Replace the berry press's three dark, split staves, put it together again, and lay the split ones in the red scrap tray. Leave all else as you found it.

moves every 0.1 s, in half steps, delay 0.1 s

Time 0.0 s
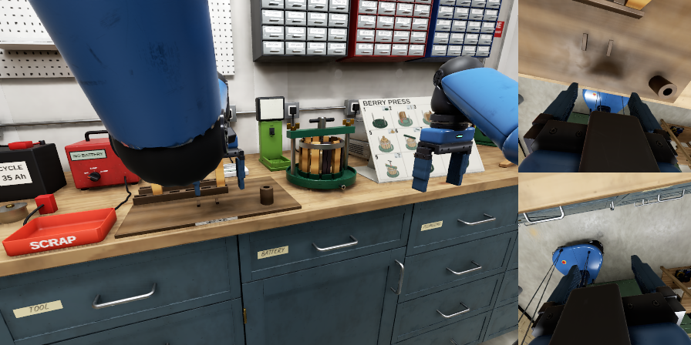C517 R604553376500600500596500529094e593519301 L479553382500600500596500530094e485508304

hold
R500494500 L500494500
R500480500e500482500 L500480500e500482500
R500464500e500464500 L500464500e500464500
R500458500e500456500 L500458498e500456500
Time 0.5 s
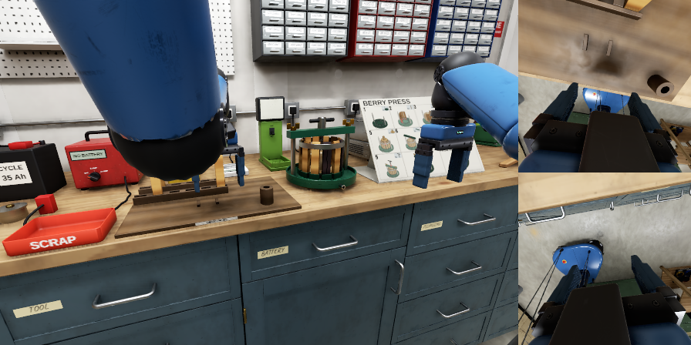C517 R604549376500600500596500529094e593518301 L478549383500600500596500530094e485507304

R500462498e500458498 L500462498e500458498
R500474498e500470498 L500474498e500472498
hold
hold
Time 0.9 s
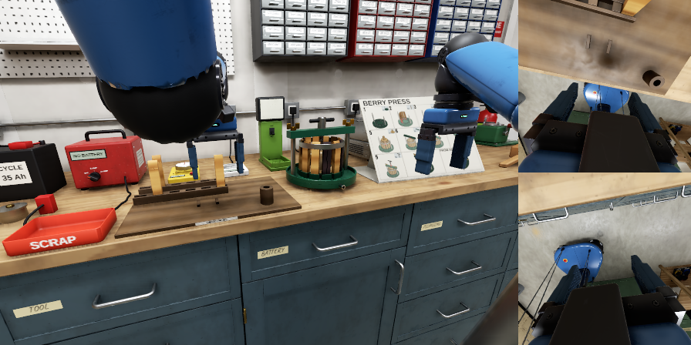C517 R604543376500600500596500529094e593509301 L479542382500600500596500530094e485498304

hold
hold
hold
R487494506504498499460 L491474503508498501460
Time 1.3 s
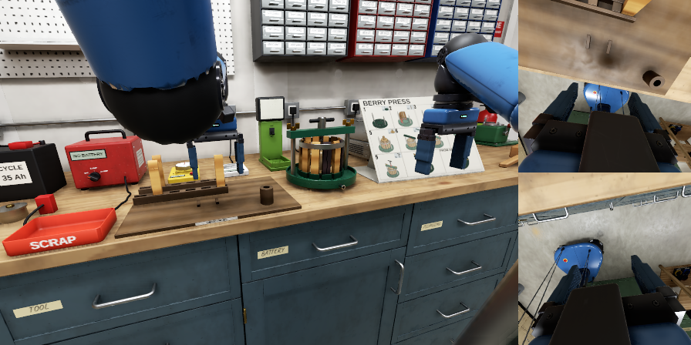C517 R604543376500600500596500529094e593509301 L479543382500600500596500530094e485498304

R471488513508498499460 L483444507516498503460
R450480522510496502460 L472414511523496506460
R427472532512494502460 L465394514529494507500
R412464540512492502460 L463390514531494507460
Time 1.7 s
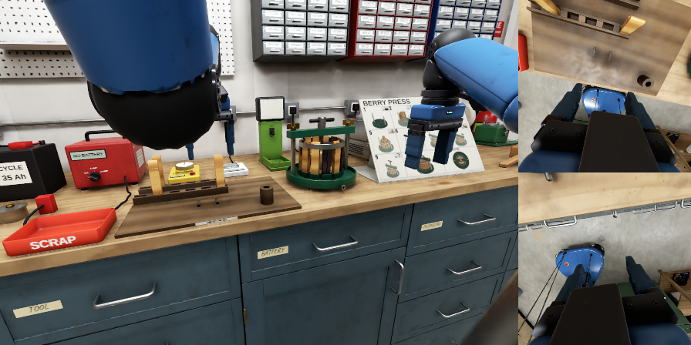C517 R596540380500600506595498532068e592509301 L474528384497599514595499532073e484499302

R403460544511490504460 L465398514529496509460
R399460545511490504460 L474422510521496506460
R399462545509490506468 L485450507513496504463
R399462545507490505500 L493478505
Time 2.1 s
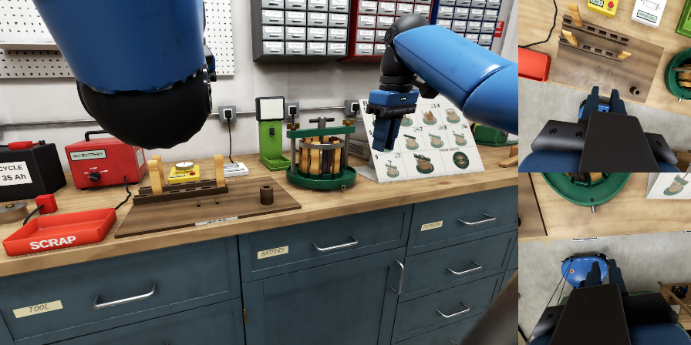C517 R574531389497599515592497538011e589508308 L467508387491594533594497535015e482499302

R399460543507490505500 L498494502502500500500
R399460543505490505500
R399460543503490505500
R399460541503490505500
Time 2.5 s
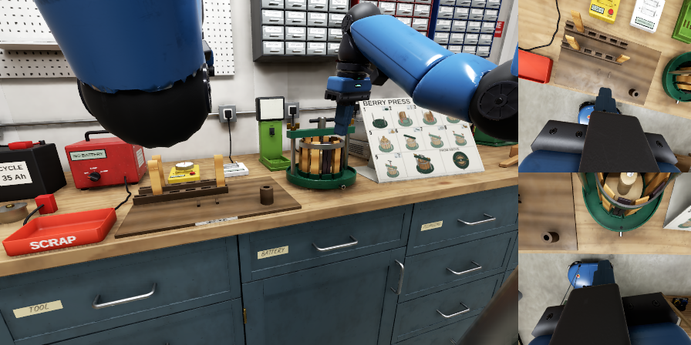C517 R551523399493598518589498545000e581504321 L467507387490593534594497535000e482499302

R399460541502490502500
R401460542498490500500
R402460540494490499500
R406462537492490499500
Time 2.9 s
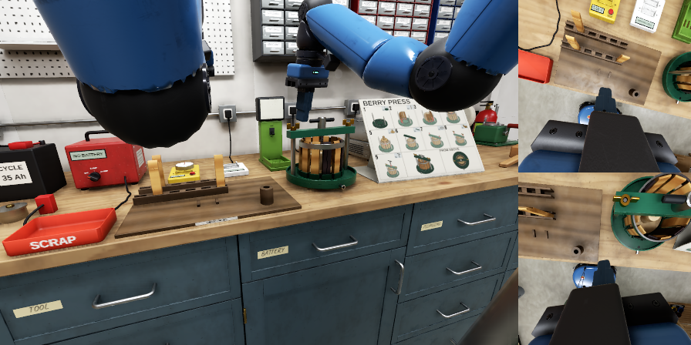C517 R529514408491598517586499552000e569496334 L467507387490593534594497535000e482499302

R413464534492492497500
R435474525496494497500
R458482517500496500500
R476488512
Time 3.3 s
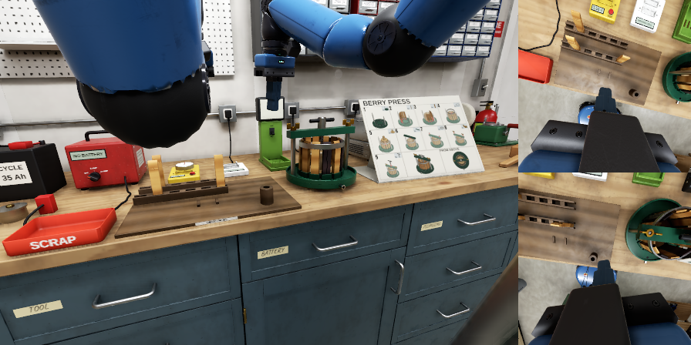C517 R512508415493599512583499556000e557483346 L467507387490593534594497535000e482499302

R485490507502498502500
R491496503
hold
L500498500
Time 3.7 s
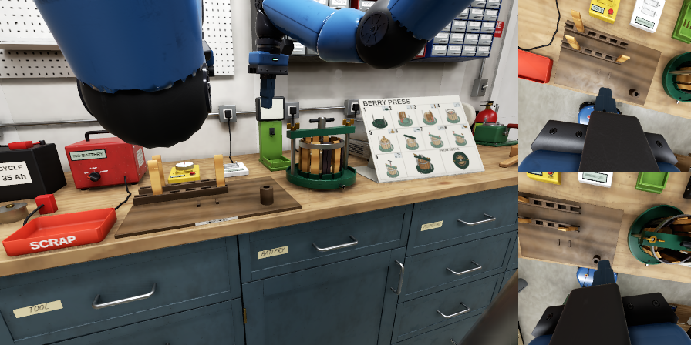C517 R509506416492599512582500557000e554480348 L467507387490593534594497535000e482499302

hold
hold
hold
B501499498
B506495491
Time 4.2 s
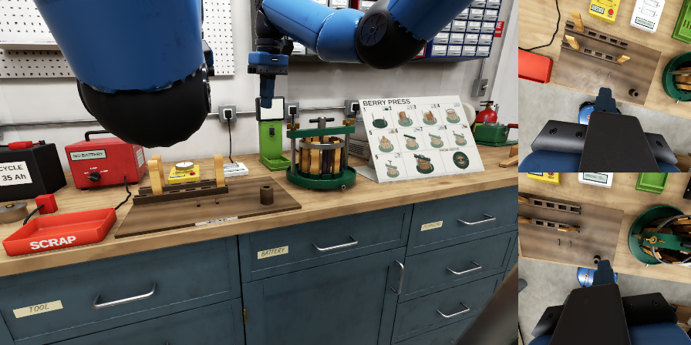C517 R509506416492599513582500557000e554480348 L467507387490593534594497535000e482498303

B512489482
B517484474
B521480467
B525476462
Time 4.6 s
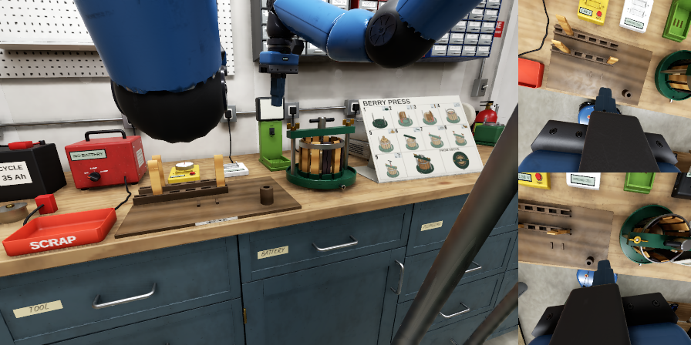C517 R519506422493599513585499553000e561480353 L475506395493593535595496530000e487498311

B527473458
B527473457
B526474457
B525476460
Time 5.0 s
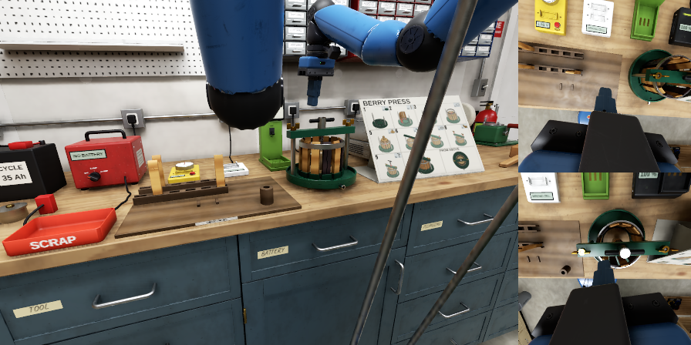C517 R549507440494599514591500542000e581480364 L503507419497593535598497518000e502498333

R499496496 B522479466
B517484473
B512489480
L495498495 B507494489
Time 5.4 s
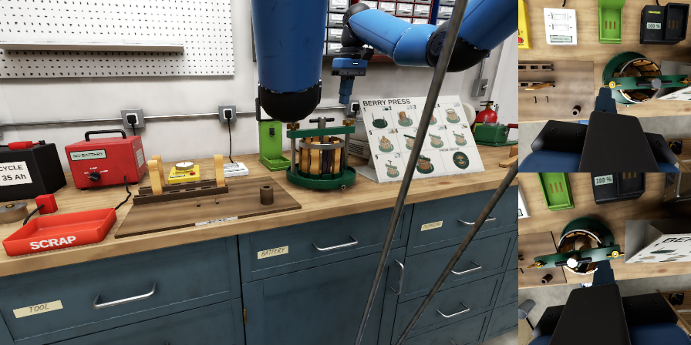C517 R575506451495599514595500532000e599480372 L527507435500594535600497507000e517498349

hold
hold
hold
hold
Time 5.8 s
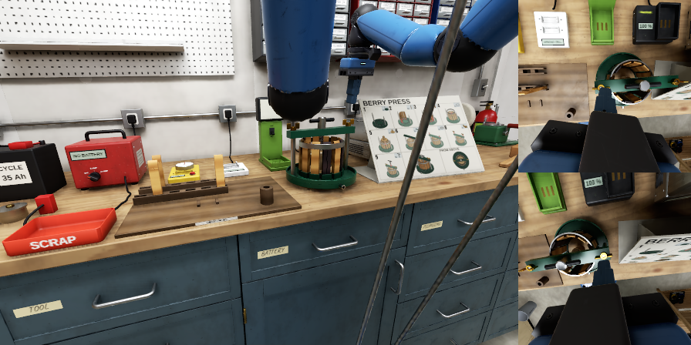C517 R580506452496599514595500530000e602480373 L531507437501593536600497505000e520498351

hold
hold
hold
hold
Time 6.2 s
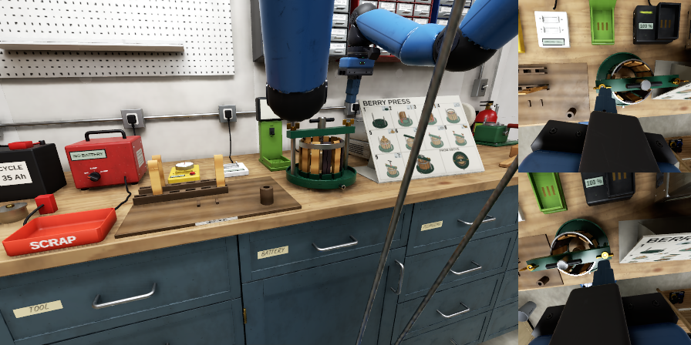C517 R579506452496599514595500530000e602480373 L531507437501593536600497505000e520498351

hold
hold
hold
hold
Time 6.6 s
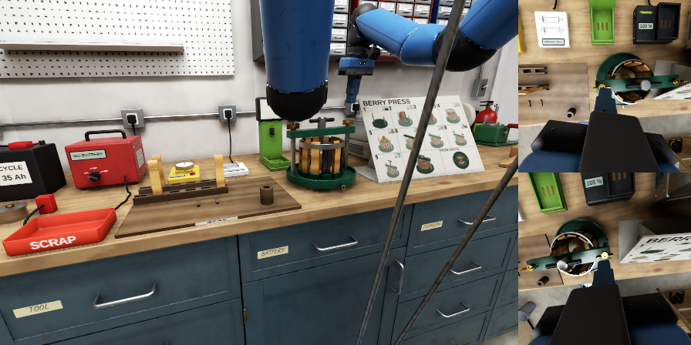C517 R579506452496599514595500530000e602480373 L530507436501593536600497505000e520498351

L500500498
hold
hold
hold
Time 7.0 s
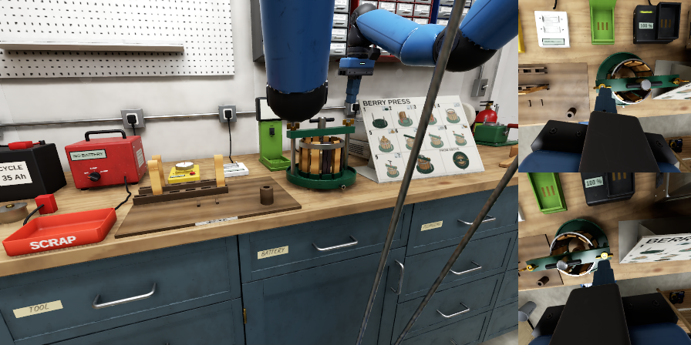C517 R579506452496599514595500530000e602480373 L531507436501593536600497505000e520499351

R504514489492500499500 L506514491492500501500
R512534480487500496500 L511534482485502504500
R516550476483502495500 L516550478481502505500
R517556474481502495500 L516556478479500503500
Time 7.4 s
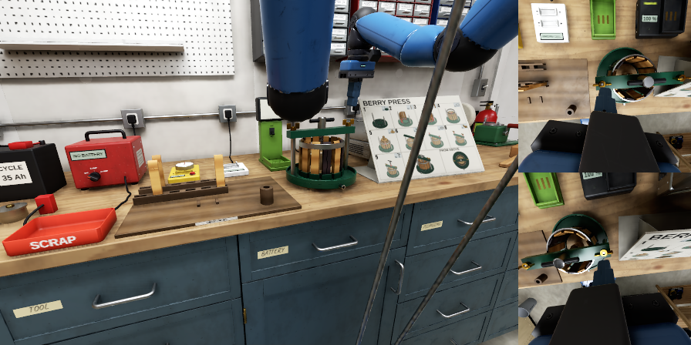C517 R580510450497600509595500530000e602480372 L532510434500595530600498505000e520499351

R511550482 L511548486487500502500
R505538495496500499500 L505536495
R507518507 L507518507
R513502520 L511502518
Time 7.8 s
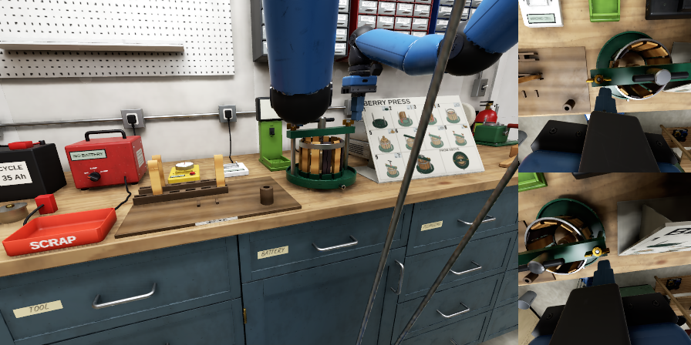C517 R583521446500600500596500529000e603481371 L534521431498598521600501505000e521500349

R510498536 L510494536
R500500549 L504494549
R478500555 L484494556
R459500550 L461496550
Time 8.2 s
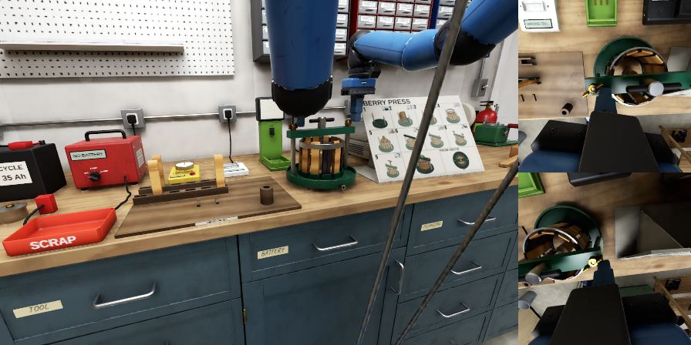C517 R584521453500600500596500529000e604475377 L536521438498598521600501505000e522496355

R444500517 L446500519
R444498482 L442500482500500500500
R462496449 L460502448
R490496431 L486504431
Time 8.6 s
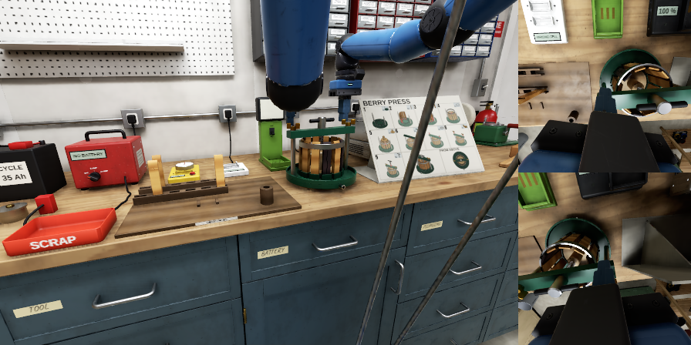C517 R575521458500600500596500529000e598468381 L527521443499598520600500505000e519495357

R523498435 L518504434
R551498452 L547502453
R562500492 L561498490
R556502530 L556498526
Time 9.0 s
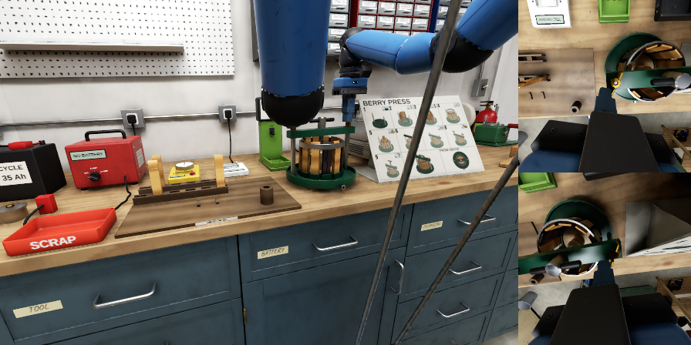C517 R577520445500600501596500529000e601481371 L528521430499598521600500505000e519500348

R531502556 L535496555
R501502567 L508494568
R470498558500500498500 L475494561
R447496536 L449496538
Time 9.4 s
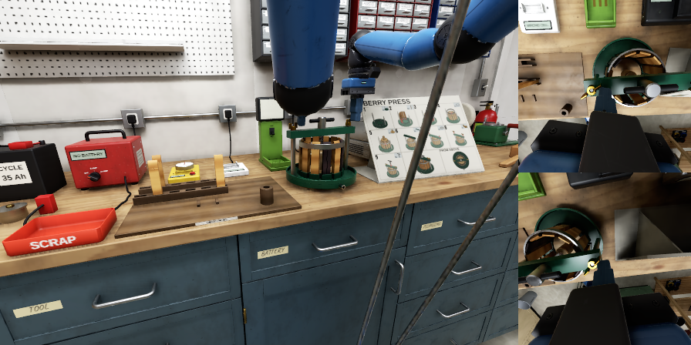C517 R585521454499600500596501529000e603474378 L536520439498598520600501505000e523496356

R440498498 L441498500
R449496465 L447500468
R474496439 L467502442
R506498430 L496504430
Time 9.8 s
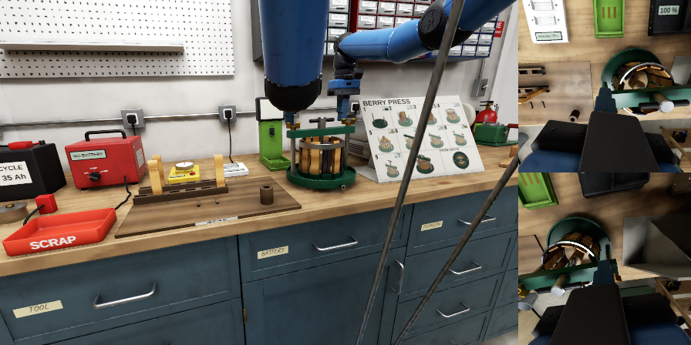C517 R574521456500600500596500529000e598469380 L526520442499598521600500505000e518496357

R536500443 L529506440
R558500469 L553502464
R560500506 L559498502
R548502539 L551496535
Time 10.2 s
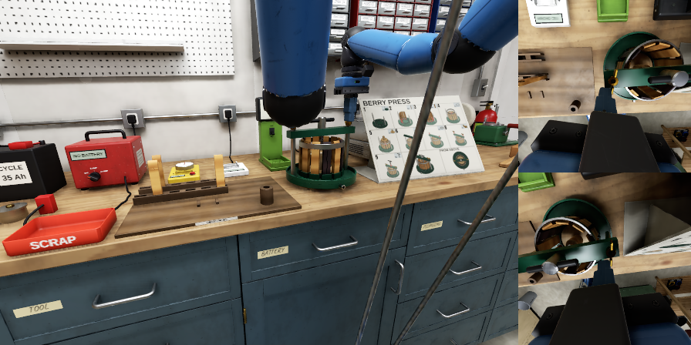C517 R579520445500600501595500530000e602481371 L529521430499598521600500505000e519500348

R520502562 L526494561
R488500567 L496494568
R457498549 L466496553
R440498520 L445498527
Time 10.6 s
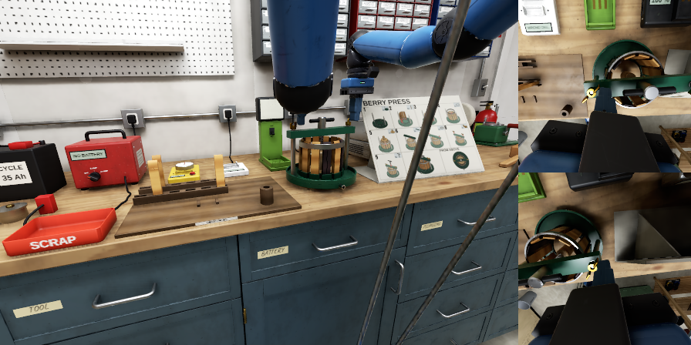C517 R584521456500600499596500529000e603472379 L536520441498598520600501505000e522495357

R442498482 L441498490
R458496452 L453500457
R489496435 L479504435
R520498432 L508504430
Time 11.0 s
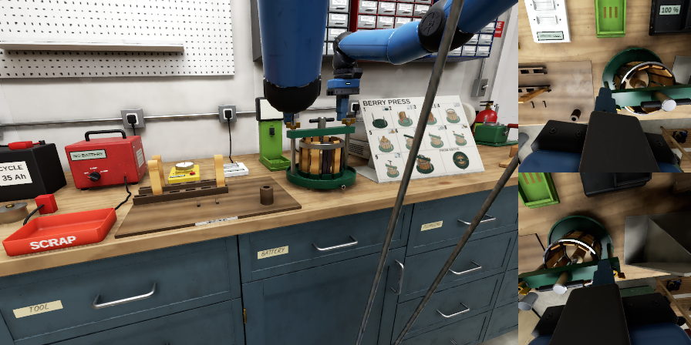C517 R573521455500600500596500529000e598471379 L525520441499598521600500505000e518496356

R547500453 L537504448
R561500486 L557500477
R555500524 L556498516
R538502551 L545496546
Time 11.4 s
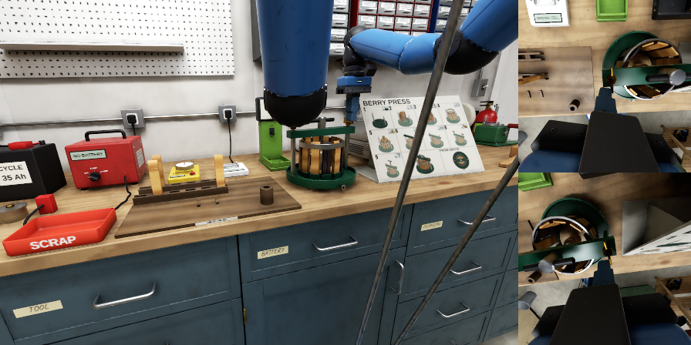C517 R580520445500600501595500530000e602481371 L530521430498598521600500505000e520500348

R505500566 L517494564
R475500563 L487494565
R449498538 L458496545
R438498504 L442498516
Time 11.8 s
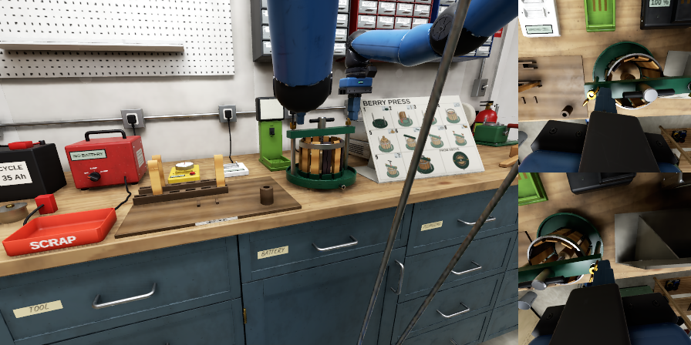C517 R583520457500600500596500529000e602470381 L535520442498598520600501505000e522494358

R449496469 L445500478
R469496442 L458502448
R504498432 L489504433
R533498439 L520504432
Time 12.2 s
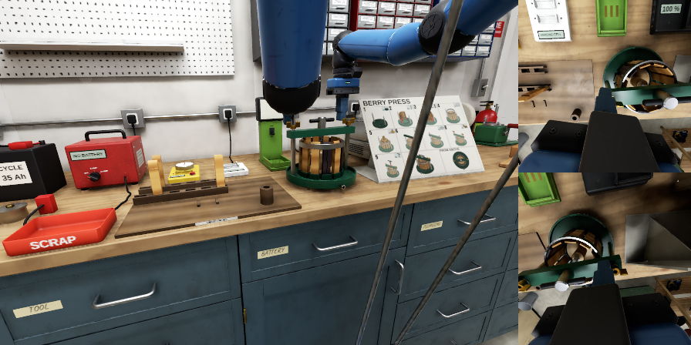C517 R573520453500600500596500529000e598473377 L525520440499598521600500505000e518497355

R554500467 L546502457
R561500500 L559500490
R548502537 L552498525
R526502559 L537496553
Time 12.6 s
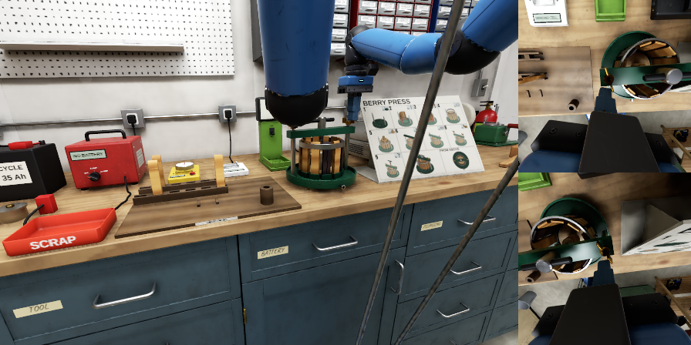C517 R581520446500600501595500530000e603481371 L531520430498598521600501505000e520500348

R498502559 L512496559
R476500545 L487496551
R471498525 L478496531
R476496510 L482496513
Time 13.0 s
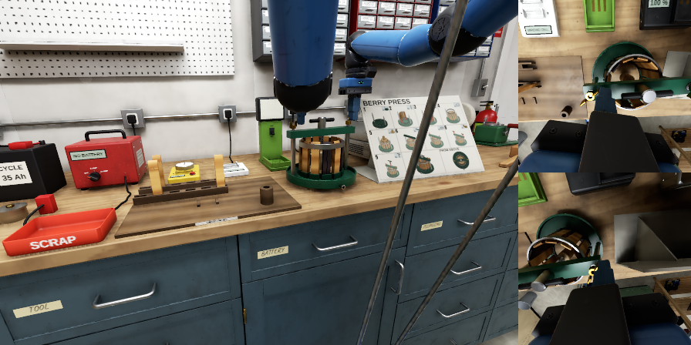C517 R583520458500600499596500529000e602470380 L536520442498598520600501505000e522495357

R488496500 L489496502
hold
L502498498
hold
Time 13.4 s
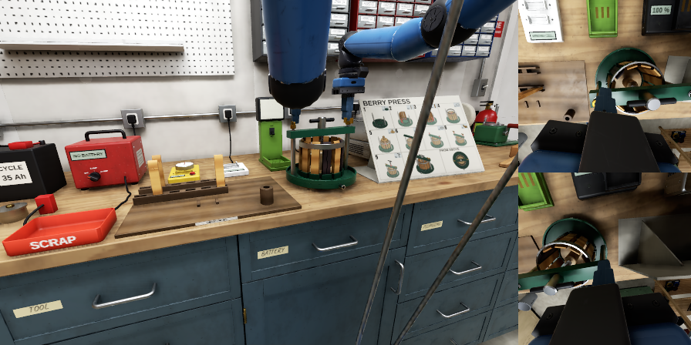C517 R580520459500600500596500529000e601467382 L533519443499598521600500505000e521494359

hold
hold
R496498499 L498500500
L498500500
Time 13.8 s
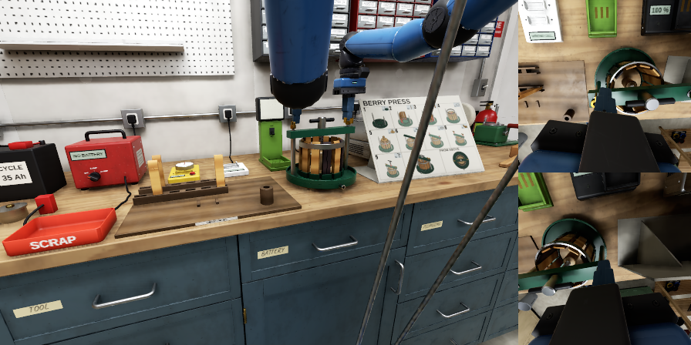C517 R580520459500600500596500529000e601467382 L533519444499598521600500505000e522494359

hold
hold
hold
hold
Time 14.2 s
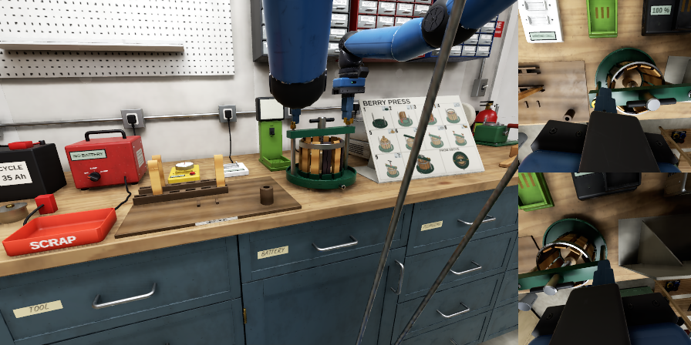C517 R580520459500600500596500529000e600467382 L533519444499598521600500505000e521494359

R502484500 L502484498
R503470496500500500534 L503470494500500500534
R501474484 L496474485498500500500
R497488473 L488486476496500499500
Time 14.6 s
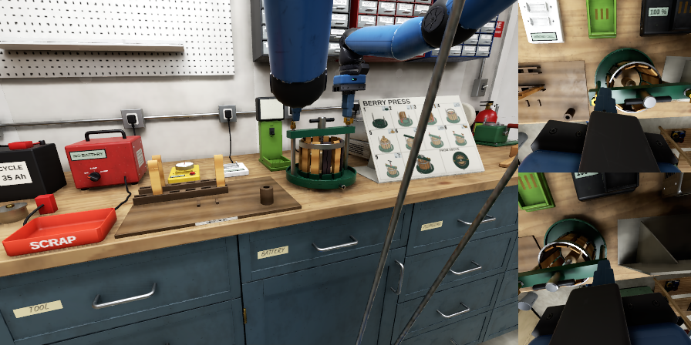C517 R580517459500600500596500529000e601467382 L533516443499598521600500505000e522493360

R493498468 L487498471496500499500
R495508471 L489508472496500499500
R497524483 L493526483
R499538496 L497540495
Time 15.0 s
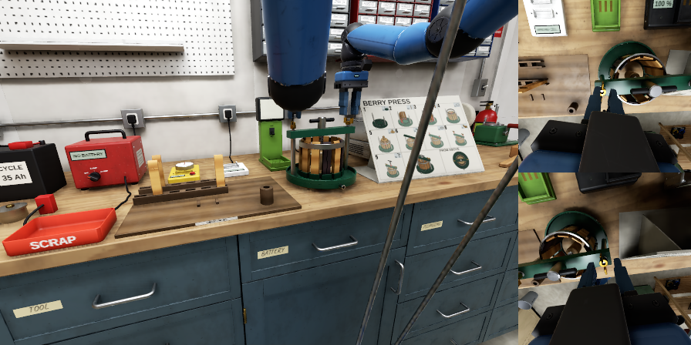C517 R579516453500600500596500529034e601474377 L531515438499598518600500505024e520495357

R500536500 L500534502
R502522500 L502522500
R500508500
L500502498
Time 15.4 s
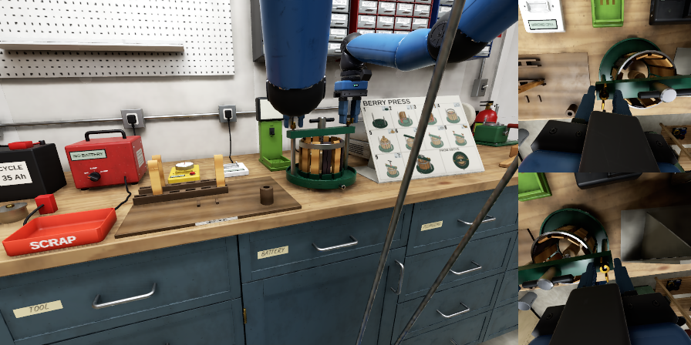C517 R579523452500600500596500529034e601475376 L530523437499598518600500505034e520497354

R500498498
R500498498500500500466 L500498500500500500466
R500500500
L500500500
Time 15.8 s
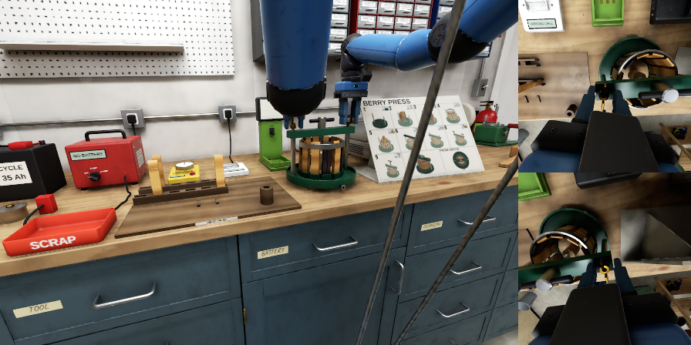C517 R579523452500600500596500529034e601475376 L530523437499598518600500505034e520497354

hold
hold
hold
hold
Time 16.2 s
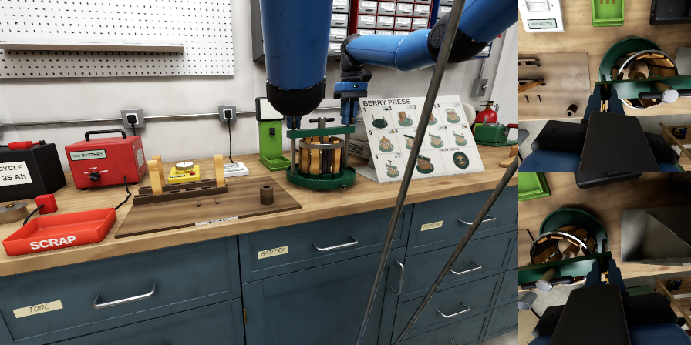C517 R579523452500600500596500529017e601475376 L530523437499598518600500505017e520497354

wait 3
R502498498
hold
hold
R502500498500480500500 L500500500500482500500
R502498498500462500500 L500500500500464500500
R502494498500464500500 L500496498500462500500
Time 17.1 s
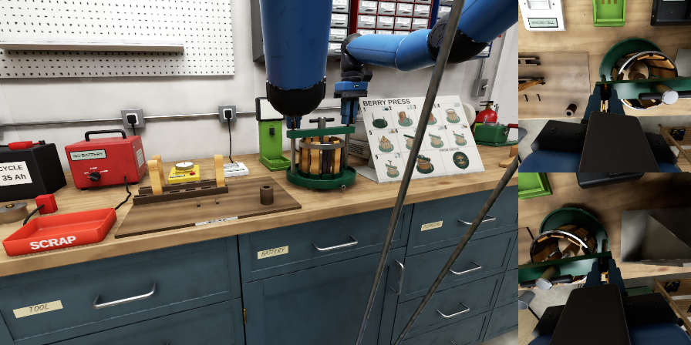C517 R579523452500600500594500535017e601476376 L530523437498598518599500510017e520497354

R502490498500472500500 L500490498500470500500
R502484498500482500500 L500484500500482500500
R503482494500492500500 L498482498
R506492477500502500500 L482492485500502500500
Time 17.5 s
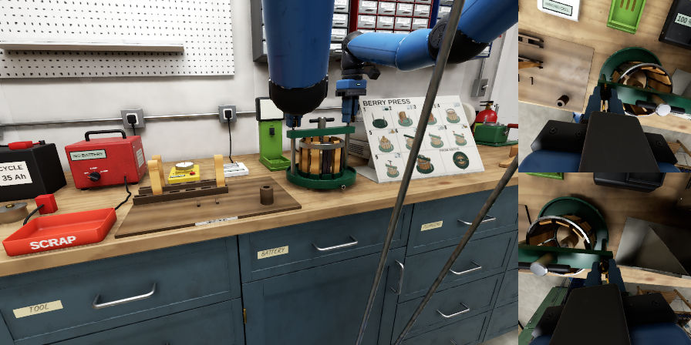C517 R579521452500600500584500555017e601475376 L530521437494598516595500532017e521496356

R512508455500510500500 L463506469500508500500
R519534428500516500500 L441532451500516500500
R524554411500520500500 L427556439500520500500
R527566401498524500500 L422566434500520500500
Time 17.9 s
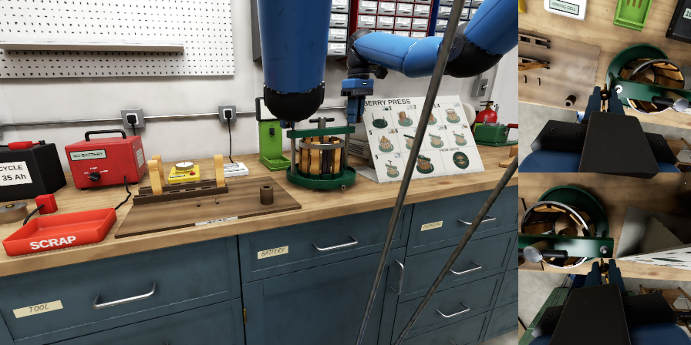C517 R582524443499600501587500549017e604485368 L523523431495598517596500526017e517500349

R527570403498524500500 L422566434500520500500
R525582417498520500500 L425572438500522500500
R519594436500516500500 L433578444500522500500
R510606463500510500500 L450592459502514502500
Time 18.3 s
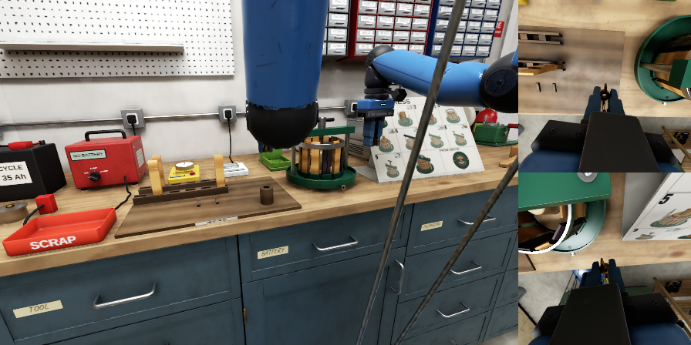C517 R588540422500600500594500534017e609500348 L505539417499598517599499510017e511507331

R505610485 L470604476
R503592496 L486592489
R500570500 L496570497500498500500
R500548500 L502548500
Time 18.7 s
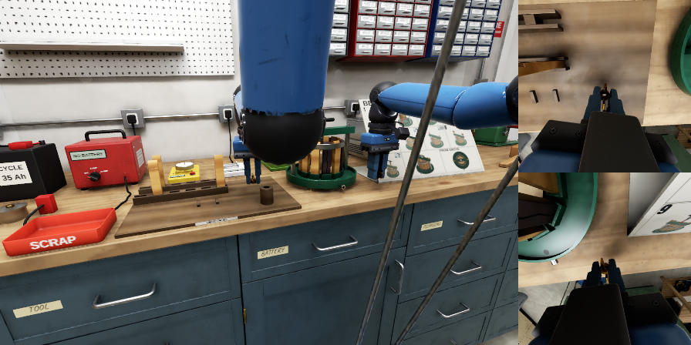C517 R590562417500600500596500530017e612503341 L498560410500598518600500504017e511509321

R500528500500500500517 L502530500500500500517
R500512498 L500514498
L500502500
L500500500
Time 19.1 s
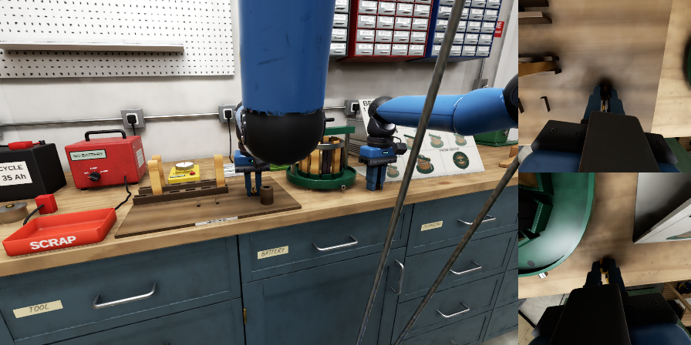C517 R590570417500600500596500530017e611503341 L498567410500598518600500504021e511509321

hold
hold
hold
R500500500
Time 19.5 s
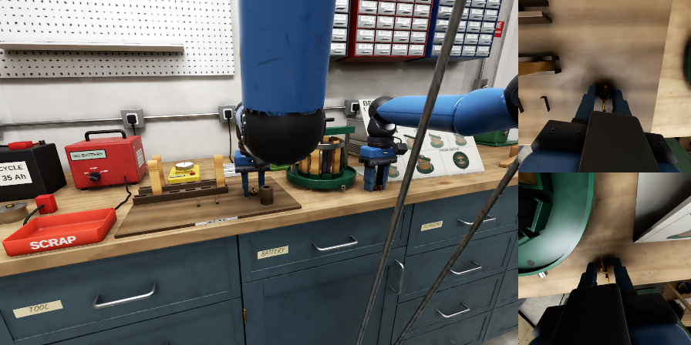C517 R589570417500600500596500530034e611503341 L498567410499598518600500505034e511509321

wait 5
L502500500
hold
hold
hold
R500474500 L500474500
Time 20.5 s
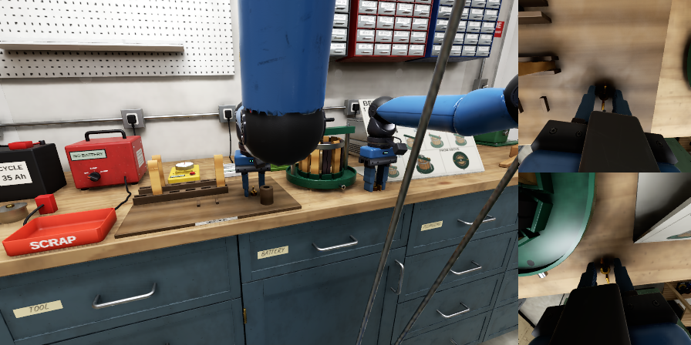C517 R589570417500600500596500530034e611503341 L498567410499598518600500505034e511509321

R500446500 L494448499500500500490
R500416500 L466436494498506502500
R500394500502500500500 L437436489497510504500
R500382502508500501500 L417440488497512506500
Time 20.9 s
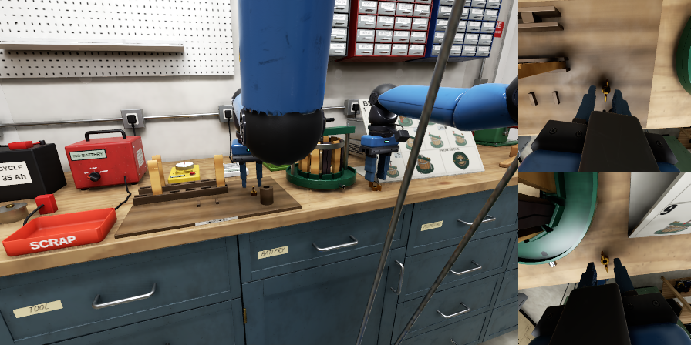C517 R590559417499600500596501530034e612503340 L495558410499599517600500503026e510509322

R497380504512500502500 L407446486495514505500
R492380509519500505500 L403448485495514505500
R487386516525504508516 L403448487495514507500
R474410524518528511500 L403446485495514507500
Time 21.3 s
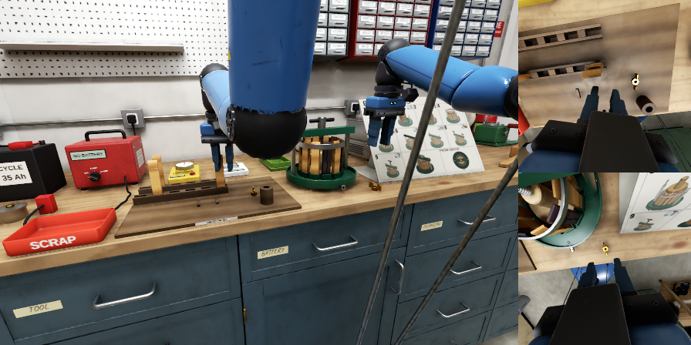C517 R589532418497599510596500530034e611503341 L475545407497599515600504492024e506508326

R460438534509552516500 L407448486495514507500
R450462542499568516500 L417454488497512508500
R443478545489578514500 L430462492497510506500
R439486546486580512500 L450474495497508504500
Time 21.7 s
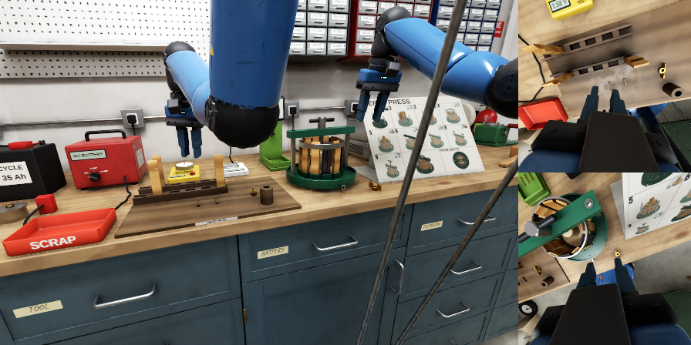C517 R581517425493598520600508495044e607499347 L455534404494599512598508482024e498505333

R439488546482580509500 L472486497
R442488545479582504500 L489494496
R442488543477582502500
R442488541482580499500
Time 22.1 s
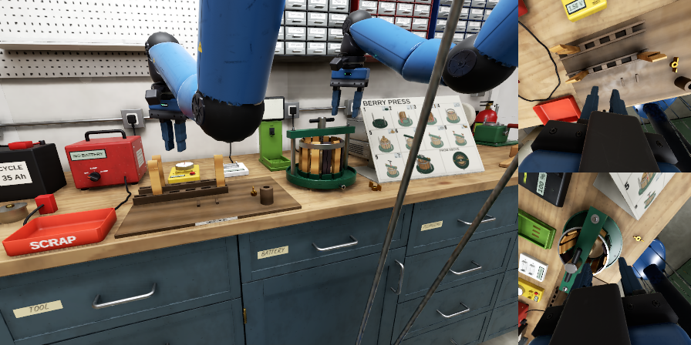C517 R567515436497599510577509437050e598488362 L448530403493599511597509478024e494503335

R446490539488576498500
R460504530494554499500
R477516516500528500500
R493512507
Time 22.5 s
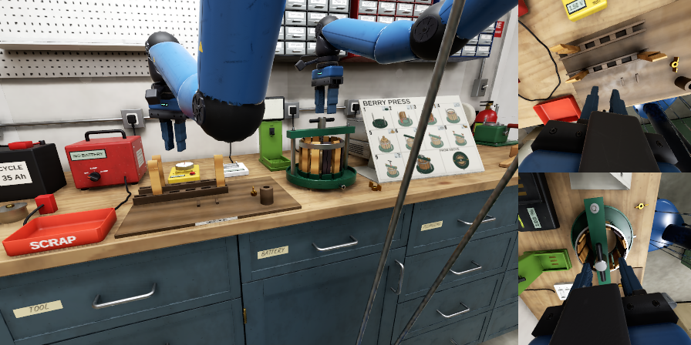C517 R556514444501600499534499406050e589473374 L448530403493599511597510478024e494503335

R500502502502502502500
R502500500
hold
hold
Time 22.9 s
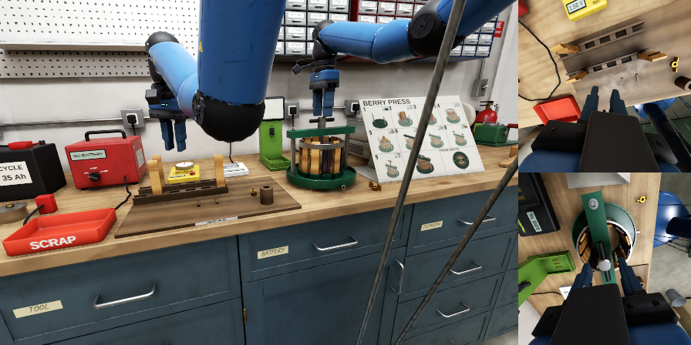C517 R555515445500600500529500404050e589472374 L448530403493599511597510478024e494503335

hold
hold
hold
hold
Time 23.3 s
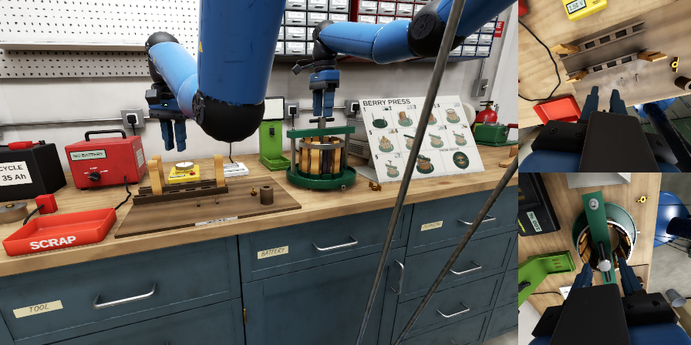C517 R555516445500600500530500404050e589473374 L448530403493599511597510478024e494503335

hold
R500518498
R500538498
R498546500
R500542500
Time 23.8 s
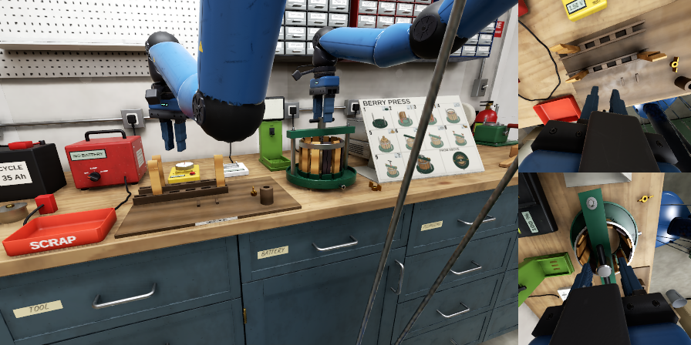C517 R555521444500600500530500404050e589473373 L448530403493599511597510478024e494503335

R500538498
R500532500500502500500
R500518500
hold
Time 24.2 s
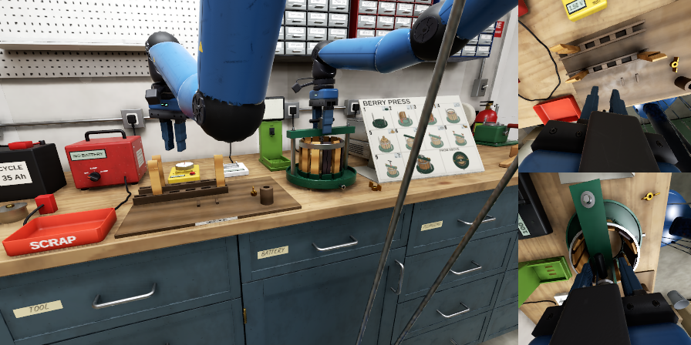C517 R555529445500600500529500404050e589474373 L448530403493599511597510478024e494503335

R500500498
R500500498500500500460
R500500500500500500460
R500498500500498500460
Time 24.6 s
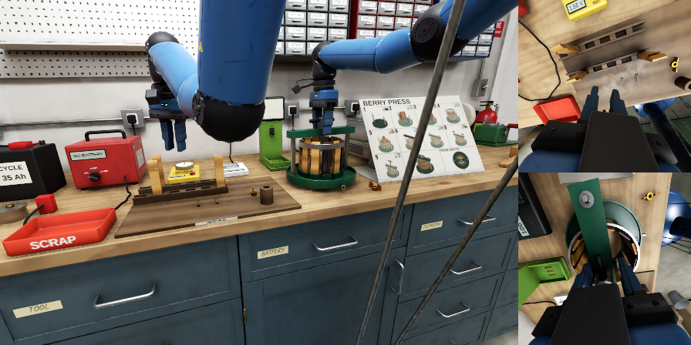C517 R555529444500600500529500404050e589474373 L448530403493599511597510478024e494503335

hold
hold
R500500500500502500464
hold
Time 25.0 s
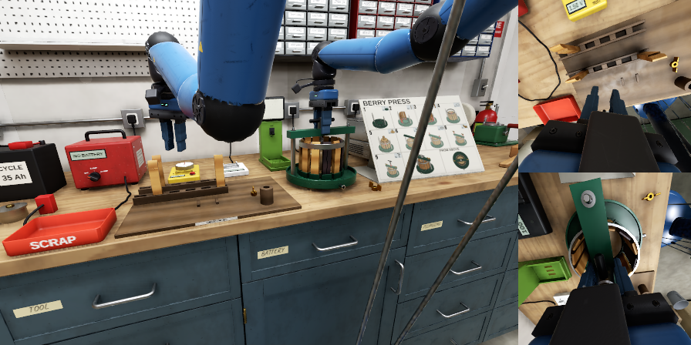C517 R555529445500600500529500404034e589474373 L448530403493599511597510478024e494503335

hold
R500500500500500500500
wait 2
R500486500
R500468500
R500444500 L500498500
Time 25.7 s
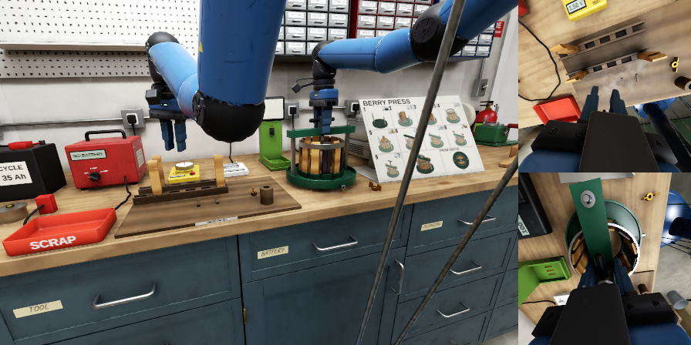C517 R555528445500600500529500404034e589474373 L448530403493599511597510478024e494503335

R498432498
R493430491
R488440486
R481460480
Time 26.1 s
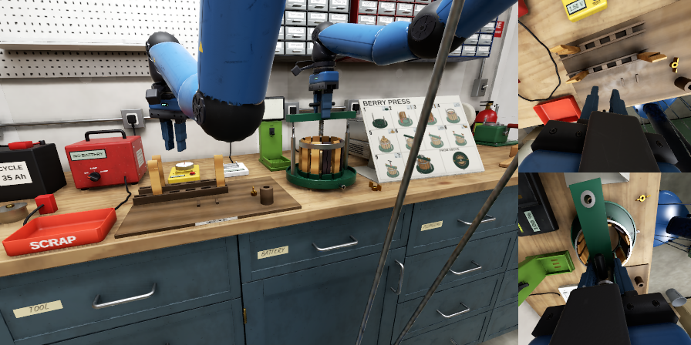C517 R554515444500600500529500404034e589473373 L448530403493599511597510478024e494503336

R474478473
R465496466
R458510458500502500500
R450522447
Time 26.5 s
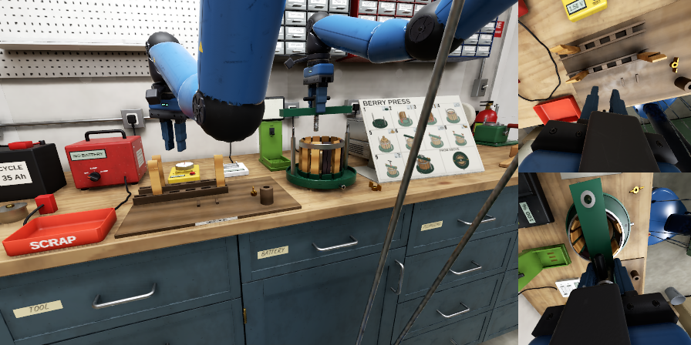C517 R547513437500600500529500404034e586474371 L448530403493599511597510478024e494503336

R444528438
R439534433
R435534432
R434534434500502500500
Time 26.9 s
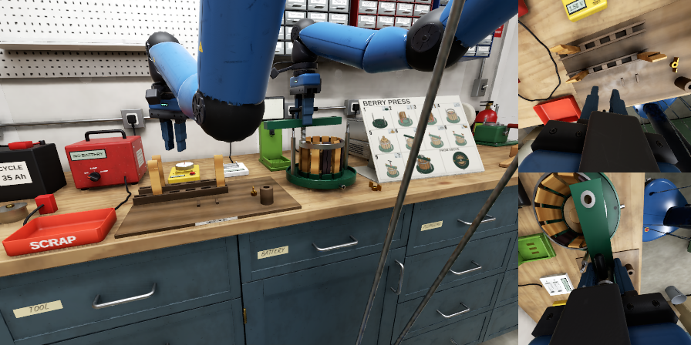C517 R535520424500600500528500404034e581480363 L448530403493599511597510478024e494503336

R434534434
R437534432
R437534432
R440534435500502500500
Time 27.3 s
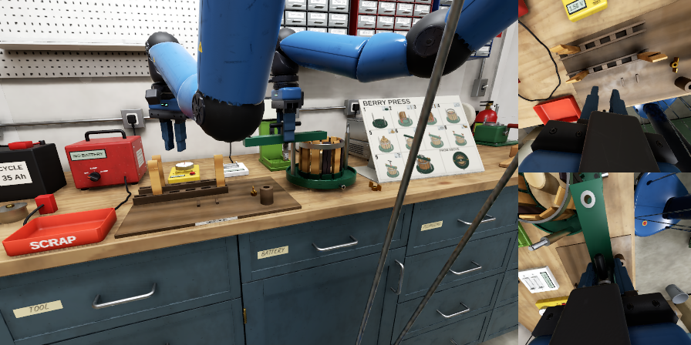C517 R520529409501600500527500404034e576483354 L448530403493599511597510478024e494503336

R443530441
R455524454
R467518466
R483516481
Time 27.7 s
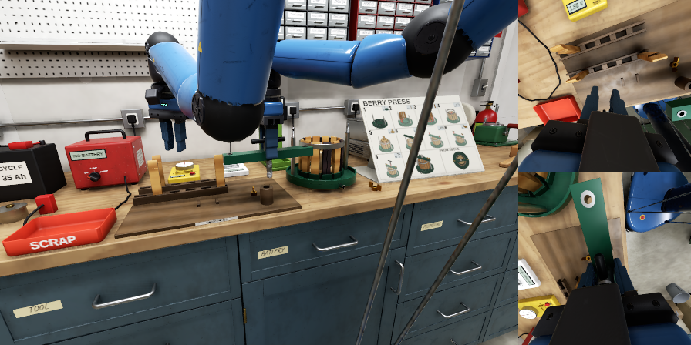C517 R508537397501600500526500404034e571483348 L448530403493599511597510478024e494503336

R493516493
R500508498
hold
hold
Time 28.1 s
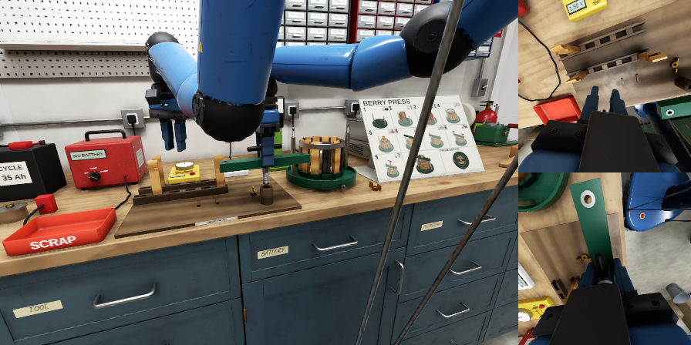C517 R507540396500600500526500404034e570483347 L448530403493599511597510478024e494503336

hold
hold
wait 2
R500506500
R500516500500500502500
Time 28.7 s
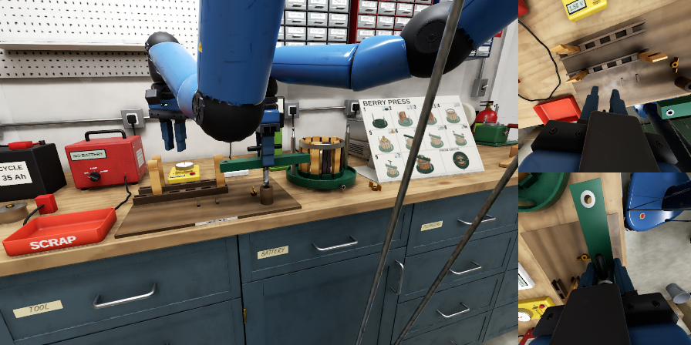C517 R507541396500600500526500404034e570483347 L448530403493599511597510478024e494503336

R500518500
R500518500
R500524500
R500530498
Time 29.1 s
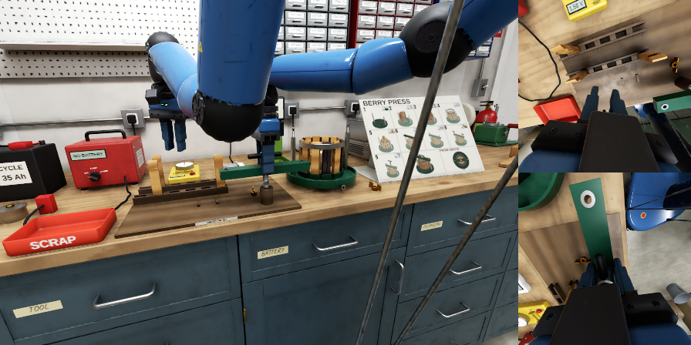C517 R507546396500600500526500404034e570483347 L448530403493599511597510478024e494503336

R500530498
R500524498
R500512498
hold
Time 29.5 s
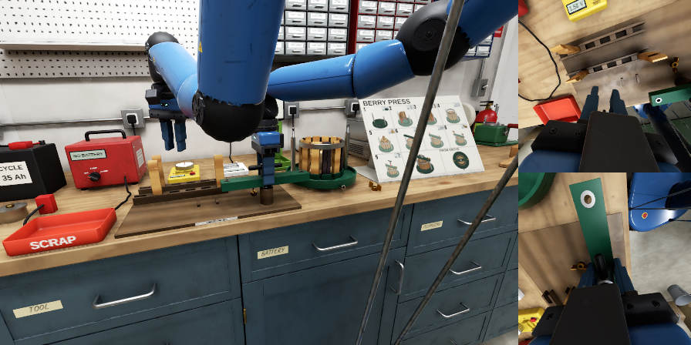C517 R507553396500600500526500404034e569482348 L448530403493599511597510478024e494503336

hold
R500500500500500500516
hold
hold
hold
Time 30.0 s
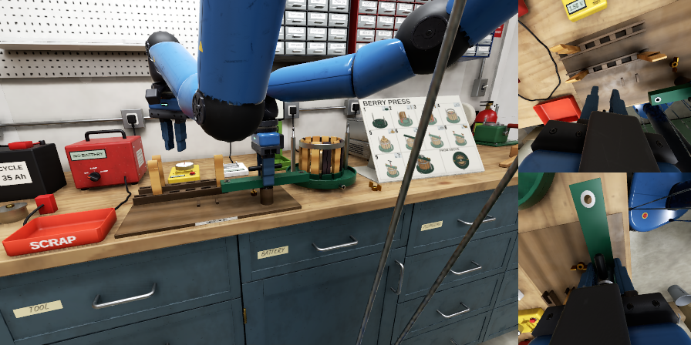C517 R507553396500600500526500404034e569482348 L448530403493599511597510478024e494503336

hold
R502500498
R502484498
R502456498
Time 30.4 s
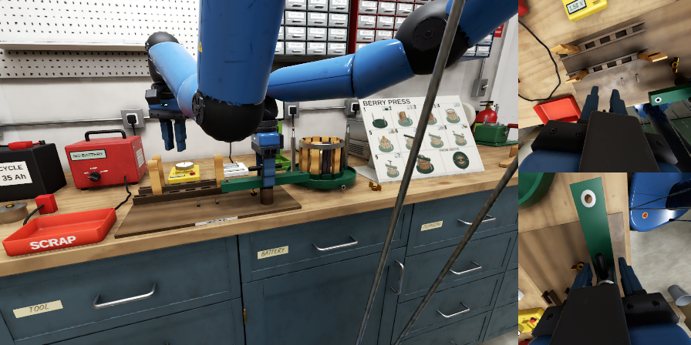C517 R507553396500600500526500404050e569482348 L448530403493599511597510478024e494503335

R500422500 L508498503500504500500
R500396500 L520500512500512500500
R514388511500494500470 L543500524498524500500
R538400527500486500500 L567500536496536499500
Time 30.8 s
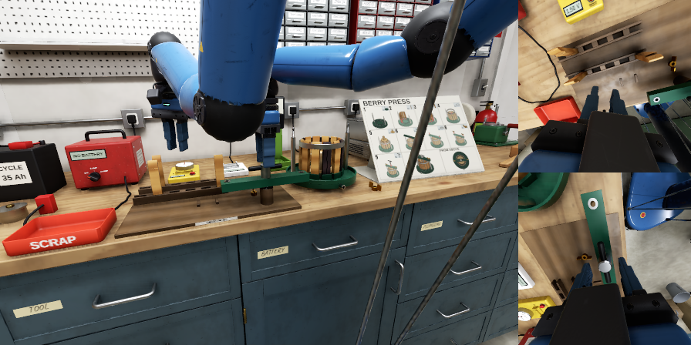C517 R507538396499600500526500404050e570483347 L450530404493599512596510474024e495503336

R565434544498474500500 L585498549496546499500
R591476560498460498500 L596498555496552499500
R605504571500452498500 L602498556496554499500
R607514573500452500500 L602500556496556499500
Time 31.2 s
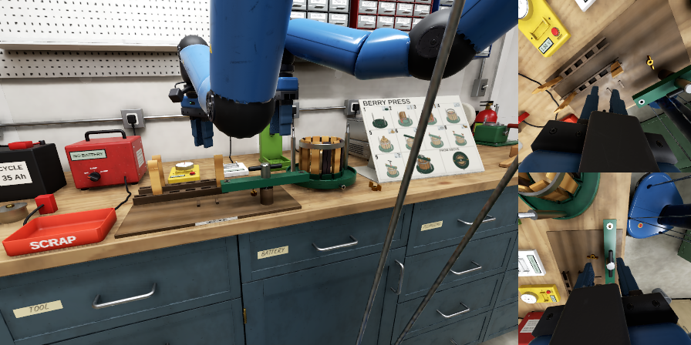C517 R520523405499600500545500411036e576485351 L467530414497599510582508444024e499502340

R603516571500454500500 L602498558496556499500
R602516568500454498500 L600498556496556499500
R602514568500454498500 L598498556496556499500
R601512570500454500500 L598500556496556499500
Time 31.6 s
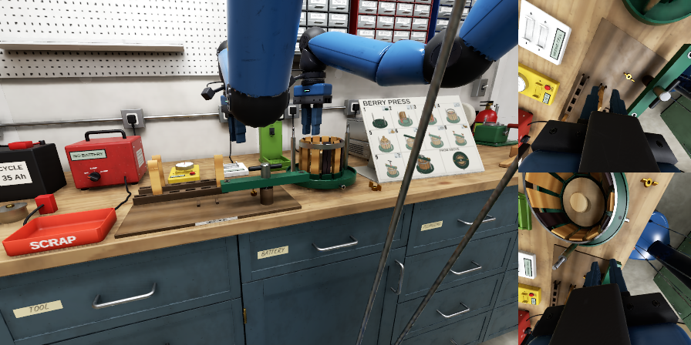C517 R543526421500600499574500433020e587487357 L490530427501600507551505414024e504499349

R598512568502456500500 L600498556496556501500
R587512560502460500500 L600498556498554502500
R568510542500470498500 L598498556498554502500
R540504525500482498500 L594498555498554502500
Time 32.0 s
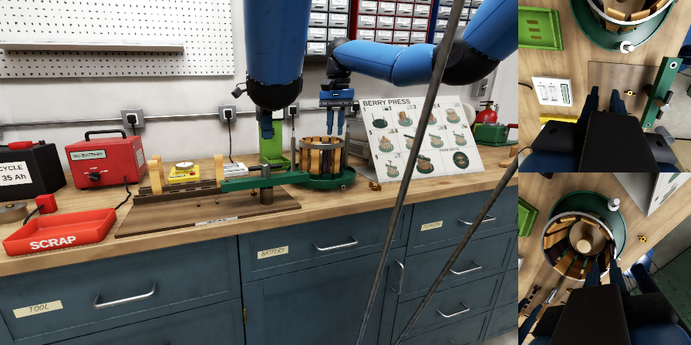C517 R565529436499600499592501461020e596486364 L512530440502600503510502401024e512493361

R518500513502490500500 L579498546500546502500
R506500503 L557498532500532502500
R500500498500500498500 L537498521500522500500
L522498514502514500500
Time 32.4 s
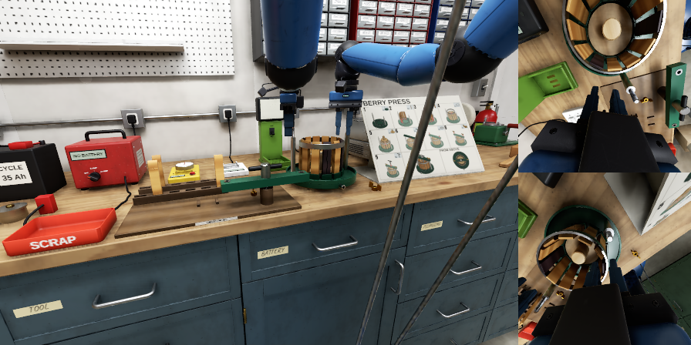C517 R571530440499600500595501469020e599485366 L530530450500600500476500403024e520484371

R498498500 L513498508502508500500
L506500503
hold
hold
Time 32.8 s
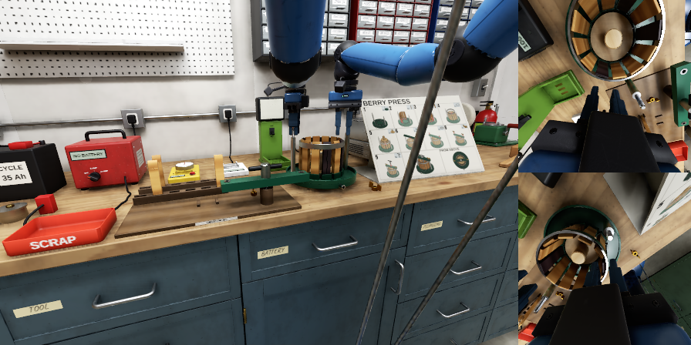C517 R571530440500600500595500469020e598485366 L533530452500600501469500405024e522482373

hold
hold
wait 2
R498512500 L498512498498500500500
R498526500 L498526498
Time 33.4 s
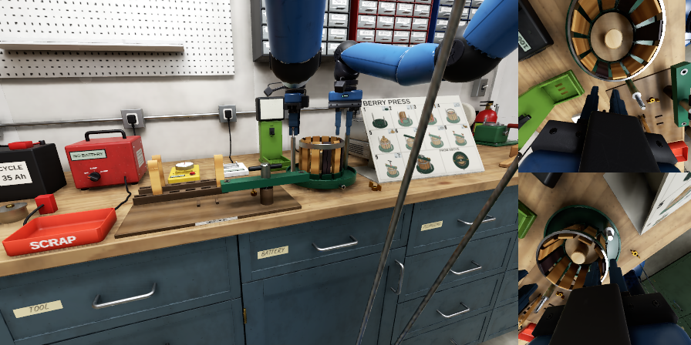C517 R570531440500600500595500469020e598485366 L533530452500600501469501405024e522482373

R500532498 L498530500
R500530498 L498530500
R500520500 L500522500
R498512500 L502514498
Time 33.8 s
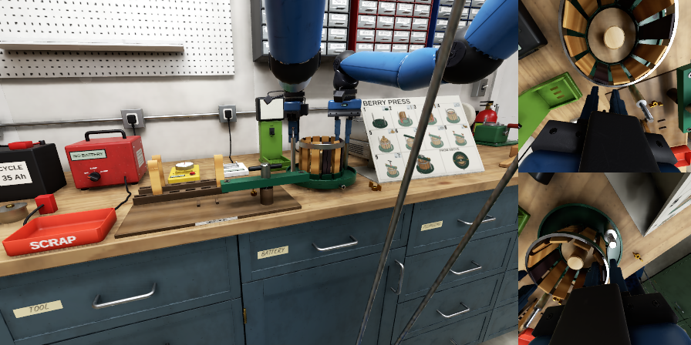C517 R570537439500600499595500469020e599486365 L533537452500600500469500405024e522482373

R494504501 L509504495
R489502502 L515500493
L513500496
R494498501 L509498497
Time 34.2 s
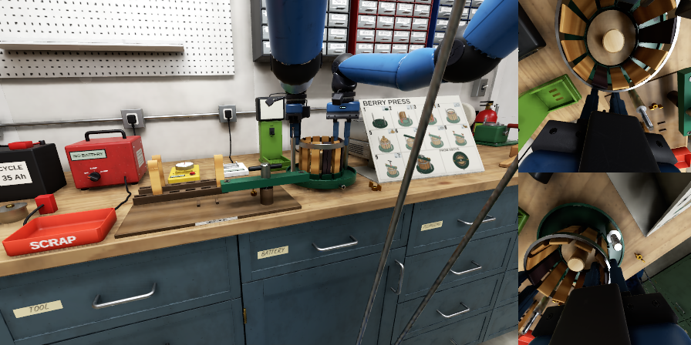C517 R569539440501600499595499469021e598485366 L534538451500600500469500405024e522483372

R494492501502498502500 L509494497
R493486503 L509488497
R493478503 L509480497
R494472501 L509474497
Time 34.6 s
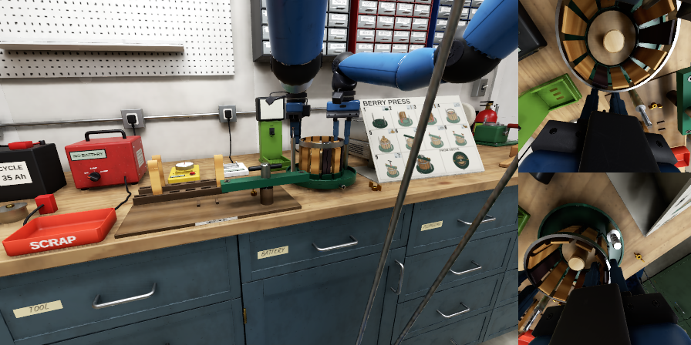C517 R570537440501600499595499469022e598485366 L534537451499600500469500405024e523483372

R494474501 L509474497
R494478501 L509478497
R494484501 L507486497
R494488501500500502479 L507492497
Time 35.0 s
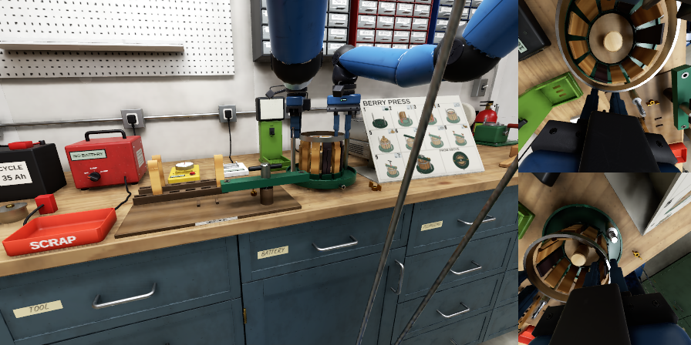C517 R570533440501600500595499469021e598485366 L534532451499600500469500405024e523482372

hold
R494496501
R494496501502498502500
hold
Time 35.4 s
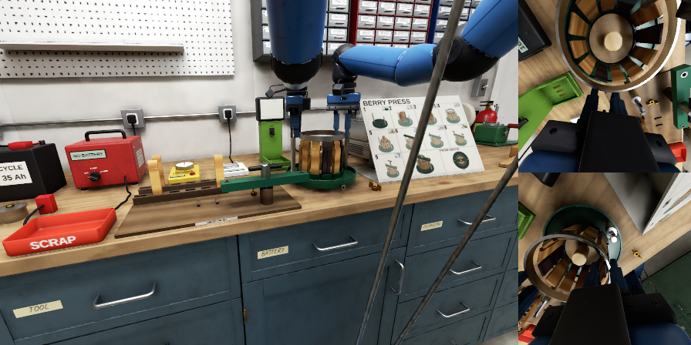C517 R570532440501600499595499469019e598484366 L534532451499600500469500405024e523482372

hold
hold
hold
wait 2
L496492499
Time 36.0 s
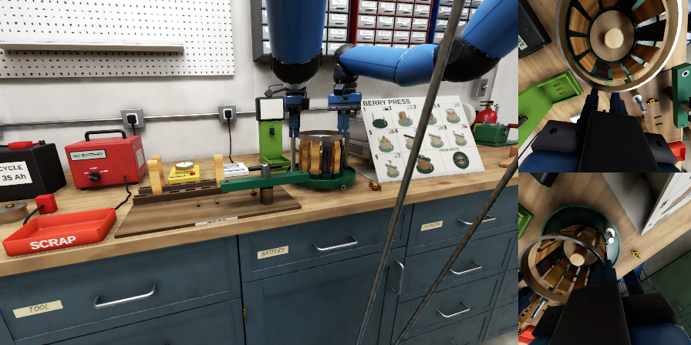C517 R570532440501600499595499469005e598485366 L533532452498600500470500405024e522482373

R487490502 L479488506
R497472495 L481490507
R513456486 L494496501498498498497
R543474461502500500500 L514498492498486500497
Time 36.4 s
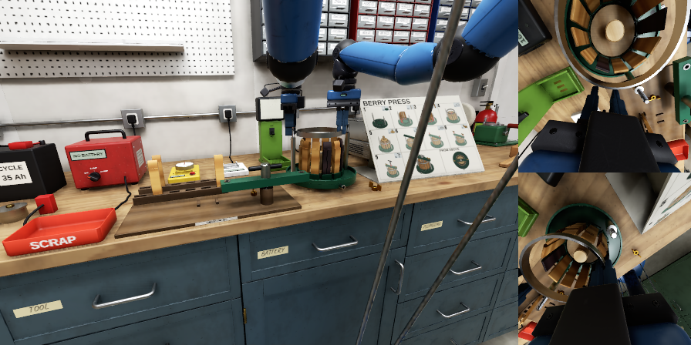C517 R570528439500600500595500470004e598485366 L530531453500600500469500405024e521481374

R574504436504500501500 L531496487498470502500
R591520422508500503500 L550496478498450502500
R591522422511502504500 L566496471498434500500
R589522422510502502500 L575496466496424499500
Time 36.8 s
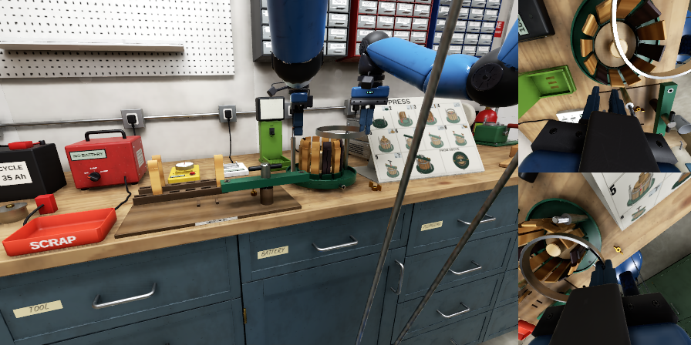C517 R585529426498600505595503469004e606496354 L538530449500600498498498400021e524482373

R587524422506500499500 L575498466494420499500
R584530423 L574498470494420497500
R579538428496500497500 L574498470494420497500
R562564444487500496500 L572498472496420497500
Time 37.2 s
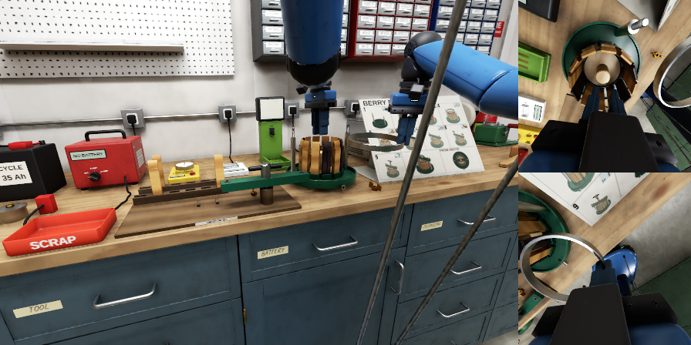C517 R604535409499600509595504469004e616506333 L555530442503600495556494417021e530483370

R541586460480500497500 L568500473496426497500
R520582479 L550510480497448495500
R505562495 L526520490498474498500
R498534500500500500500 L509514495500490500500
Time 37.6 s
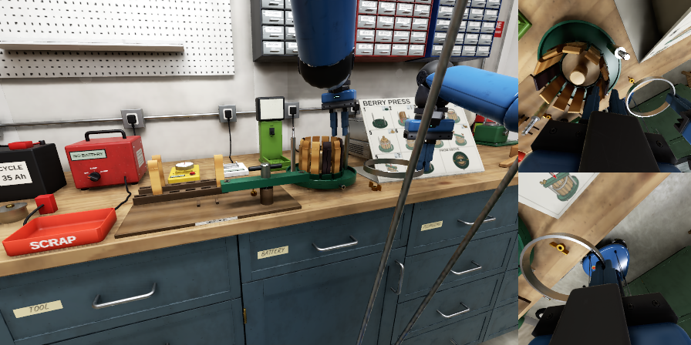C517 R612552402501600499595499469004e619508325 L568531437507600496587491451021e535485366

hold
L498498500500500498500
hold
L500500498500500500500
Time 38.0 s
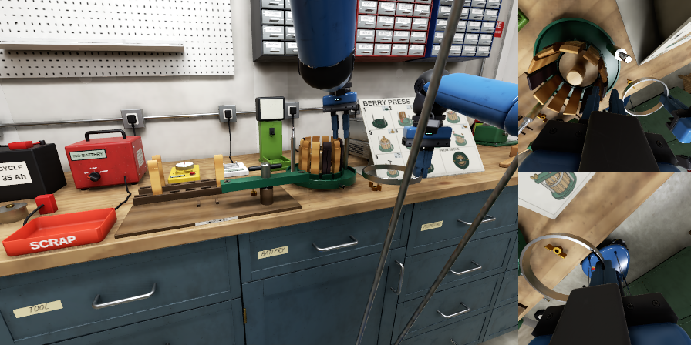C517 R612555402501600499595498469004e619508324 L568532437508600496588491453021e535485366

hold
hold
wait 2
L500498500
L502510500
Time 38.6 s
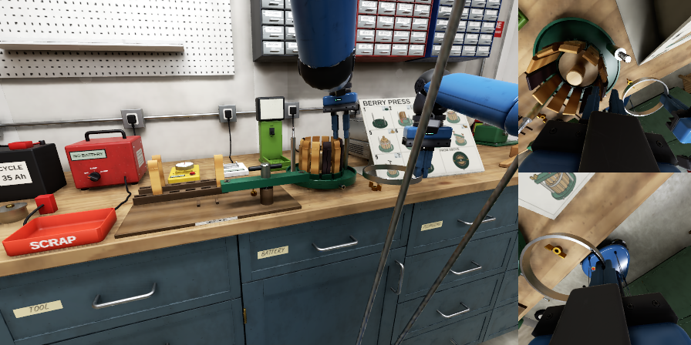C517 R612555402501600499595498469004e619508324 L569533437508600496588491453021e535486366

L504528499
L505540497
L503540496
L500528498
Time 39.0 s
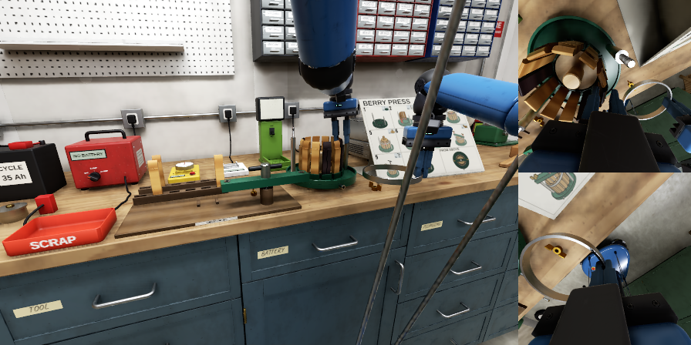C517 R612555402501600499595498469004e619508324 L569538437508600496588491453021e535486365

L498512500
L498502500
hold
L500500498500500500479
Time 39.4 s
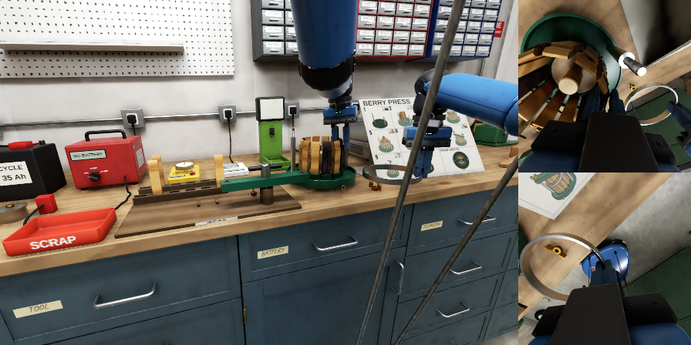C517 R612555402501600499595498469004e619508324 L569542437508600496588491453021e535486365

hold
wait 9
L500498498
hold
hold
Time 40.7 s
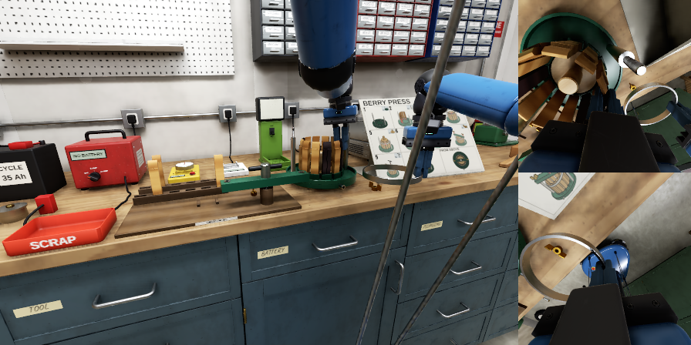C517 R612555402501600499595498469004e619508324 L569542437508600496588491453012e535486365

L497474493509500497500
L494444487517500493500
L493416481524500490500
L490396478526500488500
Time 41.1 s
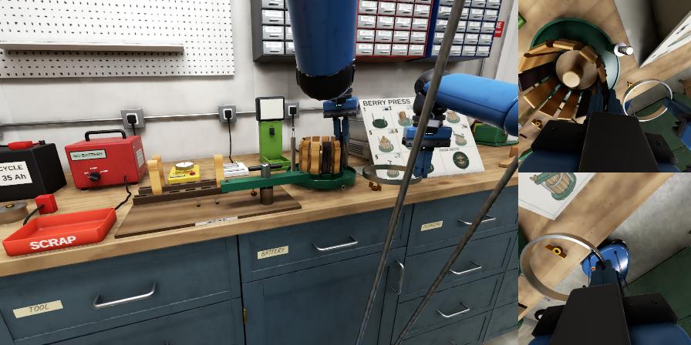C517 R612555402501600498595498469004e619508324 L569534435511599505588492453012e534490360

L490386476529500487500
L484390475528502489500
L459412467525508496500
L428438457524516504500
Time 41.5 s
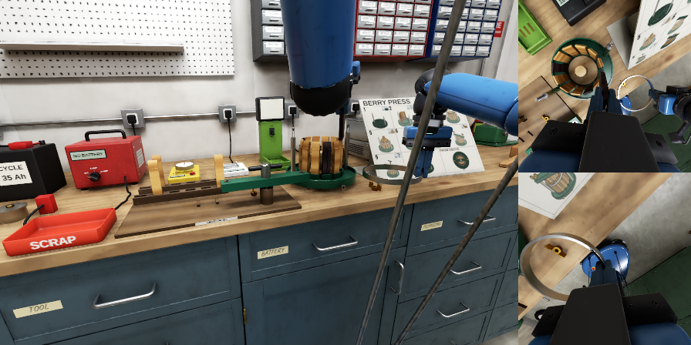C517 R612555402501600499595498469004e619508324 L565510429520594526586496450012e530497352

L407480453518522513500
L394518455510524522500
L388534468507524530500
L389536485504522535500
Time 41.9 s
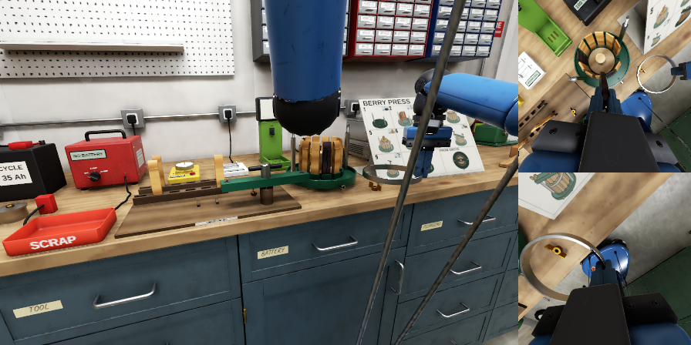C517 R612555402501600499595498469004e619508324 L544508420514593534577512437012e522503341

L392536504495522538500
L394534516489522541500
L392534526483522542500
L391534534477522539500
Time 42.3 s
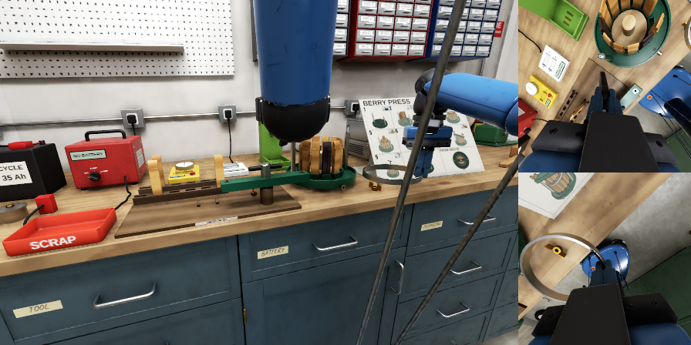C517 R612555402501600499595498469004e619508324 L521516421493595529559528424012e517505337

L390532540470522535500
L389534542466524533500
L395548543465524526500
L410566541464522518500
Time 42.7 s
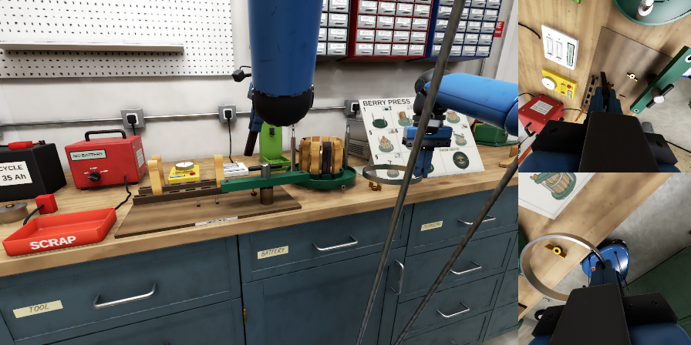C517 R612555402501600499595498469004e619508324 L497524430472596510537520409012e514500349

L442580533466514508500
L473584526472504499500
L491570519478500496500
L500548512485500495500
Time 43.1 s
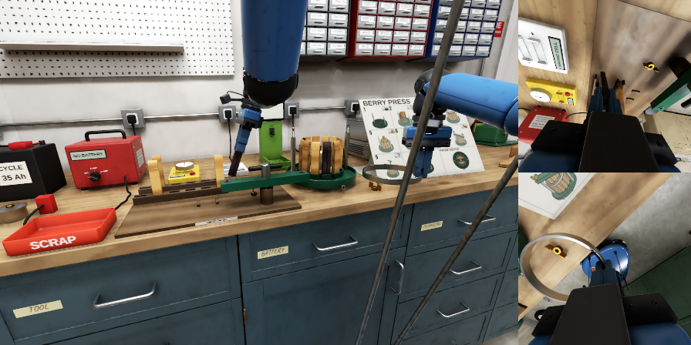C517 R612555402501600499595498469004e619508324 L486542437468594488530498405012e510492362

L518532511493500491500
L536522512502496486500
L547526510509494483500
L547534510509494481500
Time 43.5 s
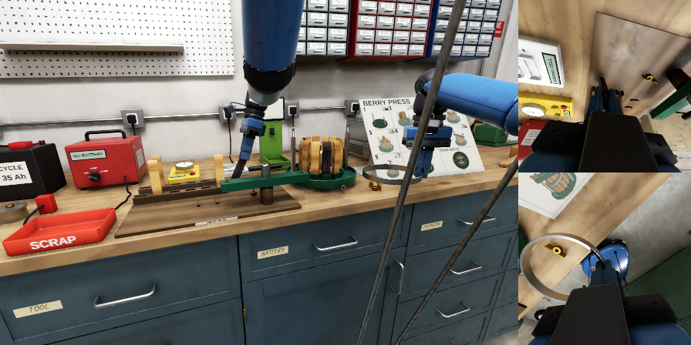C517 R612555402501600499595498469004e619508324 L491548440475595485531493405012e509486369

L541542509510496479500
L535546508510496479500
L528550505509496481500
L522554502511496482500
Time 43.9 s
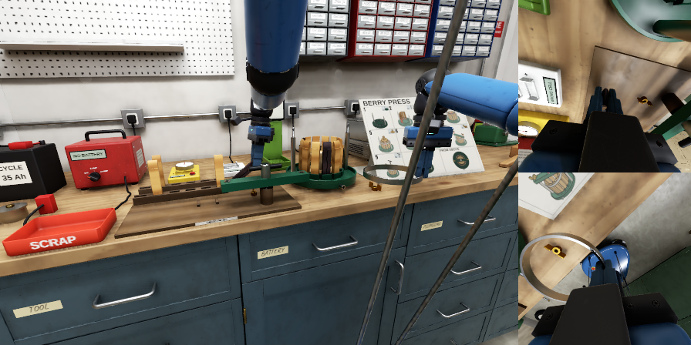C517 R612555402501600499595499469004e619508324 L500556442487599492533496406013e510487368

L516556501512498480500
L510554500511498482510
L504536499508498487505
hold
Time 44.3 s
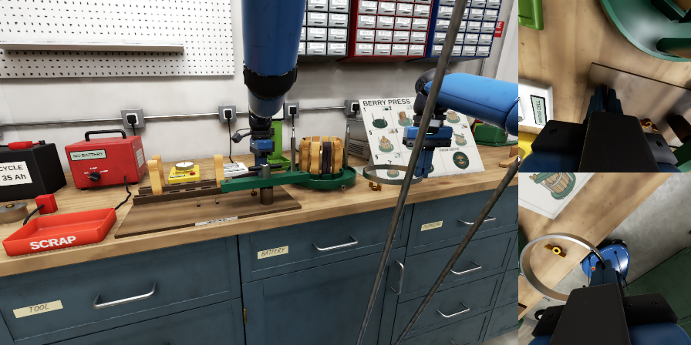C517 R612555402501600499595498469004e619508324 L503566443498600499535500406012e509489366

hold
L500500500
hold
hold
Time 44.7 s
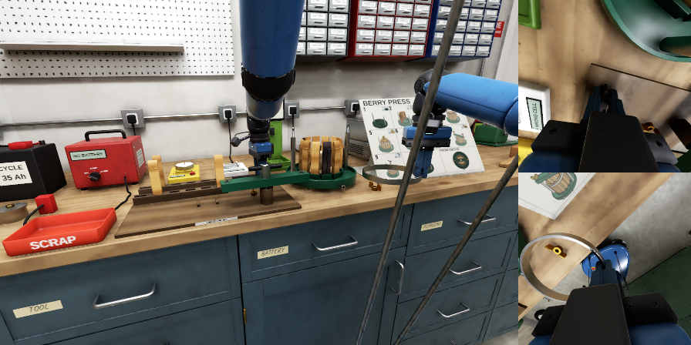C517 R612555402501600499595498469004e619508324 L503567443500600500535500406018e509490365

L500498500
hold
hold
L500470500
L492442497500502500504
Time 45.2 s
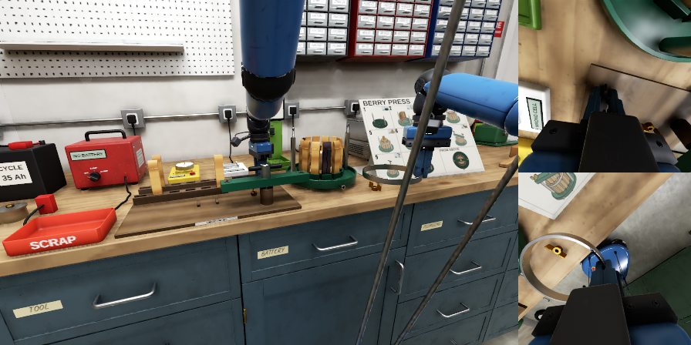C517 R612555402501600499595498469004e619508324 L503566443500600500535500406018e509489365

L454440486498502500500
L413450477496502499500
L393458473496504497500
L387464472496504497500
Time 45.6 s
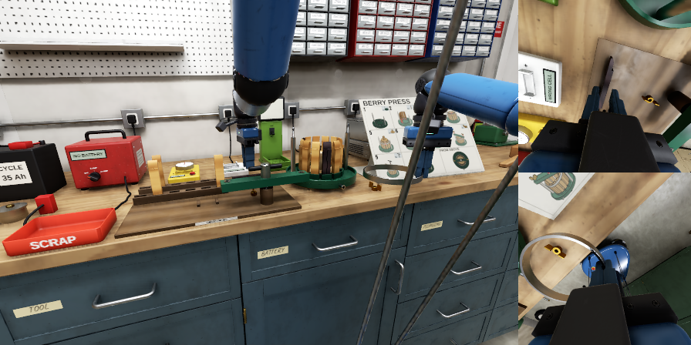C517 R612555402501600499595499469004e619508324 L490554440500600499533499406022e505492362

L385466472496502499500
L387464472496502499500
L389464473496504499500
L389464471496504501500
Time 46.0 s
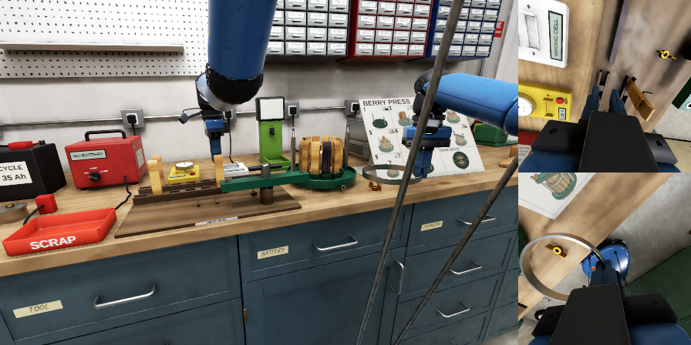C517 R612555402501600499595498469004e619508324 L465546434502600496531496405022e494490361

L389466471496504501500
L387464472496504499500
L387464472496504499500
L393468473
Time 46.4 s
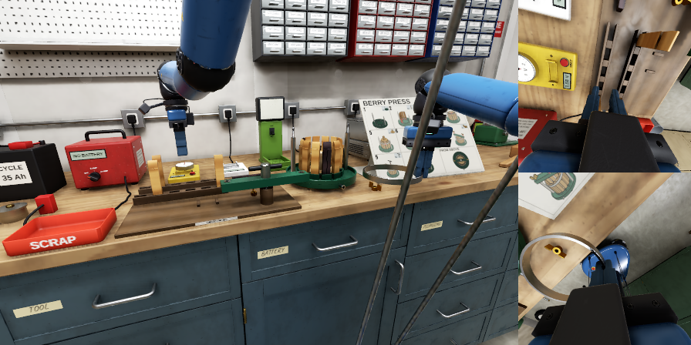C517 R612555402501600499595498469004e619508324 L440538427502600493528493404022e482485362

L418486480498502500500
L450504485
L479506492
L496500499500500502500
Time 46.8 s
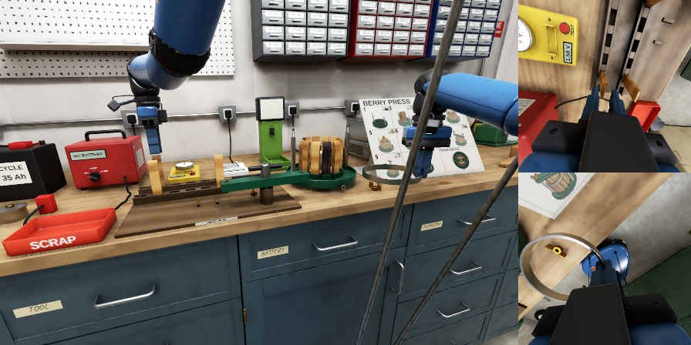C517 R611555402501600499595498469004e619508324 L424537423503600492526491404022e471477364

hold
hold
hold
hold
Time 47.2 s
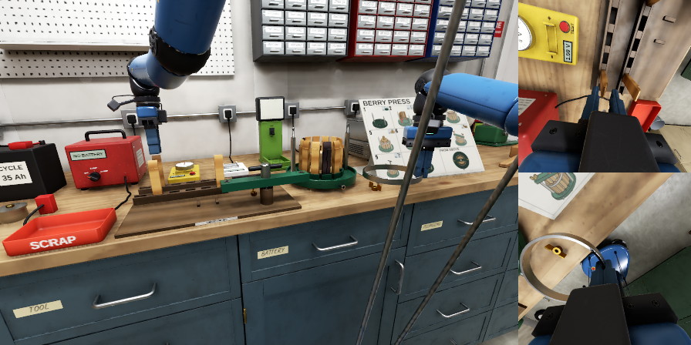C517 R612555402501600499595498469004e619508324 L424536423502600492526491404022e471477364

hold
L501520496
L501540494
L501544494
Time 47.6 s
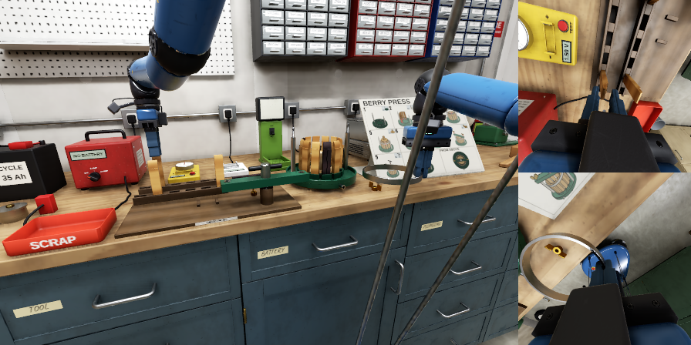C517 R612555402501600499595498469004e619508324 L424540423502600492526491404022e471477364

L500538498
L500522500
hold
hold
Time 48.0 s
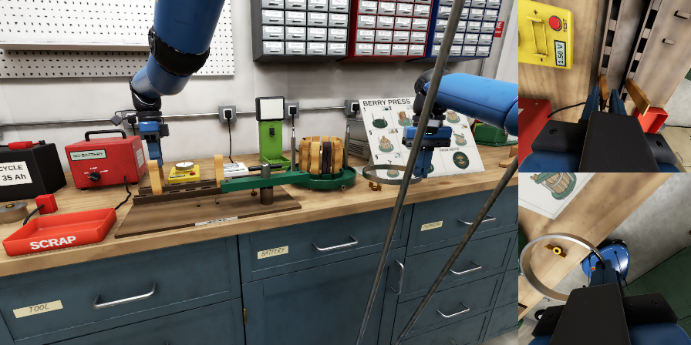C517 R612555402501600499595498469004e619508324 L424546423503600492526491404022e471477364

L500498498502500500478
hold
hold
hold
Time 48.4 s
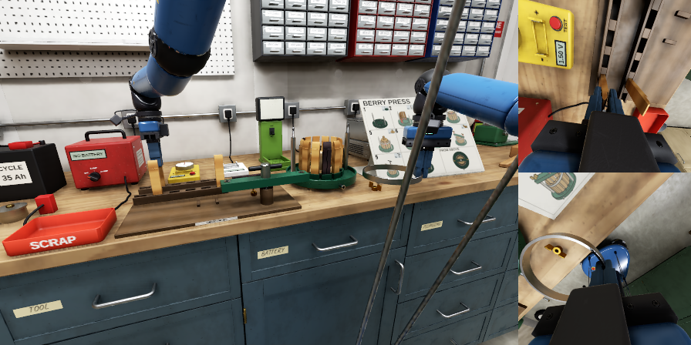C517 R612555402501600499595498469004e619508324 L424546422502600493526492404012e471477364

hold
hold
L500468500
L506436501
L537426508498494500500
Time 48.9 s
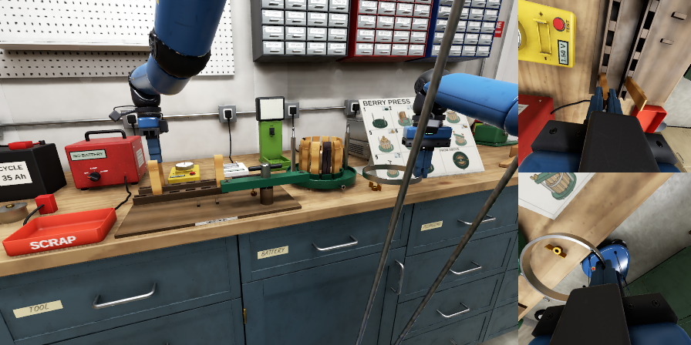C517 R612555402501600499595498469004e619508324 L424541423502600493526492404012e471478363

L574430519498488500500
L601446526498486500500
L617464528500482500500
L624472523512480502500
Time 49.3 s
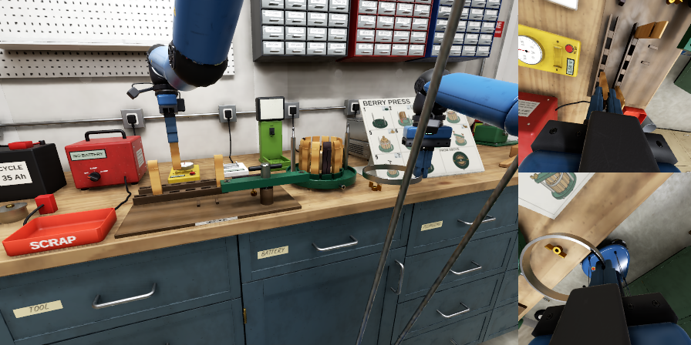C517 R612555402501600499595498469004e619508324 L441528427502600493535492407012e479482363

L627474516521482506500
L626476510524482504500
L624476511524480500500
L621476517519480497500
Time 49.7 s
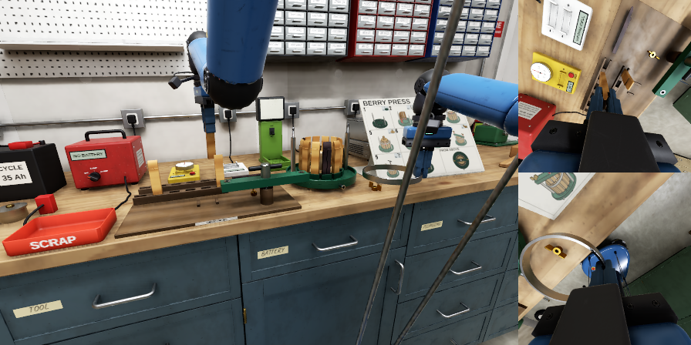C517 R612555402501600499595498469004e619508324 L469522431498600508548508413012e494493357

L618474522513482494500
L615474526512484490500
L615476528510482488500
L615474528506482487500
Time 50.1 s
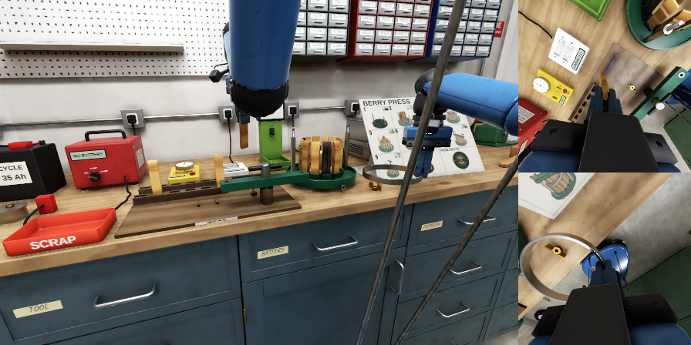C517 R612555402501600499595498469004e619508324 L494517436501598519561515422012e504496355

L613472526504484489500
L615470518504482487500
L614472508505482485500
L615472493505484485500
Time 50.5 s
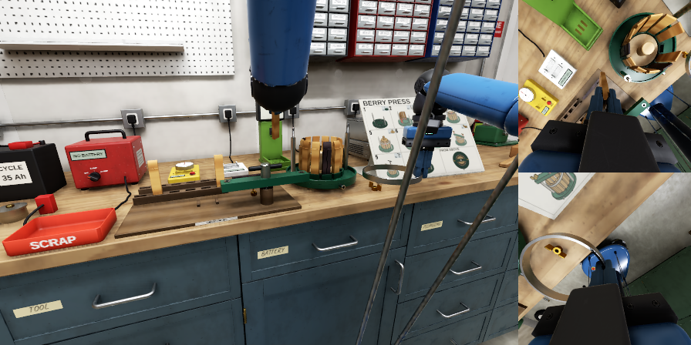C517 R612555402501600499595498469004e619508324 L520511441507597523572511432012e513495358

L613474479507484485500
L609476466507484485500
L608476460505484483500
L610482464499482484500
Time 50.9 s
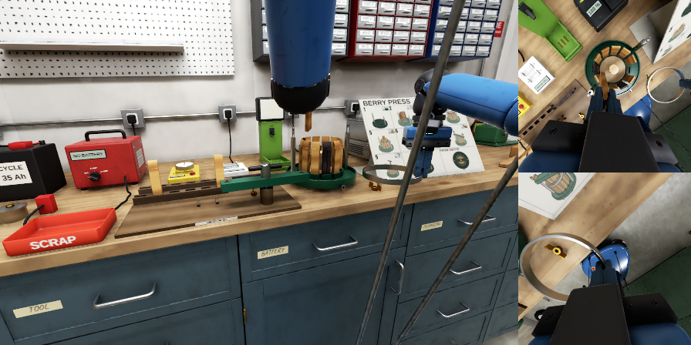C517 R612555402501600499595498469004e619508324 L545505436515594529581505442012e522496356

L606496472490482486500
L581540490481488495500
L552586505473496503500
L528610515470500509500
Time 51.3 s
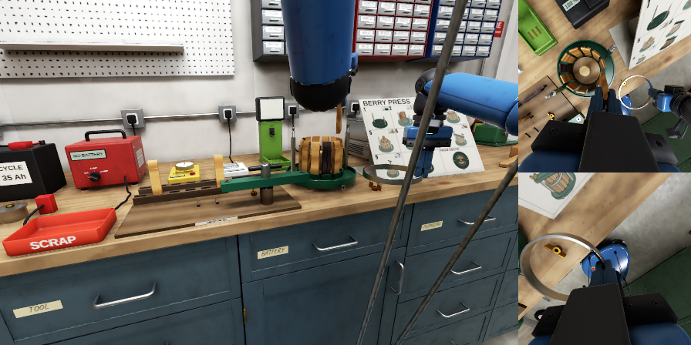C517 R612555402501600499595498469004e619508324 L566510432518596521587495452012e530495355

L512614522472500511500
L506598521474500512500
L503574517478502510500
L501540508487502506500
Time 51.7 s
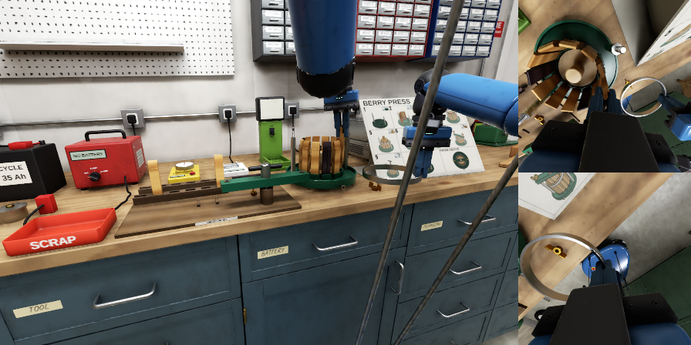C517 R612555402501600499595498469004e619508324 L569533436510600500588491453012e534489361

L500512502
hold
hold
hold
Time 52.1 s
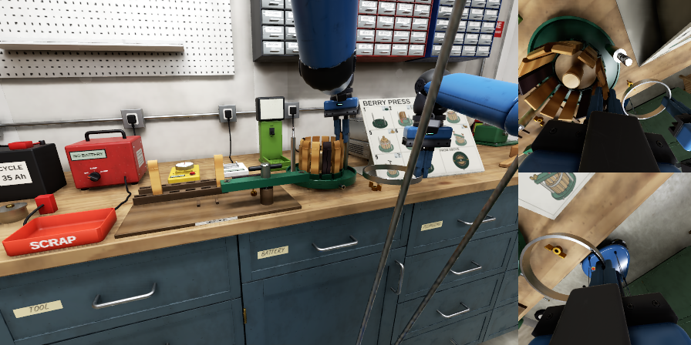C517 R612555402501600499595498469004e619508324 L569536437508600496588491453012e535486365

L498500500
hold
hold
hold
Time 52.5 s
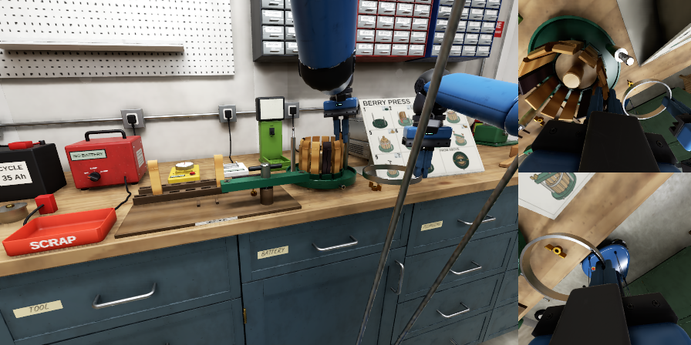C517 R612555402501600499595498469004e619508324 L569536437508600496588491453012e535486365

hold
L500500500502498500500
L500502500
L500506500
L500508500
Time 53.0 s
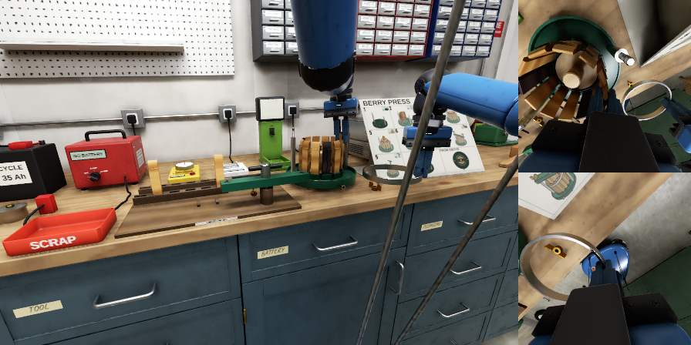C517 R612555402501600499595498469004e619508324 L569536437508600497588492454012e535486365

L500510500
L500510498
L500510498
L500510498
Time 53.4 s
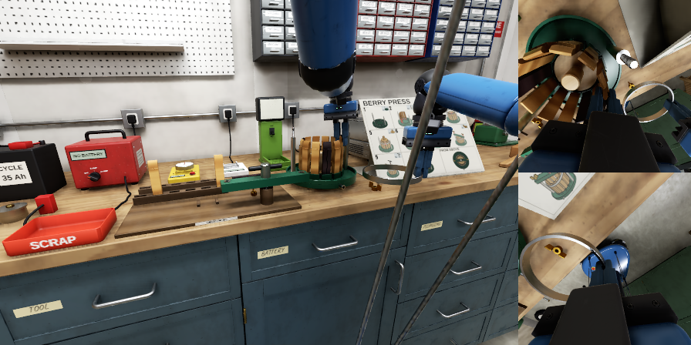C517 R612555402501600499595498469004e619508324 L569539437508600497588492454012e535486365

L500510500
L500510500
L498510500
L498508500
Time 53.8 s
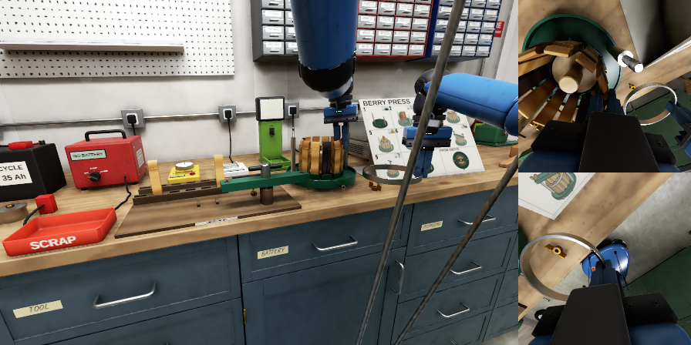C517 R612555402501600499595498469004e619508324 L569541437508600497588492454012e535487364

L500504500
hold
hold
L500502500500500500510
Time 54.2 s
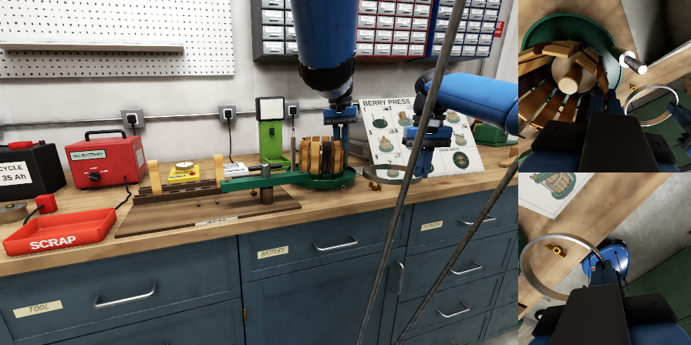C517 R612555402501600499595498469004e619508324 L569542437508600497588492454012e535487364

hold
hold
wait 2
L500502498
L500492498
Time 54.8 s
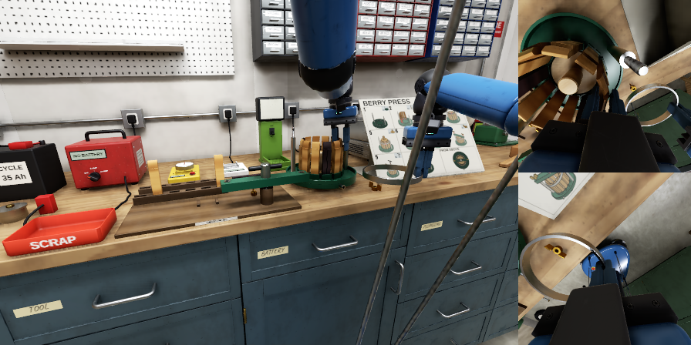C517 R612555402501600499595498469004e619508324 L569542437508600497588492454022e535487364

L500468500
L495446503
L476434512501500504500
L453440524503500507500
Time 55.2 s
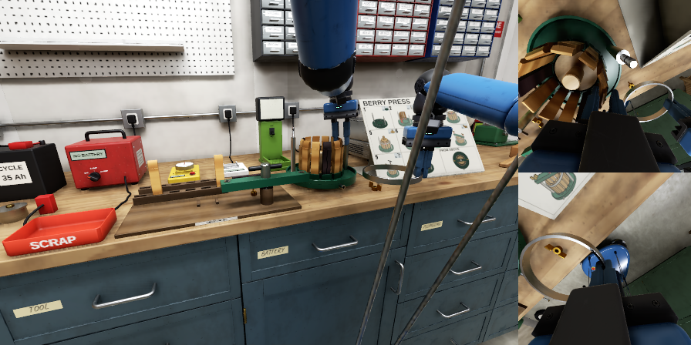C517 R612555402501600499595498469004e619508324 L569536437508600497588492454022e535486365

L428474538504500511500
L411506547506500513500
L411518545508500514500
L422514541508500514500
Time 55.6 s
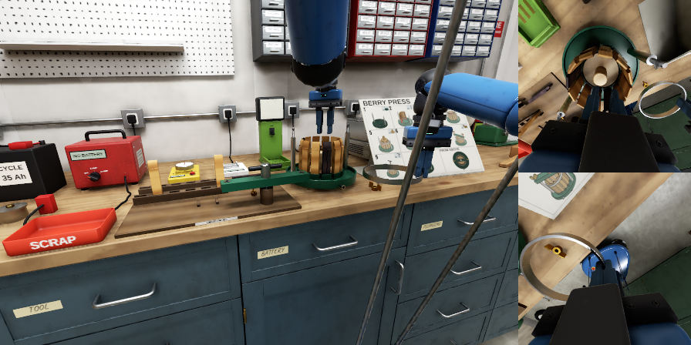C517 R612555402501600499595498469004e619508324 L554530445500600500589500454022e531484369

L444510529504500511500
L467506517503500507500
L485502507
hold
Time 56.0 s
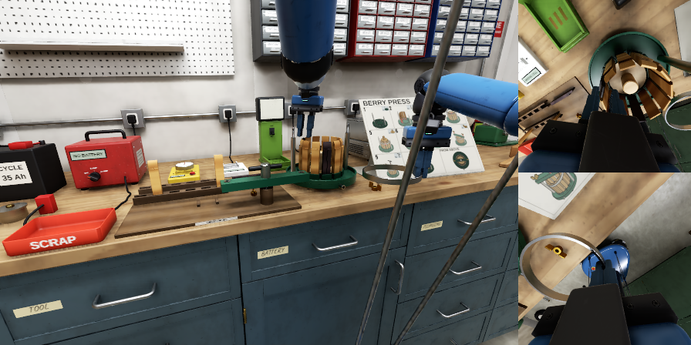C517 R612555402501600499595498469004e619508324 L541532452493600504588508454022e528482372

hold
hold
hold
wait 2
L498518500
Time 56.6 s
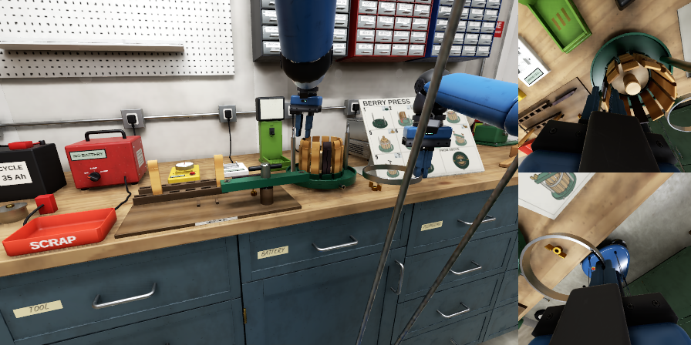C517 R612555402501600499595498469004e619508324 L540532452492600504588509454022e527482372

L496538501
L496544499500502500500
L498536500
L500520498
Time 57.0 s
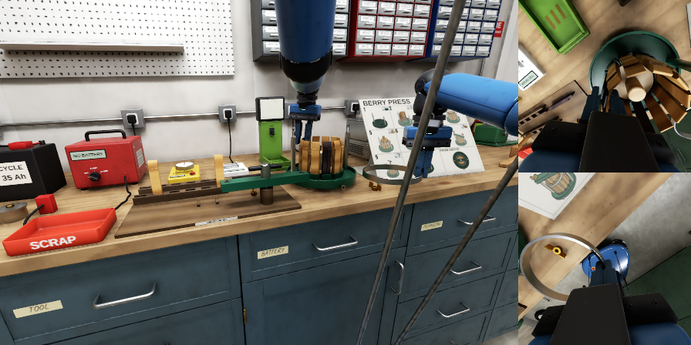C517 R612555402501600499595498469004e619508324 L540540452492600504588509453022e527482372

L500506498
hold
L500498500500500500478
L500498500
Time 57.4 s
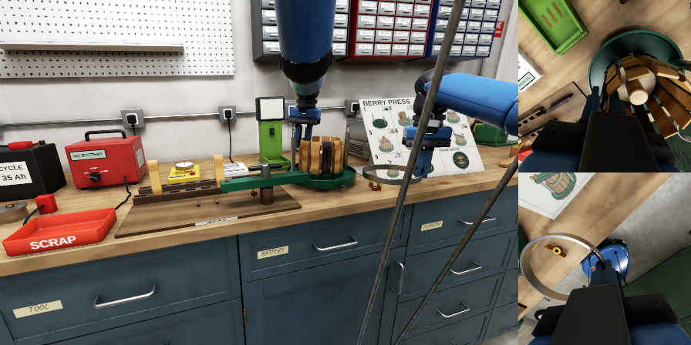C517 R612555402501600499595498469004e619508324 L540542452492600504588509453022e527482372

hold
hold
hold
hold
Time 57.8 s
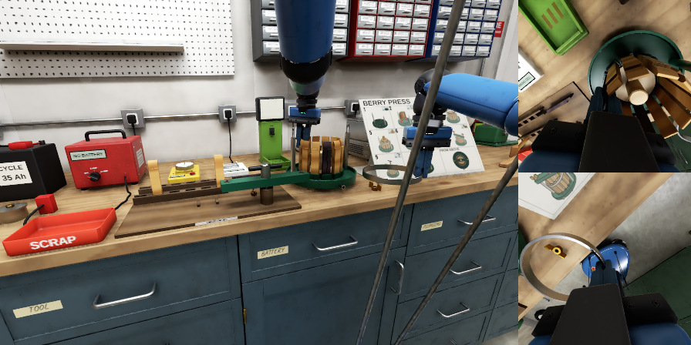C517 R612555402501600499595498469004e619508324 L540542452492600504588509453012e527482372

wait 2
L500472500
L496444501
L474428510
L449424515498502500500
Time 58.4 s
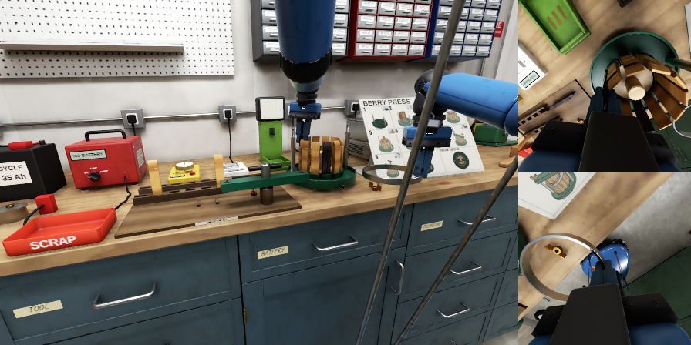C517 R612555402501600499595498469004e619508324 L540536453492600504588509453012e527482372

L427446502493516503500
L413480477488532508500
L406510457486542512500
L404526447483550515500
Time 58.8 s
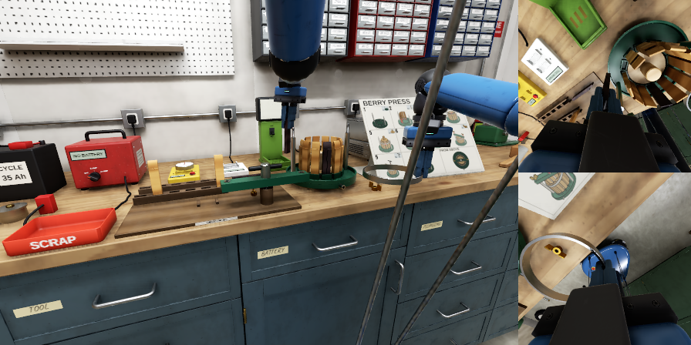C517 R612555402501600499595498469004e619508324 L525525452490600501581508442012e521482373

L405532441485552518500
L407532441487552518500
L408534444488552520500
L412536448490550521500
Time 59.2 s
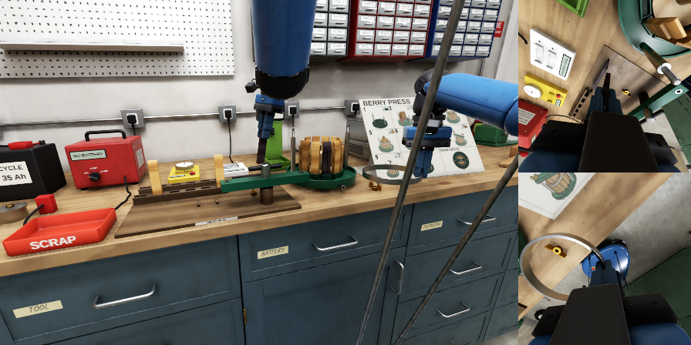C517 R612555402501600499595498469004e619508324 L504531440478597496552508415012e514491364

L432546462493538517500
L455554476496522511500
L480548488
L498538498500504500500
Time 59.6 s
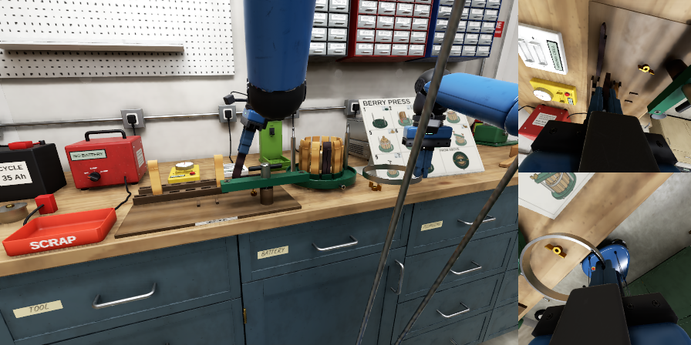C517 R612555402501600499595498469004e619508324 L488542431466594499524508403012e511498353

L521528506501504492500
L541522509503504484500
L549528510501506480500
L545536512502506478500
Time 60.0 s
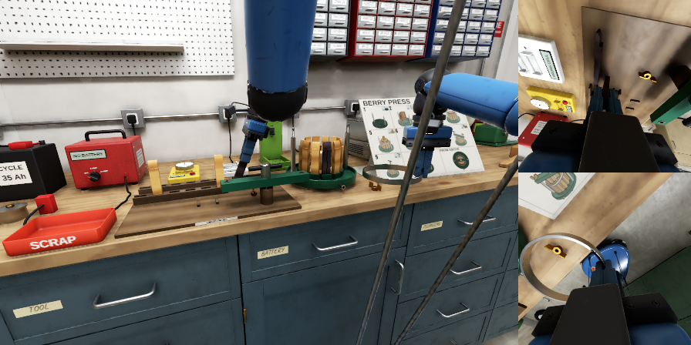C517 R612555402501600499595498469004e619508324 L492548432469595500522507403013e512498352

L539542511500504478500
L533546510500504478500
L527552509500504478500
L521554508500502476500
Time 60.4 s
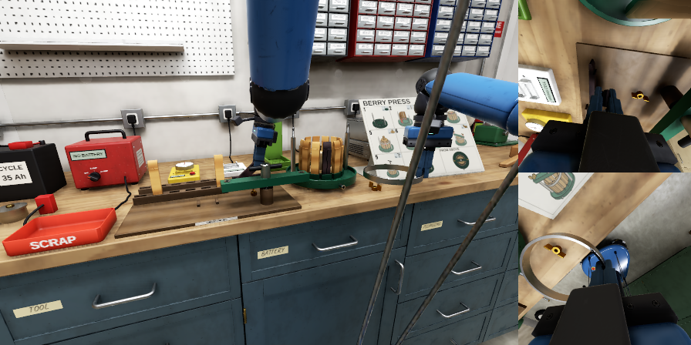C517 R612555401501600499595499469004e619508324 L501555434483598501519504402013e512497354

L516554503500502476500
L512550500499500480510
L506530499498500486505
L500512498
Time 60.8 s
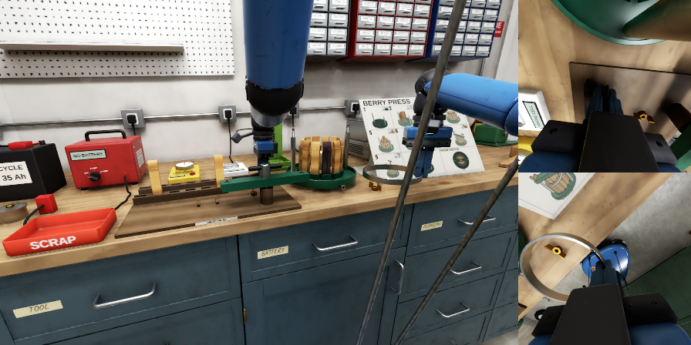C517 R612555402501600499595498469004e619508324 L505566436497600500518501402013e511496356

hold
hold
hold
hold
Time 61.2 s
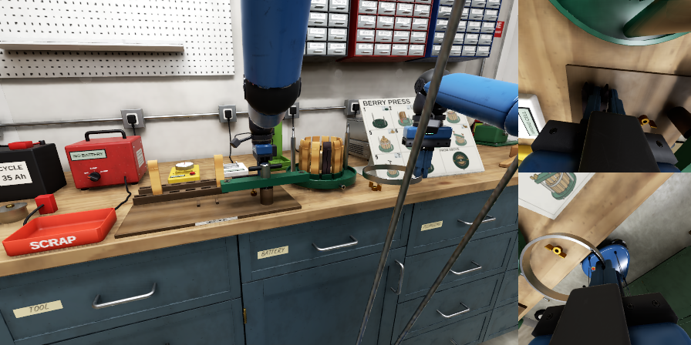C517 R612555402501600499595498469004e619508324 L505567435500600500518500402018e510495357

hold
L502474500
L500448500
L489424494
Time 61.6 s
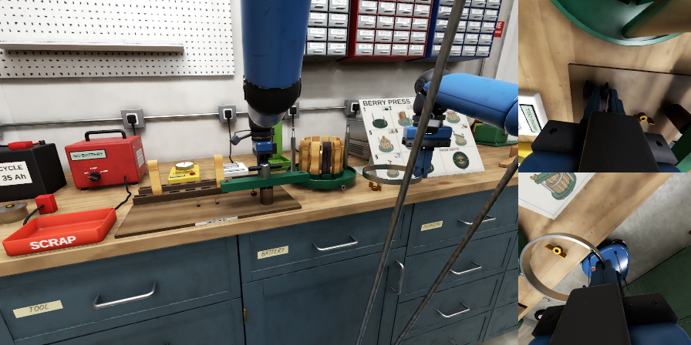C517 R612555402501600499595498469004e619508324 L505563436501600500518500402018e510496356

L474412483500500500504
L454420472504496501500
L433436462506494501500
L419450453506492501500
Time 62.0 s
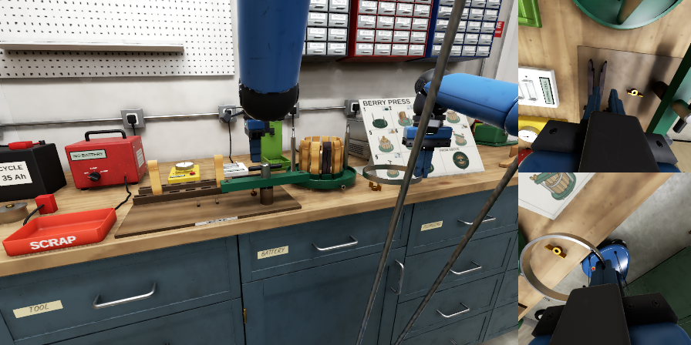C517 R612555402501600499595498469004e619508324 L498546431500600502520502402018e508498352

L413458450506492503500
L415462451504494503500
L421468454504494501500
L441486465504496501500
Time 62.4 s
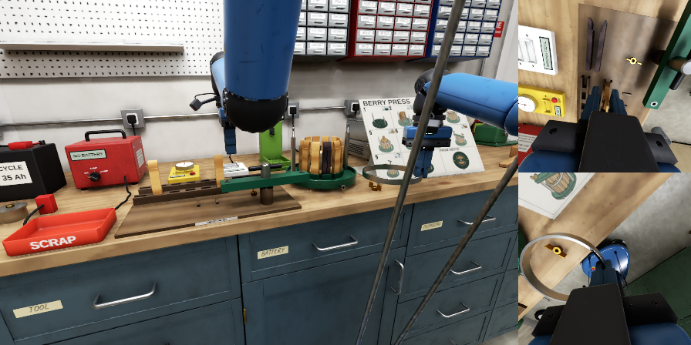C517 R612555402501600499595498469004e619508324 L479536421499600507525507403022e503501344

L465504478502498502500
L485508491
hold
L500500500
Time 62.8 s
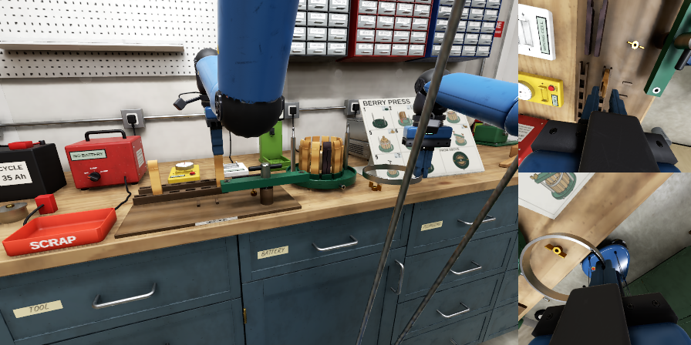C517 R612555402501600499595498469004e619508324 L473537417498600508526509404022e501503341

hold
hold
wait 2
L497520504
L497540506
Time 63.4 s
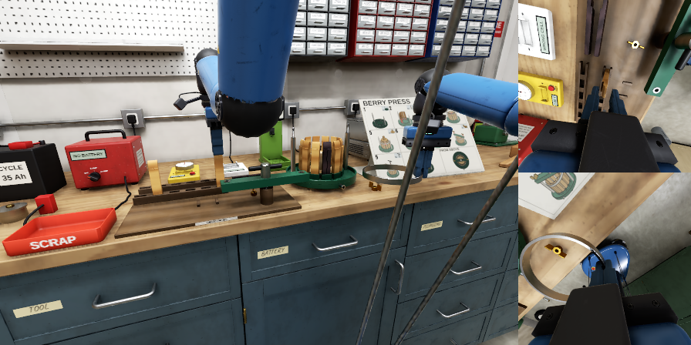C517 R612555402501600499595498469004e619508324 L473537417498600508526509404022e501503341

L499544504
L500536500
L500520498
L500506498
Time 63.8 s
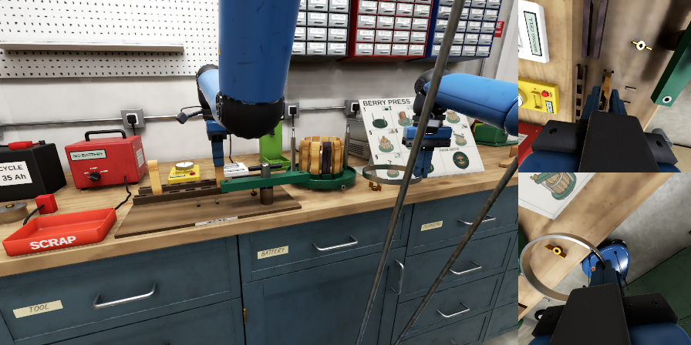C517 R612555402501600499595498469004e619508324 L472546418498600508526508404022e501503340

hold
L500498500500500500478
hold
hold
hold
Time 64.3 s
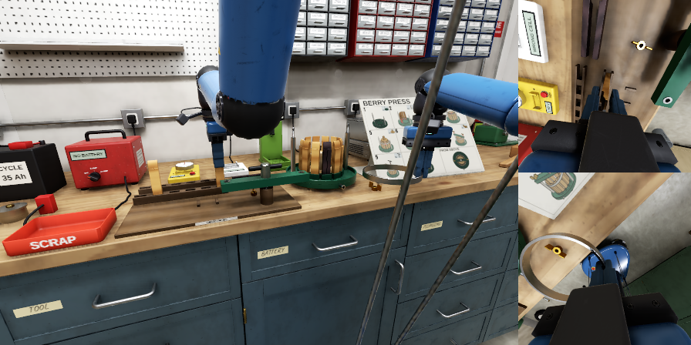C517 R612555402501600499595498469004e619508324 L472546418498600508526508404022e501503340

hold
hold
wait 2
L500470500
L503440505500498500500
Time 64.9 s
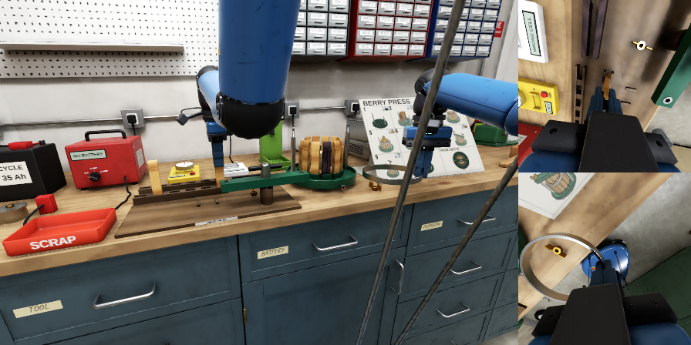C517 R612555402501600499595498469004e619508324 L472546418498600508526508404012e501503340

L521434530500488500500
L545446558500476500500
L564468578500468500500
L576490586500466500500
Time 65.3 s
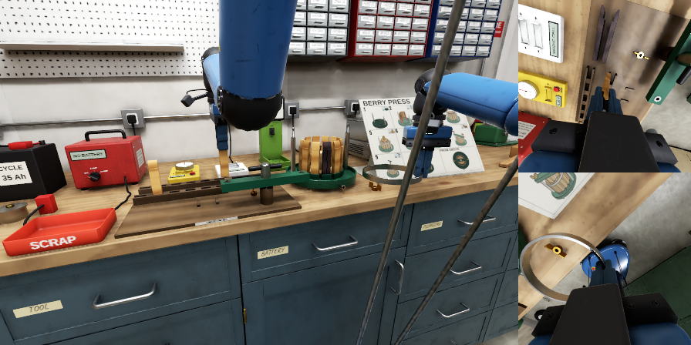C517 R612555401501600499595498469004e619508324 L477533425497600508535509407012e501500347

L590500578500462500500
L601500564502458498500
L605500553502458498500
L608500547502460500500
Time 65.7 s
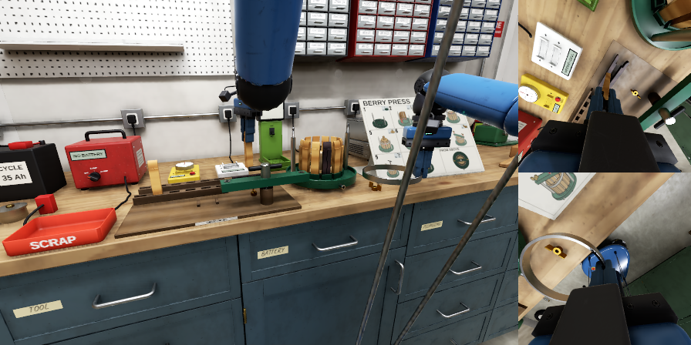C517 R612555402501600499595498469004e619508324 L496533442495600506561508421012e508493360

L610500545502460500500
L610500543502460498500
L612502532500466498500
L607504514500476498500
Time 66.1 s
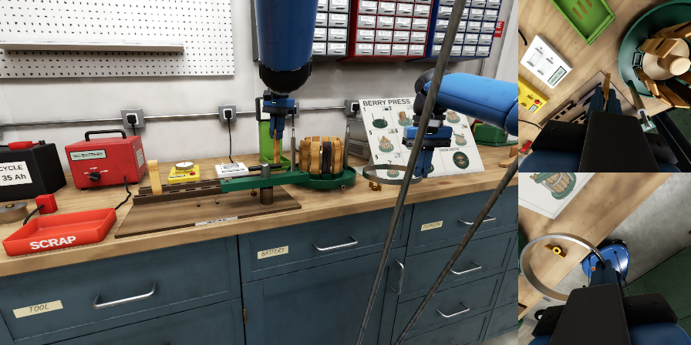C517 R612555402501600499595498469004e619508324 L521533452493600505582509444012e518485370

L580510498500488500500
L549516484500496500500
L523510486
hold
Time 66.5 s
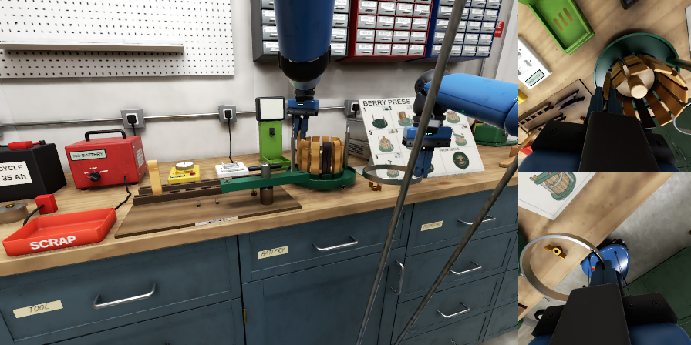C517 R612555402501600499595498469004e619508324 L539536453492600504588509453012e527482372

L498500498500500498500
hold
hold
hold
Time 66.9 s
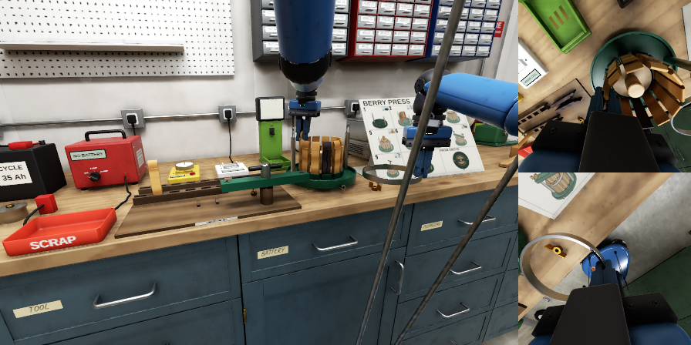C517 R612555402501600499595498469004e619508324 L540536452493600505588508454012e527483371

hold
hold
hold
L500500500
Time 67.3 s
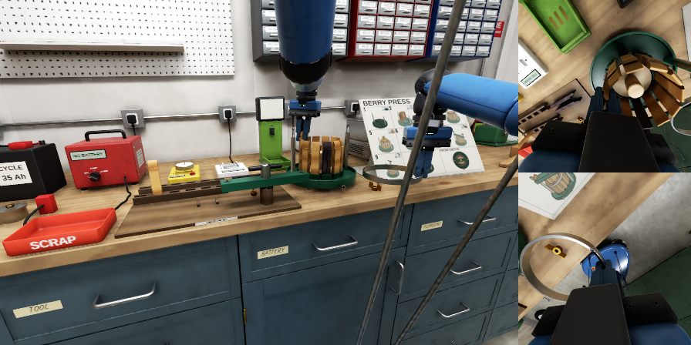C517 R612555402501600499595498469004e619508324 L540536452493600504588508454012e527483371

L502502500
L502506500
L500508500
L500508498
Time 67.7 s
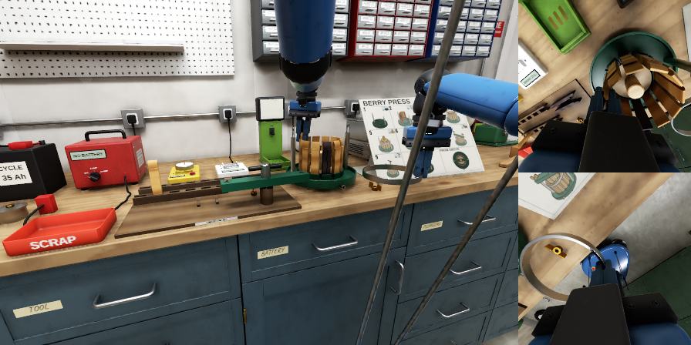C517 R612555402501600499595498469004e619508324 L540537452493600504588508454012e527482372

L500510498
L500512498
L500510500
L500510500
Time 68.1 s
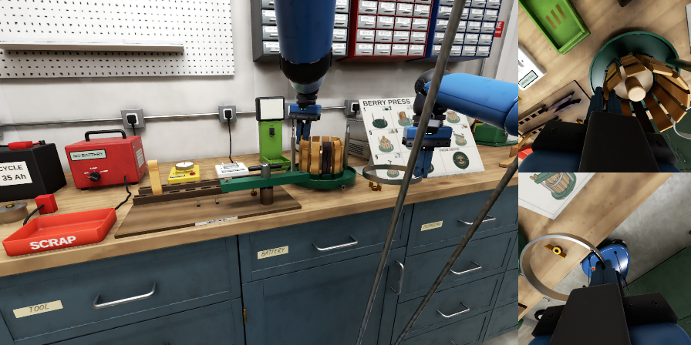C517 R612555402501600499595498469004e619508324 L540539452493600505588509454012e527483371

L500510500
L500510498
L500508498
hold
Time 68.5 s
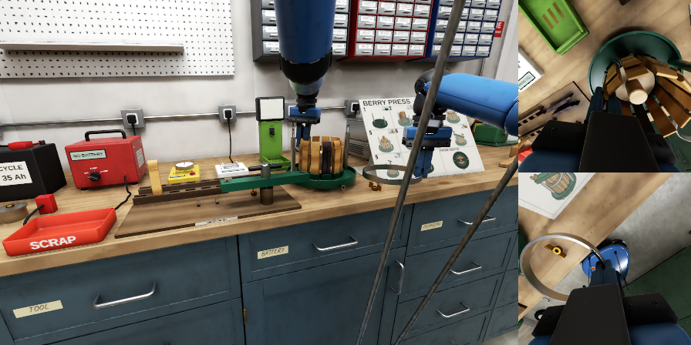C517 R612555402501600499595498469004e619508324 L540542452493600504588508454012e527482371

hold
L500502500500500500510
hold
hold
hold
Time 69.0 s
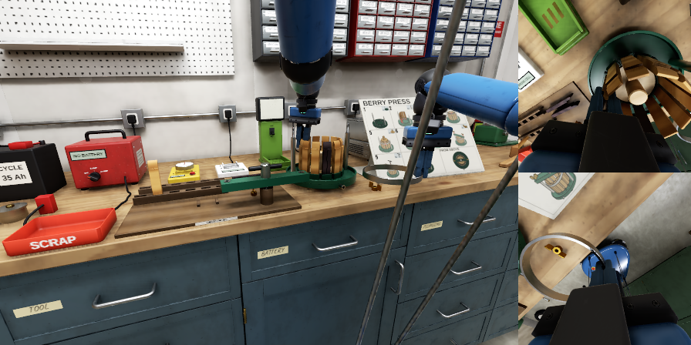C517 R612555402501600499595498469004e619508324 L540542452493600505588509454012e527482372

hold
hold
hold
L500480498
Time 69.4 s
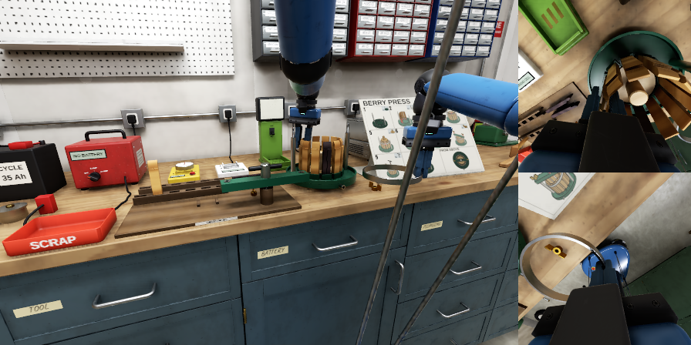C517 R612555402501600499595498469004e619508324 L540542452493600505588509454022e527482372

L500456498500502500500
L508448489498516500500
L517456474497534495500
L528474458495552493500
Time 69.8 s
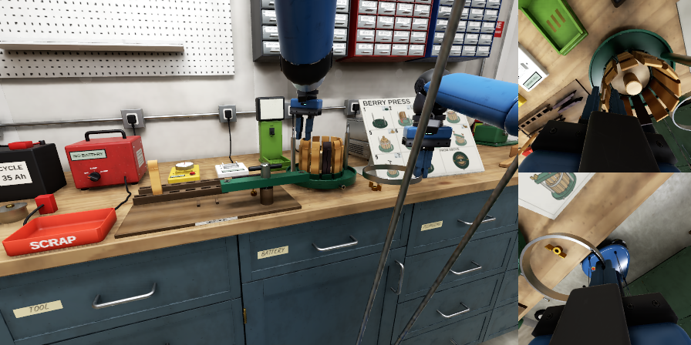C517 R612555402501600499595498469004e619508324 L541534451494600505584508446022e527483371

L536490447491564492500
L537500441489572494500
L537504441489574494500
L534504445489568496500
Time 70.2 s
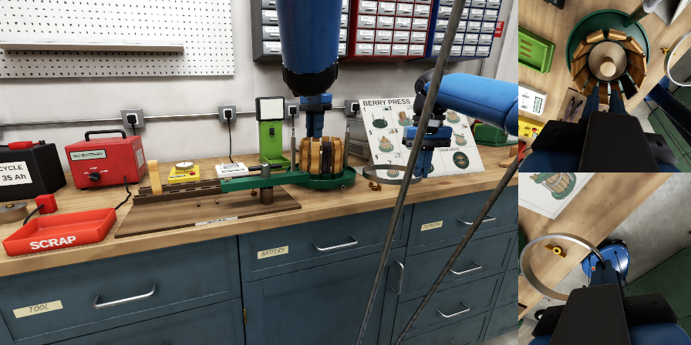C517 R612555402501600499595498469004e619508324 L549532439500600500547500412022e528488365

L531502451490560498500
L523502463492546499500
L514500478496530497500
L506500487498516500500
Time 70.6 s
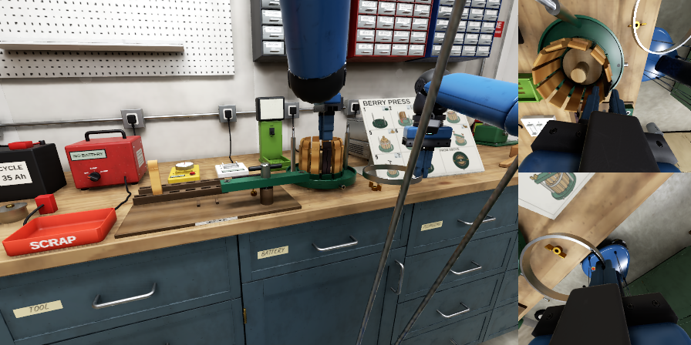C517 R612555402501600499595498469004e619508324 L555532430501600493508493401022e530491360

hold
hold
hold
hold
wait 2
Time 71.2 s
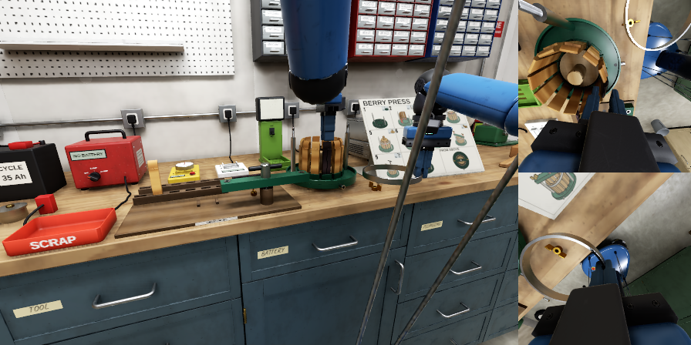C517 R612555402501600499595498469004e619508324 L555532429500600493503493400022e530492359

L501520496
L501538494498500500500
L499544494
L498536498
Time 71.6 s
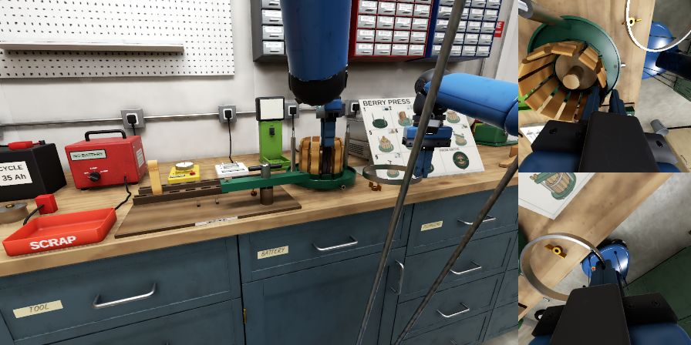C517 R612555402501600499595498469004e619508324 L555538428500600492503492400022e530493358

L500520500
L500506500
hold
L500498498500500498478
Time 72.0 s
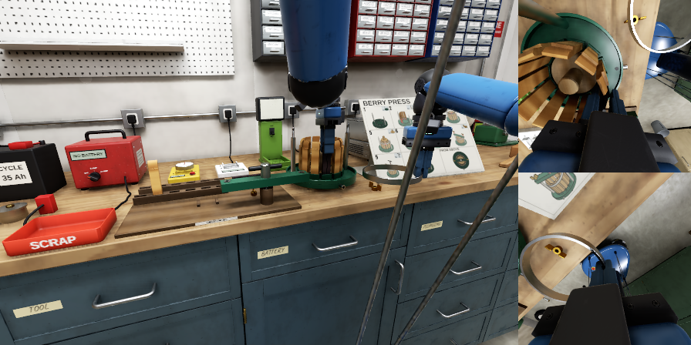C517 R612555402501600499595498469004e619508324 L555542428500600492503492400022e530493358

hold
hold
hold
hold
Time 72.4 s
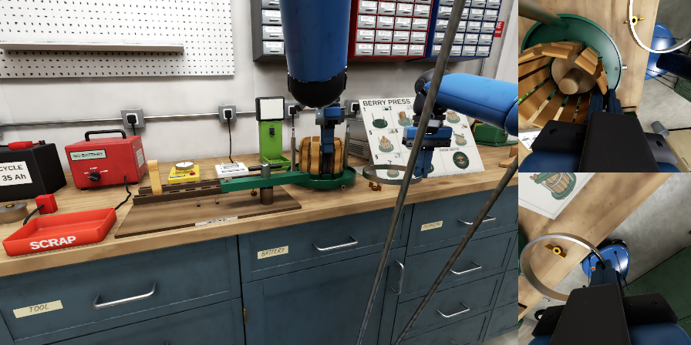C517 R612555402501600499595498469004e619508324 L555542428501600492503492400012e529493358

hold
L497474491511500496500
L494448477524500492500
L490432454528500491500
L485428433526500490500
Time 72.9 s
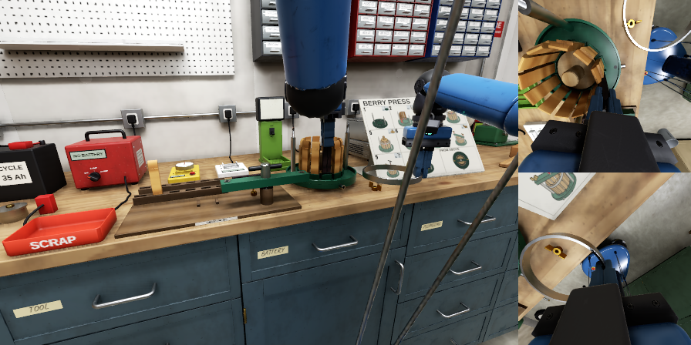C517 R612555402501600498595498469004e619508324 L554534425505600503503503400012e528497352

L456446438523494498500
L418472455519488507500
L396496480511484516500
L390510501503482521500
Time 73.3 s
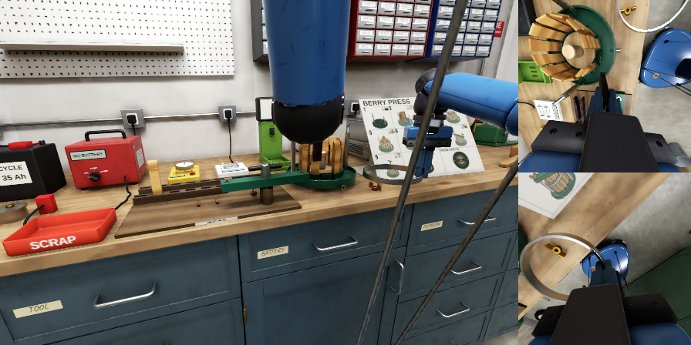C517 R612555401501600499595499469004e619508324 L542525413503598520509520402012e521505335

L390516511496482522500
L392518514494484523500
L392516516492484523500
L390516515488482522500
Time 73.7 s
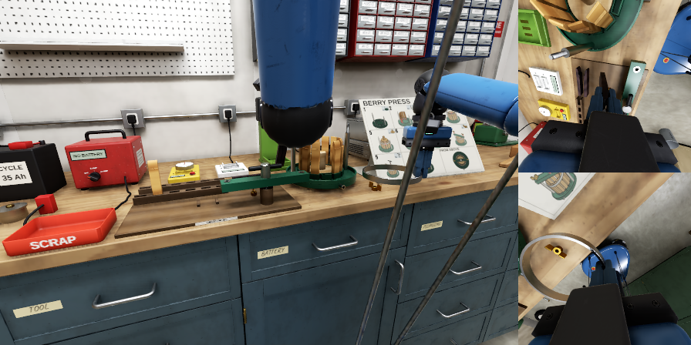C517 R612555402501600499595498469004e619508324 L518528415485598517518519404012e517506333

L389520519482482523500
L390526524476484522500
L416544526471488513500
L449566526471496503500
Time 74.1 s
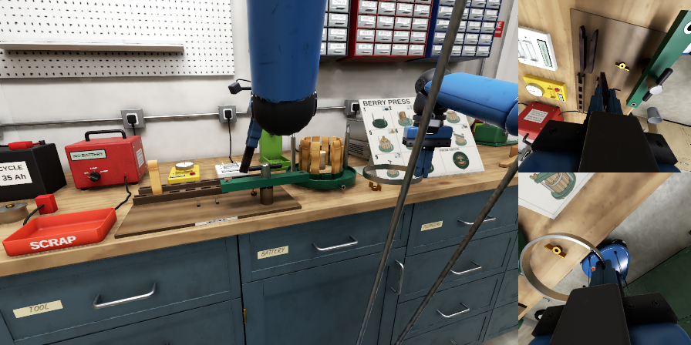C517 R612555402501600499595498469004e619508324 L495534420470595499528508404012e513503343

L474564520476500498500
L492546511486500498500
L515530509497498495500
L535522508504496489500
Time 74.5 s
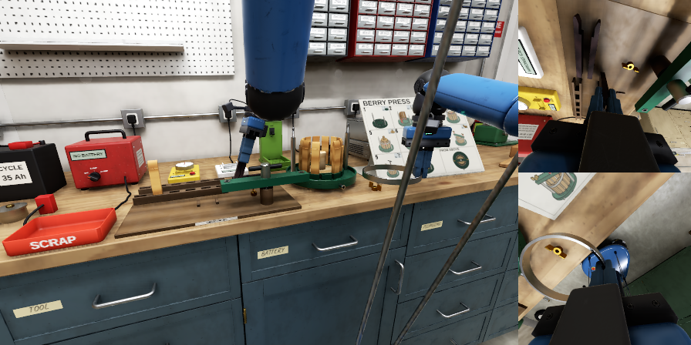C517 R612555402501600499595498469004e619508324 L490546424471594484529493405012e511498353

L547526510507496481500
L547534510510494479500
L541540509509494481500
L535546508509496481500
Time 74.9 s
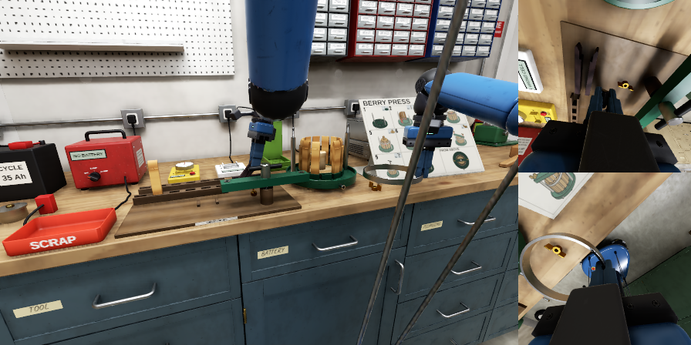C517 R612555401501600499595498469004e619508324 L499551426481598489532495405012e512497353

L530550505510496479500
L524552502510496479500
L516554501511498482500
L512554502511498482510
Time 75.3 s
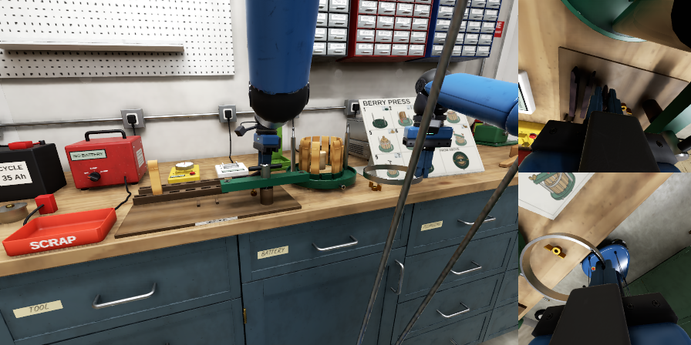C517 R612555402501600499595499469004e619508324 L506561428493600496534498406013e512499351

L506540501509498485505
hold
hold
hold
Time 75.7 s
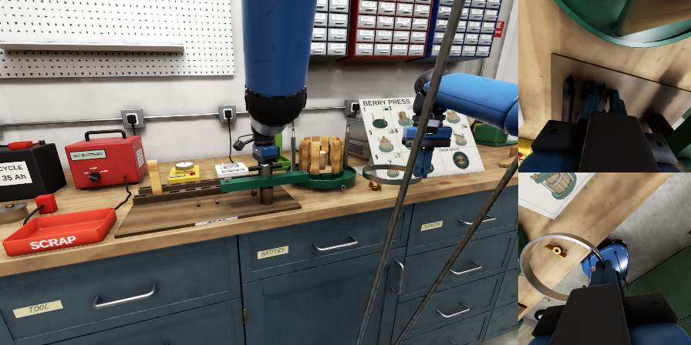C517 R612555402501600499595498469004e619508324 L507567429501600500535500406023e511500349

hold
hold
L500500498
hold
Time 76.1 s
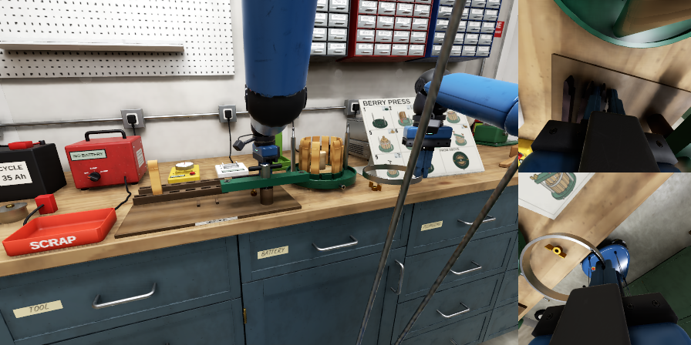C517 R612555402501600499595498469004e619508324 L507567428501600500535500406018e511500349

hold
L500470500
L492440499500502500504
L456438486
L415452473496502499500
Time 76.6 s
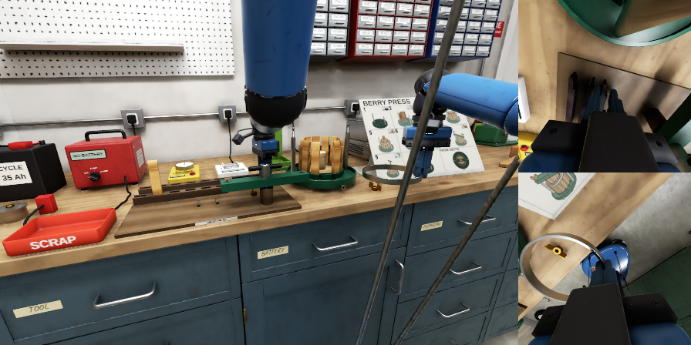C517 R612555402501600499595498469004e619508324 L506561429501600501534500406018e511500348

L394460469496504499500
L386462468496504499500
L386466466494504499500
L388466468
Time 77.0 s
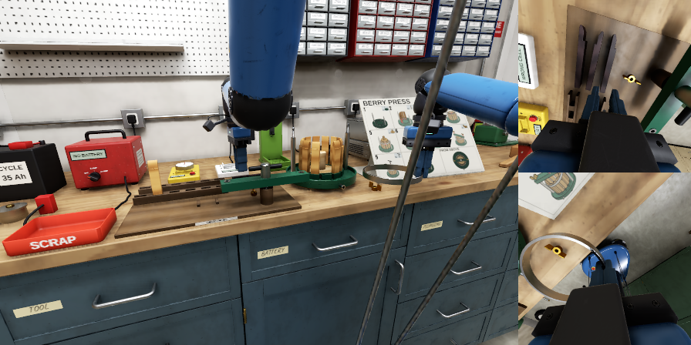C517 R612555402501600499595498469004e619508324 L485551422502600499532498405022e503501346

L388466468496502499500
L388464468496504499500
L388464468496504501500
L388466466496504501500
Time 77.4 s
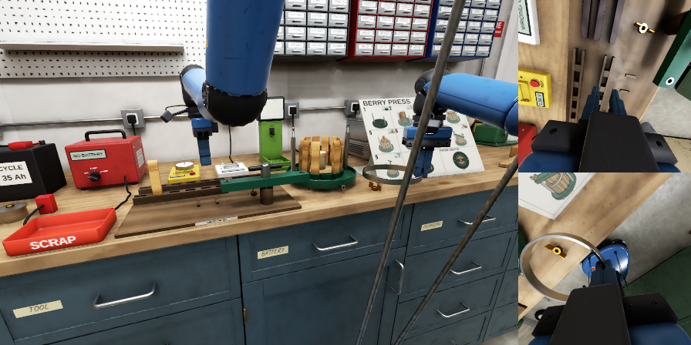C517 R612555402501600499595498469004e619508324 L460543415503600496530495405022e493499347

L390466469496504499500
L394468469496504499500
L419484478
L450502485498500502500
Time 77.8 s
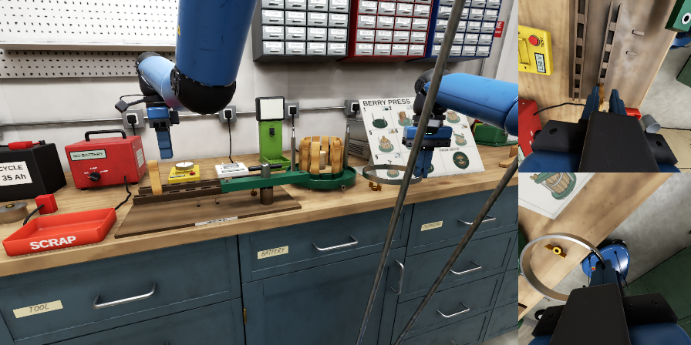C517 R612555402501600499595498469004e619508324 L436536408503600493527492404022e481493350

L477506492
hold
hold
L502500500
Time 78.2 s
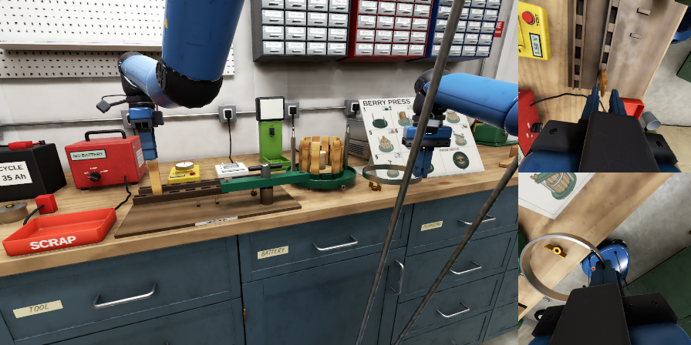C517 R612555402501600499595498469004e619508324 L429537406503600492527491404022e478491350

hold
hold
hold
L500518498
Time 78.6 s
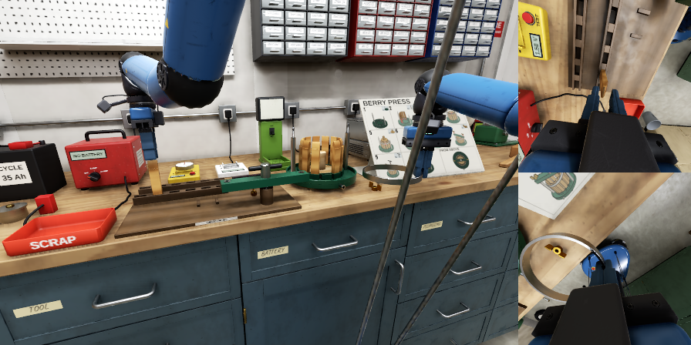C517 R612555402501600499595498469004e619508324 L429537406503600492527491404022e478491350

L503538496498502502500
L502544498
L500536500
L500520498
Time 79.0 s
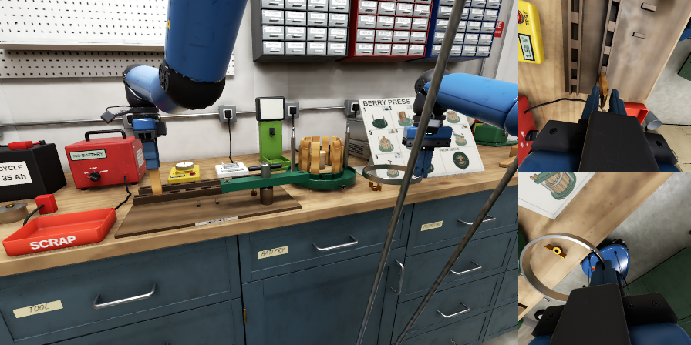C517 R612555402501600499595498469004e619508324 L429545406502600491526490404022e479492350

L500506498
hold
L500498500502500500478
hold
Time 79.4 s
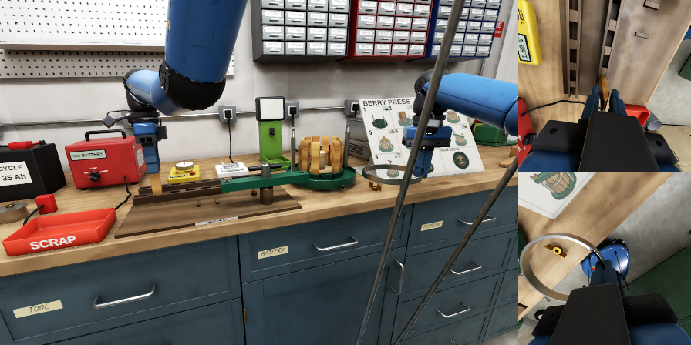C517 R612555402501600499595498469004e619508324 L429546406502600491526491404022e479492350

hold
hold
hold
hold
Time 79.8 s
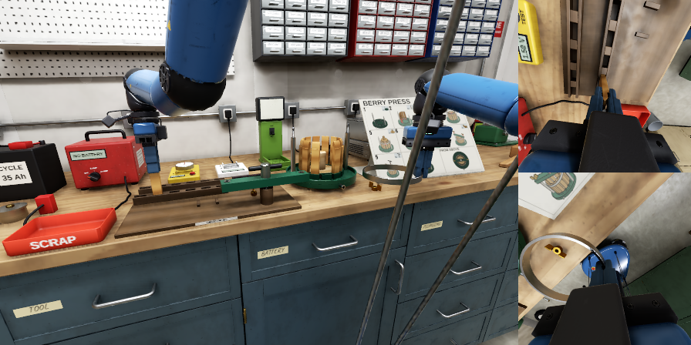C517 R612555402501600499595498469004e619508324 L429546406502600491526491404012e479492349

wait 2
L500470500
L506442499
L539436497507502505500
L578446493514504511500
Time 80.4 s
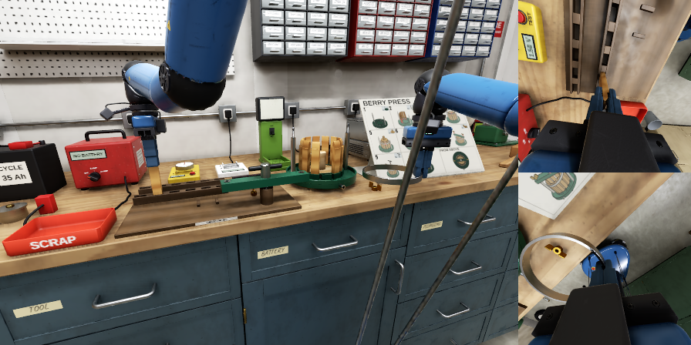C517 R612555402501600499595498469004e619508324 L429540406502600492526491404012e479492350

L607468492516504511500
L623490495515506507500
L624500499511506504500
L621504505508506499500
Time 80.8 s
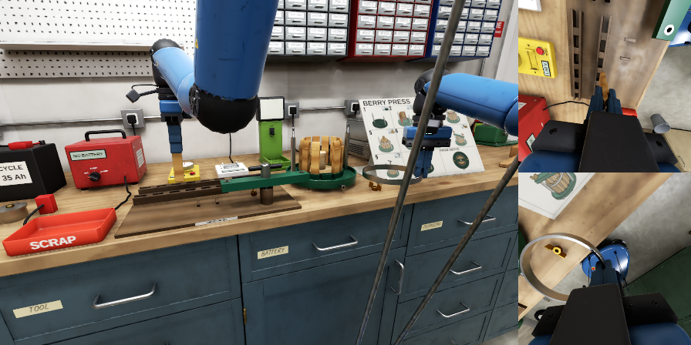C517 R612555402501600499595498469004e619508324 L451532405494600504523505403012e494502339

L619504506507508497500
L617504506507508497500
L619502506505506495500
L619502506503506492500
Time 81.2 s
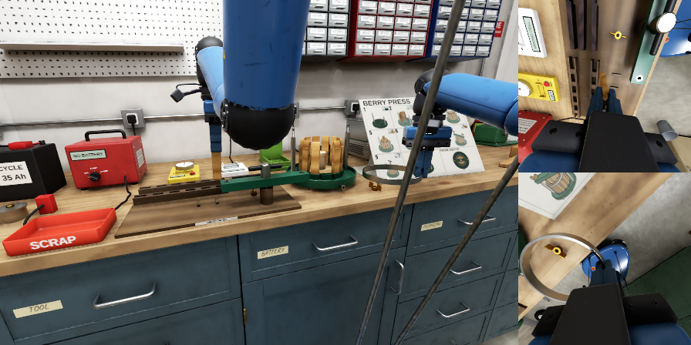C517 R612555402501600499595498469004e619508324 L477533407494599510517511402012e505506331

L618502508503508494500
L616500510501508494500
L616502510499506492500
L616502512499506492500
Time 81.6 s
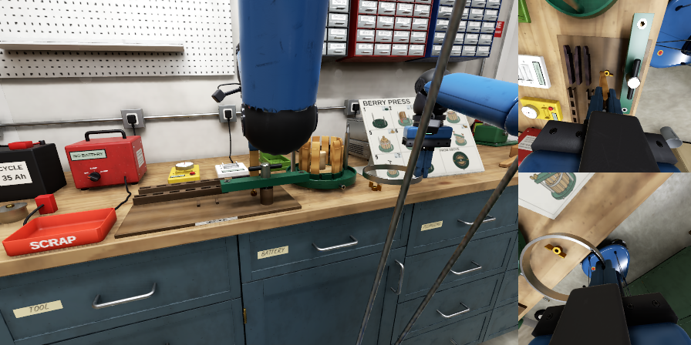C517 R612555402501600499595498469004e619508324 L503533408498599512513512402012e511507329

L615500514497508493500
L617500514497508493500
L617500514497508495500
L619500518492506497500
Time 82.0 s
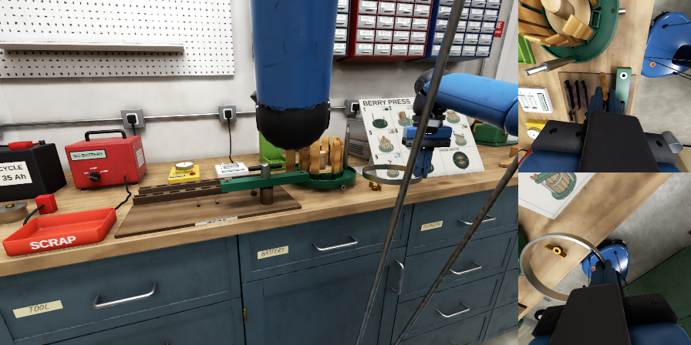C517 R612555402501600499595498469004e619508324 L528533412503599510508510401012e516506333

L613502538486506500500
L600504558481506503500
L564508564481502505500
L526514559483500505500
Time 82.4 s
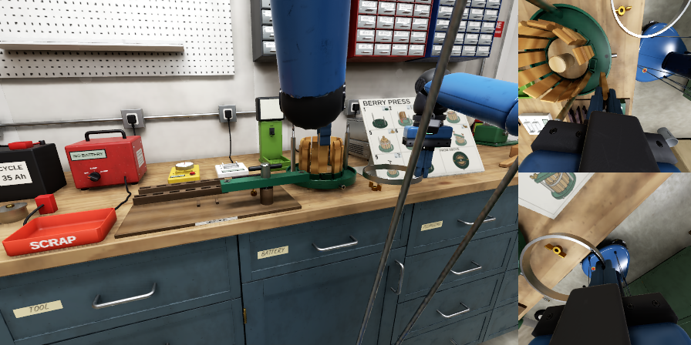C517 R612555401501600499595498469004e619508324 L552534420502600500503500400012e526500348

L506512538489500502500
hold
hold
L498498498
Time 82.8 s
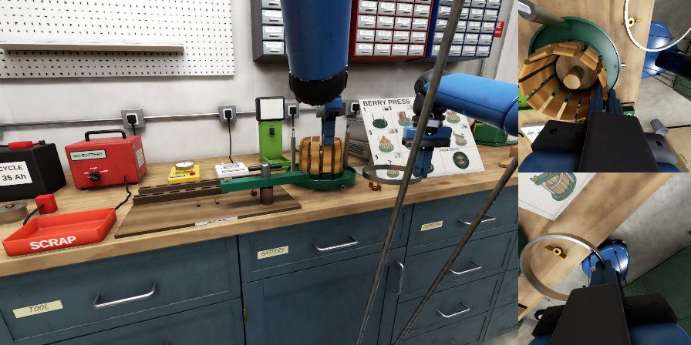C517 R612555402501600498595498469004e619508324 L556536428500600491503491400012e530492359

hold
hold
hold
hold
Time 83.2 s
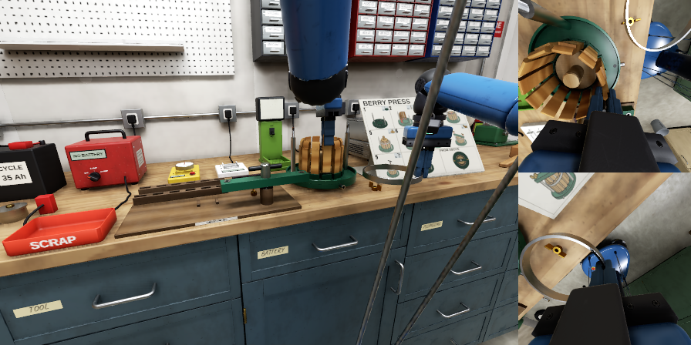C517 R612555402501600499595498469004e619508324 L555536428500600492503492400012e530492358

hold
hold
hold
L500498498
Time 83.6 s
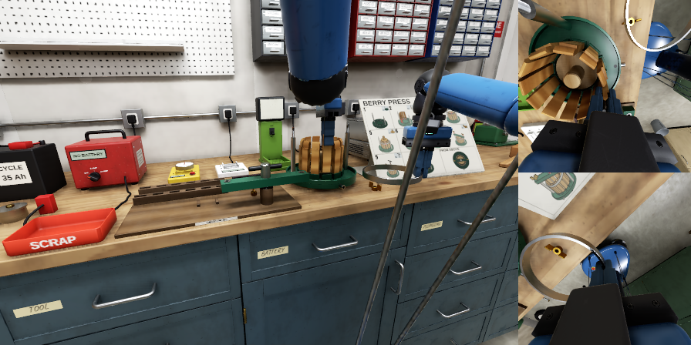C517 R612555402501600499595498469004e619508324 L555536428500600492503492400012e530492359

hold
L500500498498500500500
L500504498
L500508498
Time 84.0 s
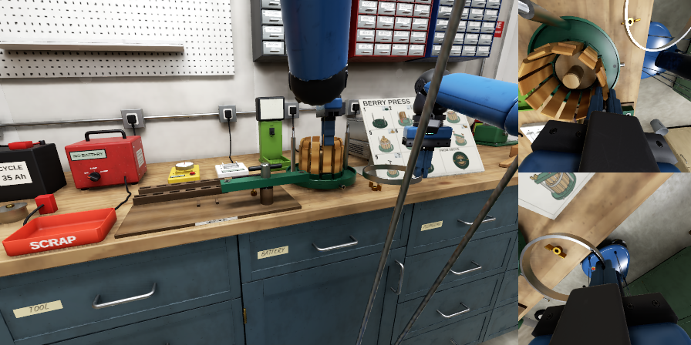C517 R612555402501600499595498469004e619508324 L555536428500600491503491400012e530492359

L498510498
L498510498
L500510498
L500512498
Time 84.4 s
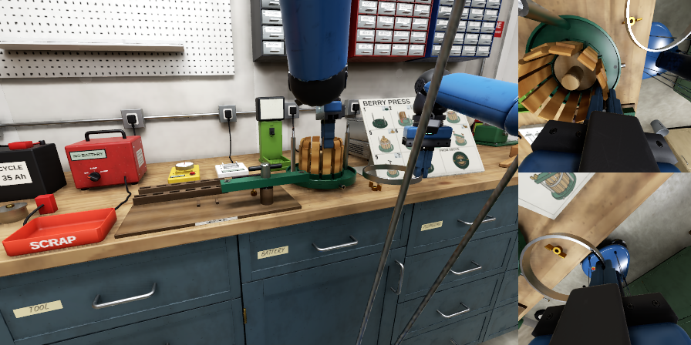C517 R612555402501600499595498469004e619508324 L555538428500600492503492400012e530493358

L500510498
L500510498
L500510498
L498510498
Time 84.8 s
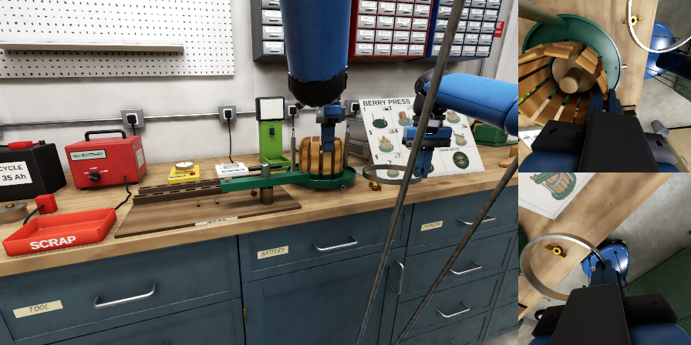C517 R612555402501600499595498469004e619508324 L555541428500600491503491400012e530493358

L498508498
hold
hold
L500502498500500500510
hold
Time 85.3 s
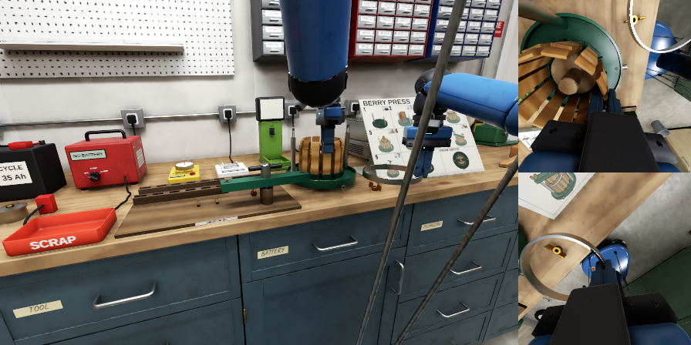C517 R612555402501600499595498469004e619508324 L555542428500600492503492400012e530493358

hold
hold
R500492500 L500494500
R500468500 L500472500
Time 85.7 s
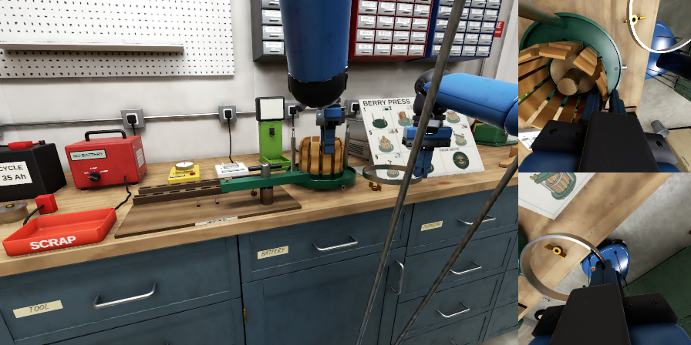C517 R612555402501600499595498469004e619508324 L555542428500600491503491400022e530493357

R496440501504500503500 L495450505
R480416511511502504500 L476444522502508500500
R458410521518502503500 L454450543504518501503
R427428532517500505500 L436468562504526501500
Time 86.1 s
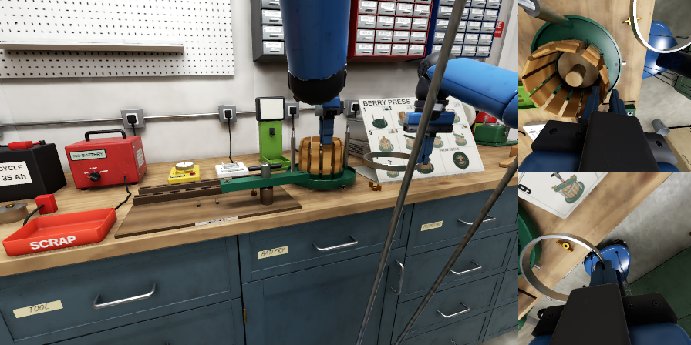C517 R610543403500600503595501469004e619508325 L553534430500600492501492400022e529492360

R406452541511498506500 L425484572506530499500
R398466547505500507500 L422490576509530497500
R401474554499500506500 L431492569509528497500
R411480566493500503500 L453504549506520499500
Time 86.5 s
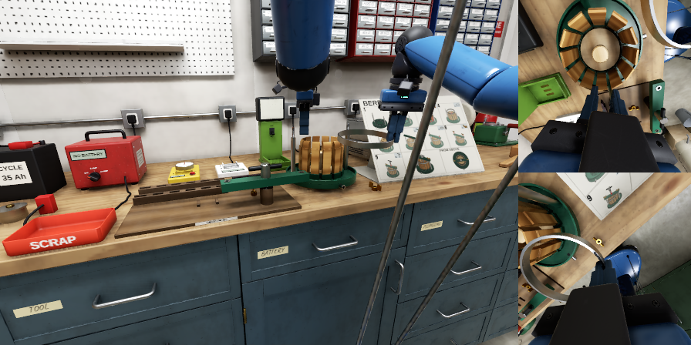C517 R591531411497599512595506469004e613505334 L538529445500600497480497402025e524485370

R426484576488500498500 L473516526504512501500
R446492588486500498500 L490512510
R464500591488500498500 L500502502
R480508572
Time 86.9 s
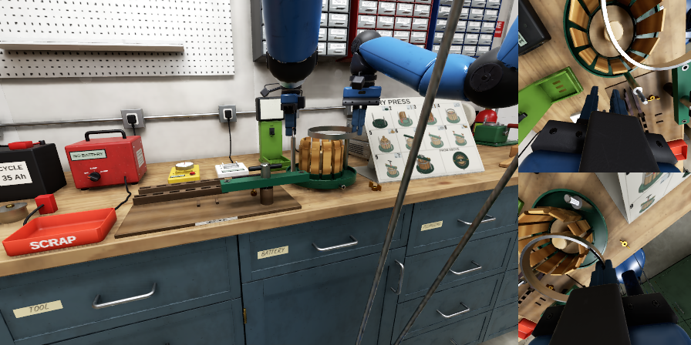C517 R575528428499600503595502469004e603494355 L530531452500600499469499405025e521481374

R488512545
R497508520
R501502504
hold
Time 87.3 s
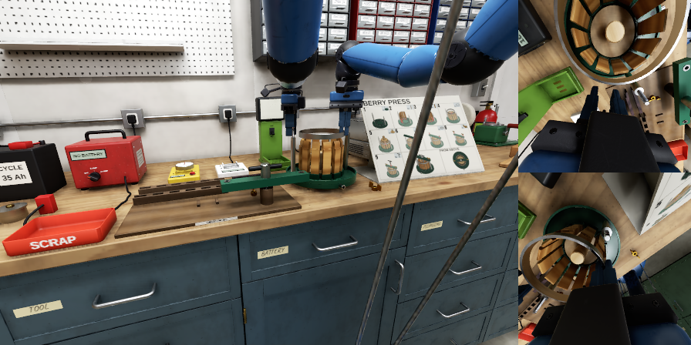C517 R571531439500600500595500469004e599486365 L530531453500600500469500405025e521481373

R500498498
hold
hold
hold
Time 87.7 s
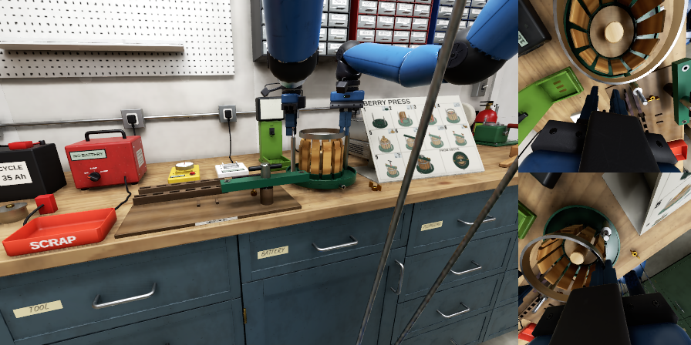C517 R571531439499600501595501469004e599486365 L531531452500600500469500405025e521481373

hold
L502498498
R500496500498498500500 L515498495
L528498491
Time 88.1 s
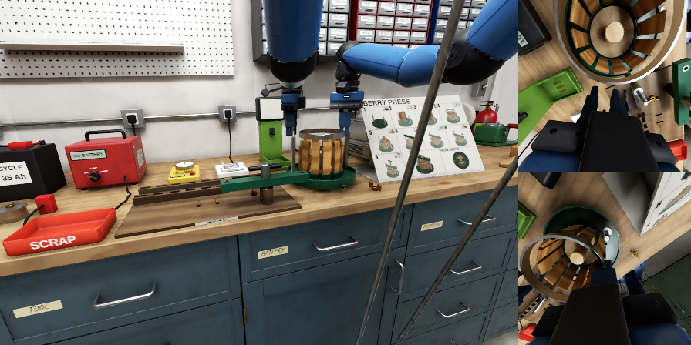C517 R571531439500600500595500469004e599486365 L531531452500600500470500405025e521481373

R498498502 L522500492
R494498501 L511500496
R487498504
R481498505500500500516
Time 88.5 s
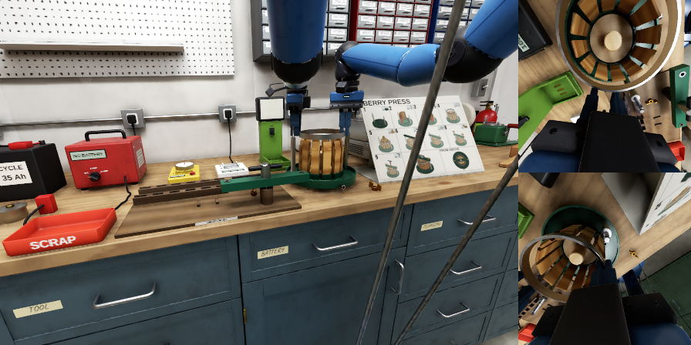C517 R571531439501600499595499469004e599485366 L534531451499600500470500405025e523482373

L509498495
R483496503
hold
R494498501 L507500497
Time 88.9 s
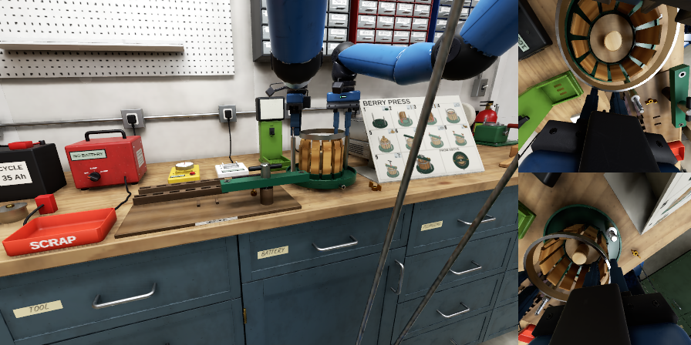C517 R570531440501600499595498469022e598484367 L534531451499600500470500405025e523482373

R496504501 L507506497
R494512501502498502500 L507514497
R494520499 L507520497
R494522499 L507522497
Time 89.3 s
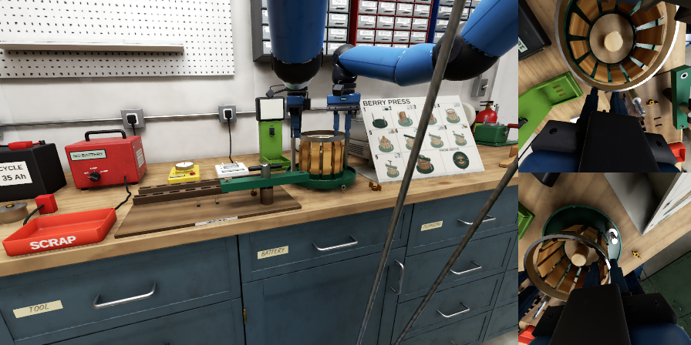C517 R570533440501600499595499469022e598484367 L534533451499600500470500405025e523482373

R494520499 L507522497
R494518501 L507520497
R494514501 L507516497
R494508499 L505510497
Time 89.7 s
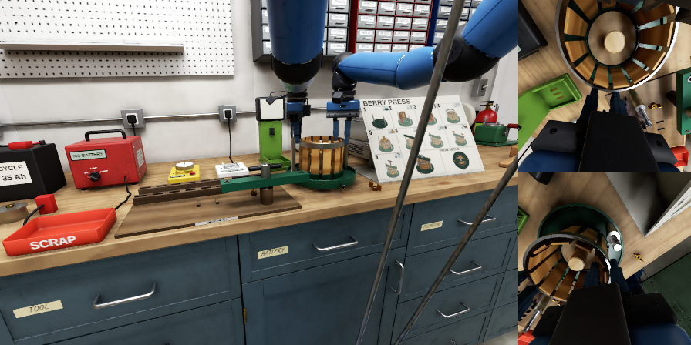C517 R570538440501600499595499469022e598485366 L534538451499600500470500405025e523482372

hold
hold
R498500500 L496502499
R504498499 L489502502
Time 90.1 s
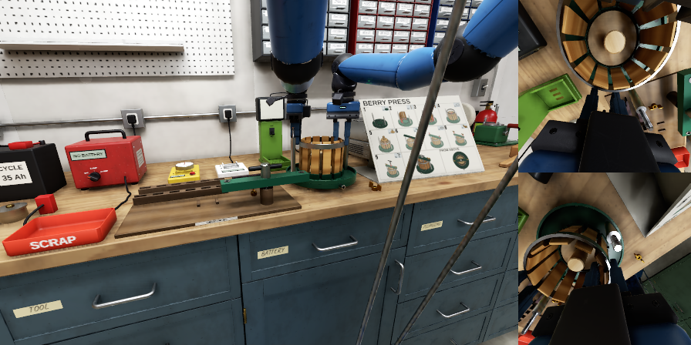C517 R570538440501600499595499469021e598485366 L534538451499600500470500405025e523482372

L489500502
hold
R500500498
hold
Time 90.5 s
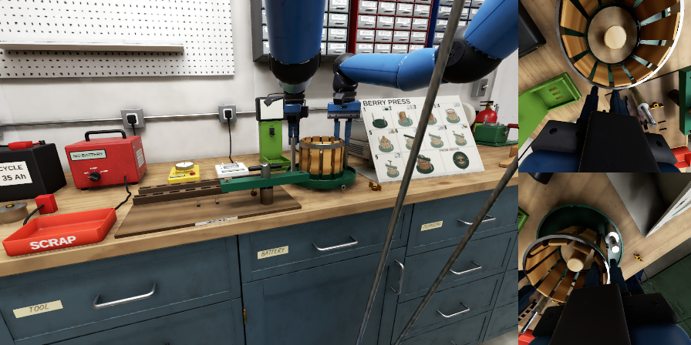C517 R570538440500600499595499470020e599485366 L533538452500600500469500405025e522482373

R500494498 L498496500500500500509
R500468498 L492476497
R493444495500504500530 L482460489500494498500
R462448475500516500500 L451468469502472498500
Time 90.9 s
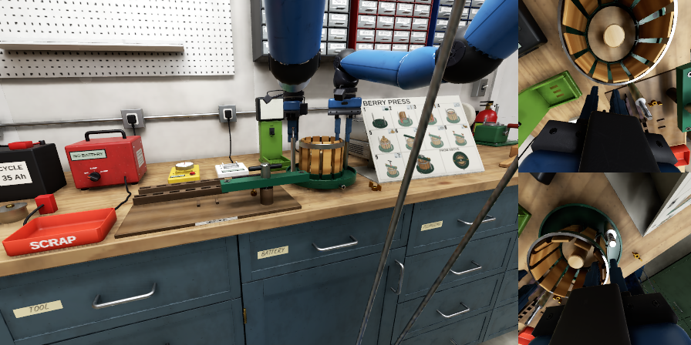C517 R570534440500600499595500469020e599485366 L532535451500600500470500405026e522483372

R431468452500530500500 L421486452503452496500
R410494436500540500500 L404496443503444496500
R400512432500544500500 L398498442503444496500
R399522430498544500500 L398498442503444496500
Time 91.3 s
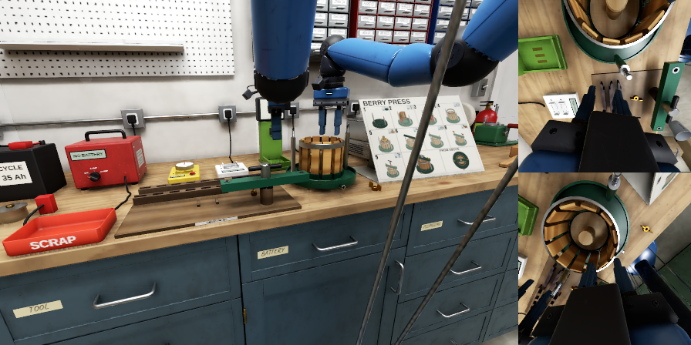C517 R554529429500600500585500447040e593487361 L514532441502600503505503400034e514491363

R400522432498544500500 L400498442502444498500
R402522432500546500500 L402498444502444498500
R404522433500546502500 L402498444504444499500
R402522432500544502500 L400498442504444501500
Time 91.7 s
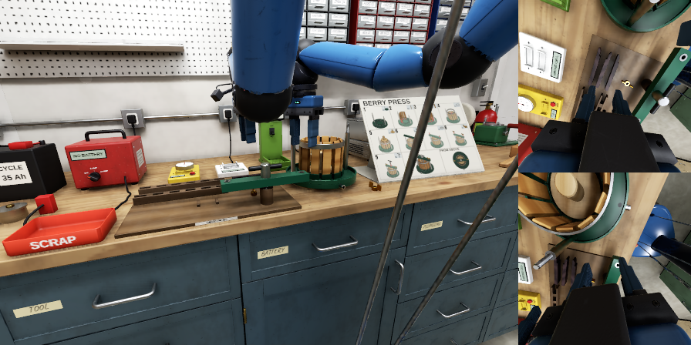C517 R532534413501600499562499421050e584488354 L492531428502600507547505412034e506498351

R402520432500544500500 L400498442504444501500
R411518440500540500500 L398496442504444501500
R427516451500532502500 L398496444504444501500
R453508467500522502500 L402498444504446503500
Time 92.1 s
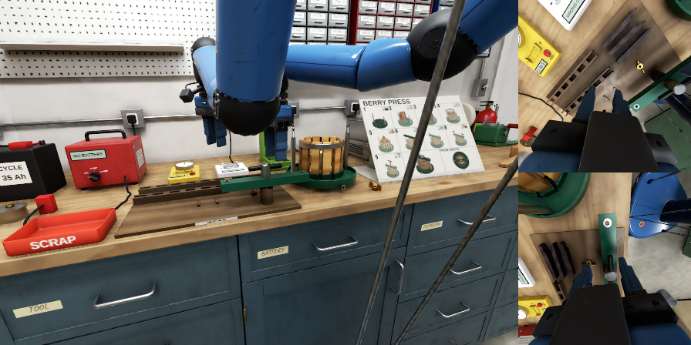C517 R512539399500600499534499406050e574485349 L469530415499599511580507440034e500502342

R477504482500512502500 L410498448502450502500
R491500494 L430498459502460502500
L450498471502472502500
R502500500500500500500 L469498480500482502500
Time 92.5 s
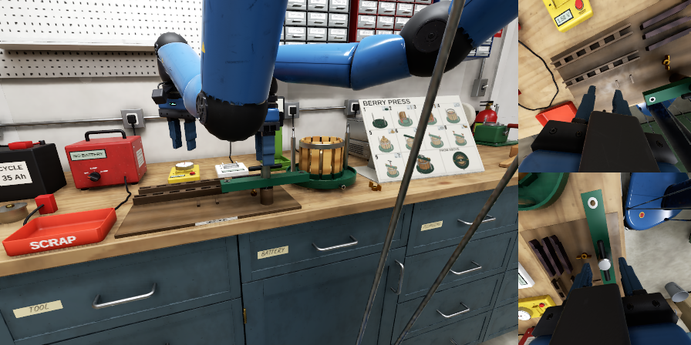C517 R506540396499600499527499404050e570483347 L451530405494599512595509471034e495503336

L480498488500488502500
L489498496
hold
hold
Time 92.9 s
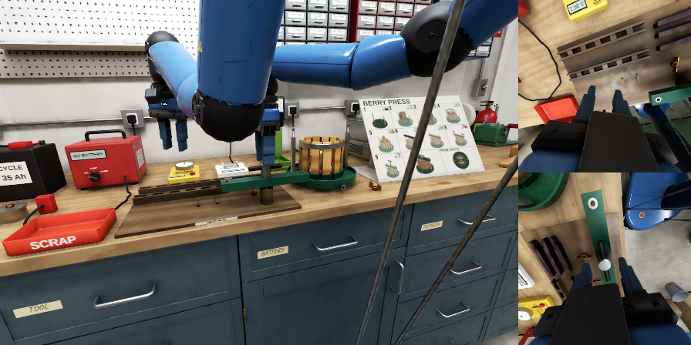C517 R507540396500600499527499404050e570483347 L447530403492599512597510478034e494503336

hold
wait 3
R500520500
R500538500
R500544500
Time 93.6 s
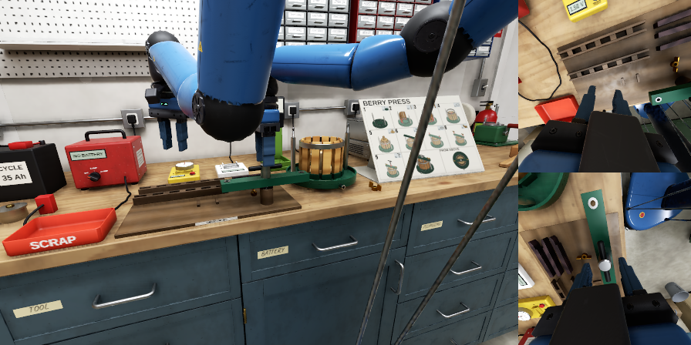C517 R507541396500600499527499404050e570483347 L447530403492599511597510478034e494503336

R500542500
R500538500
R500532500502500500500 L500500498
R500518500
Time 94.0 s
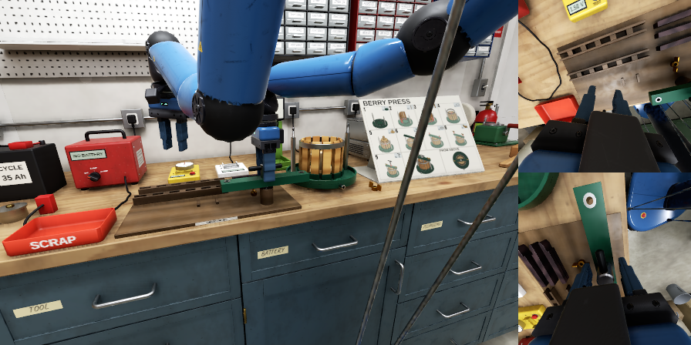C517 R507551396500600499527499404050e569482348 L447530403492599511597510478034e494503336

hold
hold
R502500500500502500460
R502500500500502500460
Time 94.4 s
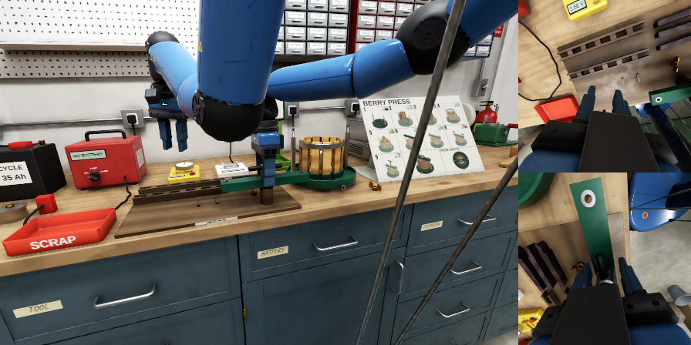C517 R507553396500600500526500404050e569482348 L447530403492599511597510478034e494503336

R500500500500500500460
R500500498500500500460
R500500500500500500490
R500500500500500500490
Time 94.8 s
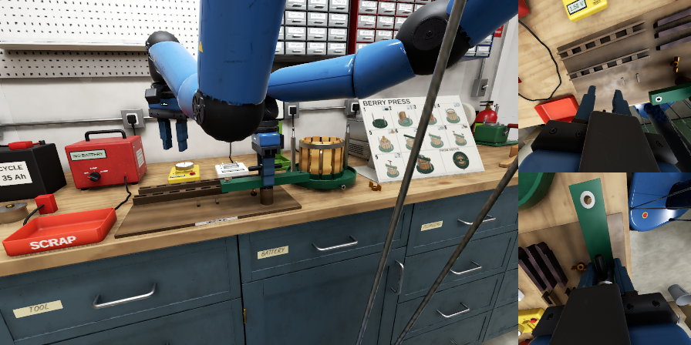C517 R507553396500600500526500403034e569482348 L448530403492599511597510478034e494503336

R500500500500500500490
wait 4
R500484500
R500468500
R498448502
R500434500
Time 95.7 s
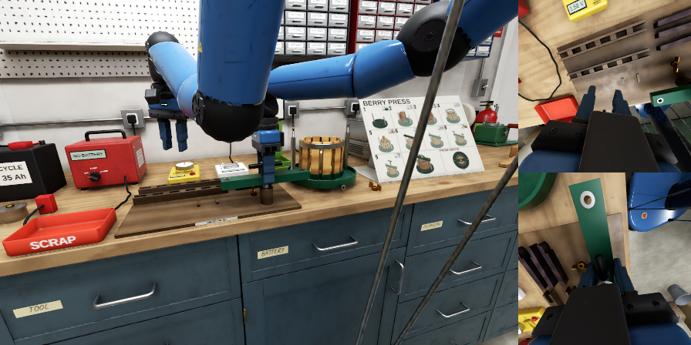C517 R507551396500600500526500403034e570483347 L447530403492599511597510478034e494503336

R502436500
R507448505
R517462517
R527468531 L504500501500498500500
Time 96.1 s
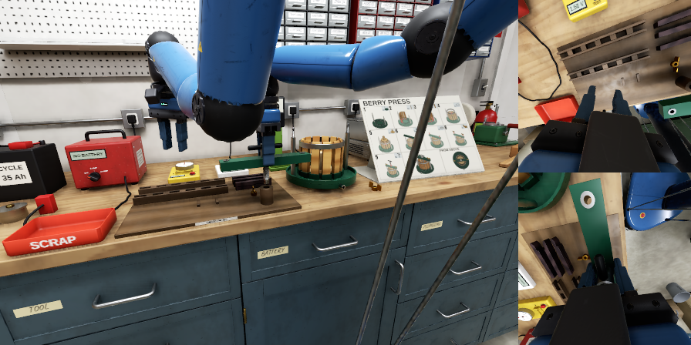C517 R508539397500600500526500403034e571483347 L447530403492599511597510478034e494503336

R541468544500498500500 L522508504500496498500
R554462554 L548518506502494498500
R563456560 L576530509503490496500
R566452562 L600540511503486494500
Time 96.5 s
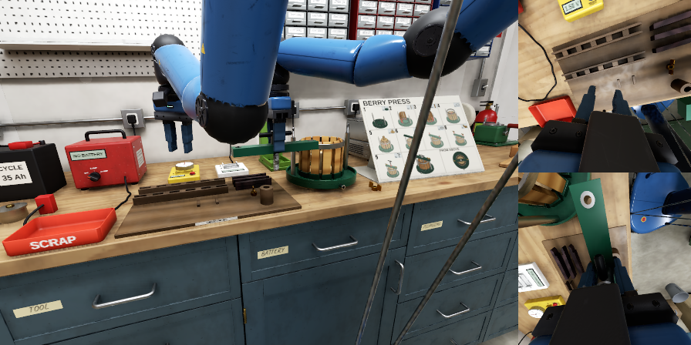C517 R516532406500600500527500404034e574483352 L452532404493599512598509481034e496504334

R568452565500498500500 L609546513505484493500
R566452564 L611548513505482493500
R566452564 L611546513505482493500
R564452564 L609548515505484493500
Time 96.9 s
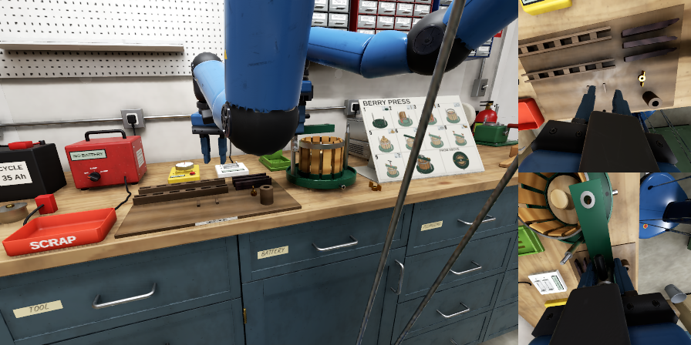C517 R531523421500600499528499404034e580481360 L476542407496599514600505493034e506507327

R564454564 L595552512505486493500
R562454562500498500500 L576556509505488493500
R558462555 L542552505
R547470547 L512542500
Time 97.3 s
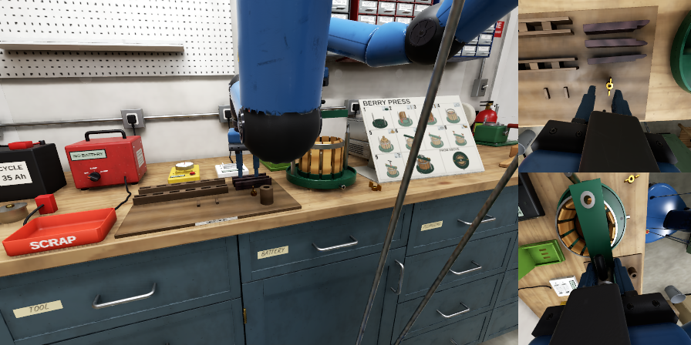C517 R545514435500600499529499404034e585476369 L496554410498599517600501504034e511509322

R535484534 L500522498
R524498524 L498506498
R516514515 L498500498500500500500
R509526506
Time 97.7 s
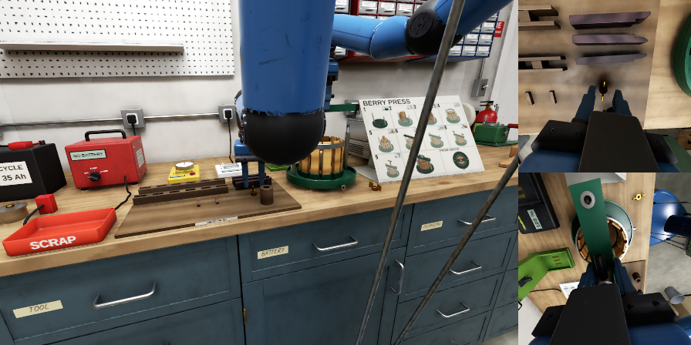C517 R554511444500600499529499404034e588471374 L498560410499598518600500505034e511509321

R504532501
R500532498
R500518498
hold
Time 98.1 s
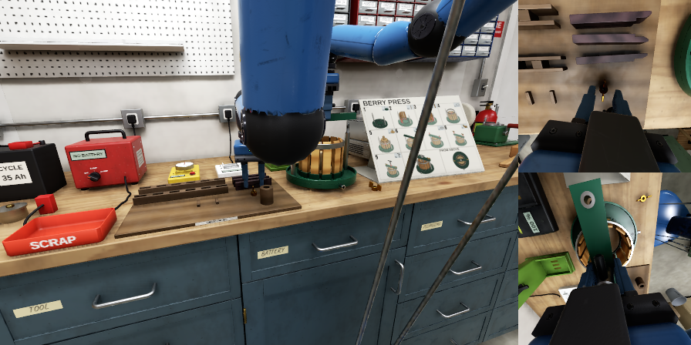C517 R555519445500600499529499404034e589473374 L498560410499598517600500505034e511509321

hold
hold
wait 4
R498494498 L500498498
hold
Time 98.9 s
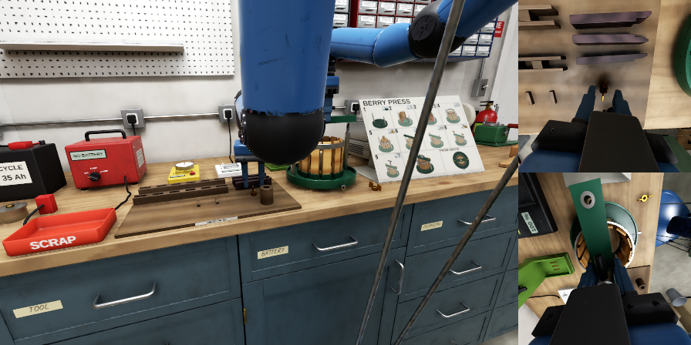C517 R555520445500600499529499404034e589473374 L498560410499598517600500505034e511509321

R499492496
hold
R500494498
hold
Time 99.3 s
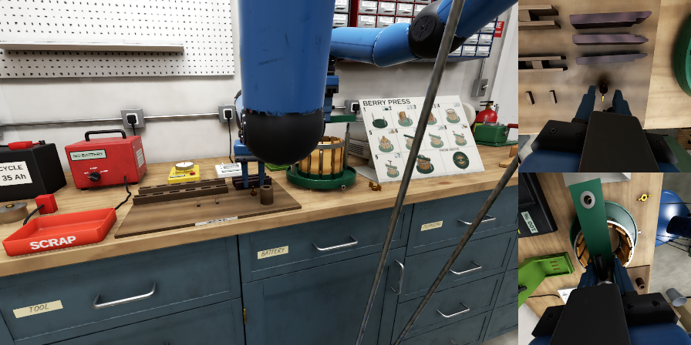C517 R555520445500600499529499404034e589473374 L498560410499598517600500505034e511509321

hold
R500496498502498500500
R502496498
R502500498
R500504498
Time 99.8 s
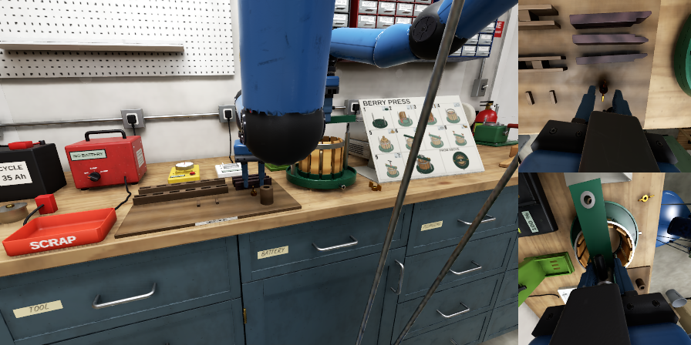C517 R555520445500600500530500404034e589474373 L498560410499598517600500505034e511509321

R500506498
R500506498
R500506498
R500506498
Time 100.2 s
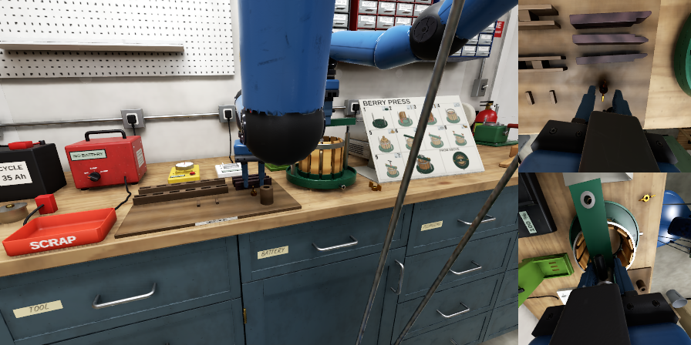C517 R555523445500600500530500404034e589474373 L498560410499598517600500505034e511509321

R500506498
R500506498
R500504498
R500504498
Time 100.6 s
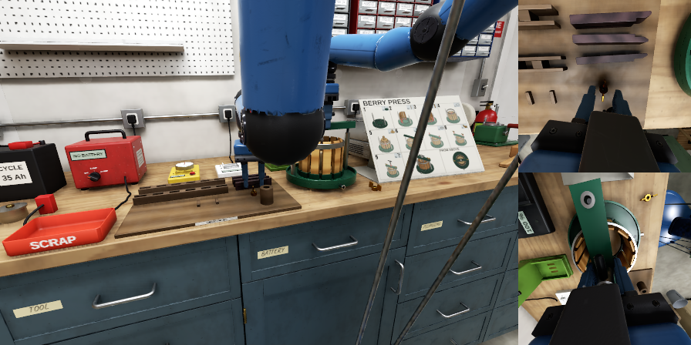C517 R555525445500600500530500404034e590474373 L498560410499598517600500505034e511509321

R500504498
R500506498
R498506498
R498504498
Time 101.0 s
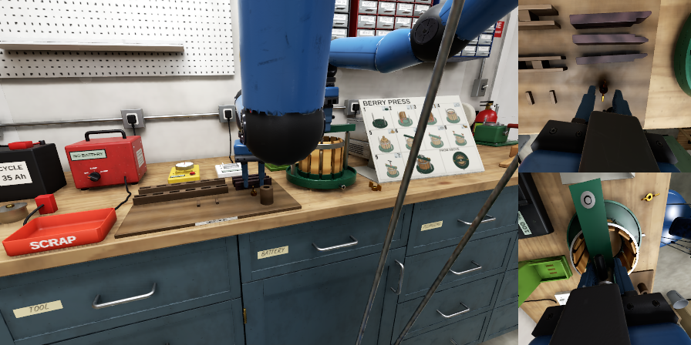C517 R555528445500600500530500404034e590475373 L498560410499598517600500505034e511509321

R500504498
R500502498
R500494498
R500488498
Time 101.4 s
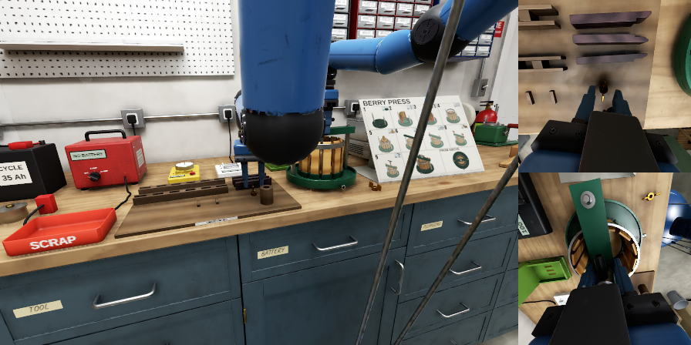C517 R555529444500600500530500404034e590475372 L498560410499598517600500505034e511509321

R500484500
R500486500
R500490498
R500496498
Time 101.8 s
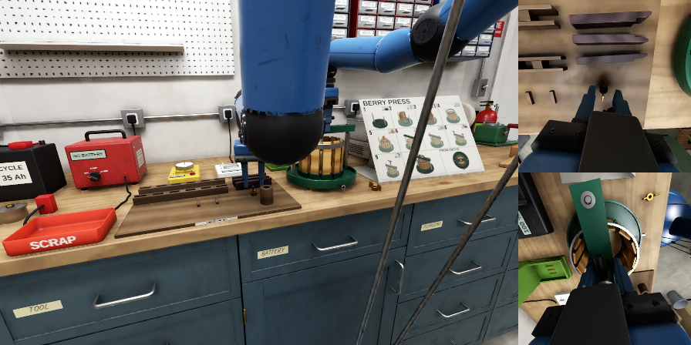C517 R555528445500600500530500404034e590474373 L498560410499598517600500505034e511509321

R500502498
R500504498
R500504498
R500500498
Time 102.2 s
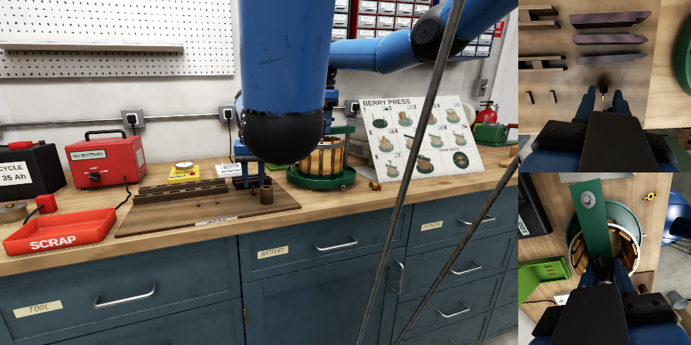C517 R555529445500600500530500404034e590475372 L498560410499598517600500505034e511509321

hold
hold
R500494498
hold
hold
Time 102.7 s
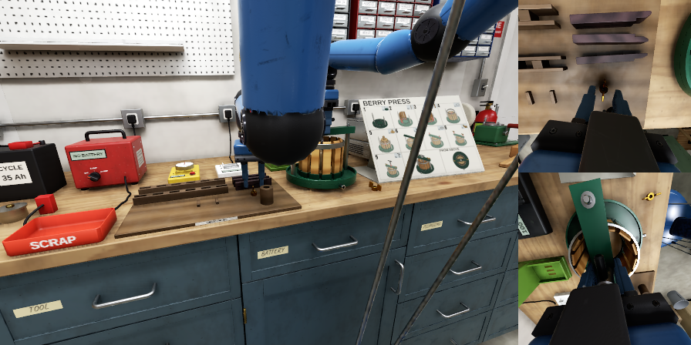C517 R555529444500600500529500404034e590475372 L498560410499598517600500505034e511509321

hold
R500498500500500500516
hold
hold
hold
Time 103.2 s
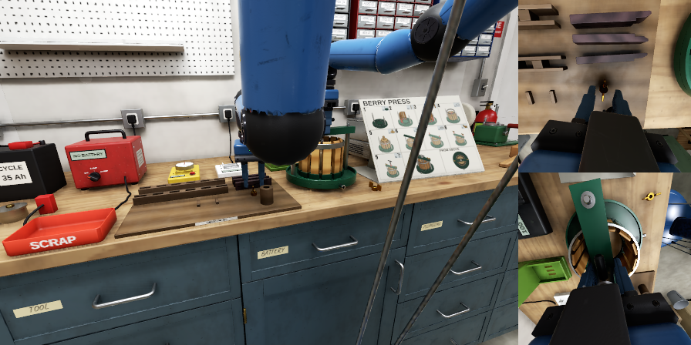C517 R555529445500600500530500404036e590474373 L498560410499598517600500505034e511509321

R500502498
hold
R500494498
R500470498
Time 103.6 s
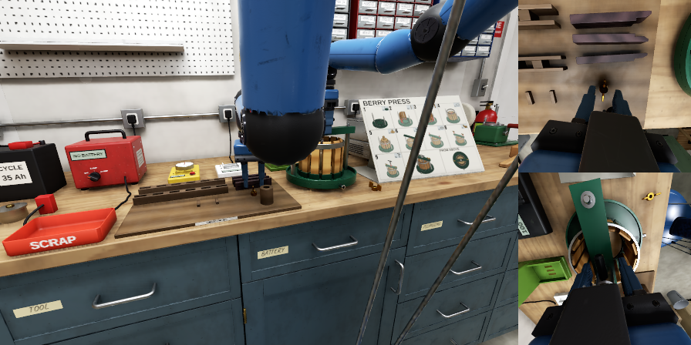C517 R555529445500600500530500404050e590474373 L498560410499598517600500505034e511509321

R500442498
R503412496
R510406492502492500484
R523440484510472502500
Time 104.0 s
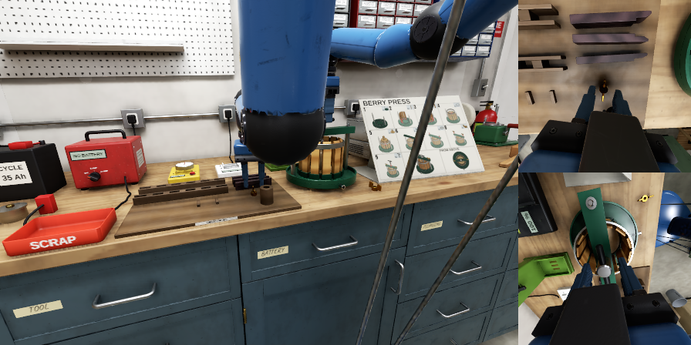C517 R555517444499600500530500404050e589474373 L498560410499598517600500505034e511509321

R537484474516452503500
R547522463512434500500
R554544457509424497500
R559556453505422493500
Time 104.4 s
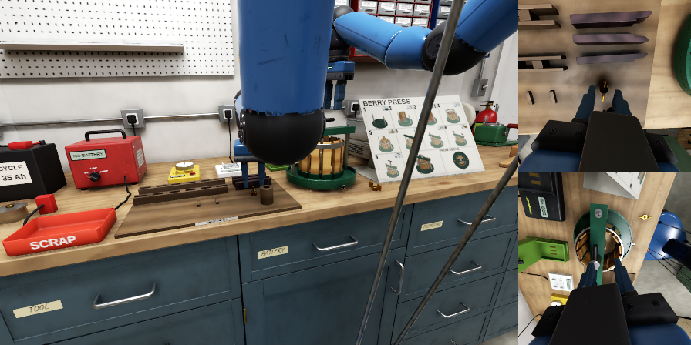C517 R562511439496600509560509420034e595483366 L498560410499598517600500505034e511509321

R561560452502422490500
R559560451495422491500
R559558451493422491500
R555556453492420490500
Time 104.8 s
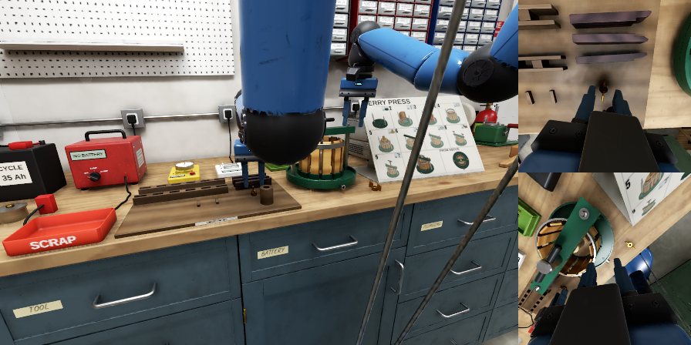C517 R576524428496600508595506468034e604495354 L498560410499598517600500505034e511509321

R550560458491426492500
R543570465493442495500
R533582473494460497500
R519596483498480500500
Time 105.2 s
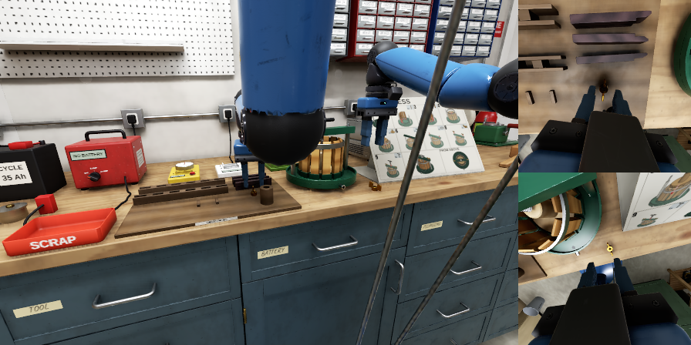C517 R587538419499600501598501521034e609501345 L498560410499598517600500505034e511509321

R509600493
R502584498
R500558498
R498528500
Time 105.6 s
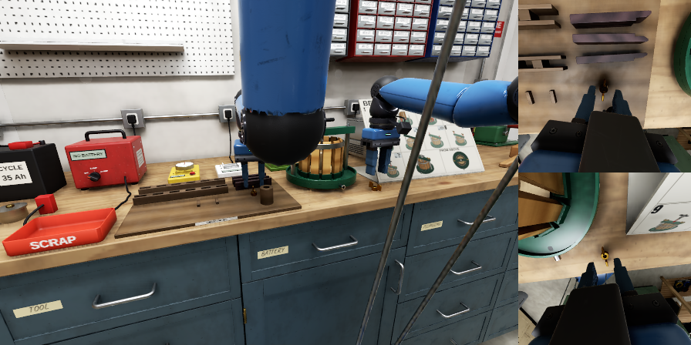C517 R590559417499600500595501530034e612503340 L498560410499598517600500505034e511509321

hold
R500498500
hold
hold
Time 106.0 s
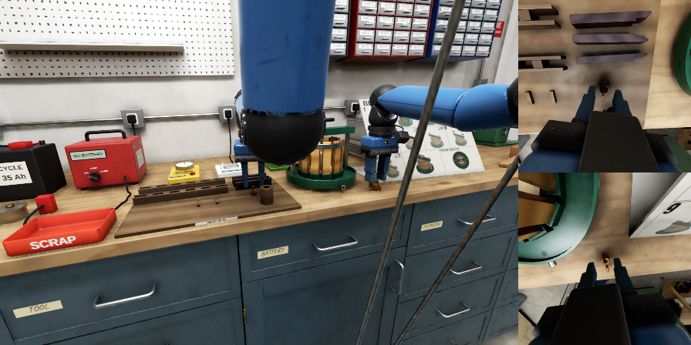C517 R589562417499600500595501530034e612503340 L498560410499598517600500505034e511509321

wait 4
R500500500
R500500502
hold
hold
R500516498500500498500 L500516500
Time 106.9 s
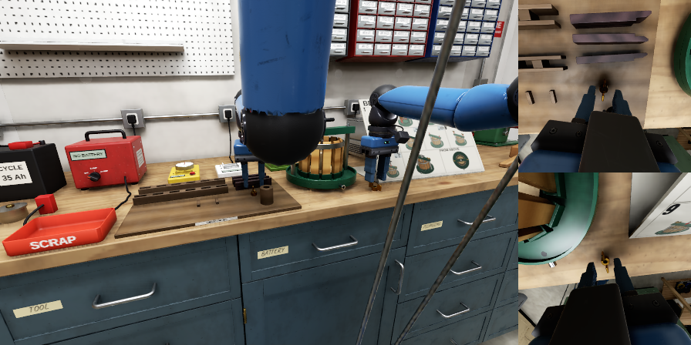C517 R589562417499600500595501530034e612503340 L498560410499598517600500505034e511509321

R502532498498502498500 L500530500
R500534498 L500532500
R500528500500500500500 L500528500
R500516500 L500516500
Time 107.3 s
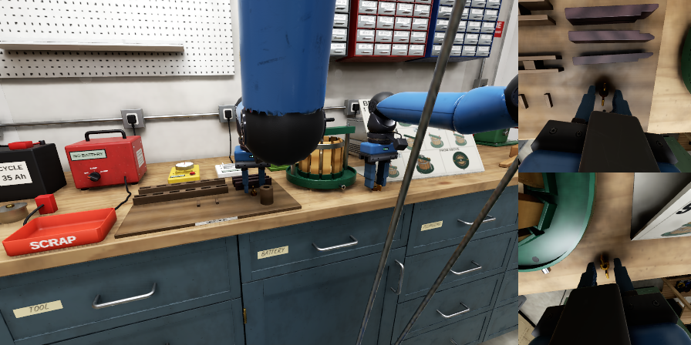C517 R590568417500600499596500529034e611503341 L498565410499599517600500505034e511509321

R500504500
hold
R500500498500500500466 L500500500500500500466
hold
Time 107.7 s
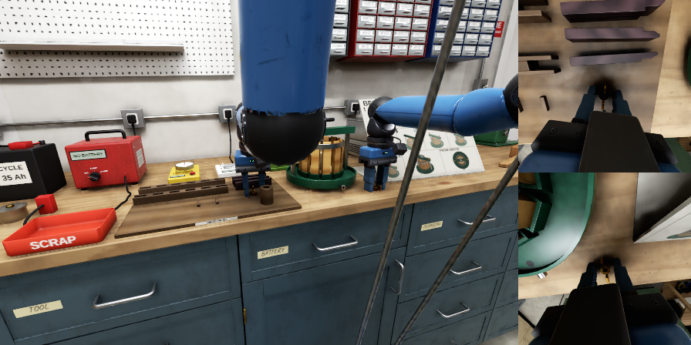C517 R590570417500600500596500529034e611503341 L498567410499598517600500505034e511509321

hold
hold
hold
hold
hold
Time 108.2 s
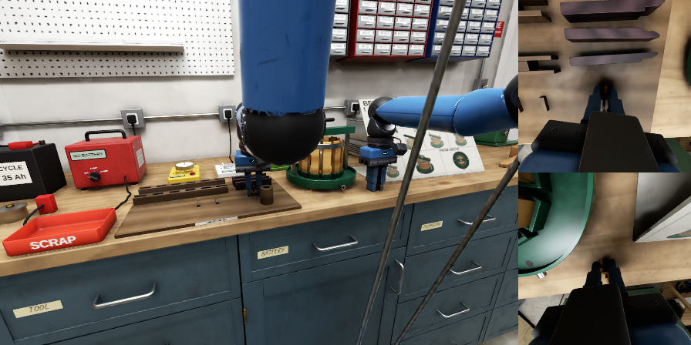C517 R590570417500600499596500529017e611503341 L498567410499599517600500505017e511509321

R500498500
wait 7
R500474500 L500474502
R500446500 L500446502
R500422500 L504420503
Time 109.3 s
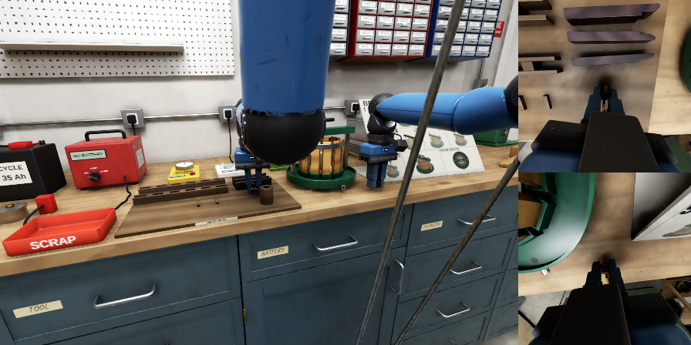C517 R590566417500600500596500529017e611503341 L498563411499598517600500505017e511509321

R500404502 L513404508
R495396515 L528402523
R490400533 L546412538
R484412556 L560424551
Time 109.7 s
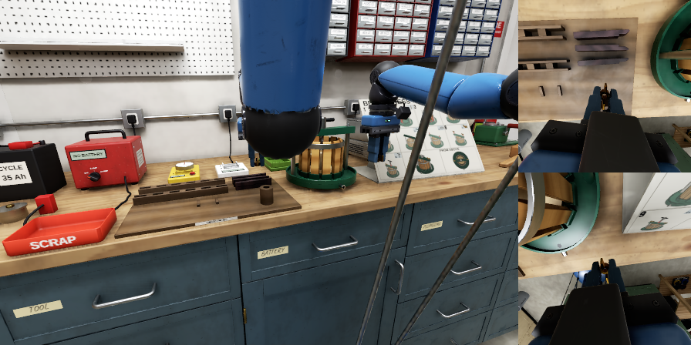C517 R589545419500600500596500529017e611502343 L502543414499598518600500505017e511508326

R479424575 L567432558
R475432583 L569436559
R475436585 L567438556
R475436583 L568438554502500498500
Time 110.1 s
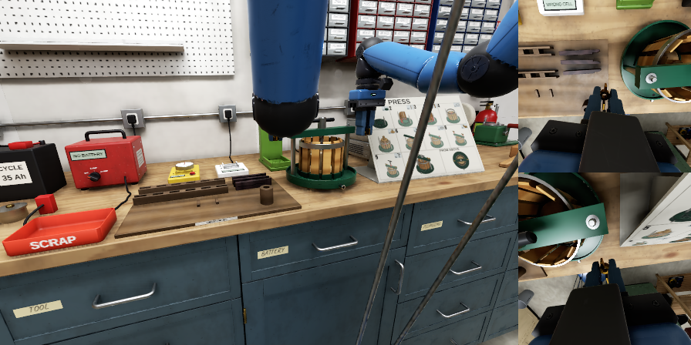C517 R584528436501600499596500529017e606492360 L517528427499599517600500505017e514503341

R477440577 L564442552
R482466558 L548466539
R490492535 L530492524
R495502515 L514500511500500500500
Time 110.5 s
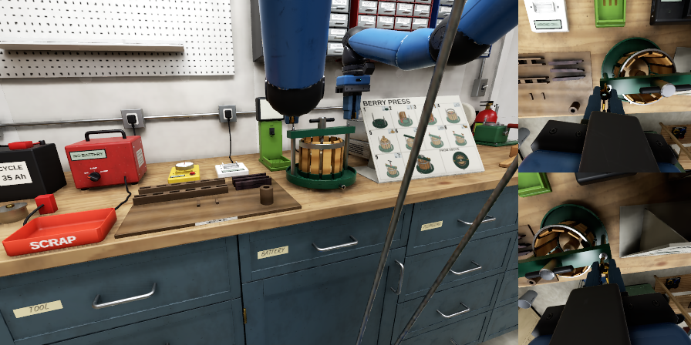C517 R580519451501600499596500529017e601477375 L529519437499598518600500505017e519497355

R497500504
hold
hold
hold
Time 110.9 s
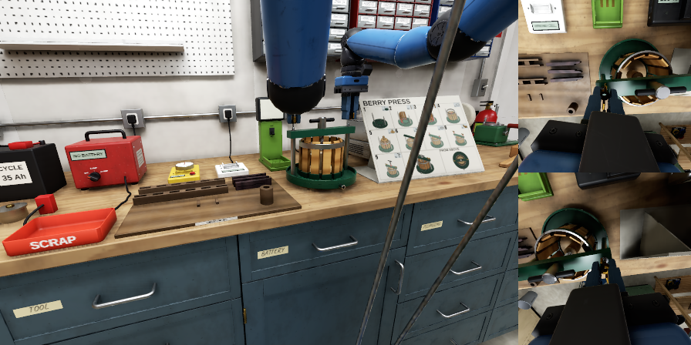C517 R579519452500600500596500529017e601475377 L530519437499598518600500505017e520496356

hold
hold
hold
R500500500 L500502498500502500500
R500504500 L500504498
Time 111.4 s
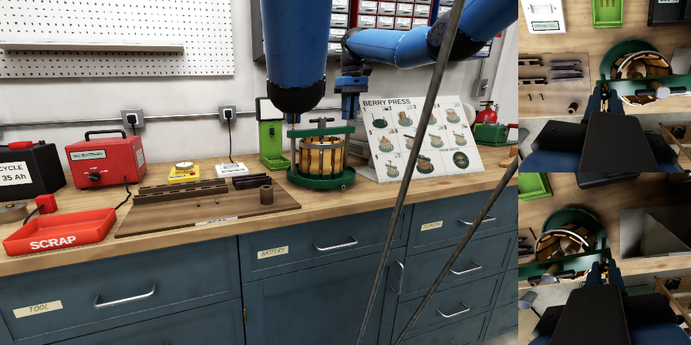C517 R579519452500600499596500529017e601475377 L530519437499598518600500505017e520496356

R500506500 L500508498
R500508500 L500510498
R500510500 L500510500
R500510500 L500510500
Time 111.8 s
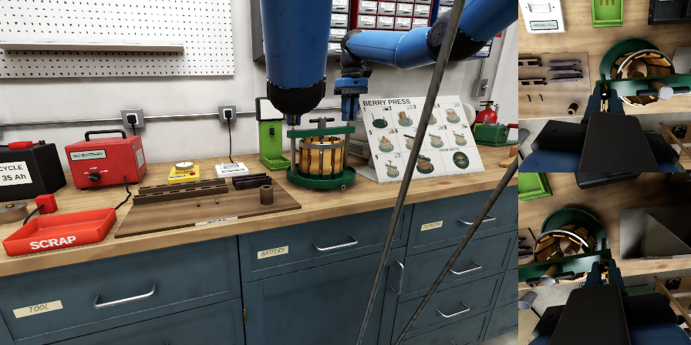C517 R579521452500600499596500529017e601475377 L530521437499598517600500504017e520496355

R500510500 L500510500
R500510500 L500510498
R500508500 L500512498
hold
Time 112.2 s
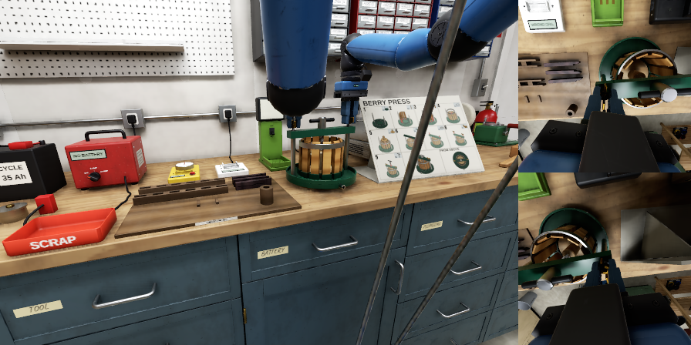C517 R579523452500600499596500529017e601475376 L530523437499598518600500504017e520497354

L500504500
L500504500498500500500
hold
L500500500500500500500
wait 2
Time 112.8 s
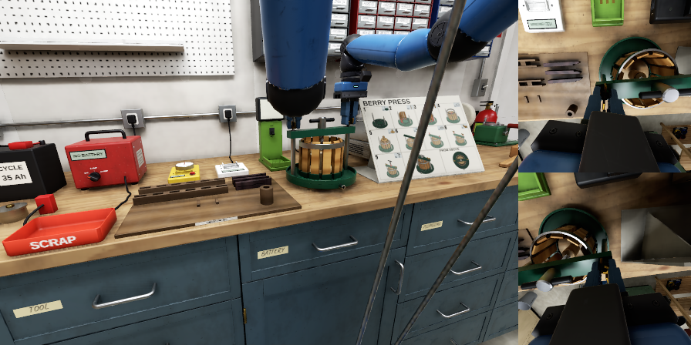C517 R579523452500600499596500529017e601475376 L530523437499598518600500504017e520497354

hold
hold
R502502500500500500517 L500500500500500500517
hold
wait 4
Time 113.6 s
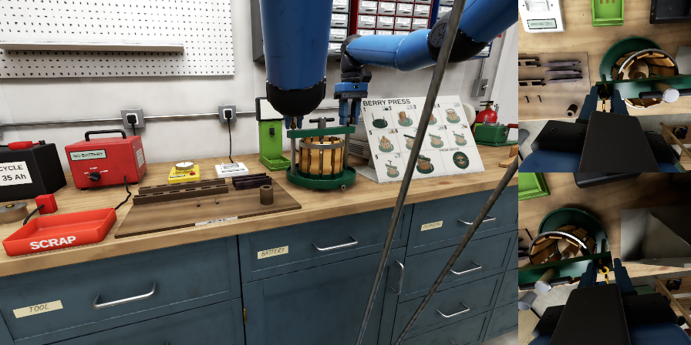C517 R579524452500600499596500529034e601475376 L530523437499598517600500504033e520497354

R498492498 L500494500
R498482498 L500486500
R500472500500500500466 L502476500500500500466
R500464500 L502466500502500500500
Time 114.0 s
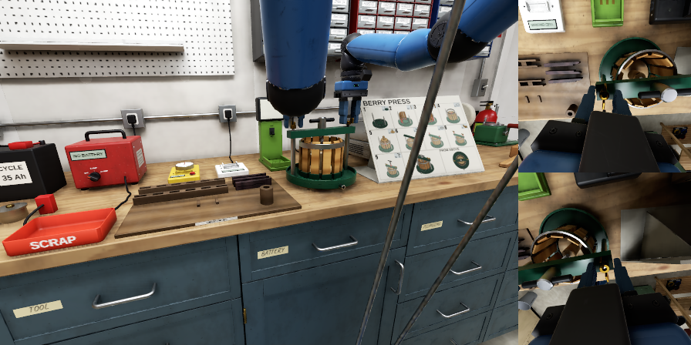C517 R579522452500600500596500529034e601475376 L530522437499598518600500504034e520496355

R513468498 L491468505504500501500
R534486494 L467486513504500501500
R540500493 L461498516
R523502496 L478500508
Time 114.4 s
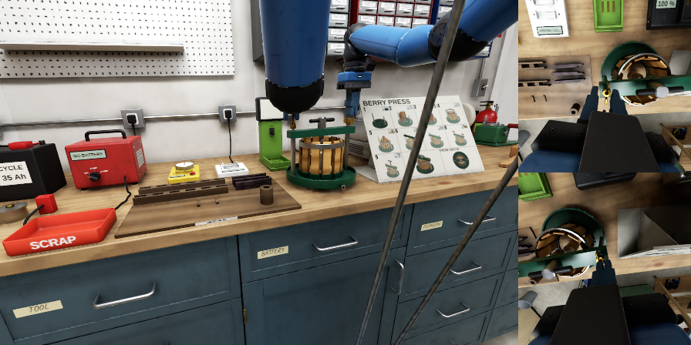C517 R583516452500600500596500529000e602475377 L527516439499598520600500504017e519495357

hold
hold
L500500500502500500500
hold
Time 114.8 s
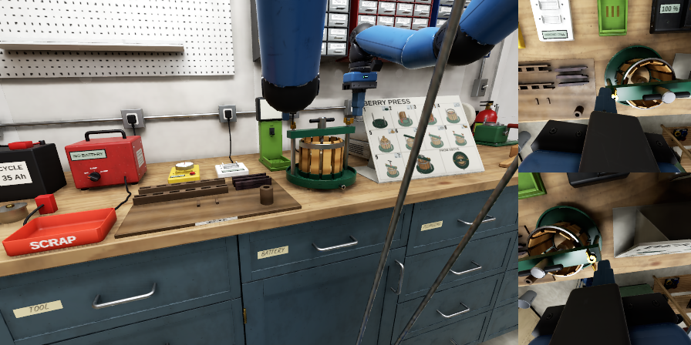C517 R586517451500600499596500529000e604477376 L524516440499598520600500504000e518495357

L500500498
hold
hold
hold
R500512502502500500500 L500512498
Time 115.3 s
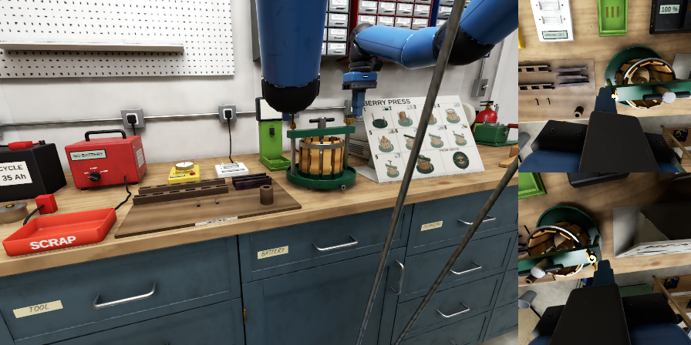C517 R585517451500600499596500529000e604476376 L524516440499598521600500504000e518495357

R498522502 L500522498
R497518491 L505516507
R494504479 L511504518500498500500
R485500471 L525498523
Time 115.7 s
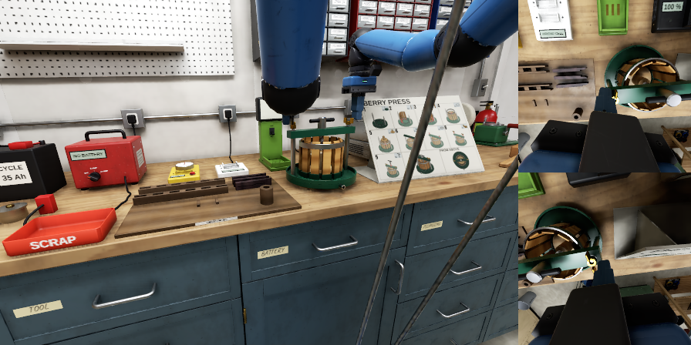C517 R585520451500600500596500529000e604478375 L525520440499598521600500504000e518496356

R473500471 L536496516
R460500485 L545498500
R449500501 L548500480
R454498529 L534506455
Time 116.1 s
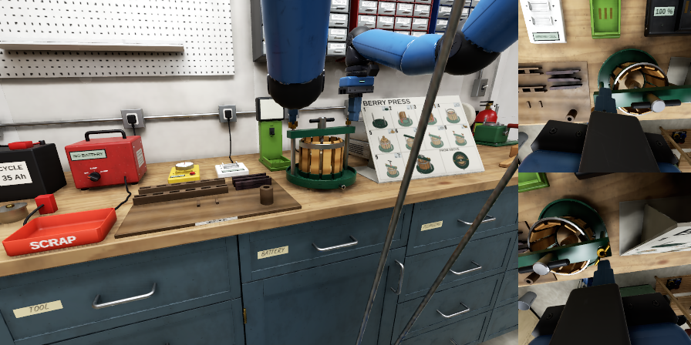C517 R580520446500600500596500529000e602481371 L532519444498598521600500505000e521494359

R469498549 L512506441
R494498558 L486508443498500498500
R521498552 L465506457
R543500532 L452502486
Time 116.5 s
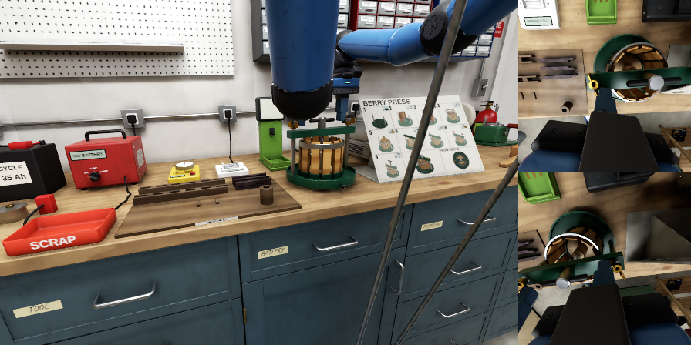C517 R573520455500600500596500529000e597470379 L535520433499598521600500505000e521499350

R554500507 L449500512
R551500476 L459496538
R538500454 L480494555
R514502444 L506492558
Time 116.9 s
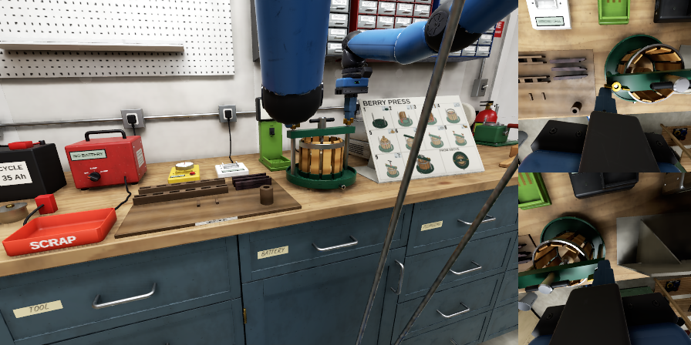C517 R583520457500600500596500529000e602472380 L525521434500598520600499505000e518499351

R488502441 L528492548
R464500459 L545496524
R450500481 L551500499
R447500511 L546502469
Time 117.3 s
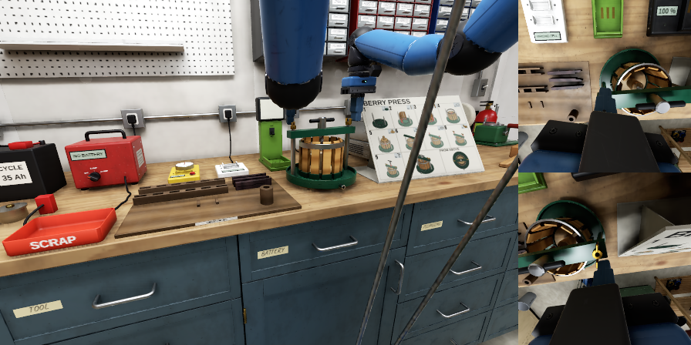C517 R582520446500600501596500529000e603481371 L530520444499598520600500505000e520494359

R457500537 L529504448
R479498553 L502506441
R502498559 L479508444
R529498546 L459504467
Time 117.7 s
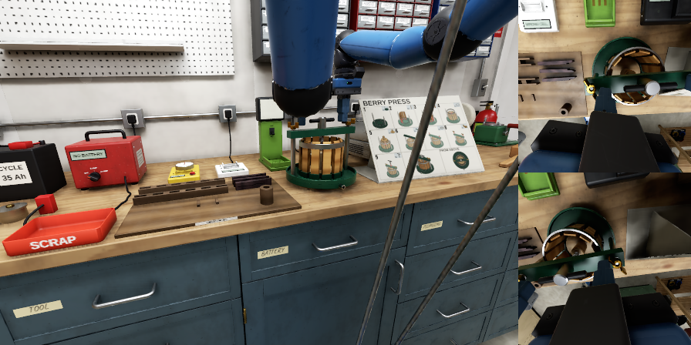C517 R573521453500600500596500529000e598472377 L536520435499598521600500505000e522498352

R545498524 L449502491
R553498497 L452500518
R550502468 L466496543
R531502449 L490492557
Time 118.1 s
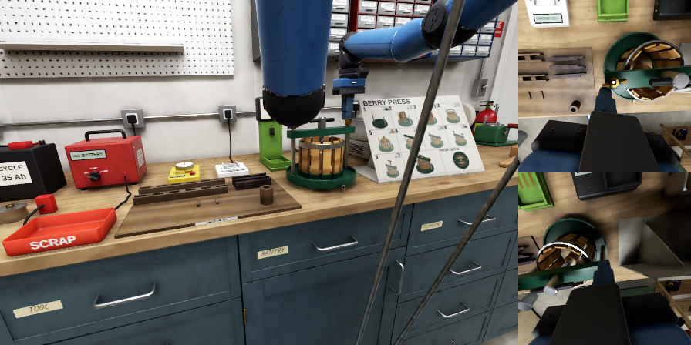C517 R581520458500600500596500529000e601469381 L526521432500598520600499505000e518500349

R509502439 L512492559
R479502446 L535494543
R457502464 L548496518
R448500493 L549500488
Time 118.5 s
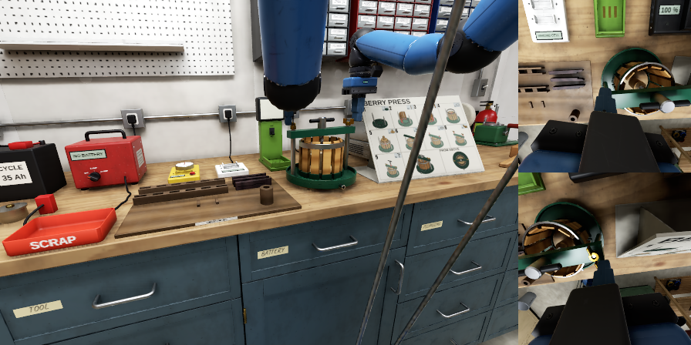C517 R583521447500600501596500529000e603481372 L528520443499598519600500505000e519494359

R448500519 L543504463
R464498543 L522506445
R484498556 L496506438
R511498557 L472506451
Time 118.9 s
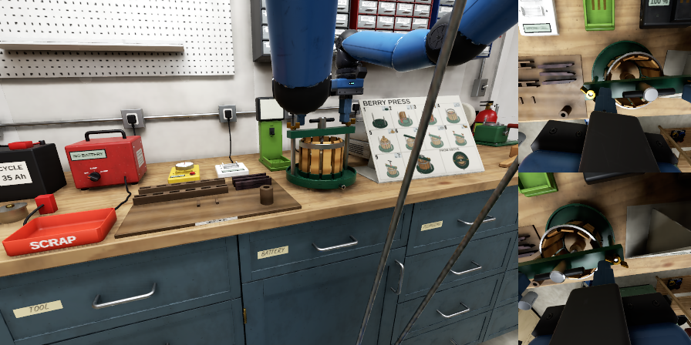C517 R574521450501600500596500529000e598475376 L536521437499598521600500505000e522497354

R534498540 L454504472
R548498514 L449502499
R555500489 L453498526
R545502463 L473494548
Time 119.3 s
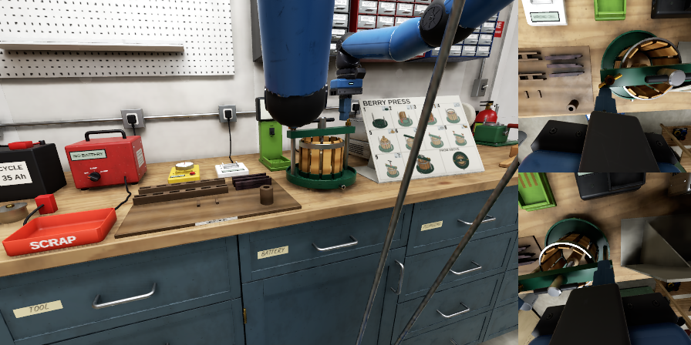C517 R579521459500600500596500529000e600468382 L528522431500598520600499505000e518500348

R526502444 L496492560
R498502441 L521492554
R474502451 L541496535
R454500472 L550498507
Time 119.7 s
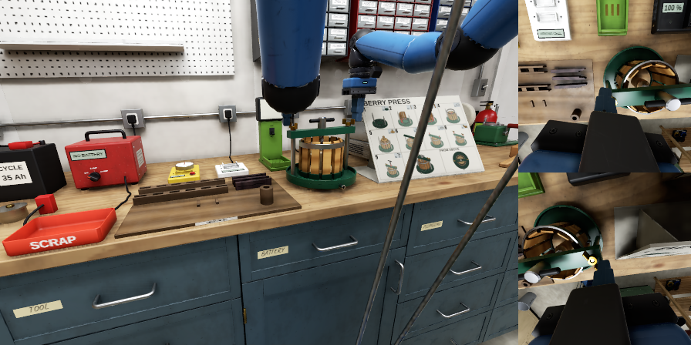C517 R584521449500600501596500529000e604480373 L526521442499598520600500505000e518495358

R446500497 L550500480
R452498528 L536504456
R467500549 L514506442
R492498557 L488508441
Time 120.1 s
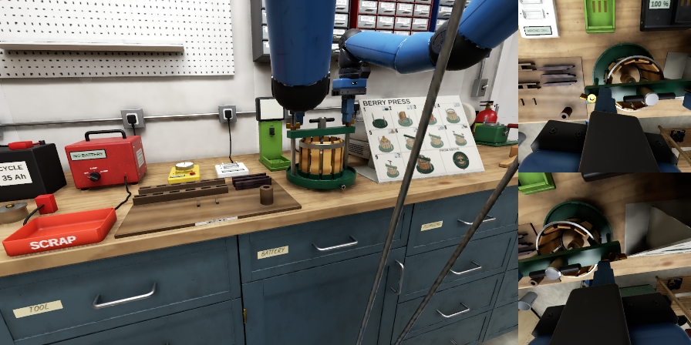C517 R575521448501600500596499529000e599477374 L536521440499598521600500505000e522496356

R519498552 L465506455
R541498533 L452502482
R551498509 L450500510
R552500479502500500500 L459496536
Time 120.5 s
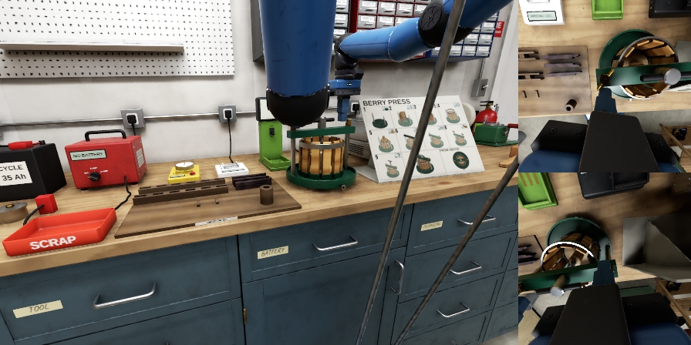C517 R577521458500600500596500529000e599467382 L530522430500598521600499505000e519500348

R540502456 L477494553
R521502449 L497494552
R500502453 L515494543
R488500465 L522494526
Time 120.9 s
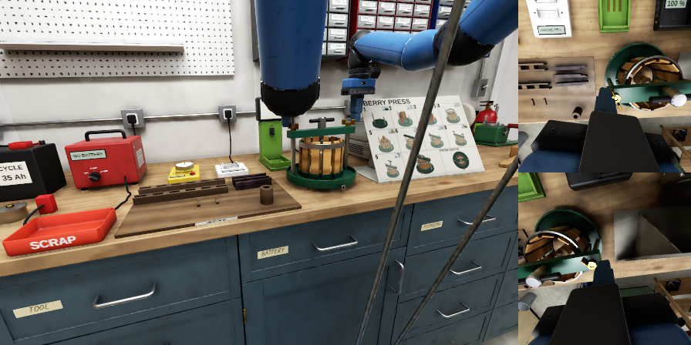C517 R585521451500600501596500529000e604478375 L524521440500598520600499505000e518496356

R484500475 L522496516
R485500481 L519498509
R484500485 L519496507
L519496507
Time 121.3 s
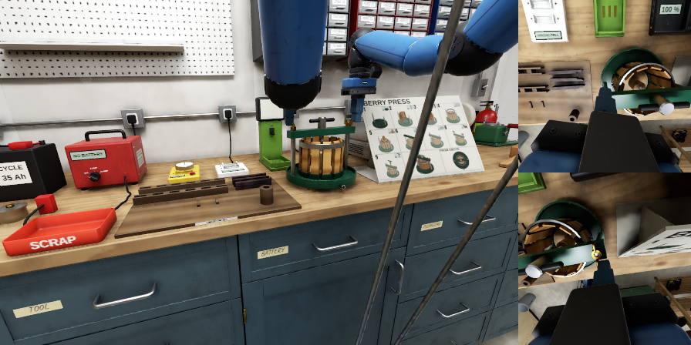C517 R583521447501600502596499528000e603482371 L527521443499598519600500505000e519494359

hold
hold
hold
R500502498 L500498500
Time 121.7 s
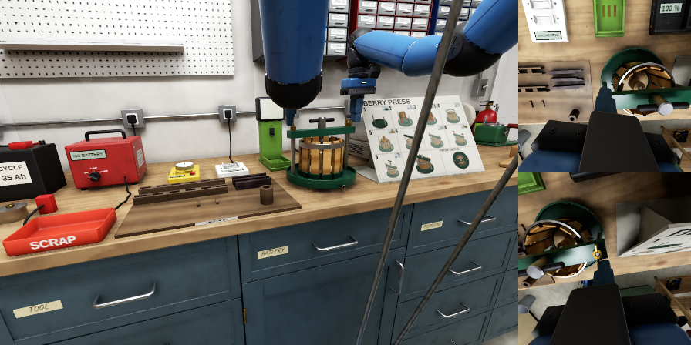C517 R583521447501600502596498528000e603482371 L528521444498598518600501505000e520494359

R511498508 L487494494
R514484513 L486480489
R510466510500498502540 L490472486500502498540
R509462497508500503540 L491492472498516500540
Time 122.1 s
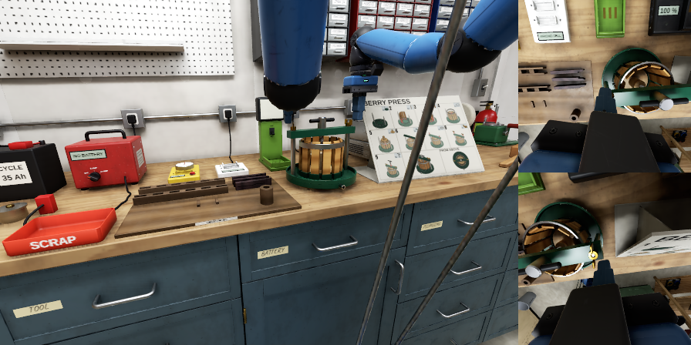C517 R585519448500600501596500529000e604480373 L526518442499598520600500504000e519494358

R514468480516500503540 L486520453496534501540
R529486452522500504540 L475544433492552501540
R541502428526502504540 L467558423489566502540
R546510423524502504540 L457566442489572504540
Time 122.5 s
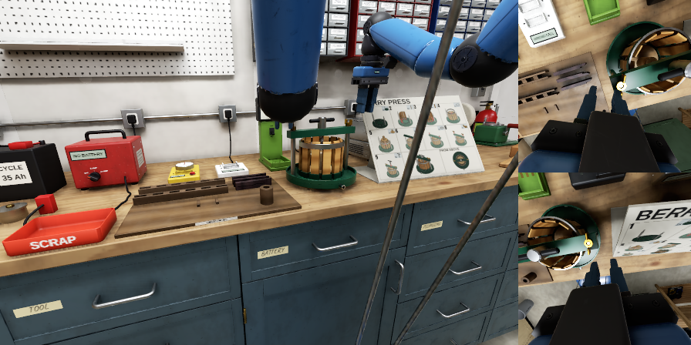C517 R589514442497599514596499529029e607487366 L521524431504599516597500474038e516499351

R544508431520502503540 L448568471489574506540
R533508451514502502540 L437570501490574508535
R519508471510500502529 L427576522490572508500
R508506487 L424574529492568509500
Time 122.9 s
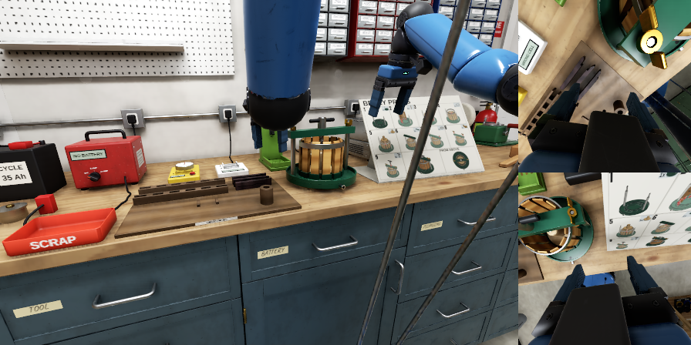C517 R598515428495596528596497528087e613500347 L509539426505600505567500426094e511501346

L430566529497560508500
L448548521499546508500
L465528512499530506500
L485510505501516504500
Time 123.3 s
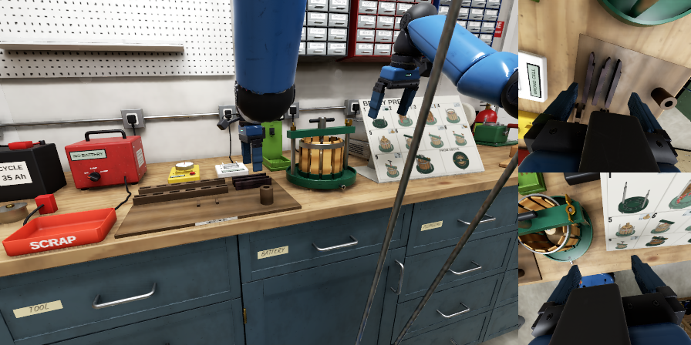C517 R598516428495596529596497528094e614502344 L496553432501600499532499405094e507498352

L496502501
hold
hold
hold
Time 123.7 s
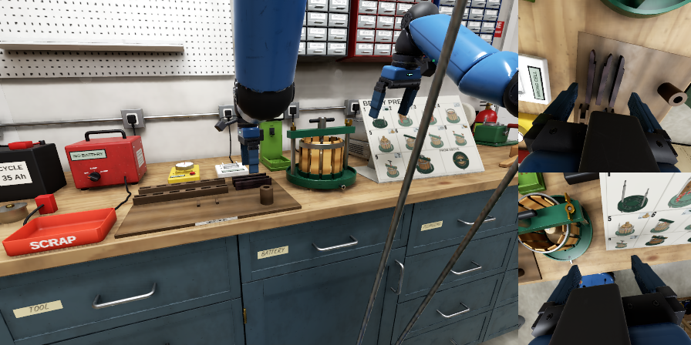C517 R598516427495596529596497528094e614502344 L494554432500600500528500404094e506498353

hold
hold
hold
hold
hold
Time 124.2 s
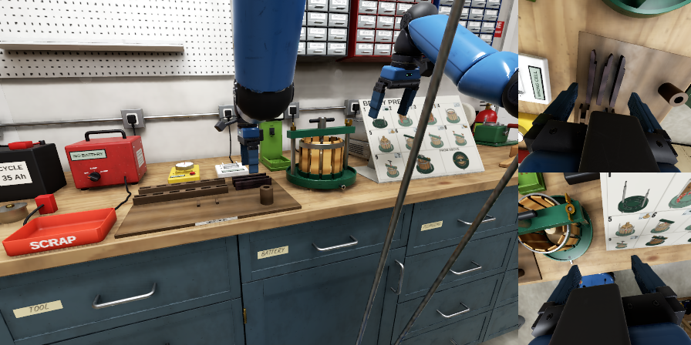C517 R598516427495596529596497528094e614502344 L494554432500600500528500404094e506498353

L500518502
L500538502500502498500
L502544502
L500542502500502500500
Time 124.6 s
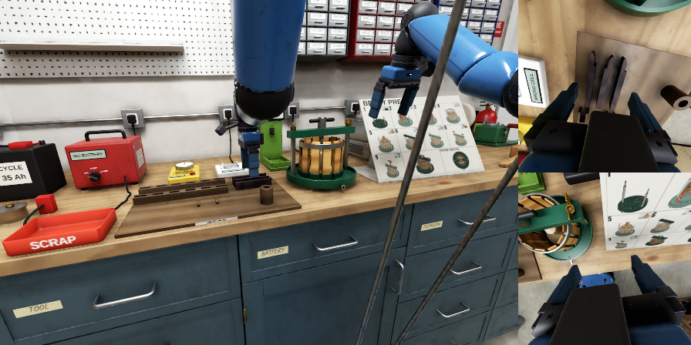C517 R598516427495596529596497528094e614502344 L494558432500600500528500404094e506497353

L500538500
L500532498
L500518498
hold
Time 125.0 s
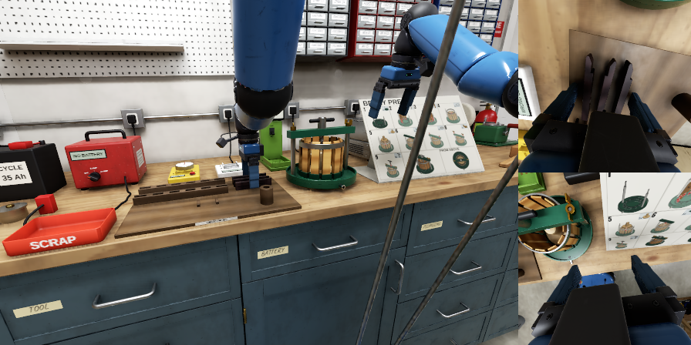C517 R598516427495596529596497528094e614502344 L494567433500600500527500404094e506497354

hold
L500498500500500500460
L500498500500500500460
L500500500500500500460
L500500500500500500460
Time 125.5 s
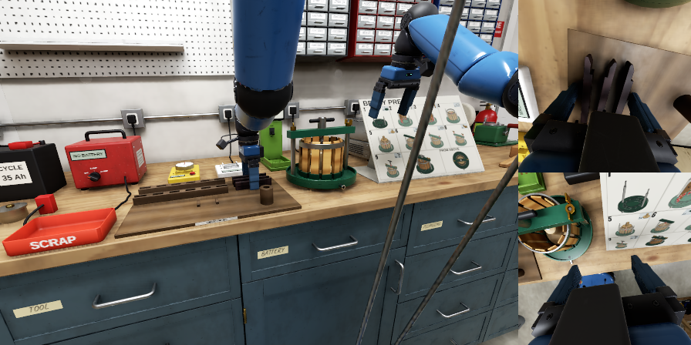C517 R598516427495596529596497528094e614502344 L494567432500600500527500404087e506497354

L500498500500500500460
L500500500500500500460
L500500498500500500460
L500500498500500500465
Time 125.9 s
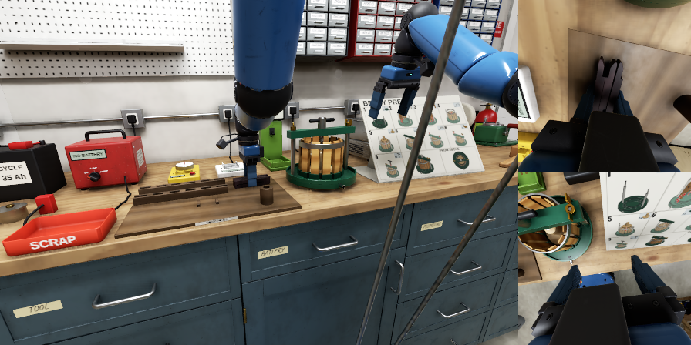C517 R598516427495596529596497528094e614502344 L494567433500600500527500404035e506497354

hold
hold
hold
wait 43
L498472500
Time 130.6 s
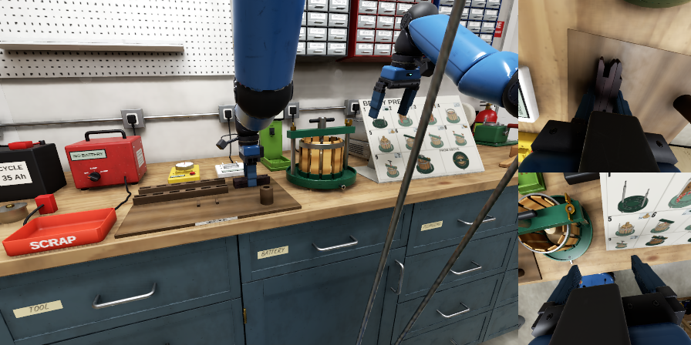C517 R598516427495596529596497528094e614502344 L494567432500600500527500404035e506497354

L489446492
L458448472
L428466449
L411482438
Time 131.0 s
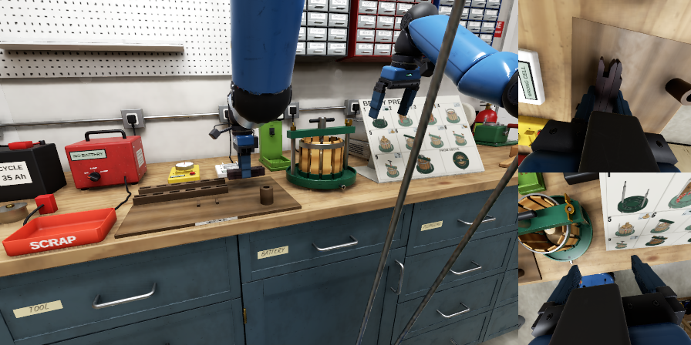C517 R598516428495596529596497528094e614502344 L488558428500600500527500404035e505499351

L406494435
L404500435
L406500435
L406498435
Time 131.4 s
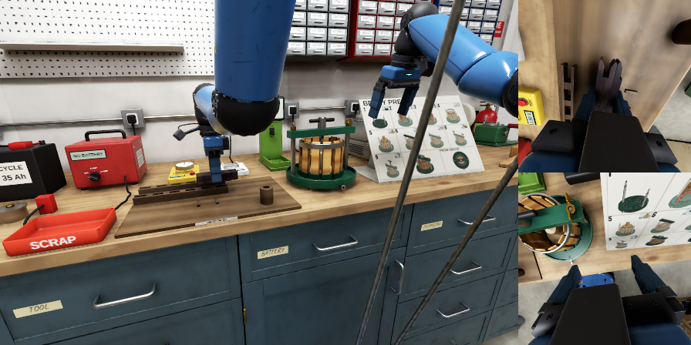C517 R598516427495596529596497528094e614502344 L467557414501600500527500404035e499502342

L406498435
L406500435
L403498437
L403498437
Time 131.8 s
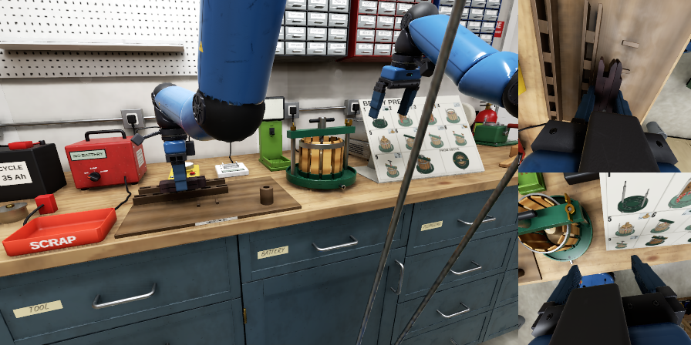C517 R598516427495596529596497528094e614502344 L446557399501600500527500404035e494503335

L404498435
L406498435
L406498435
L406498435
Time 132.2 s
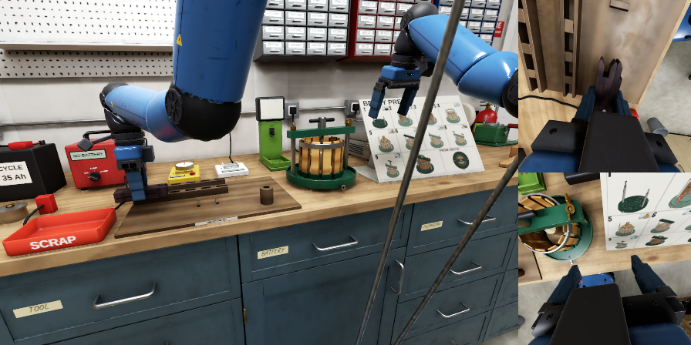C517 R598516427495596529596497528094e614502344 L425556385501600500527500404035e486502333

L405498437
L409498440
L417498443
L438498459500502502500
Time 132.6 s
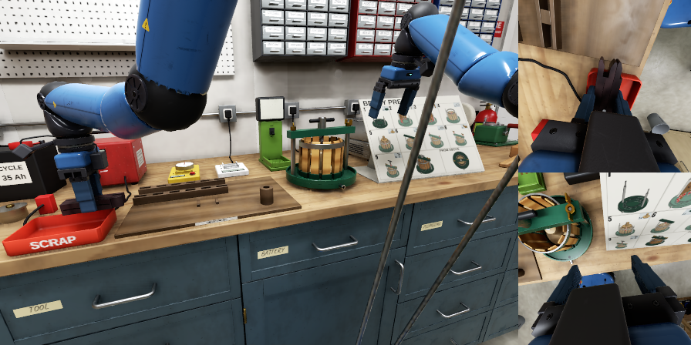C517 R598516427495596529596497528094e614502344 L404556371501600500527500404035e475498331

L462496475
L476496484
L486498489
L493500493
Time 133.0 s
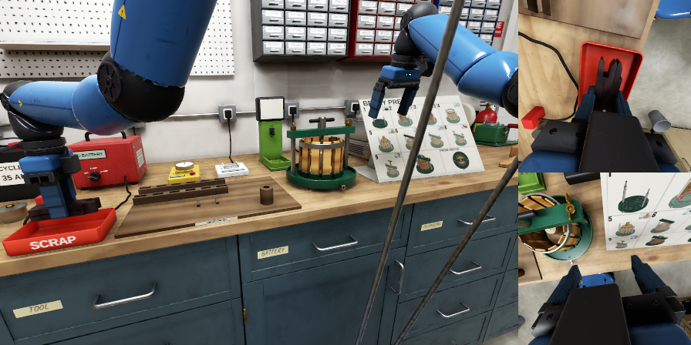C517 R598516427495596529596497528094e614502344 L396556365500600500526500403035e468495330

hold
hold
hold
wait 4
L500498500
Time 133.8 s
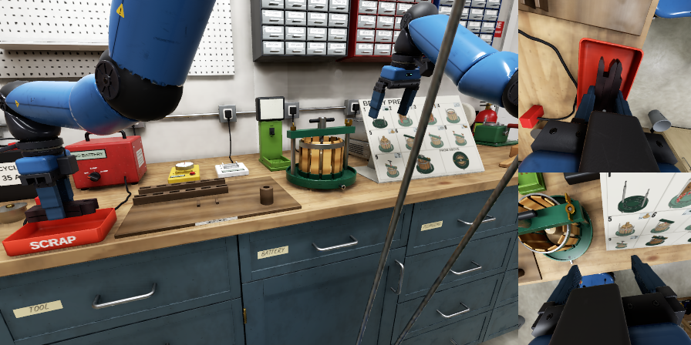C517 R598516427495596529596497528094e614502344 L395556365500600500526500403035e467494330

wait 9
L500520500
L500540500500500498500
L498542500
L498536500
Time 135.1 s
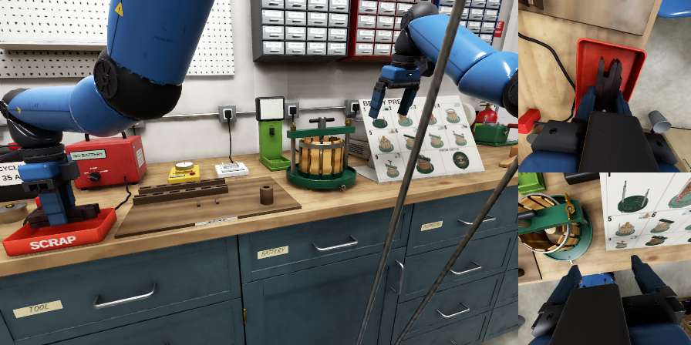C517 R598516427495596529596497528094e614502344 L395561365501600500526499403035e467494330

L500530498
L502522498500500502512
L502510500
L502502500500500500500
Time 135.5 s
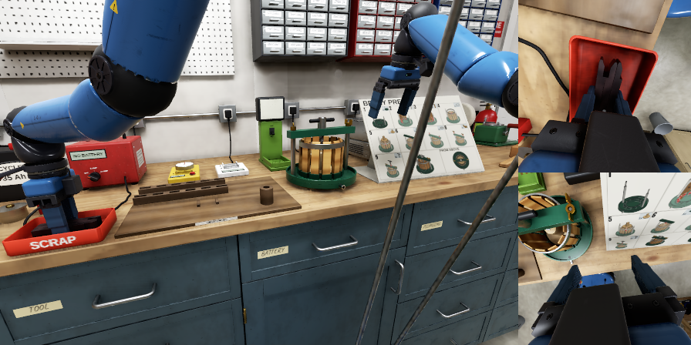C517 R598516427495596529596497528094e614502344 L395568365500600500526499403035e466493331

hold
hold
hold
hold
hold
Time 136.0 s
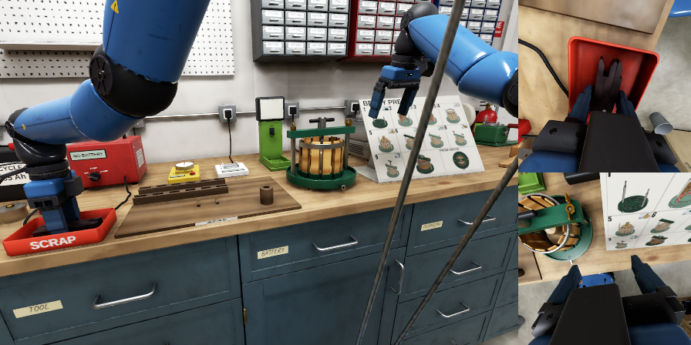C517 R598516427495596529596497528094e614502344 L395568365500600500526499403047e465493331

L500468500
L503434496500500500540
L515416482502500502540
L532412467501500504540
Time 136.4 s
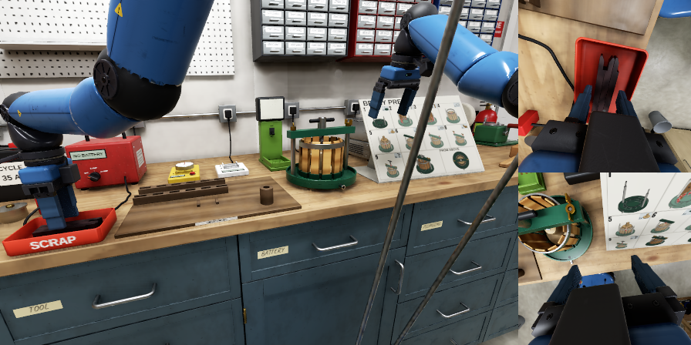C517 R598516428495596529596497528094e614502344 L396559364500600500526500403047e467494330

L544410455501500504540
L550412448503500507540
L542432455503500505535
L528456468502500502500
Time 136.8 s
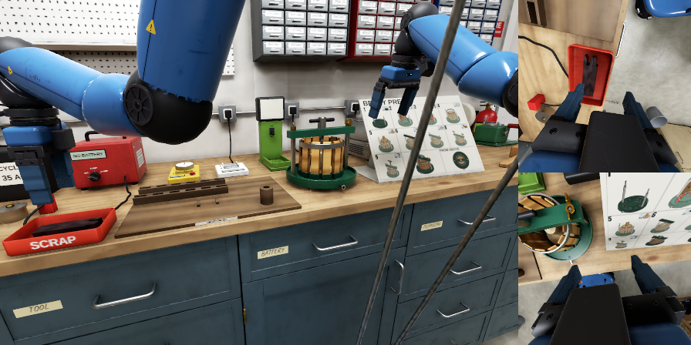C517 R598516427495596529596497528094e614502344 L405539354494600502526504404081e478501323

L515476484
hold
hold
hold
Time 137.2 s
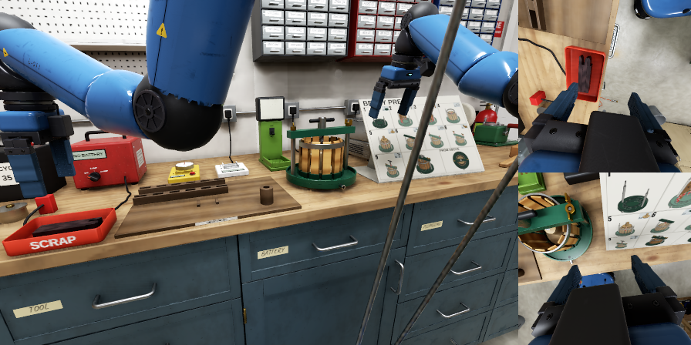C517 R598516427495596529596497528094e614502344 L408535351494600503526504404094e481503321

hold
hold
hold
hold
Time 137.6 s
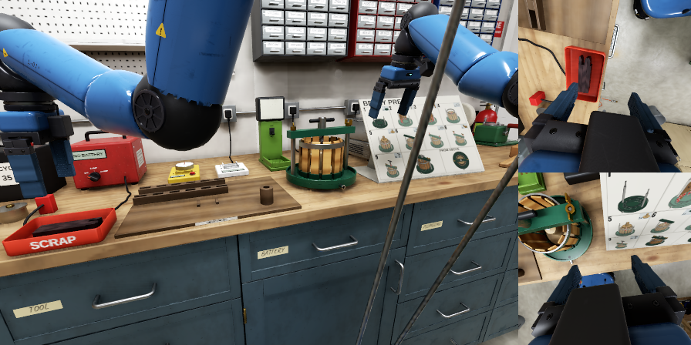C517 R598516427495596529596497528094e614502344 L408535351494600503526504404094e481503321

hold
hold
hold
hold
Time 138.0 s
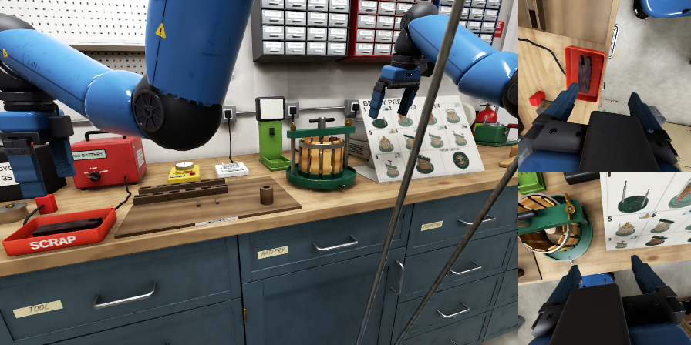C517 R598516427495596529596497528094e614502344 L408535351494600502526504404094e481503321

hold
hold
hold
hold
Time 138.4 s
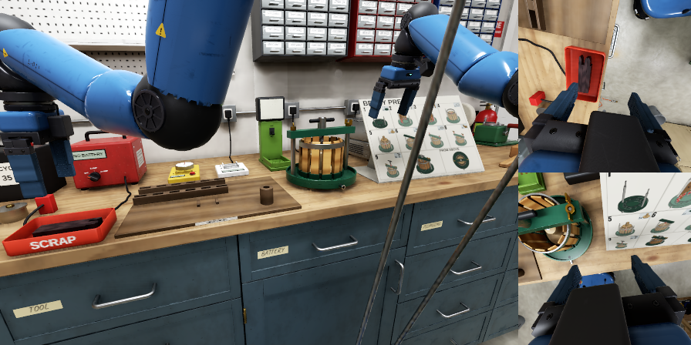C517 R598516427495596529596497528094e614502344 L408535351494600503526504404094e481503321

done
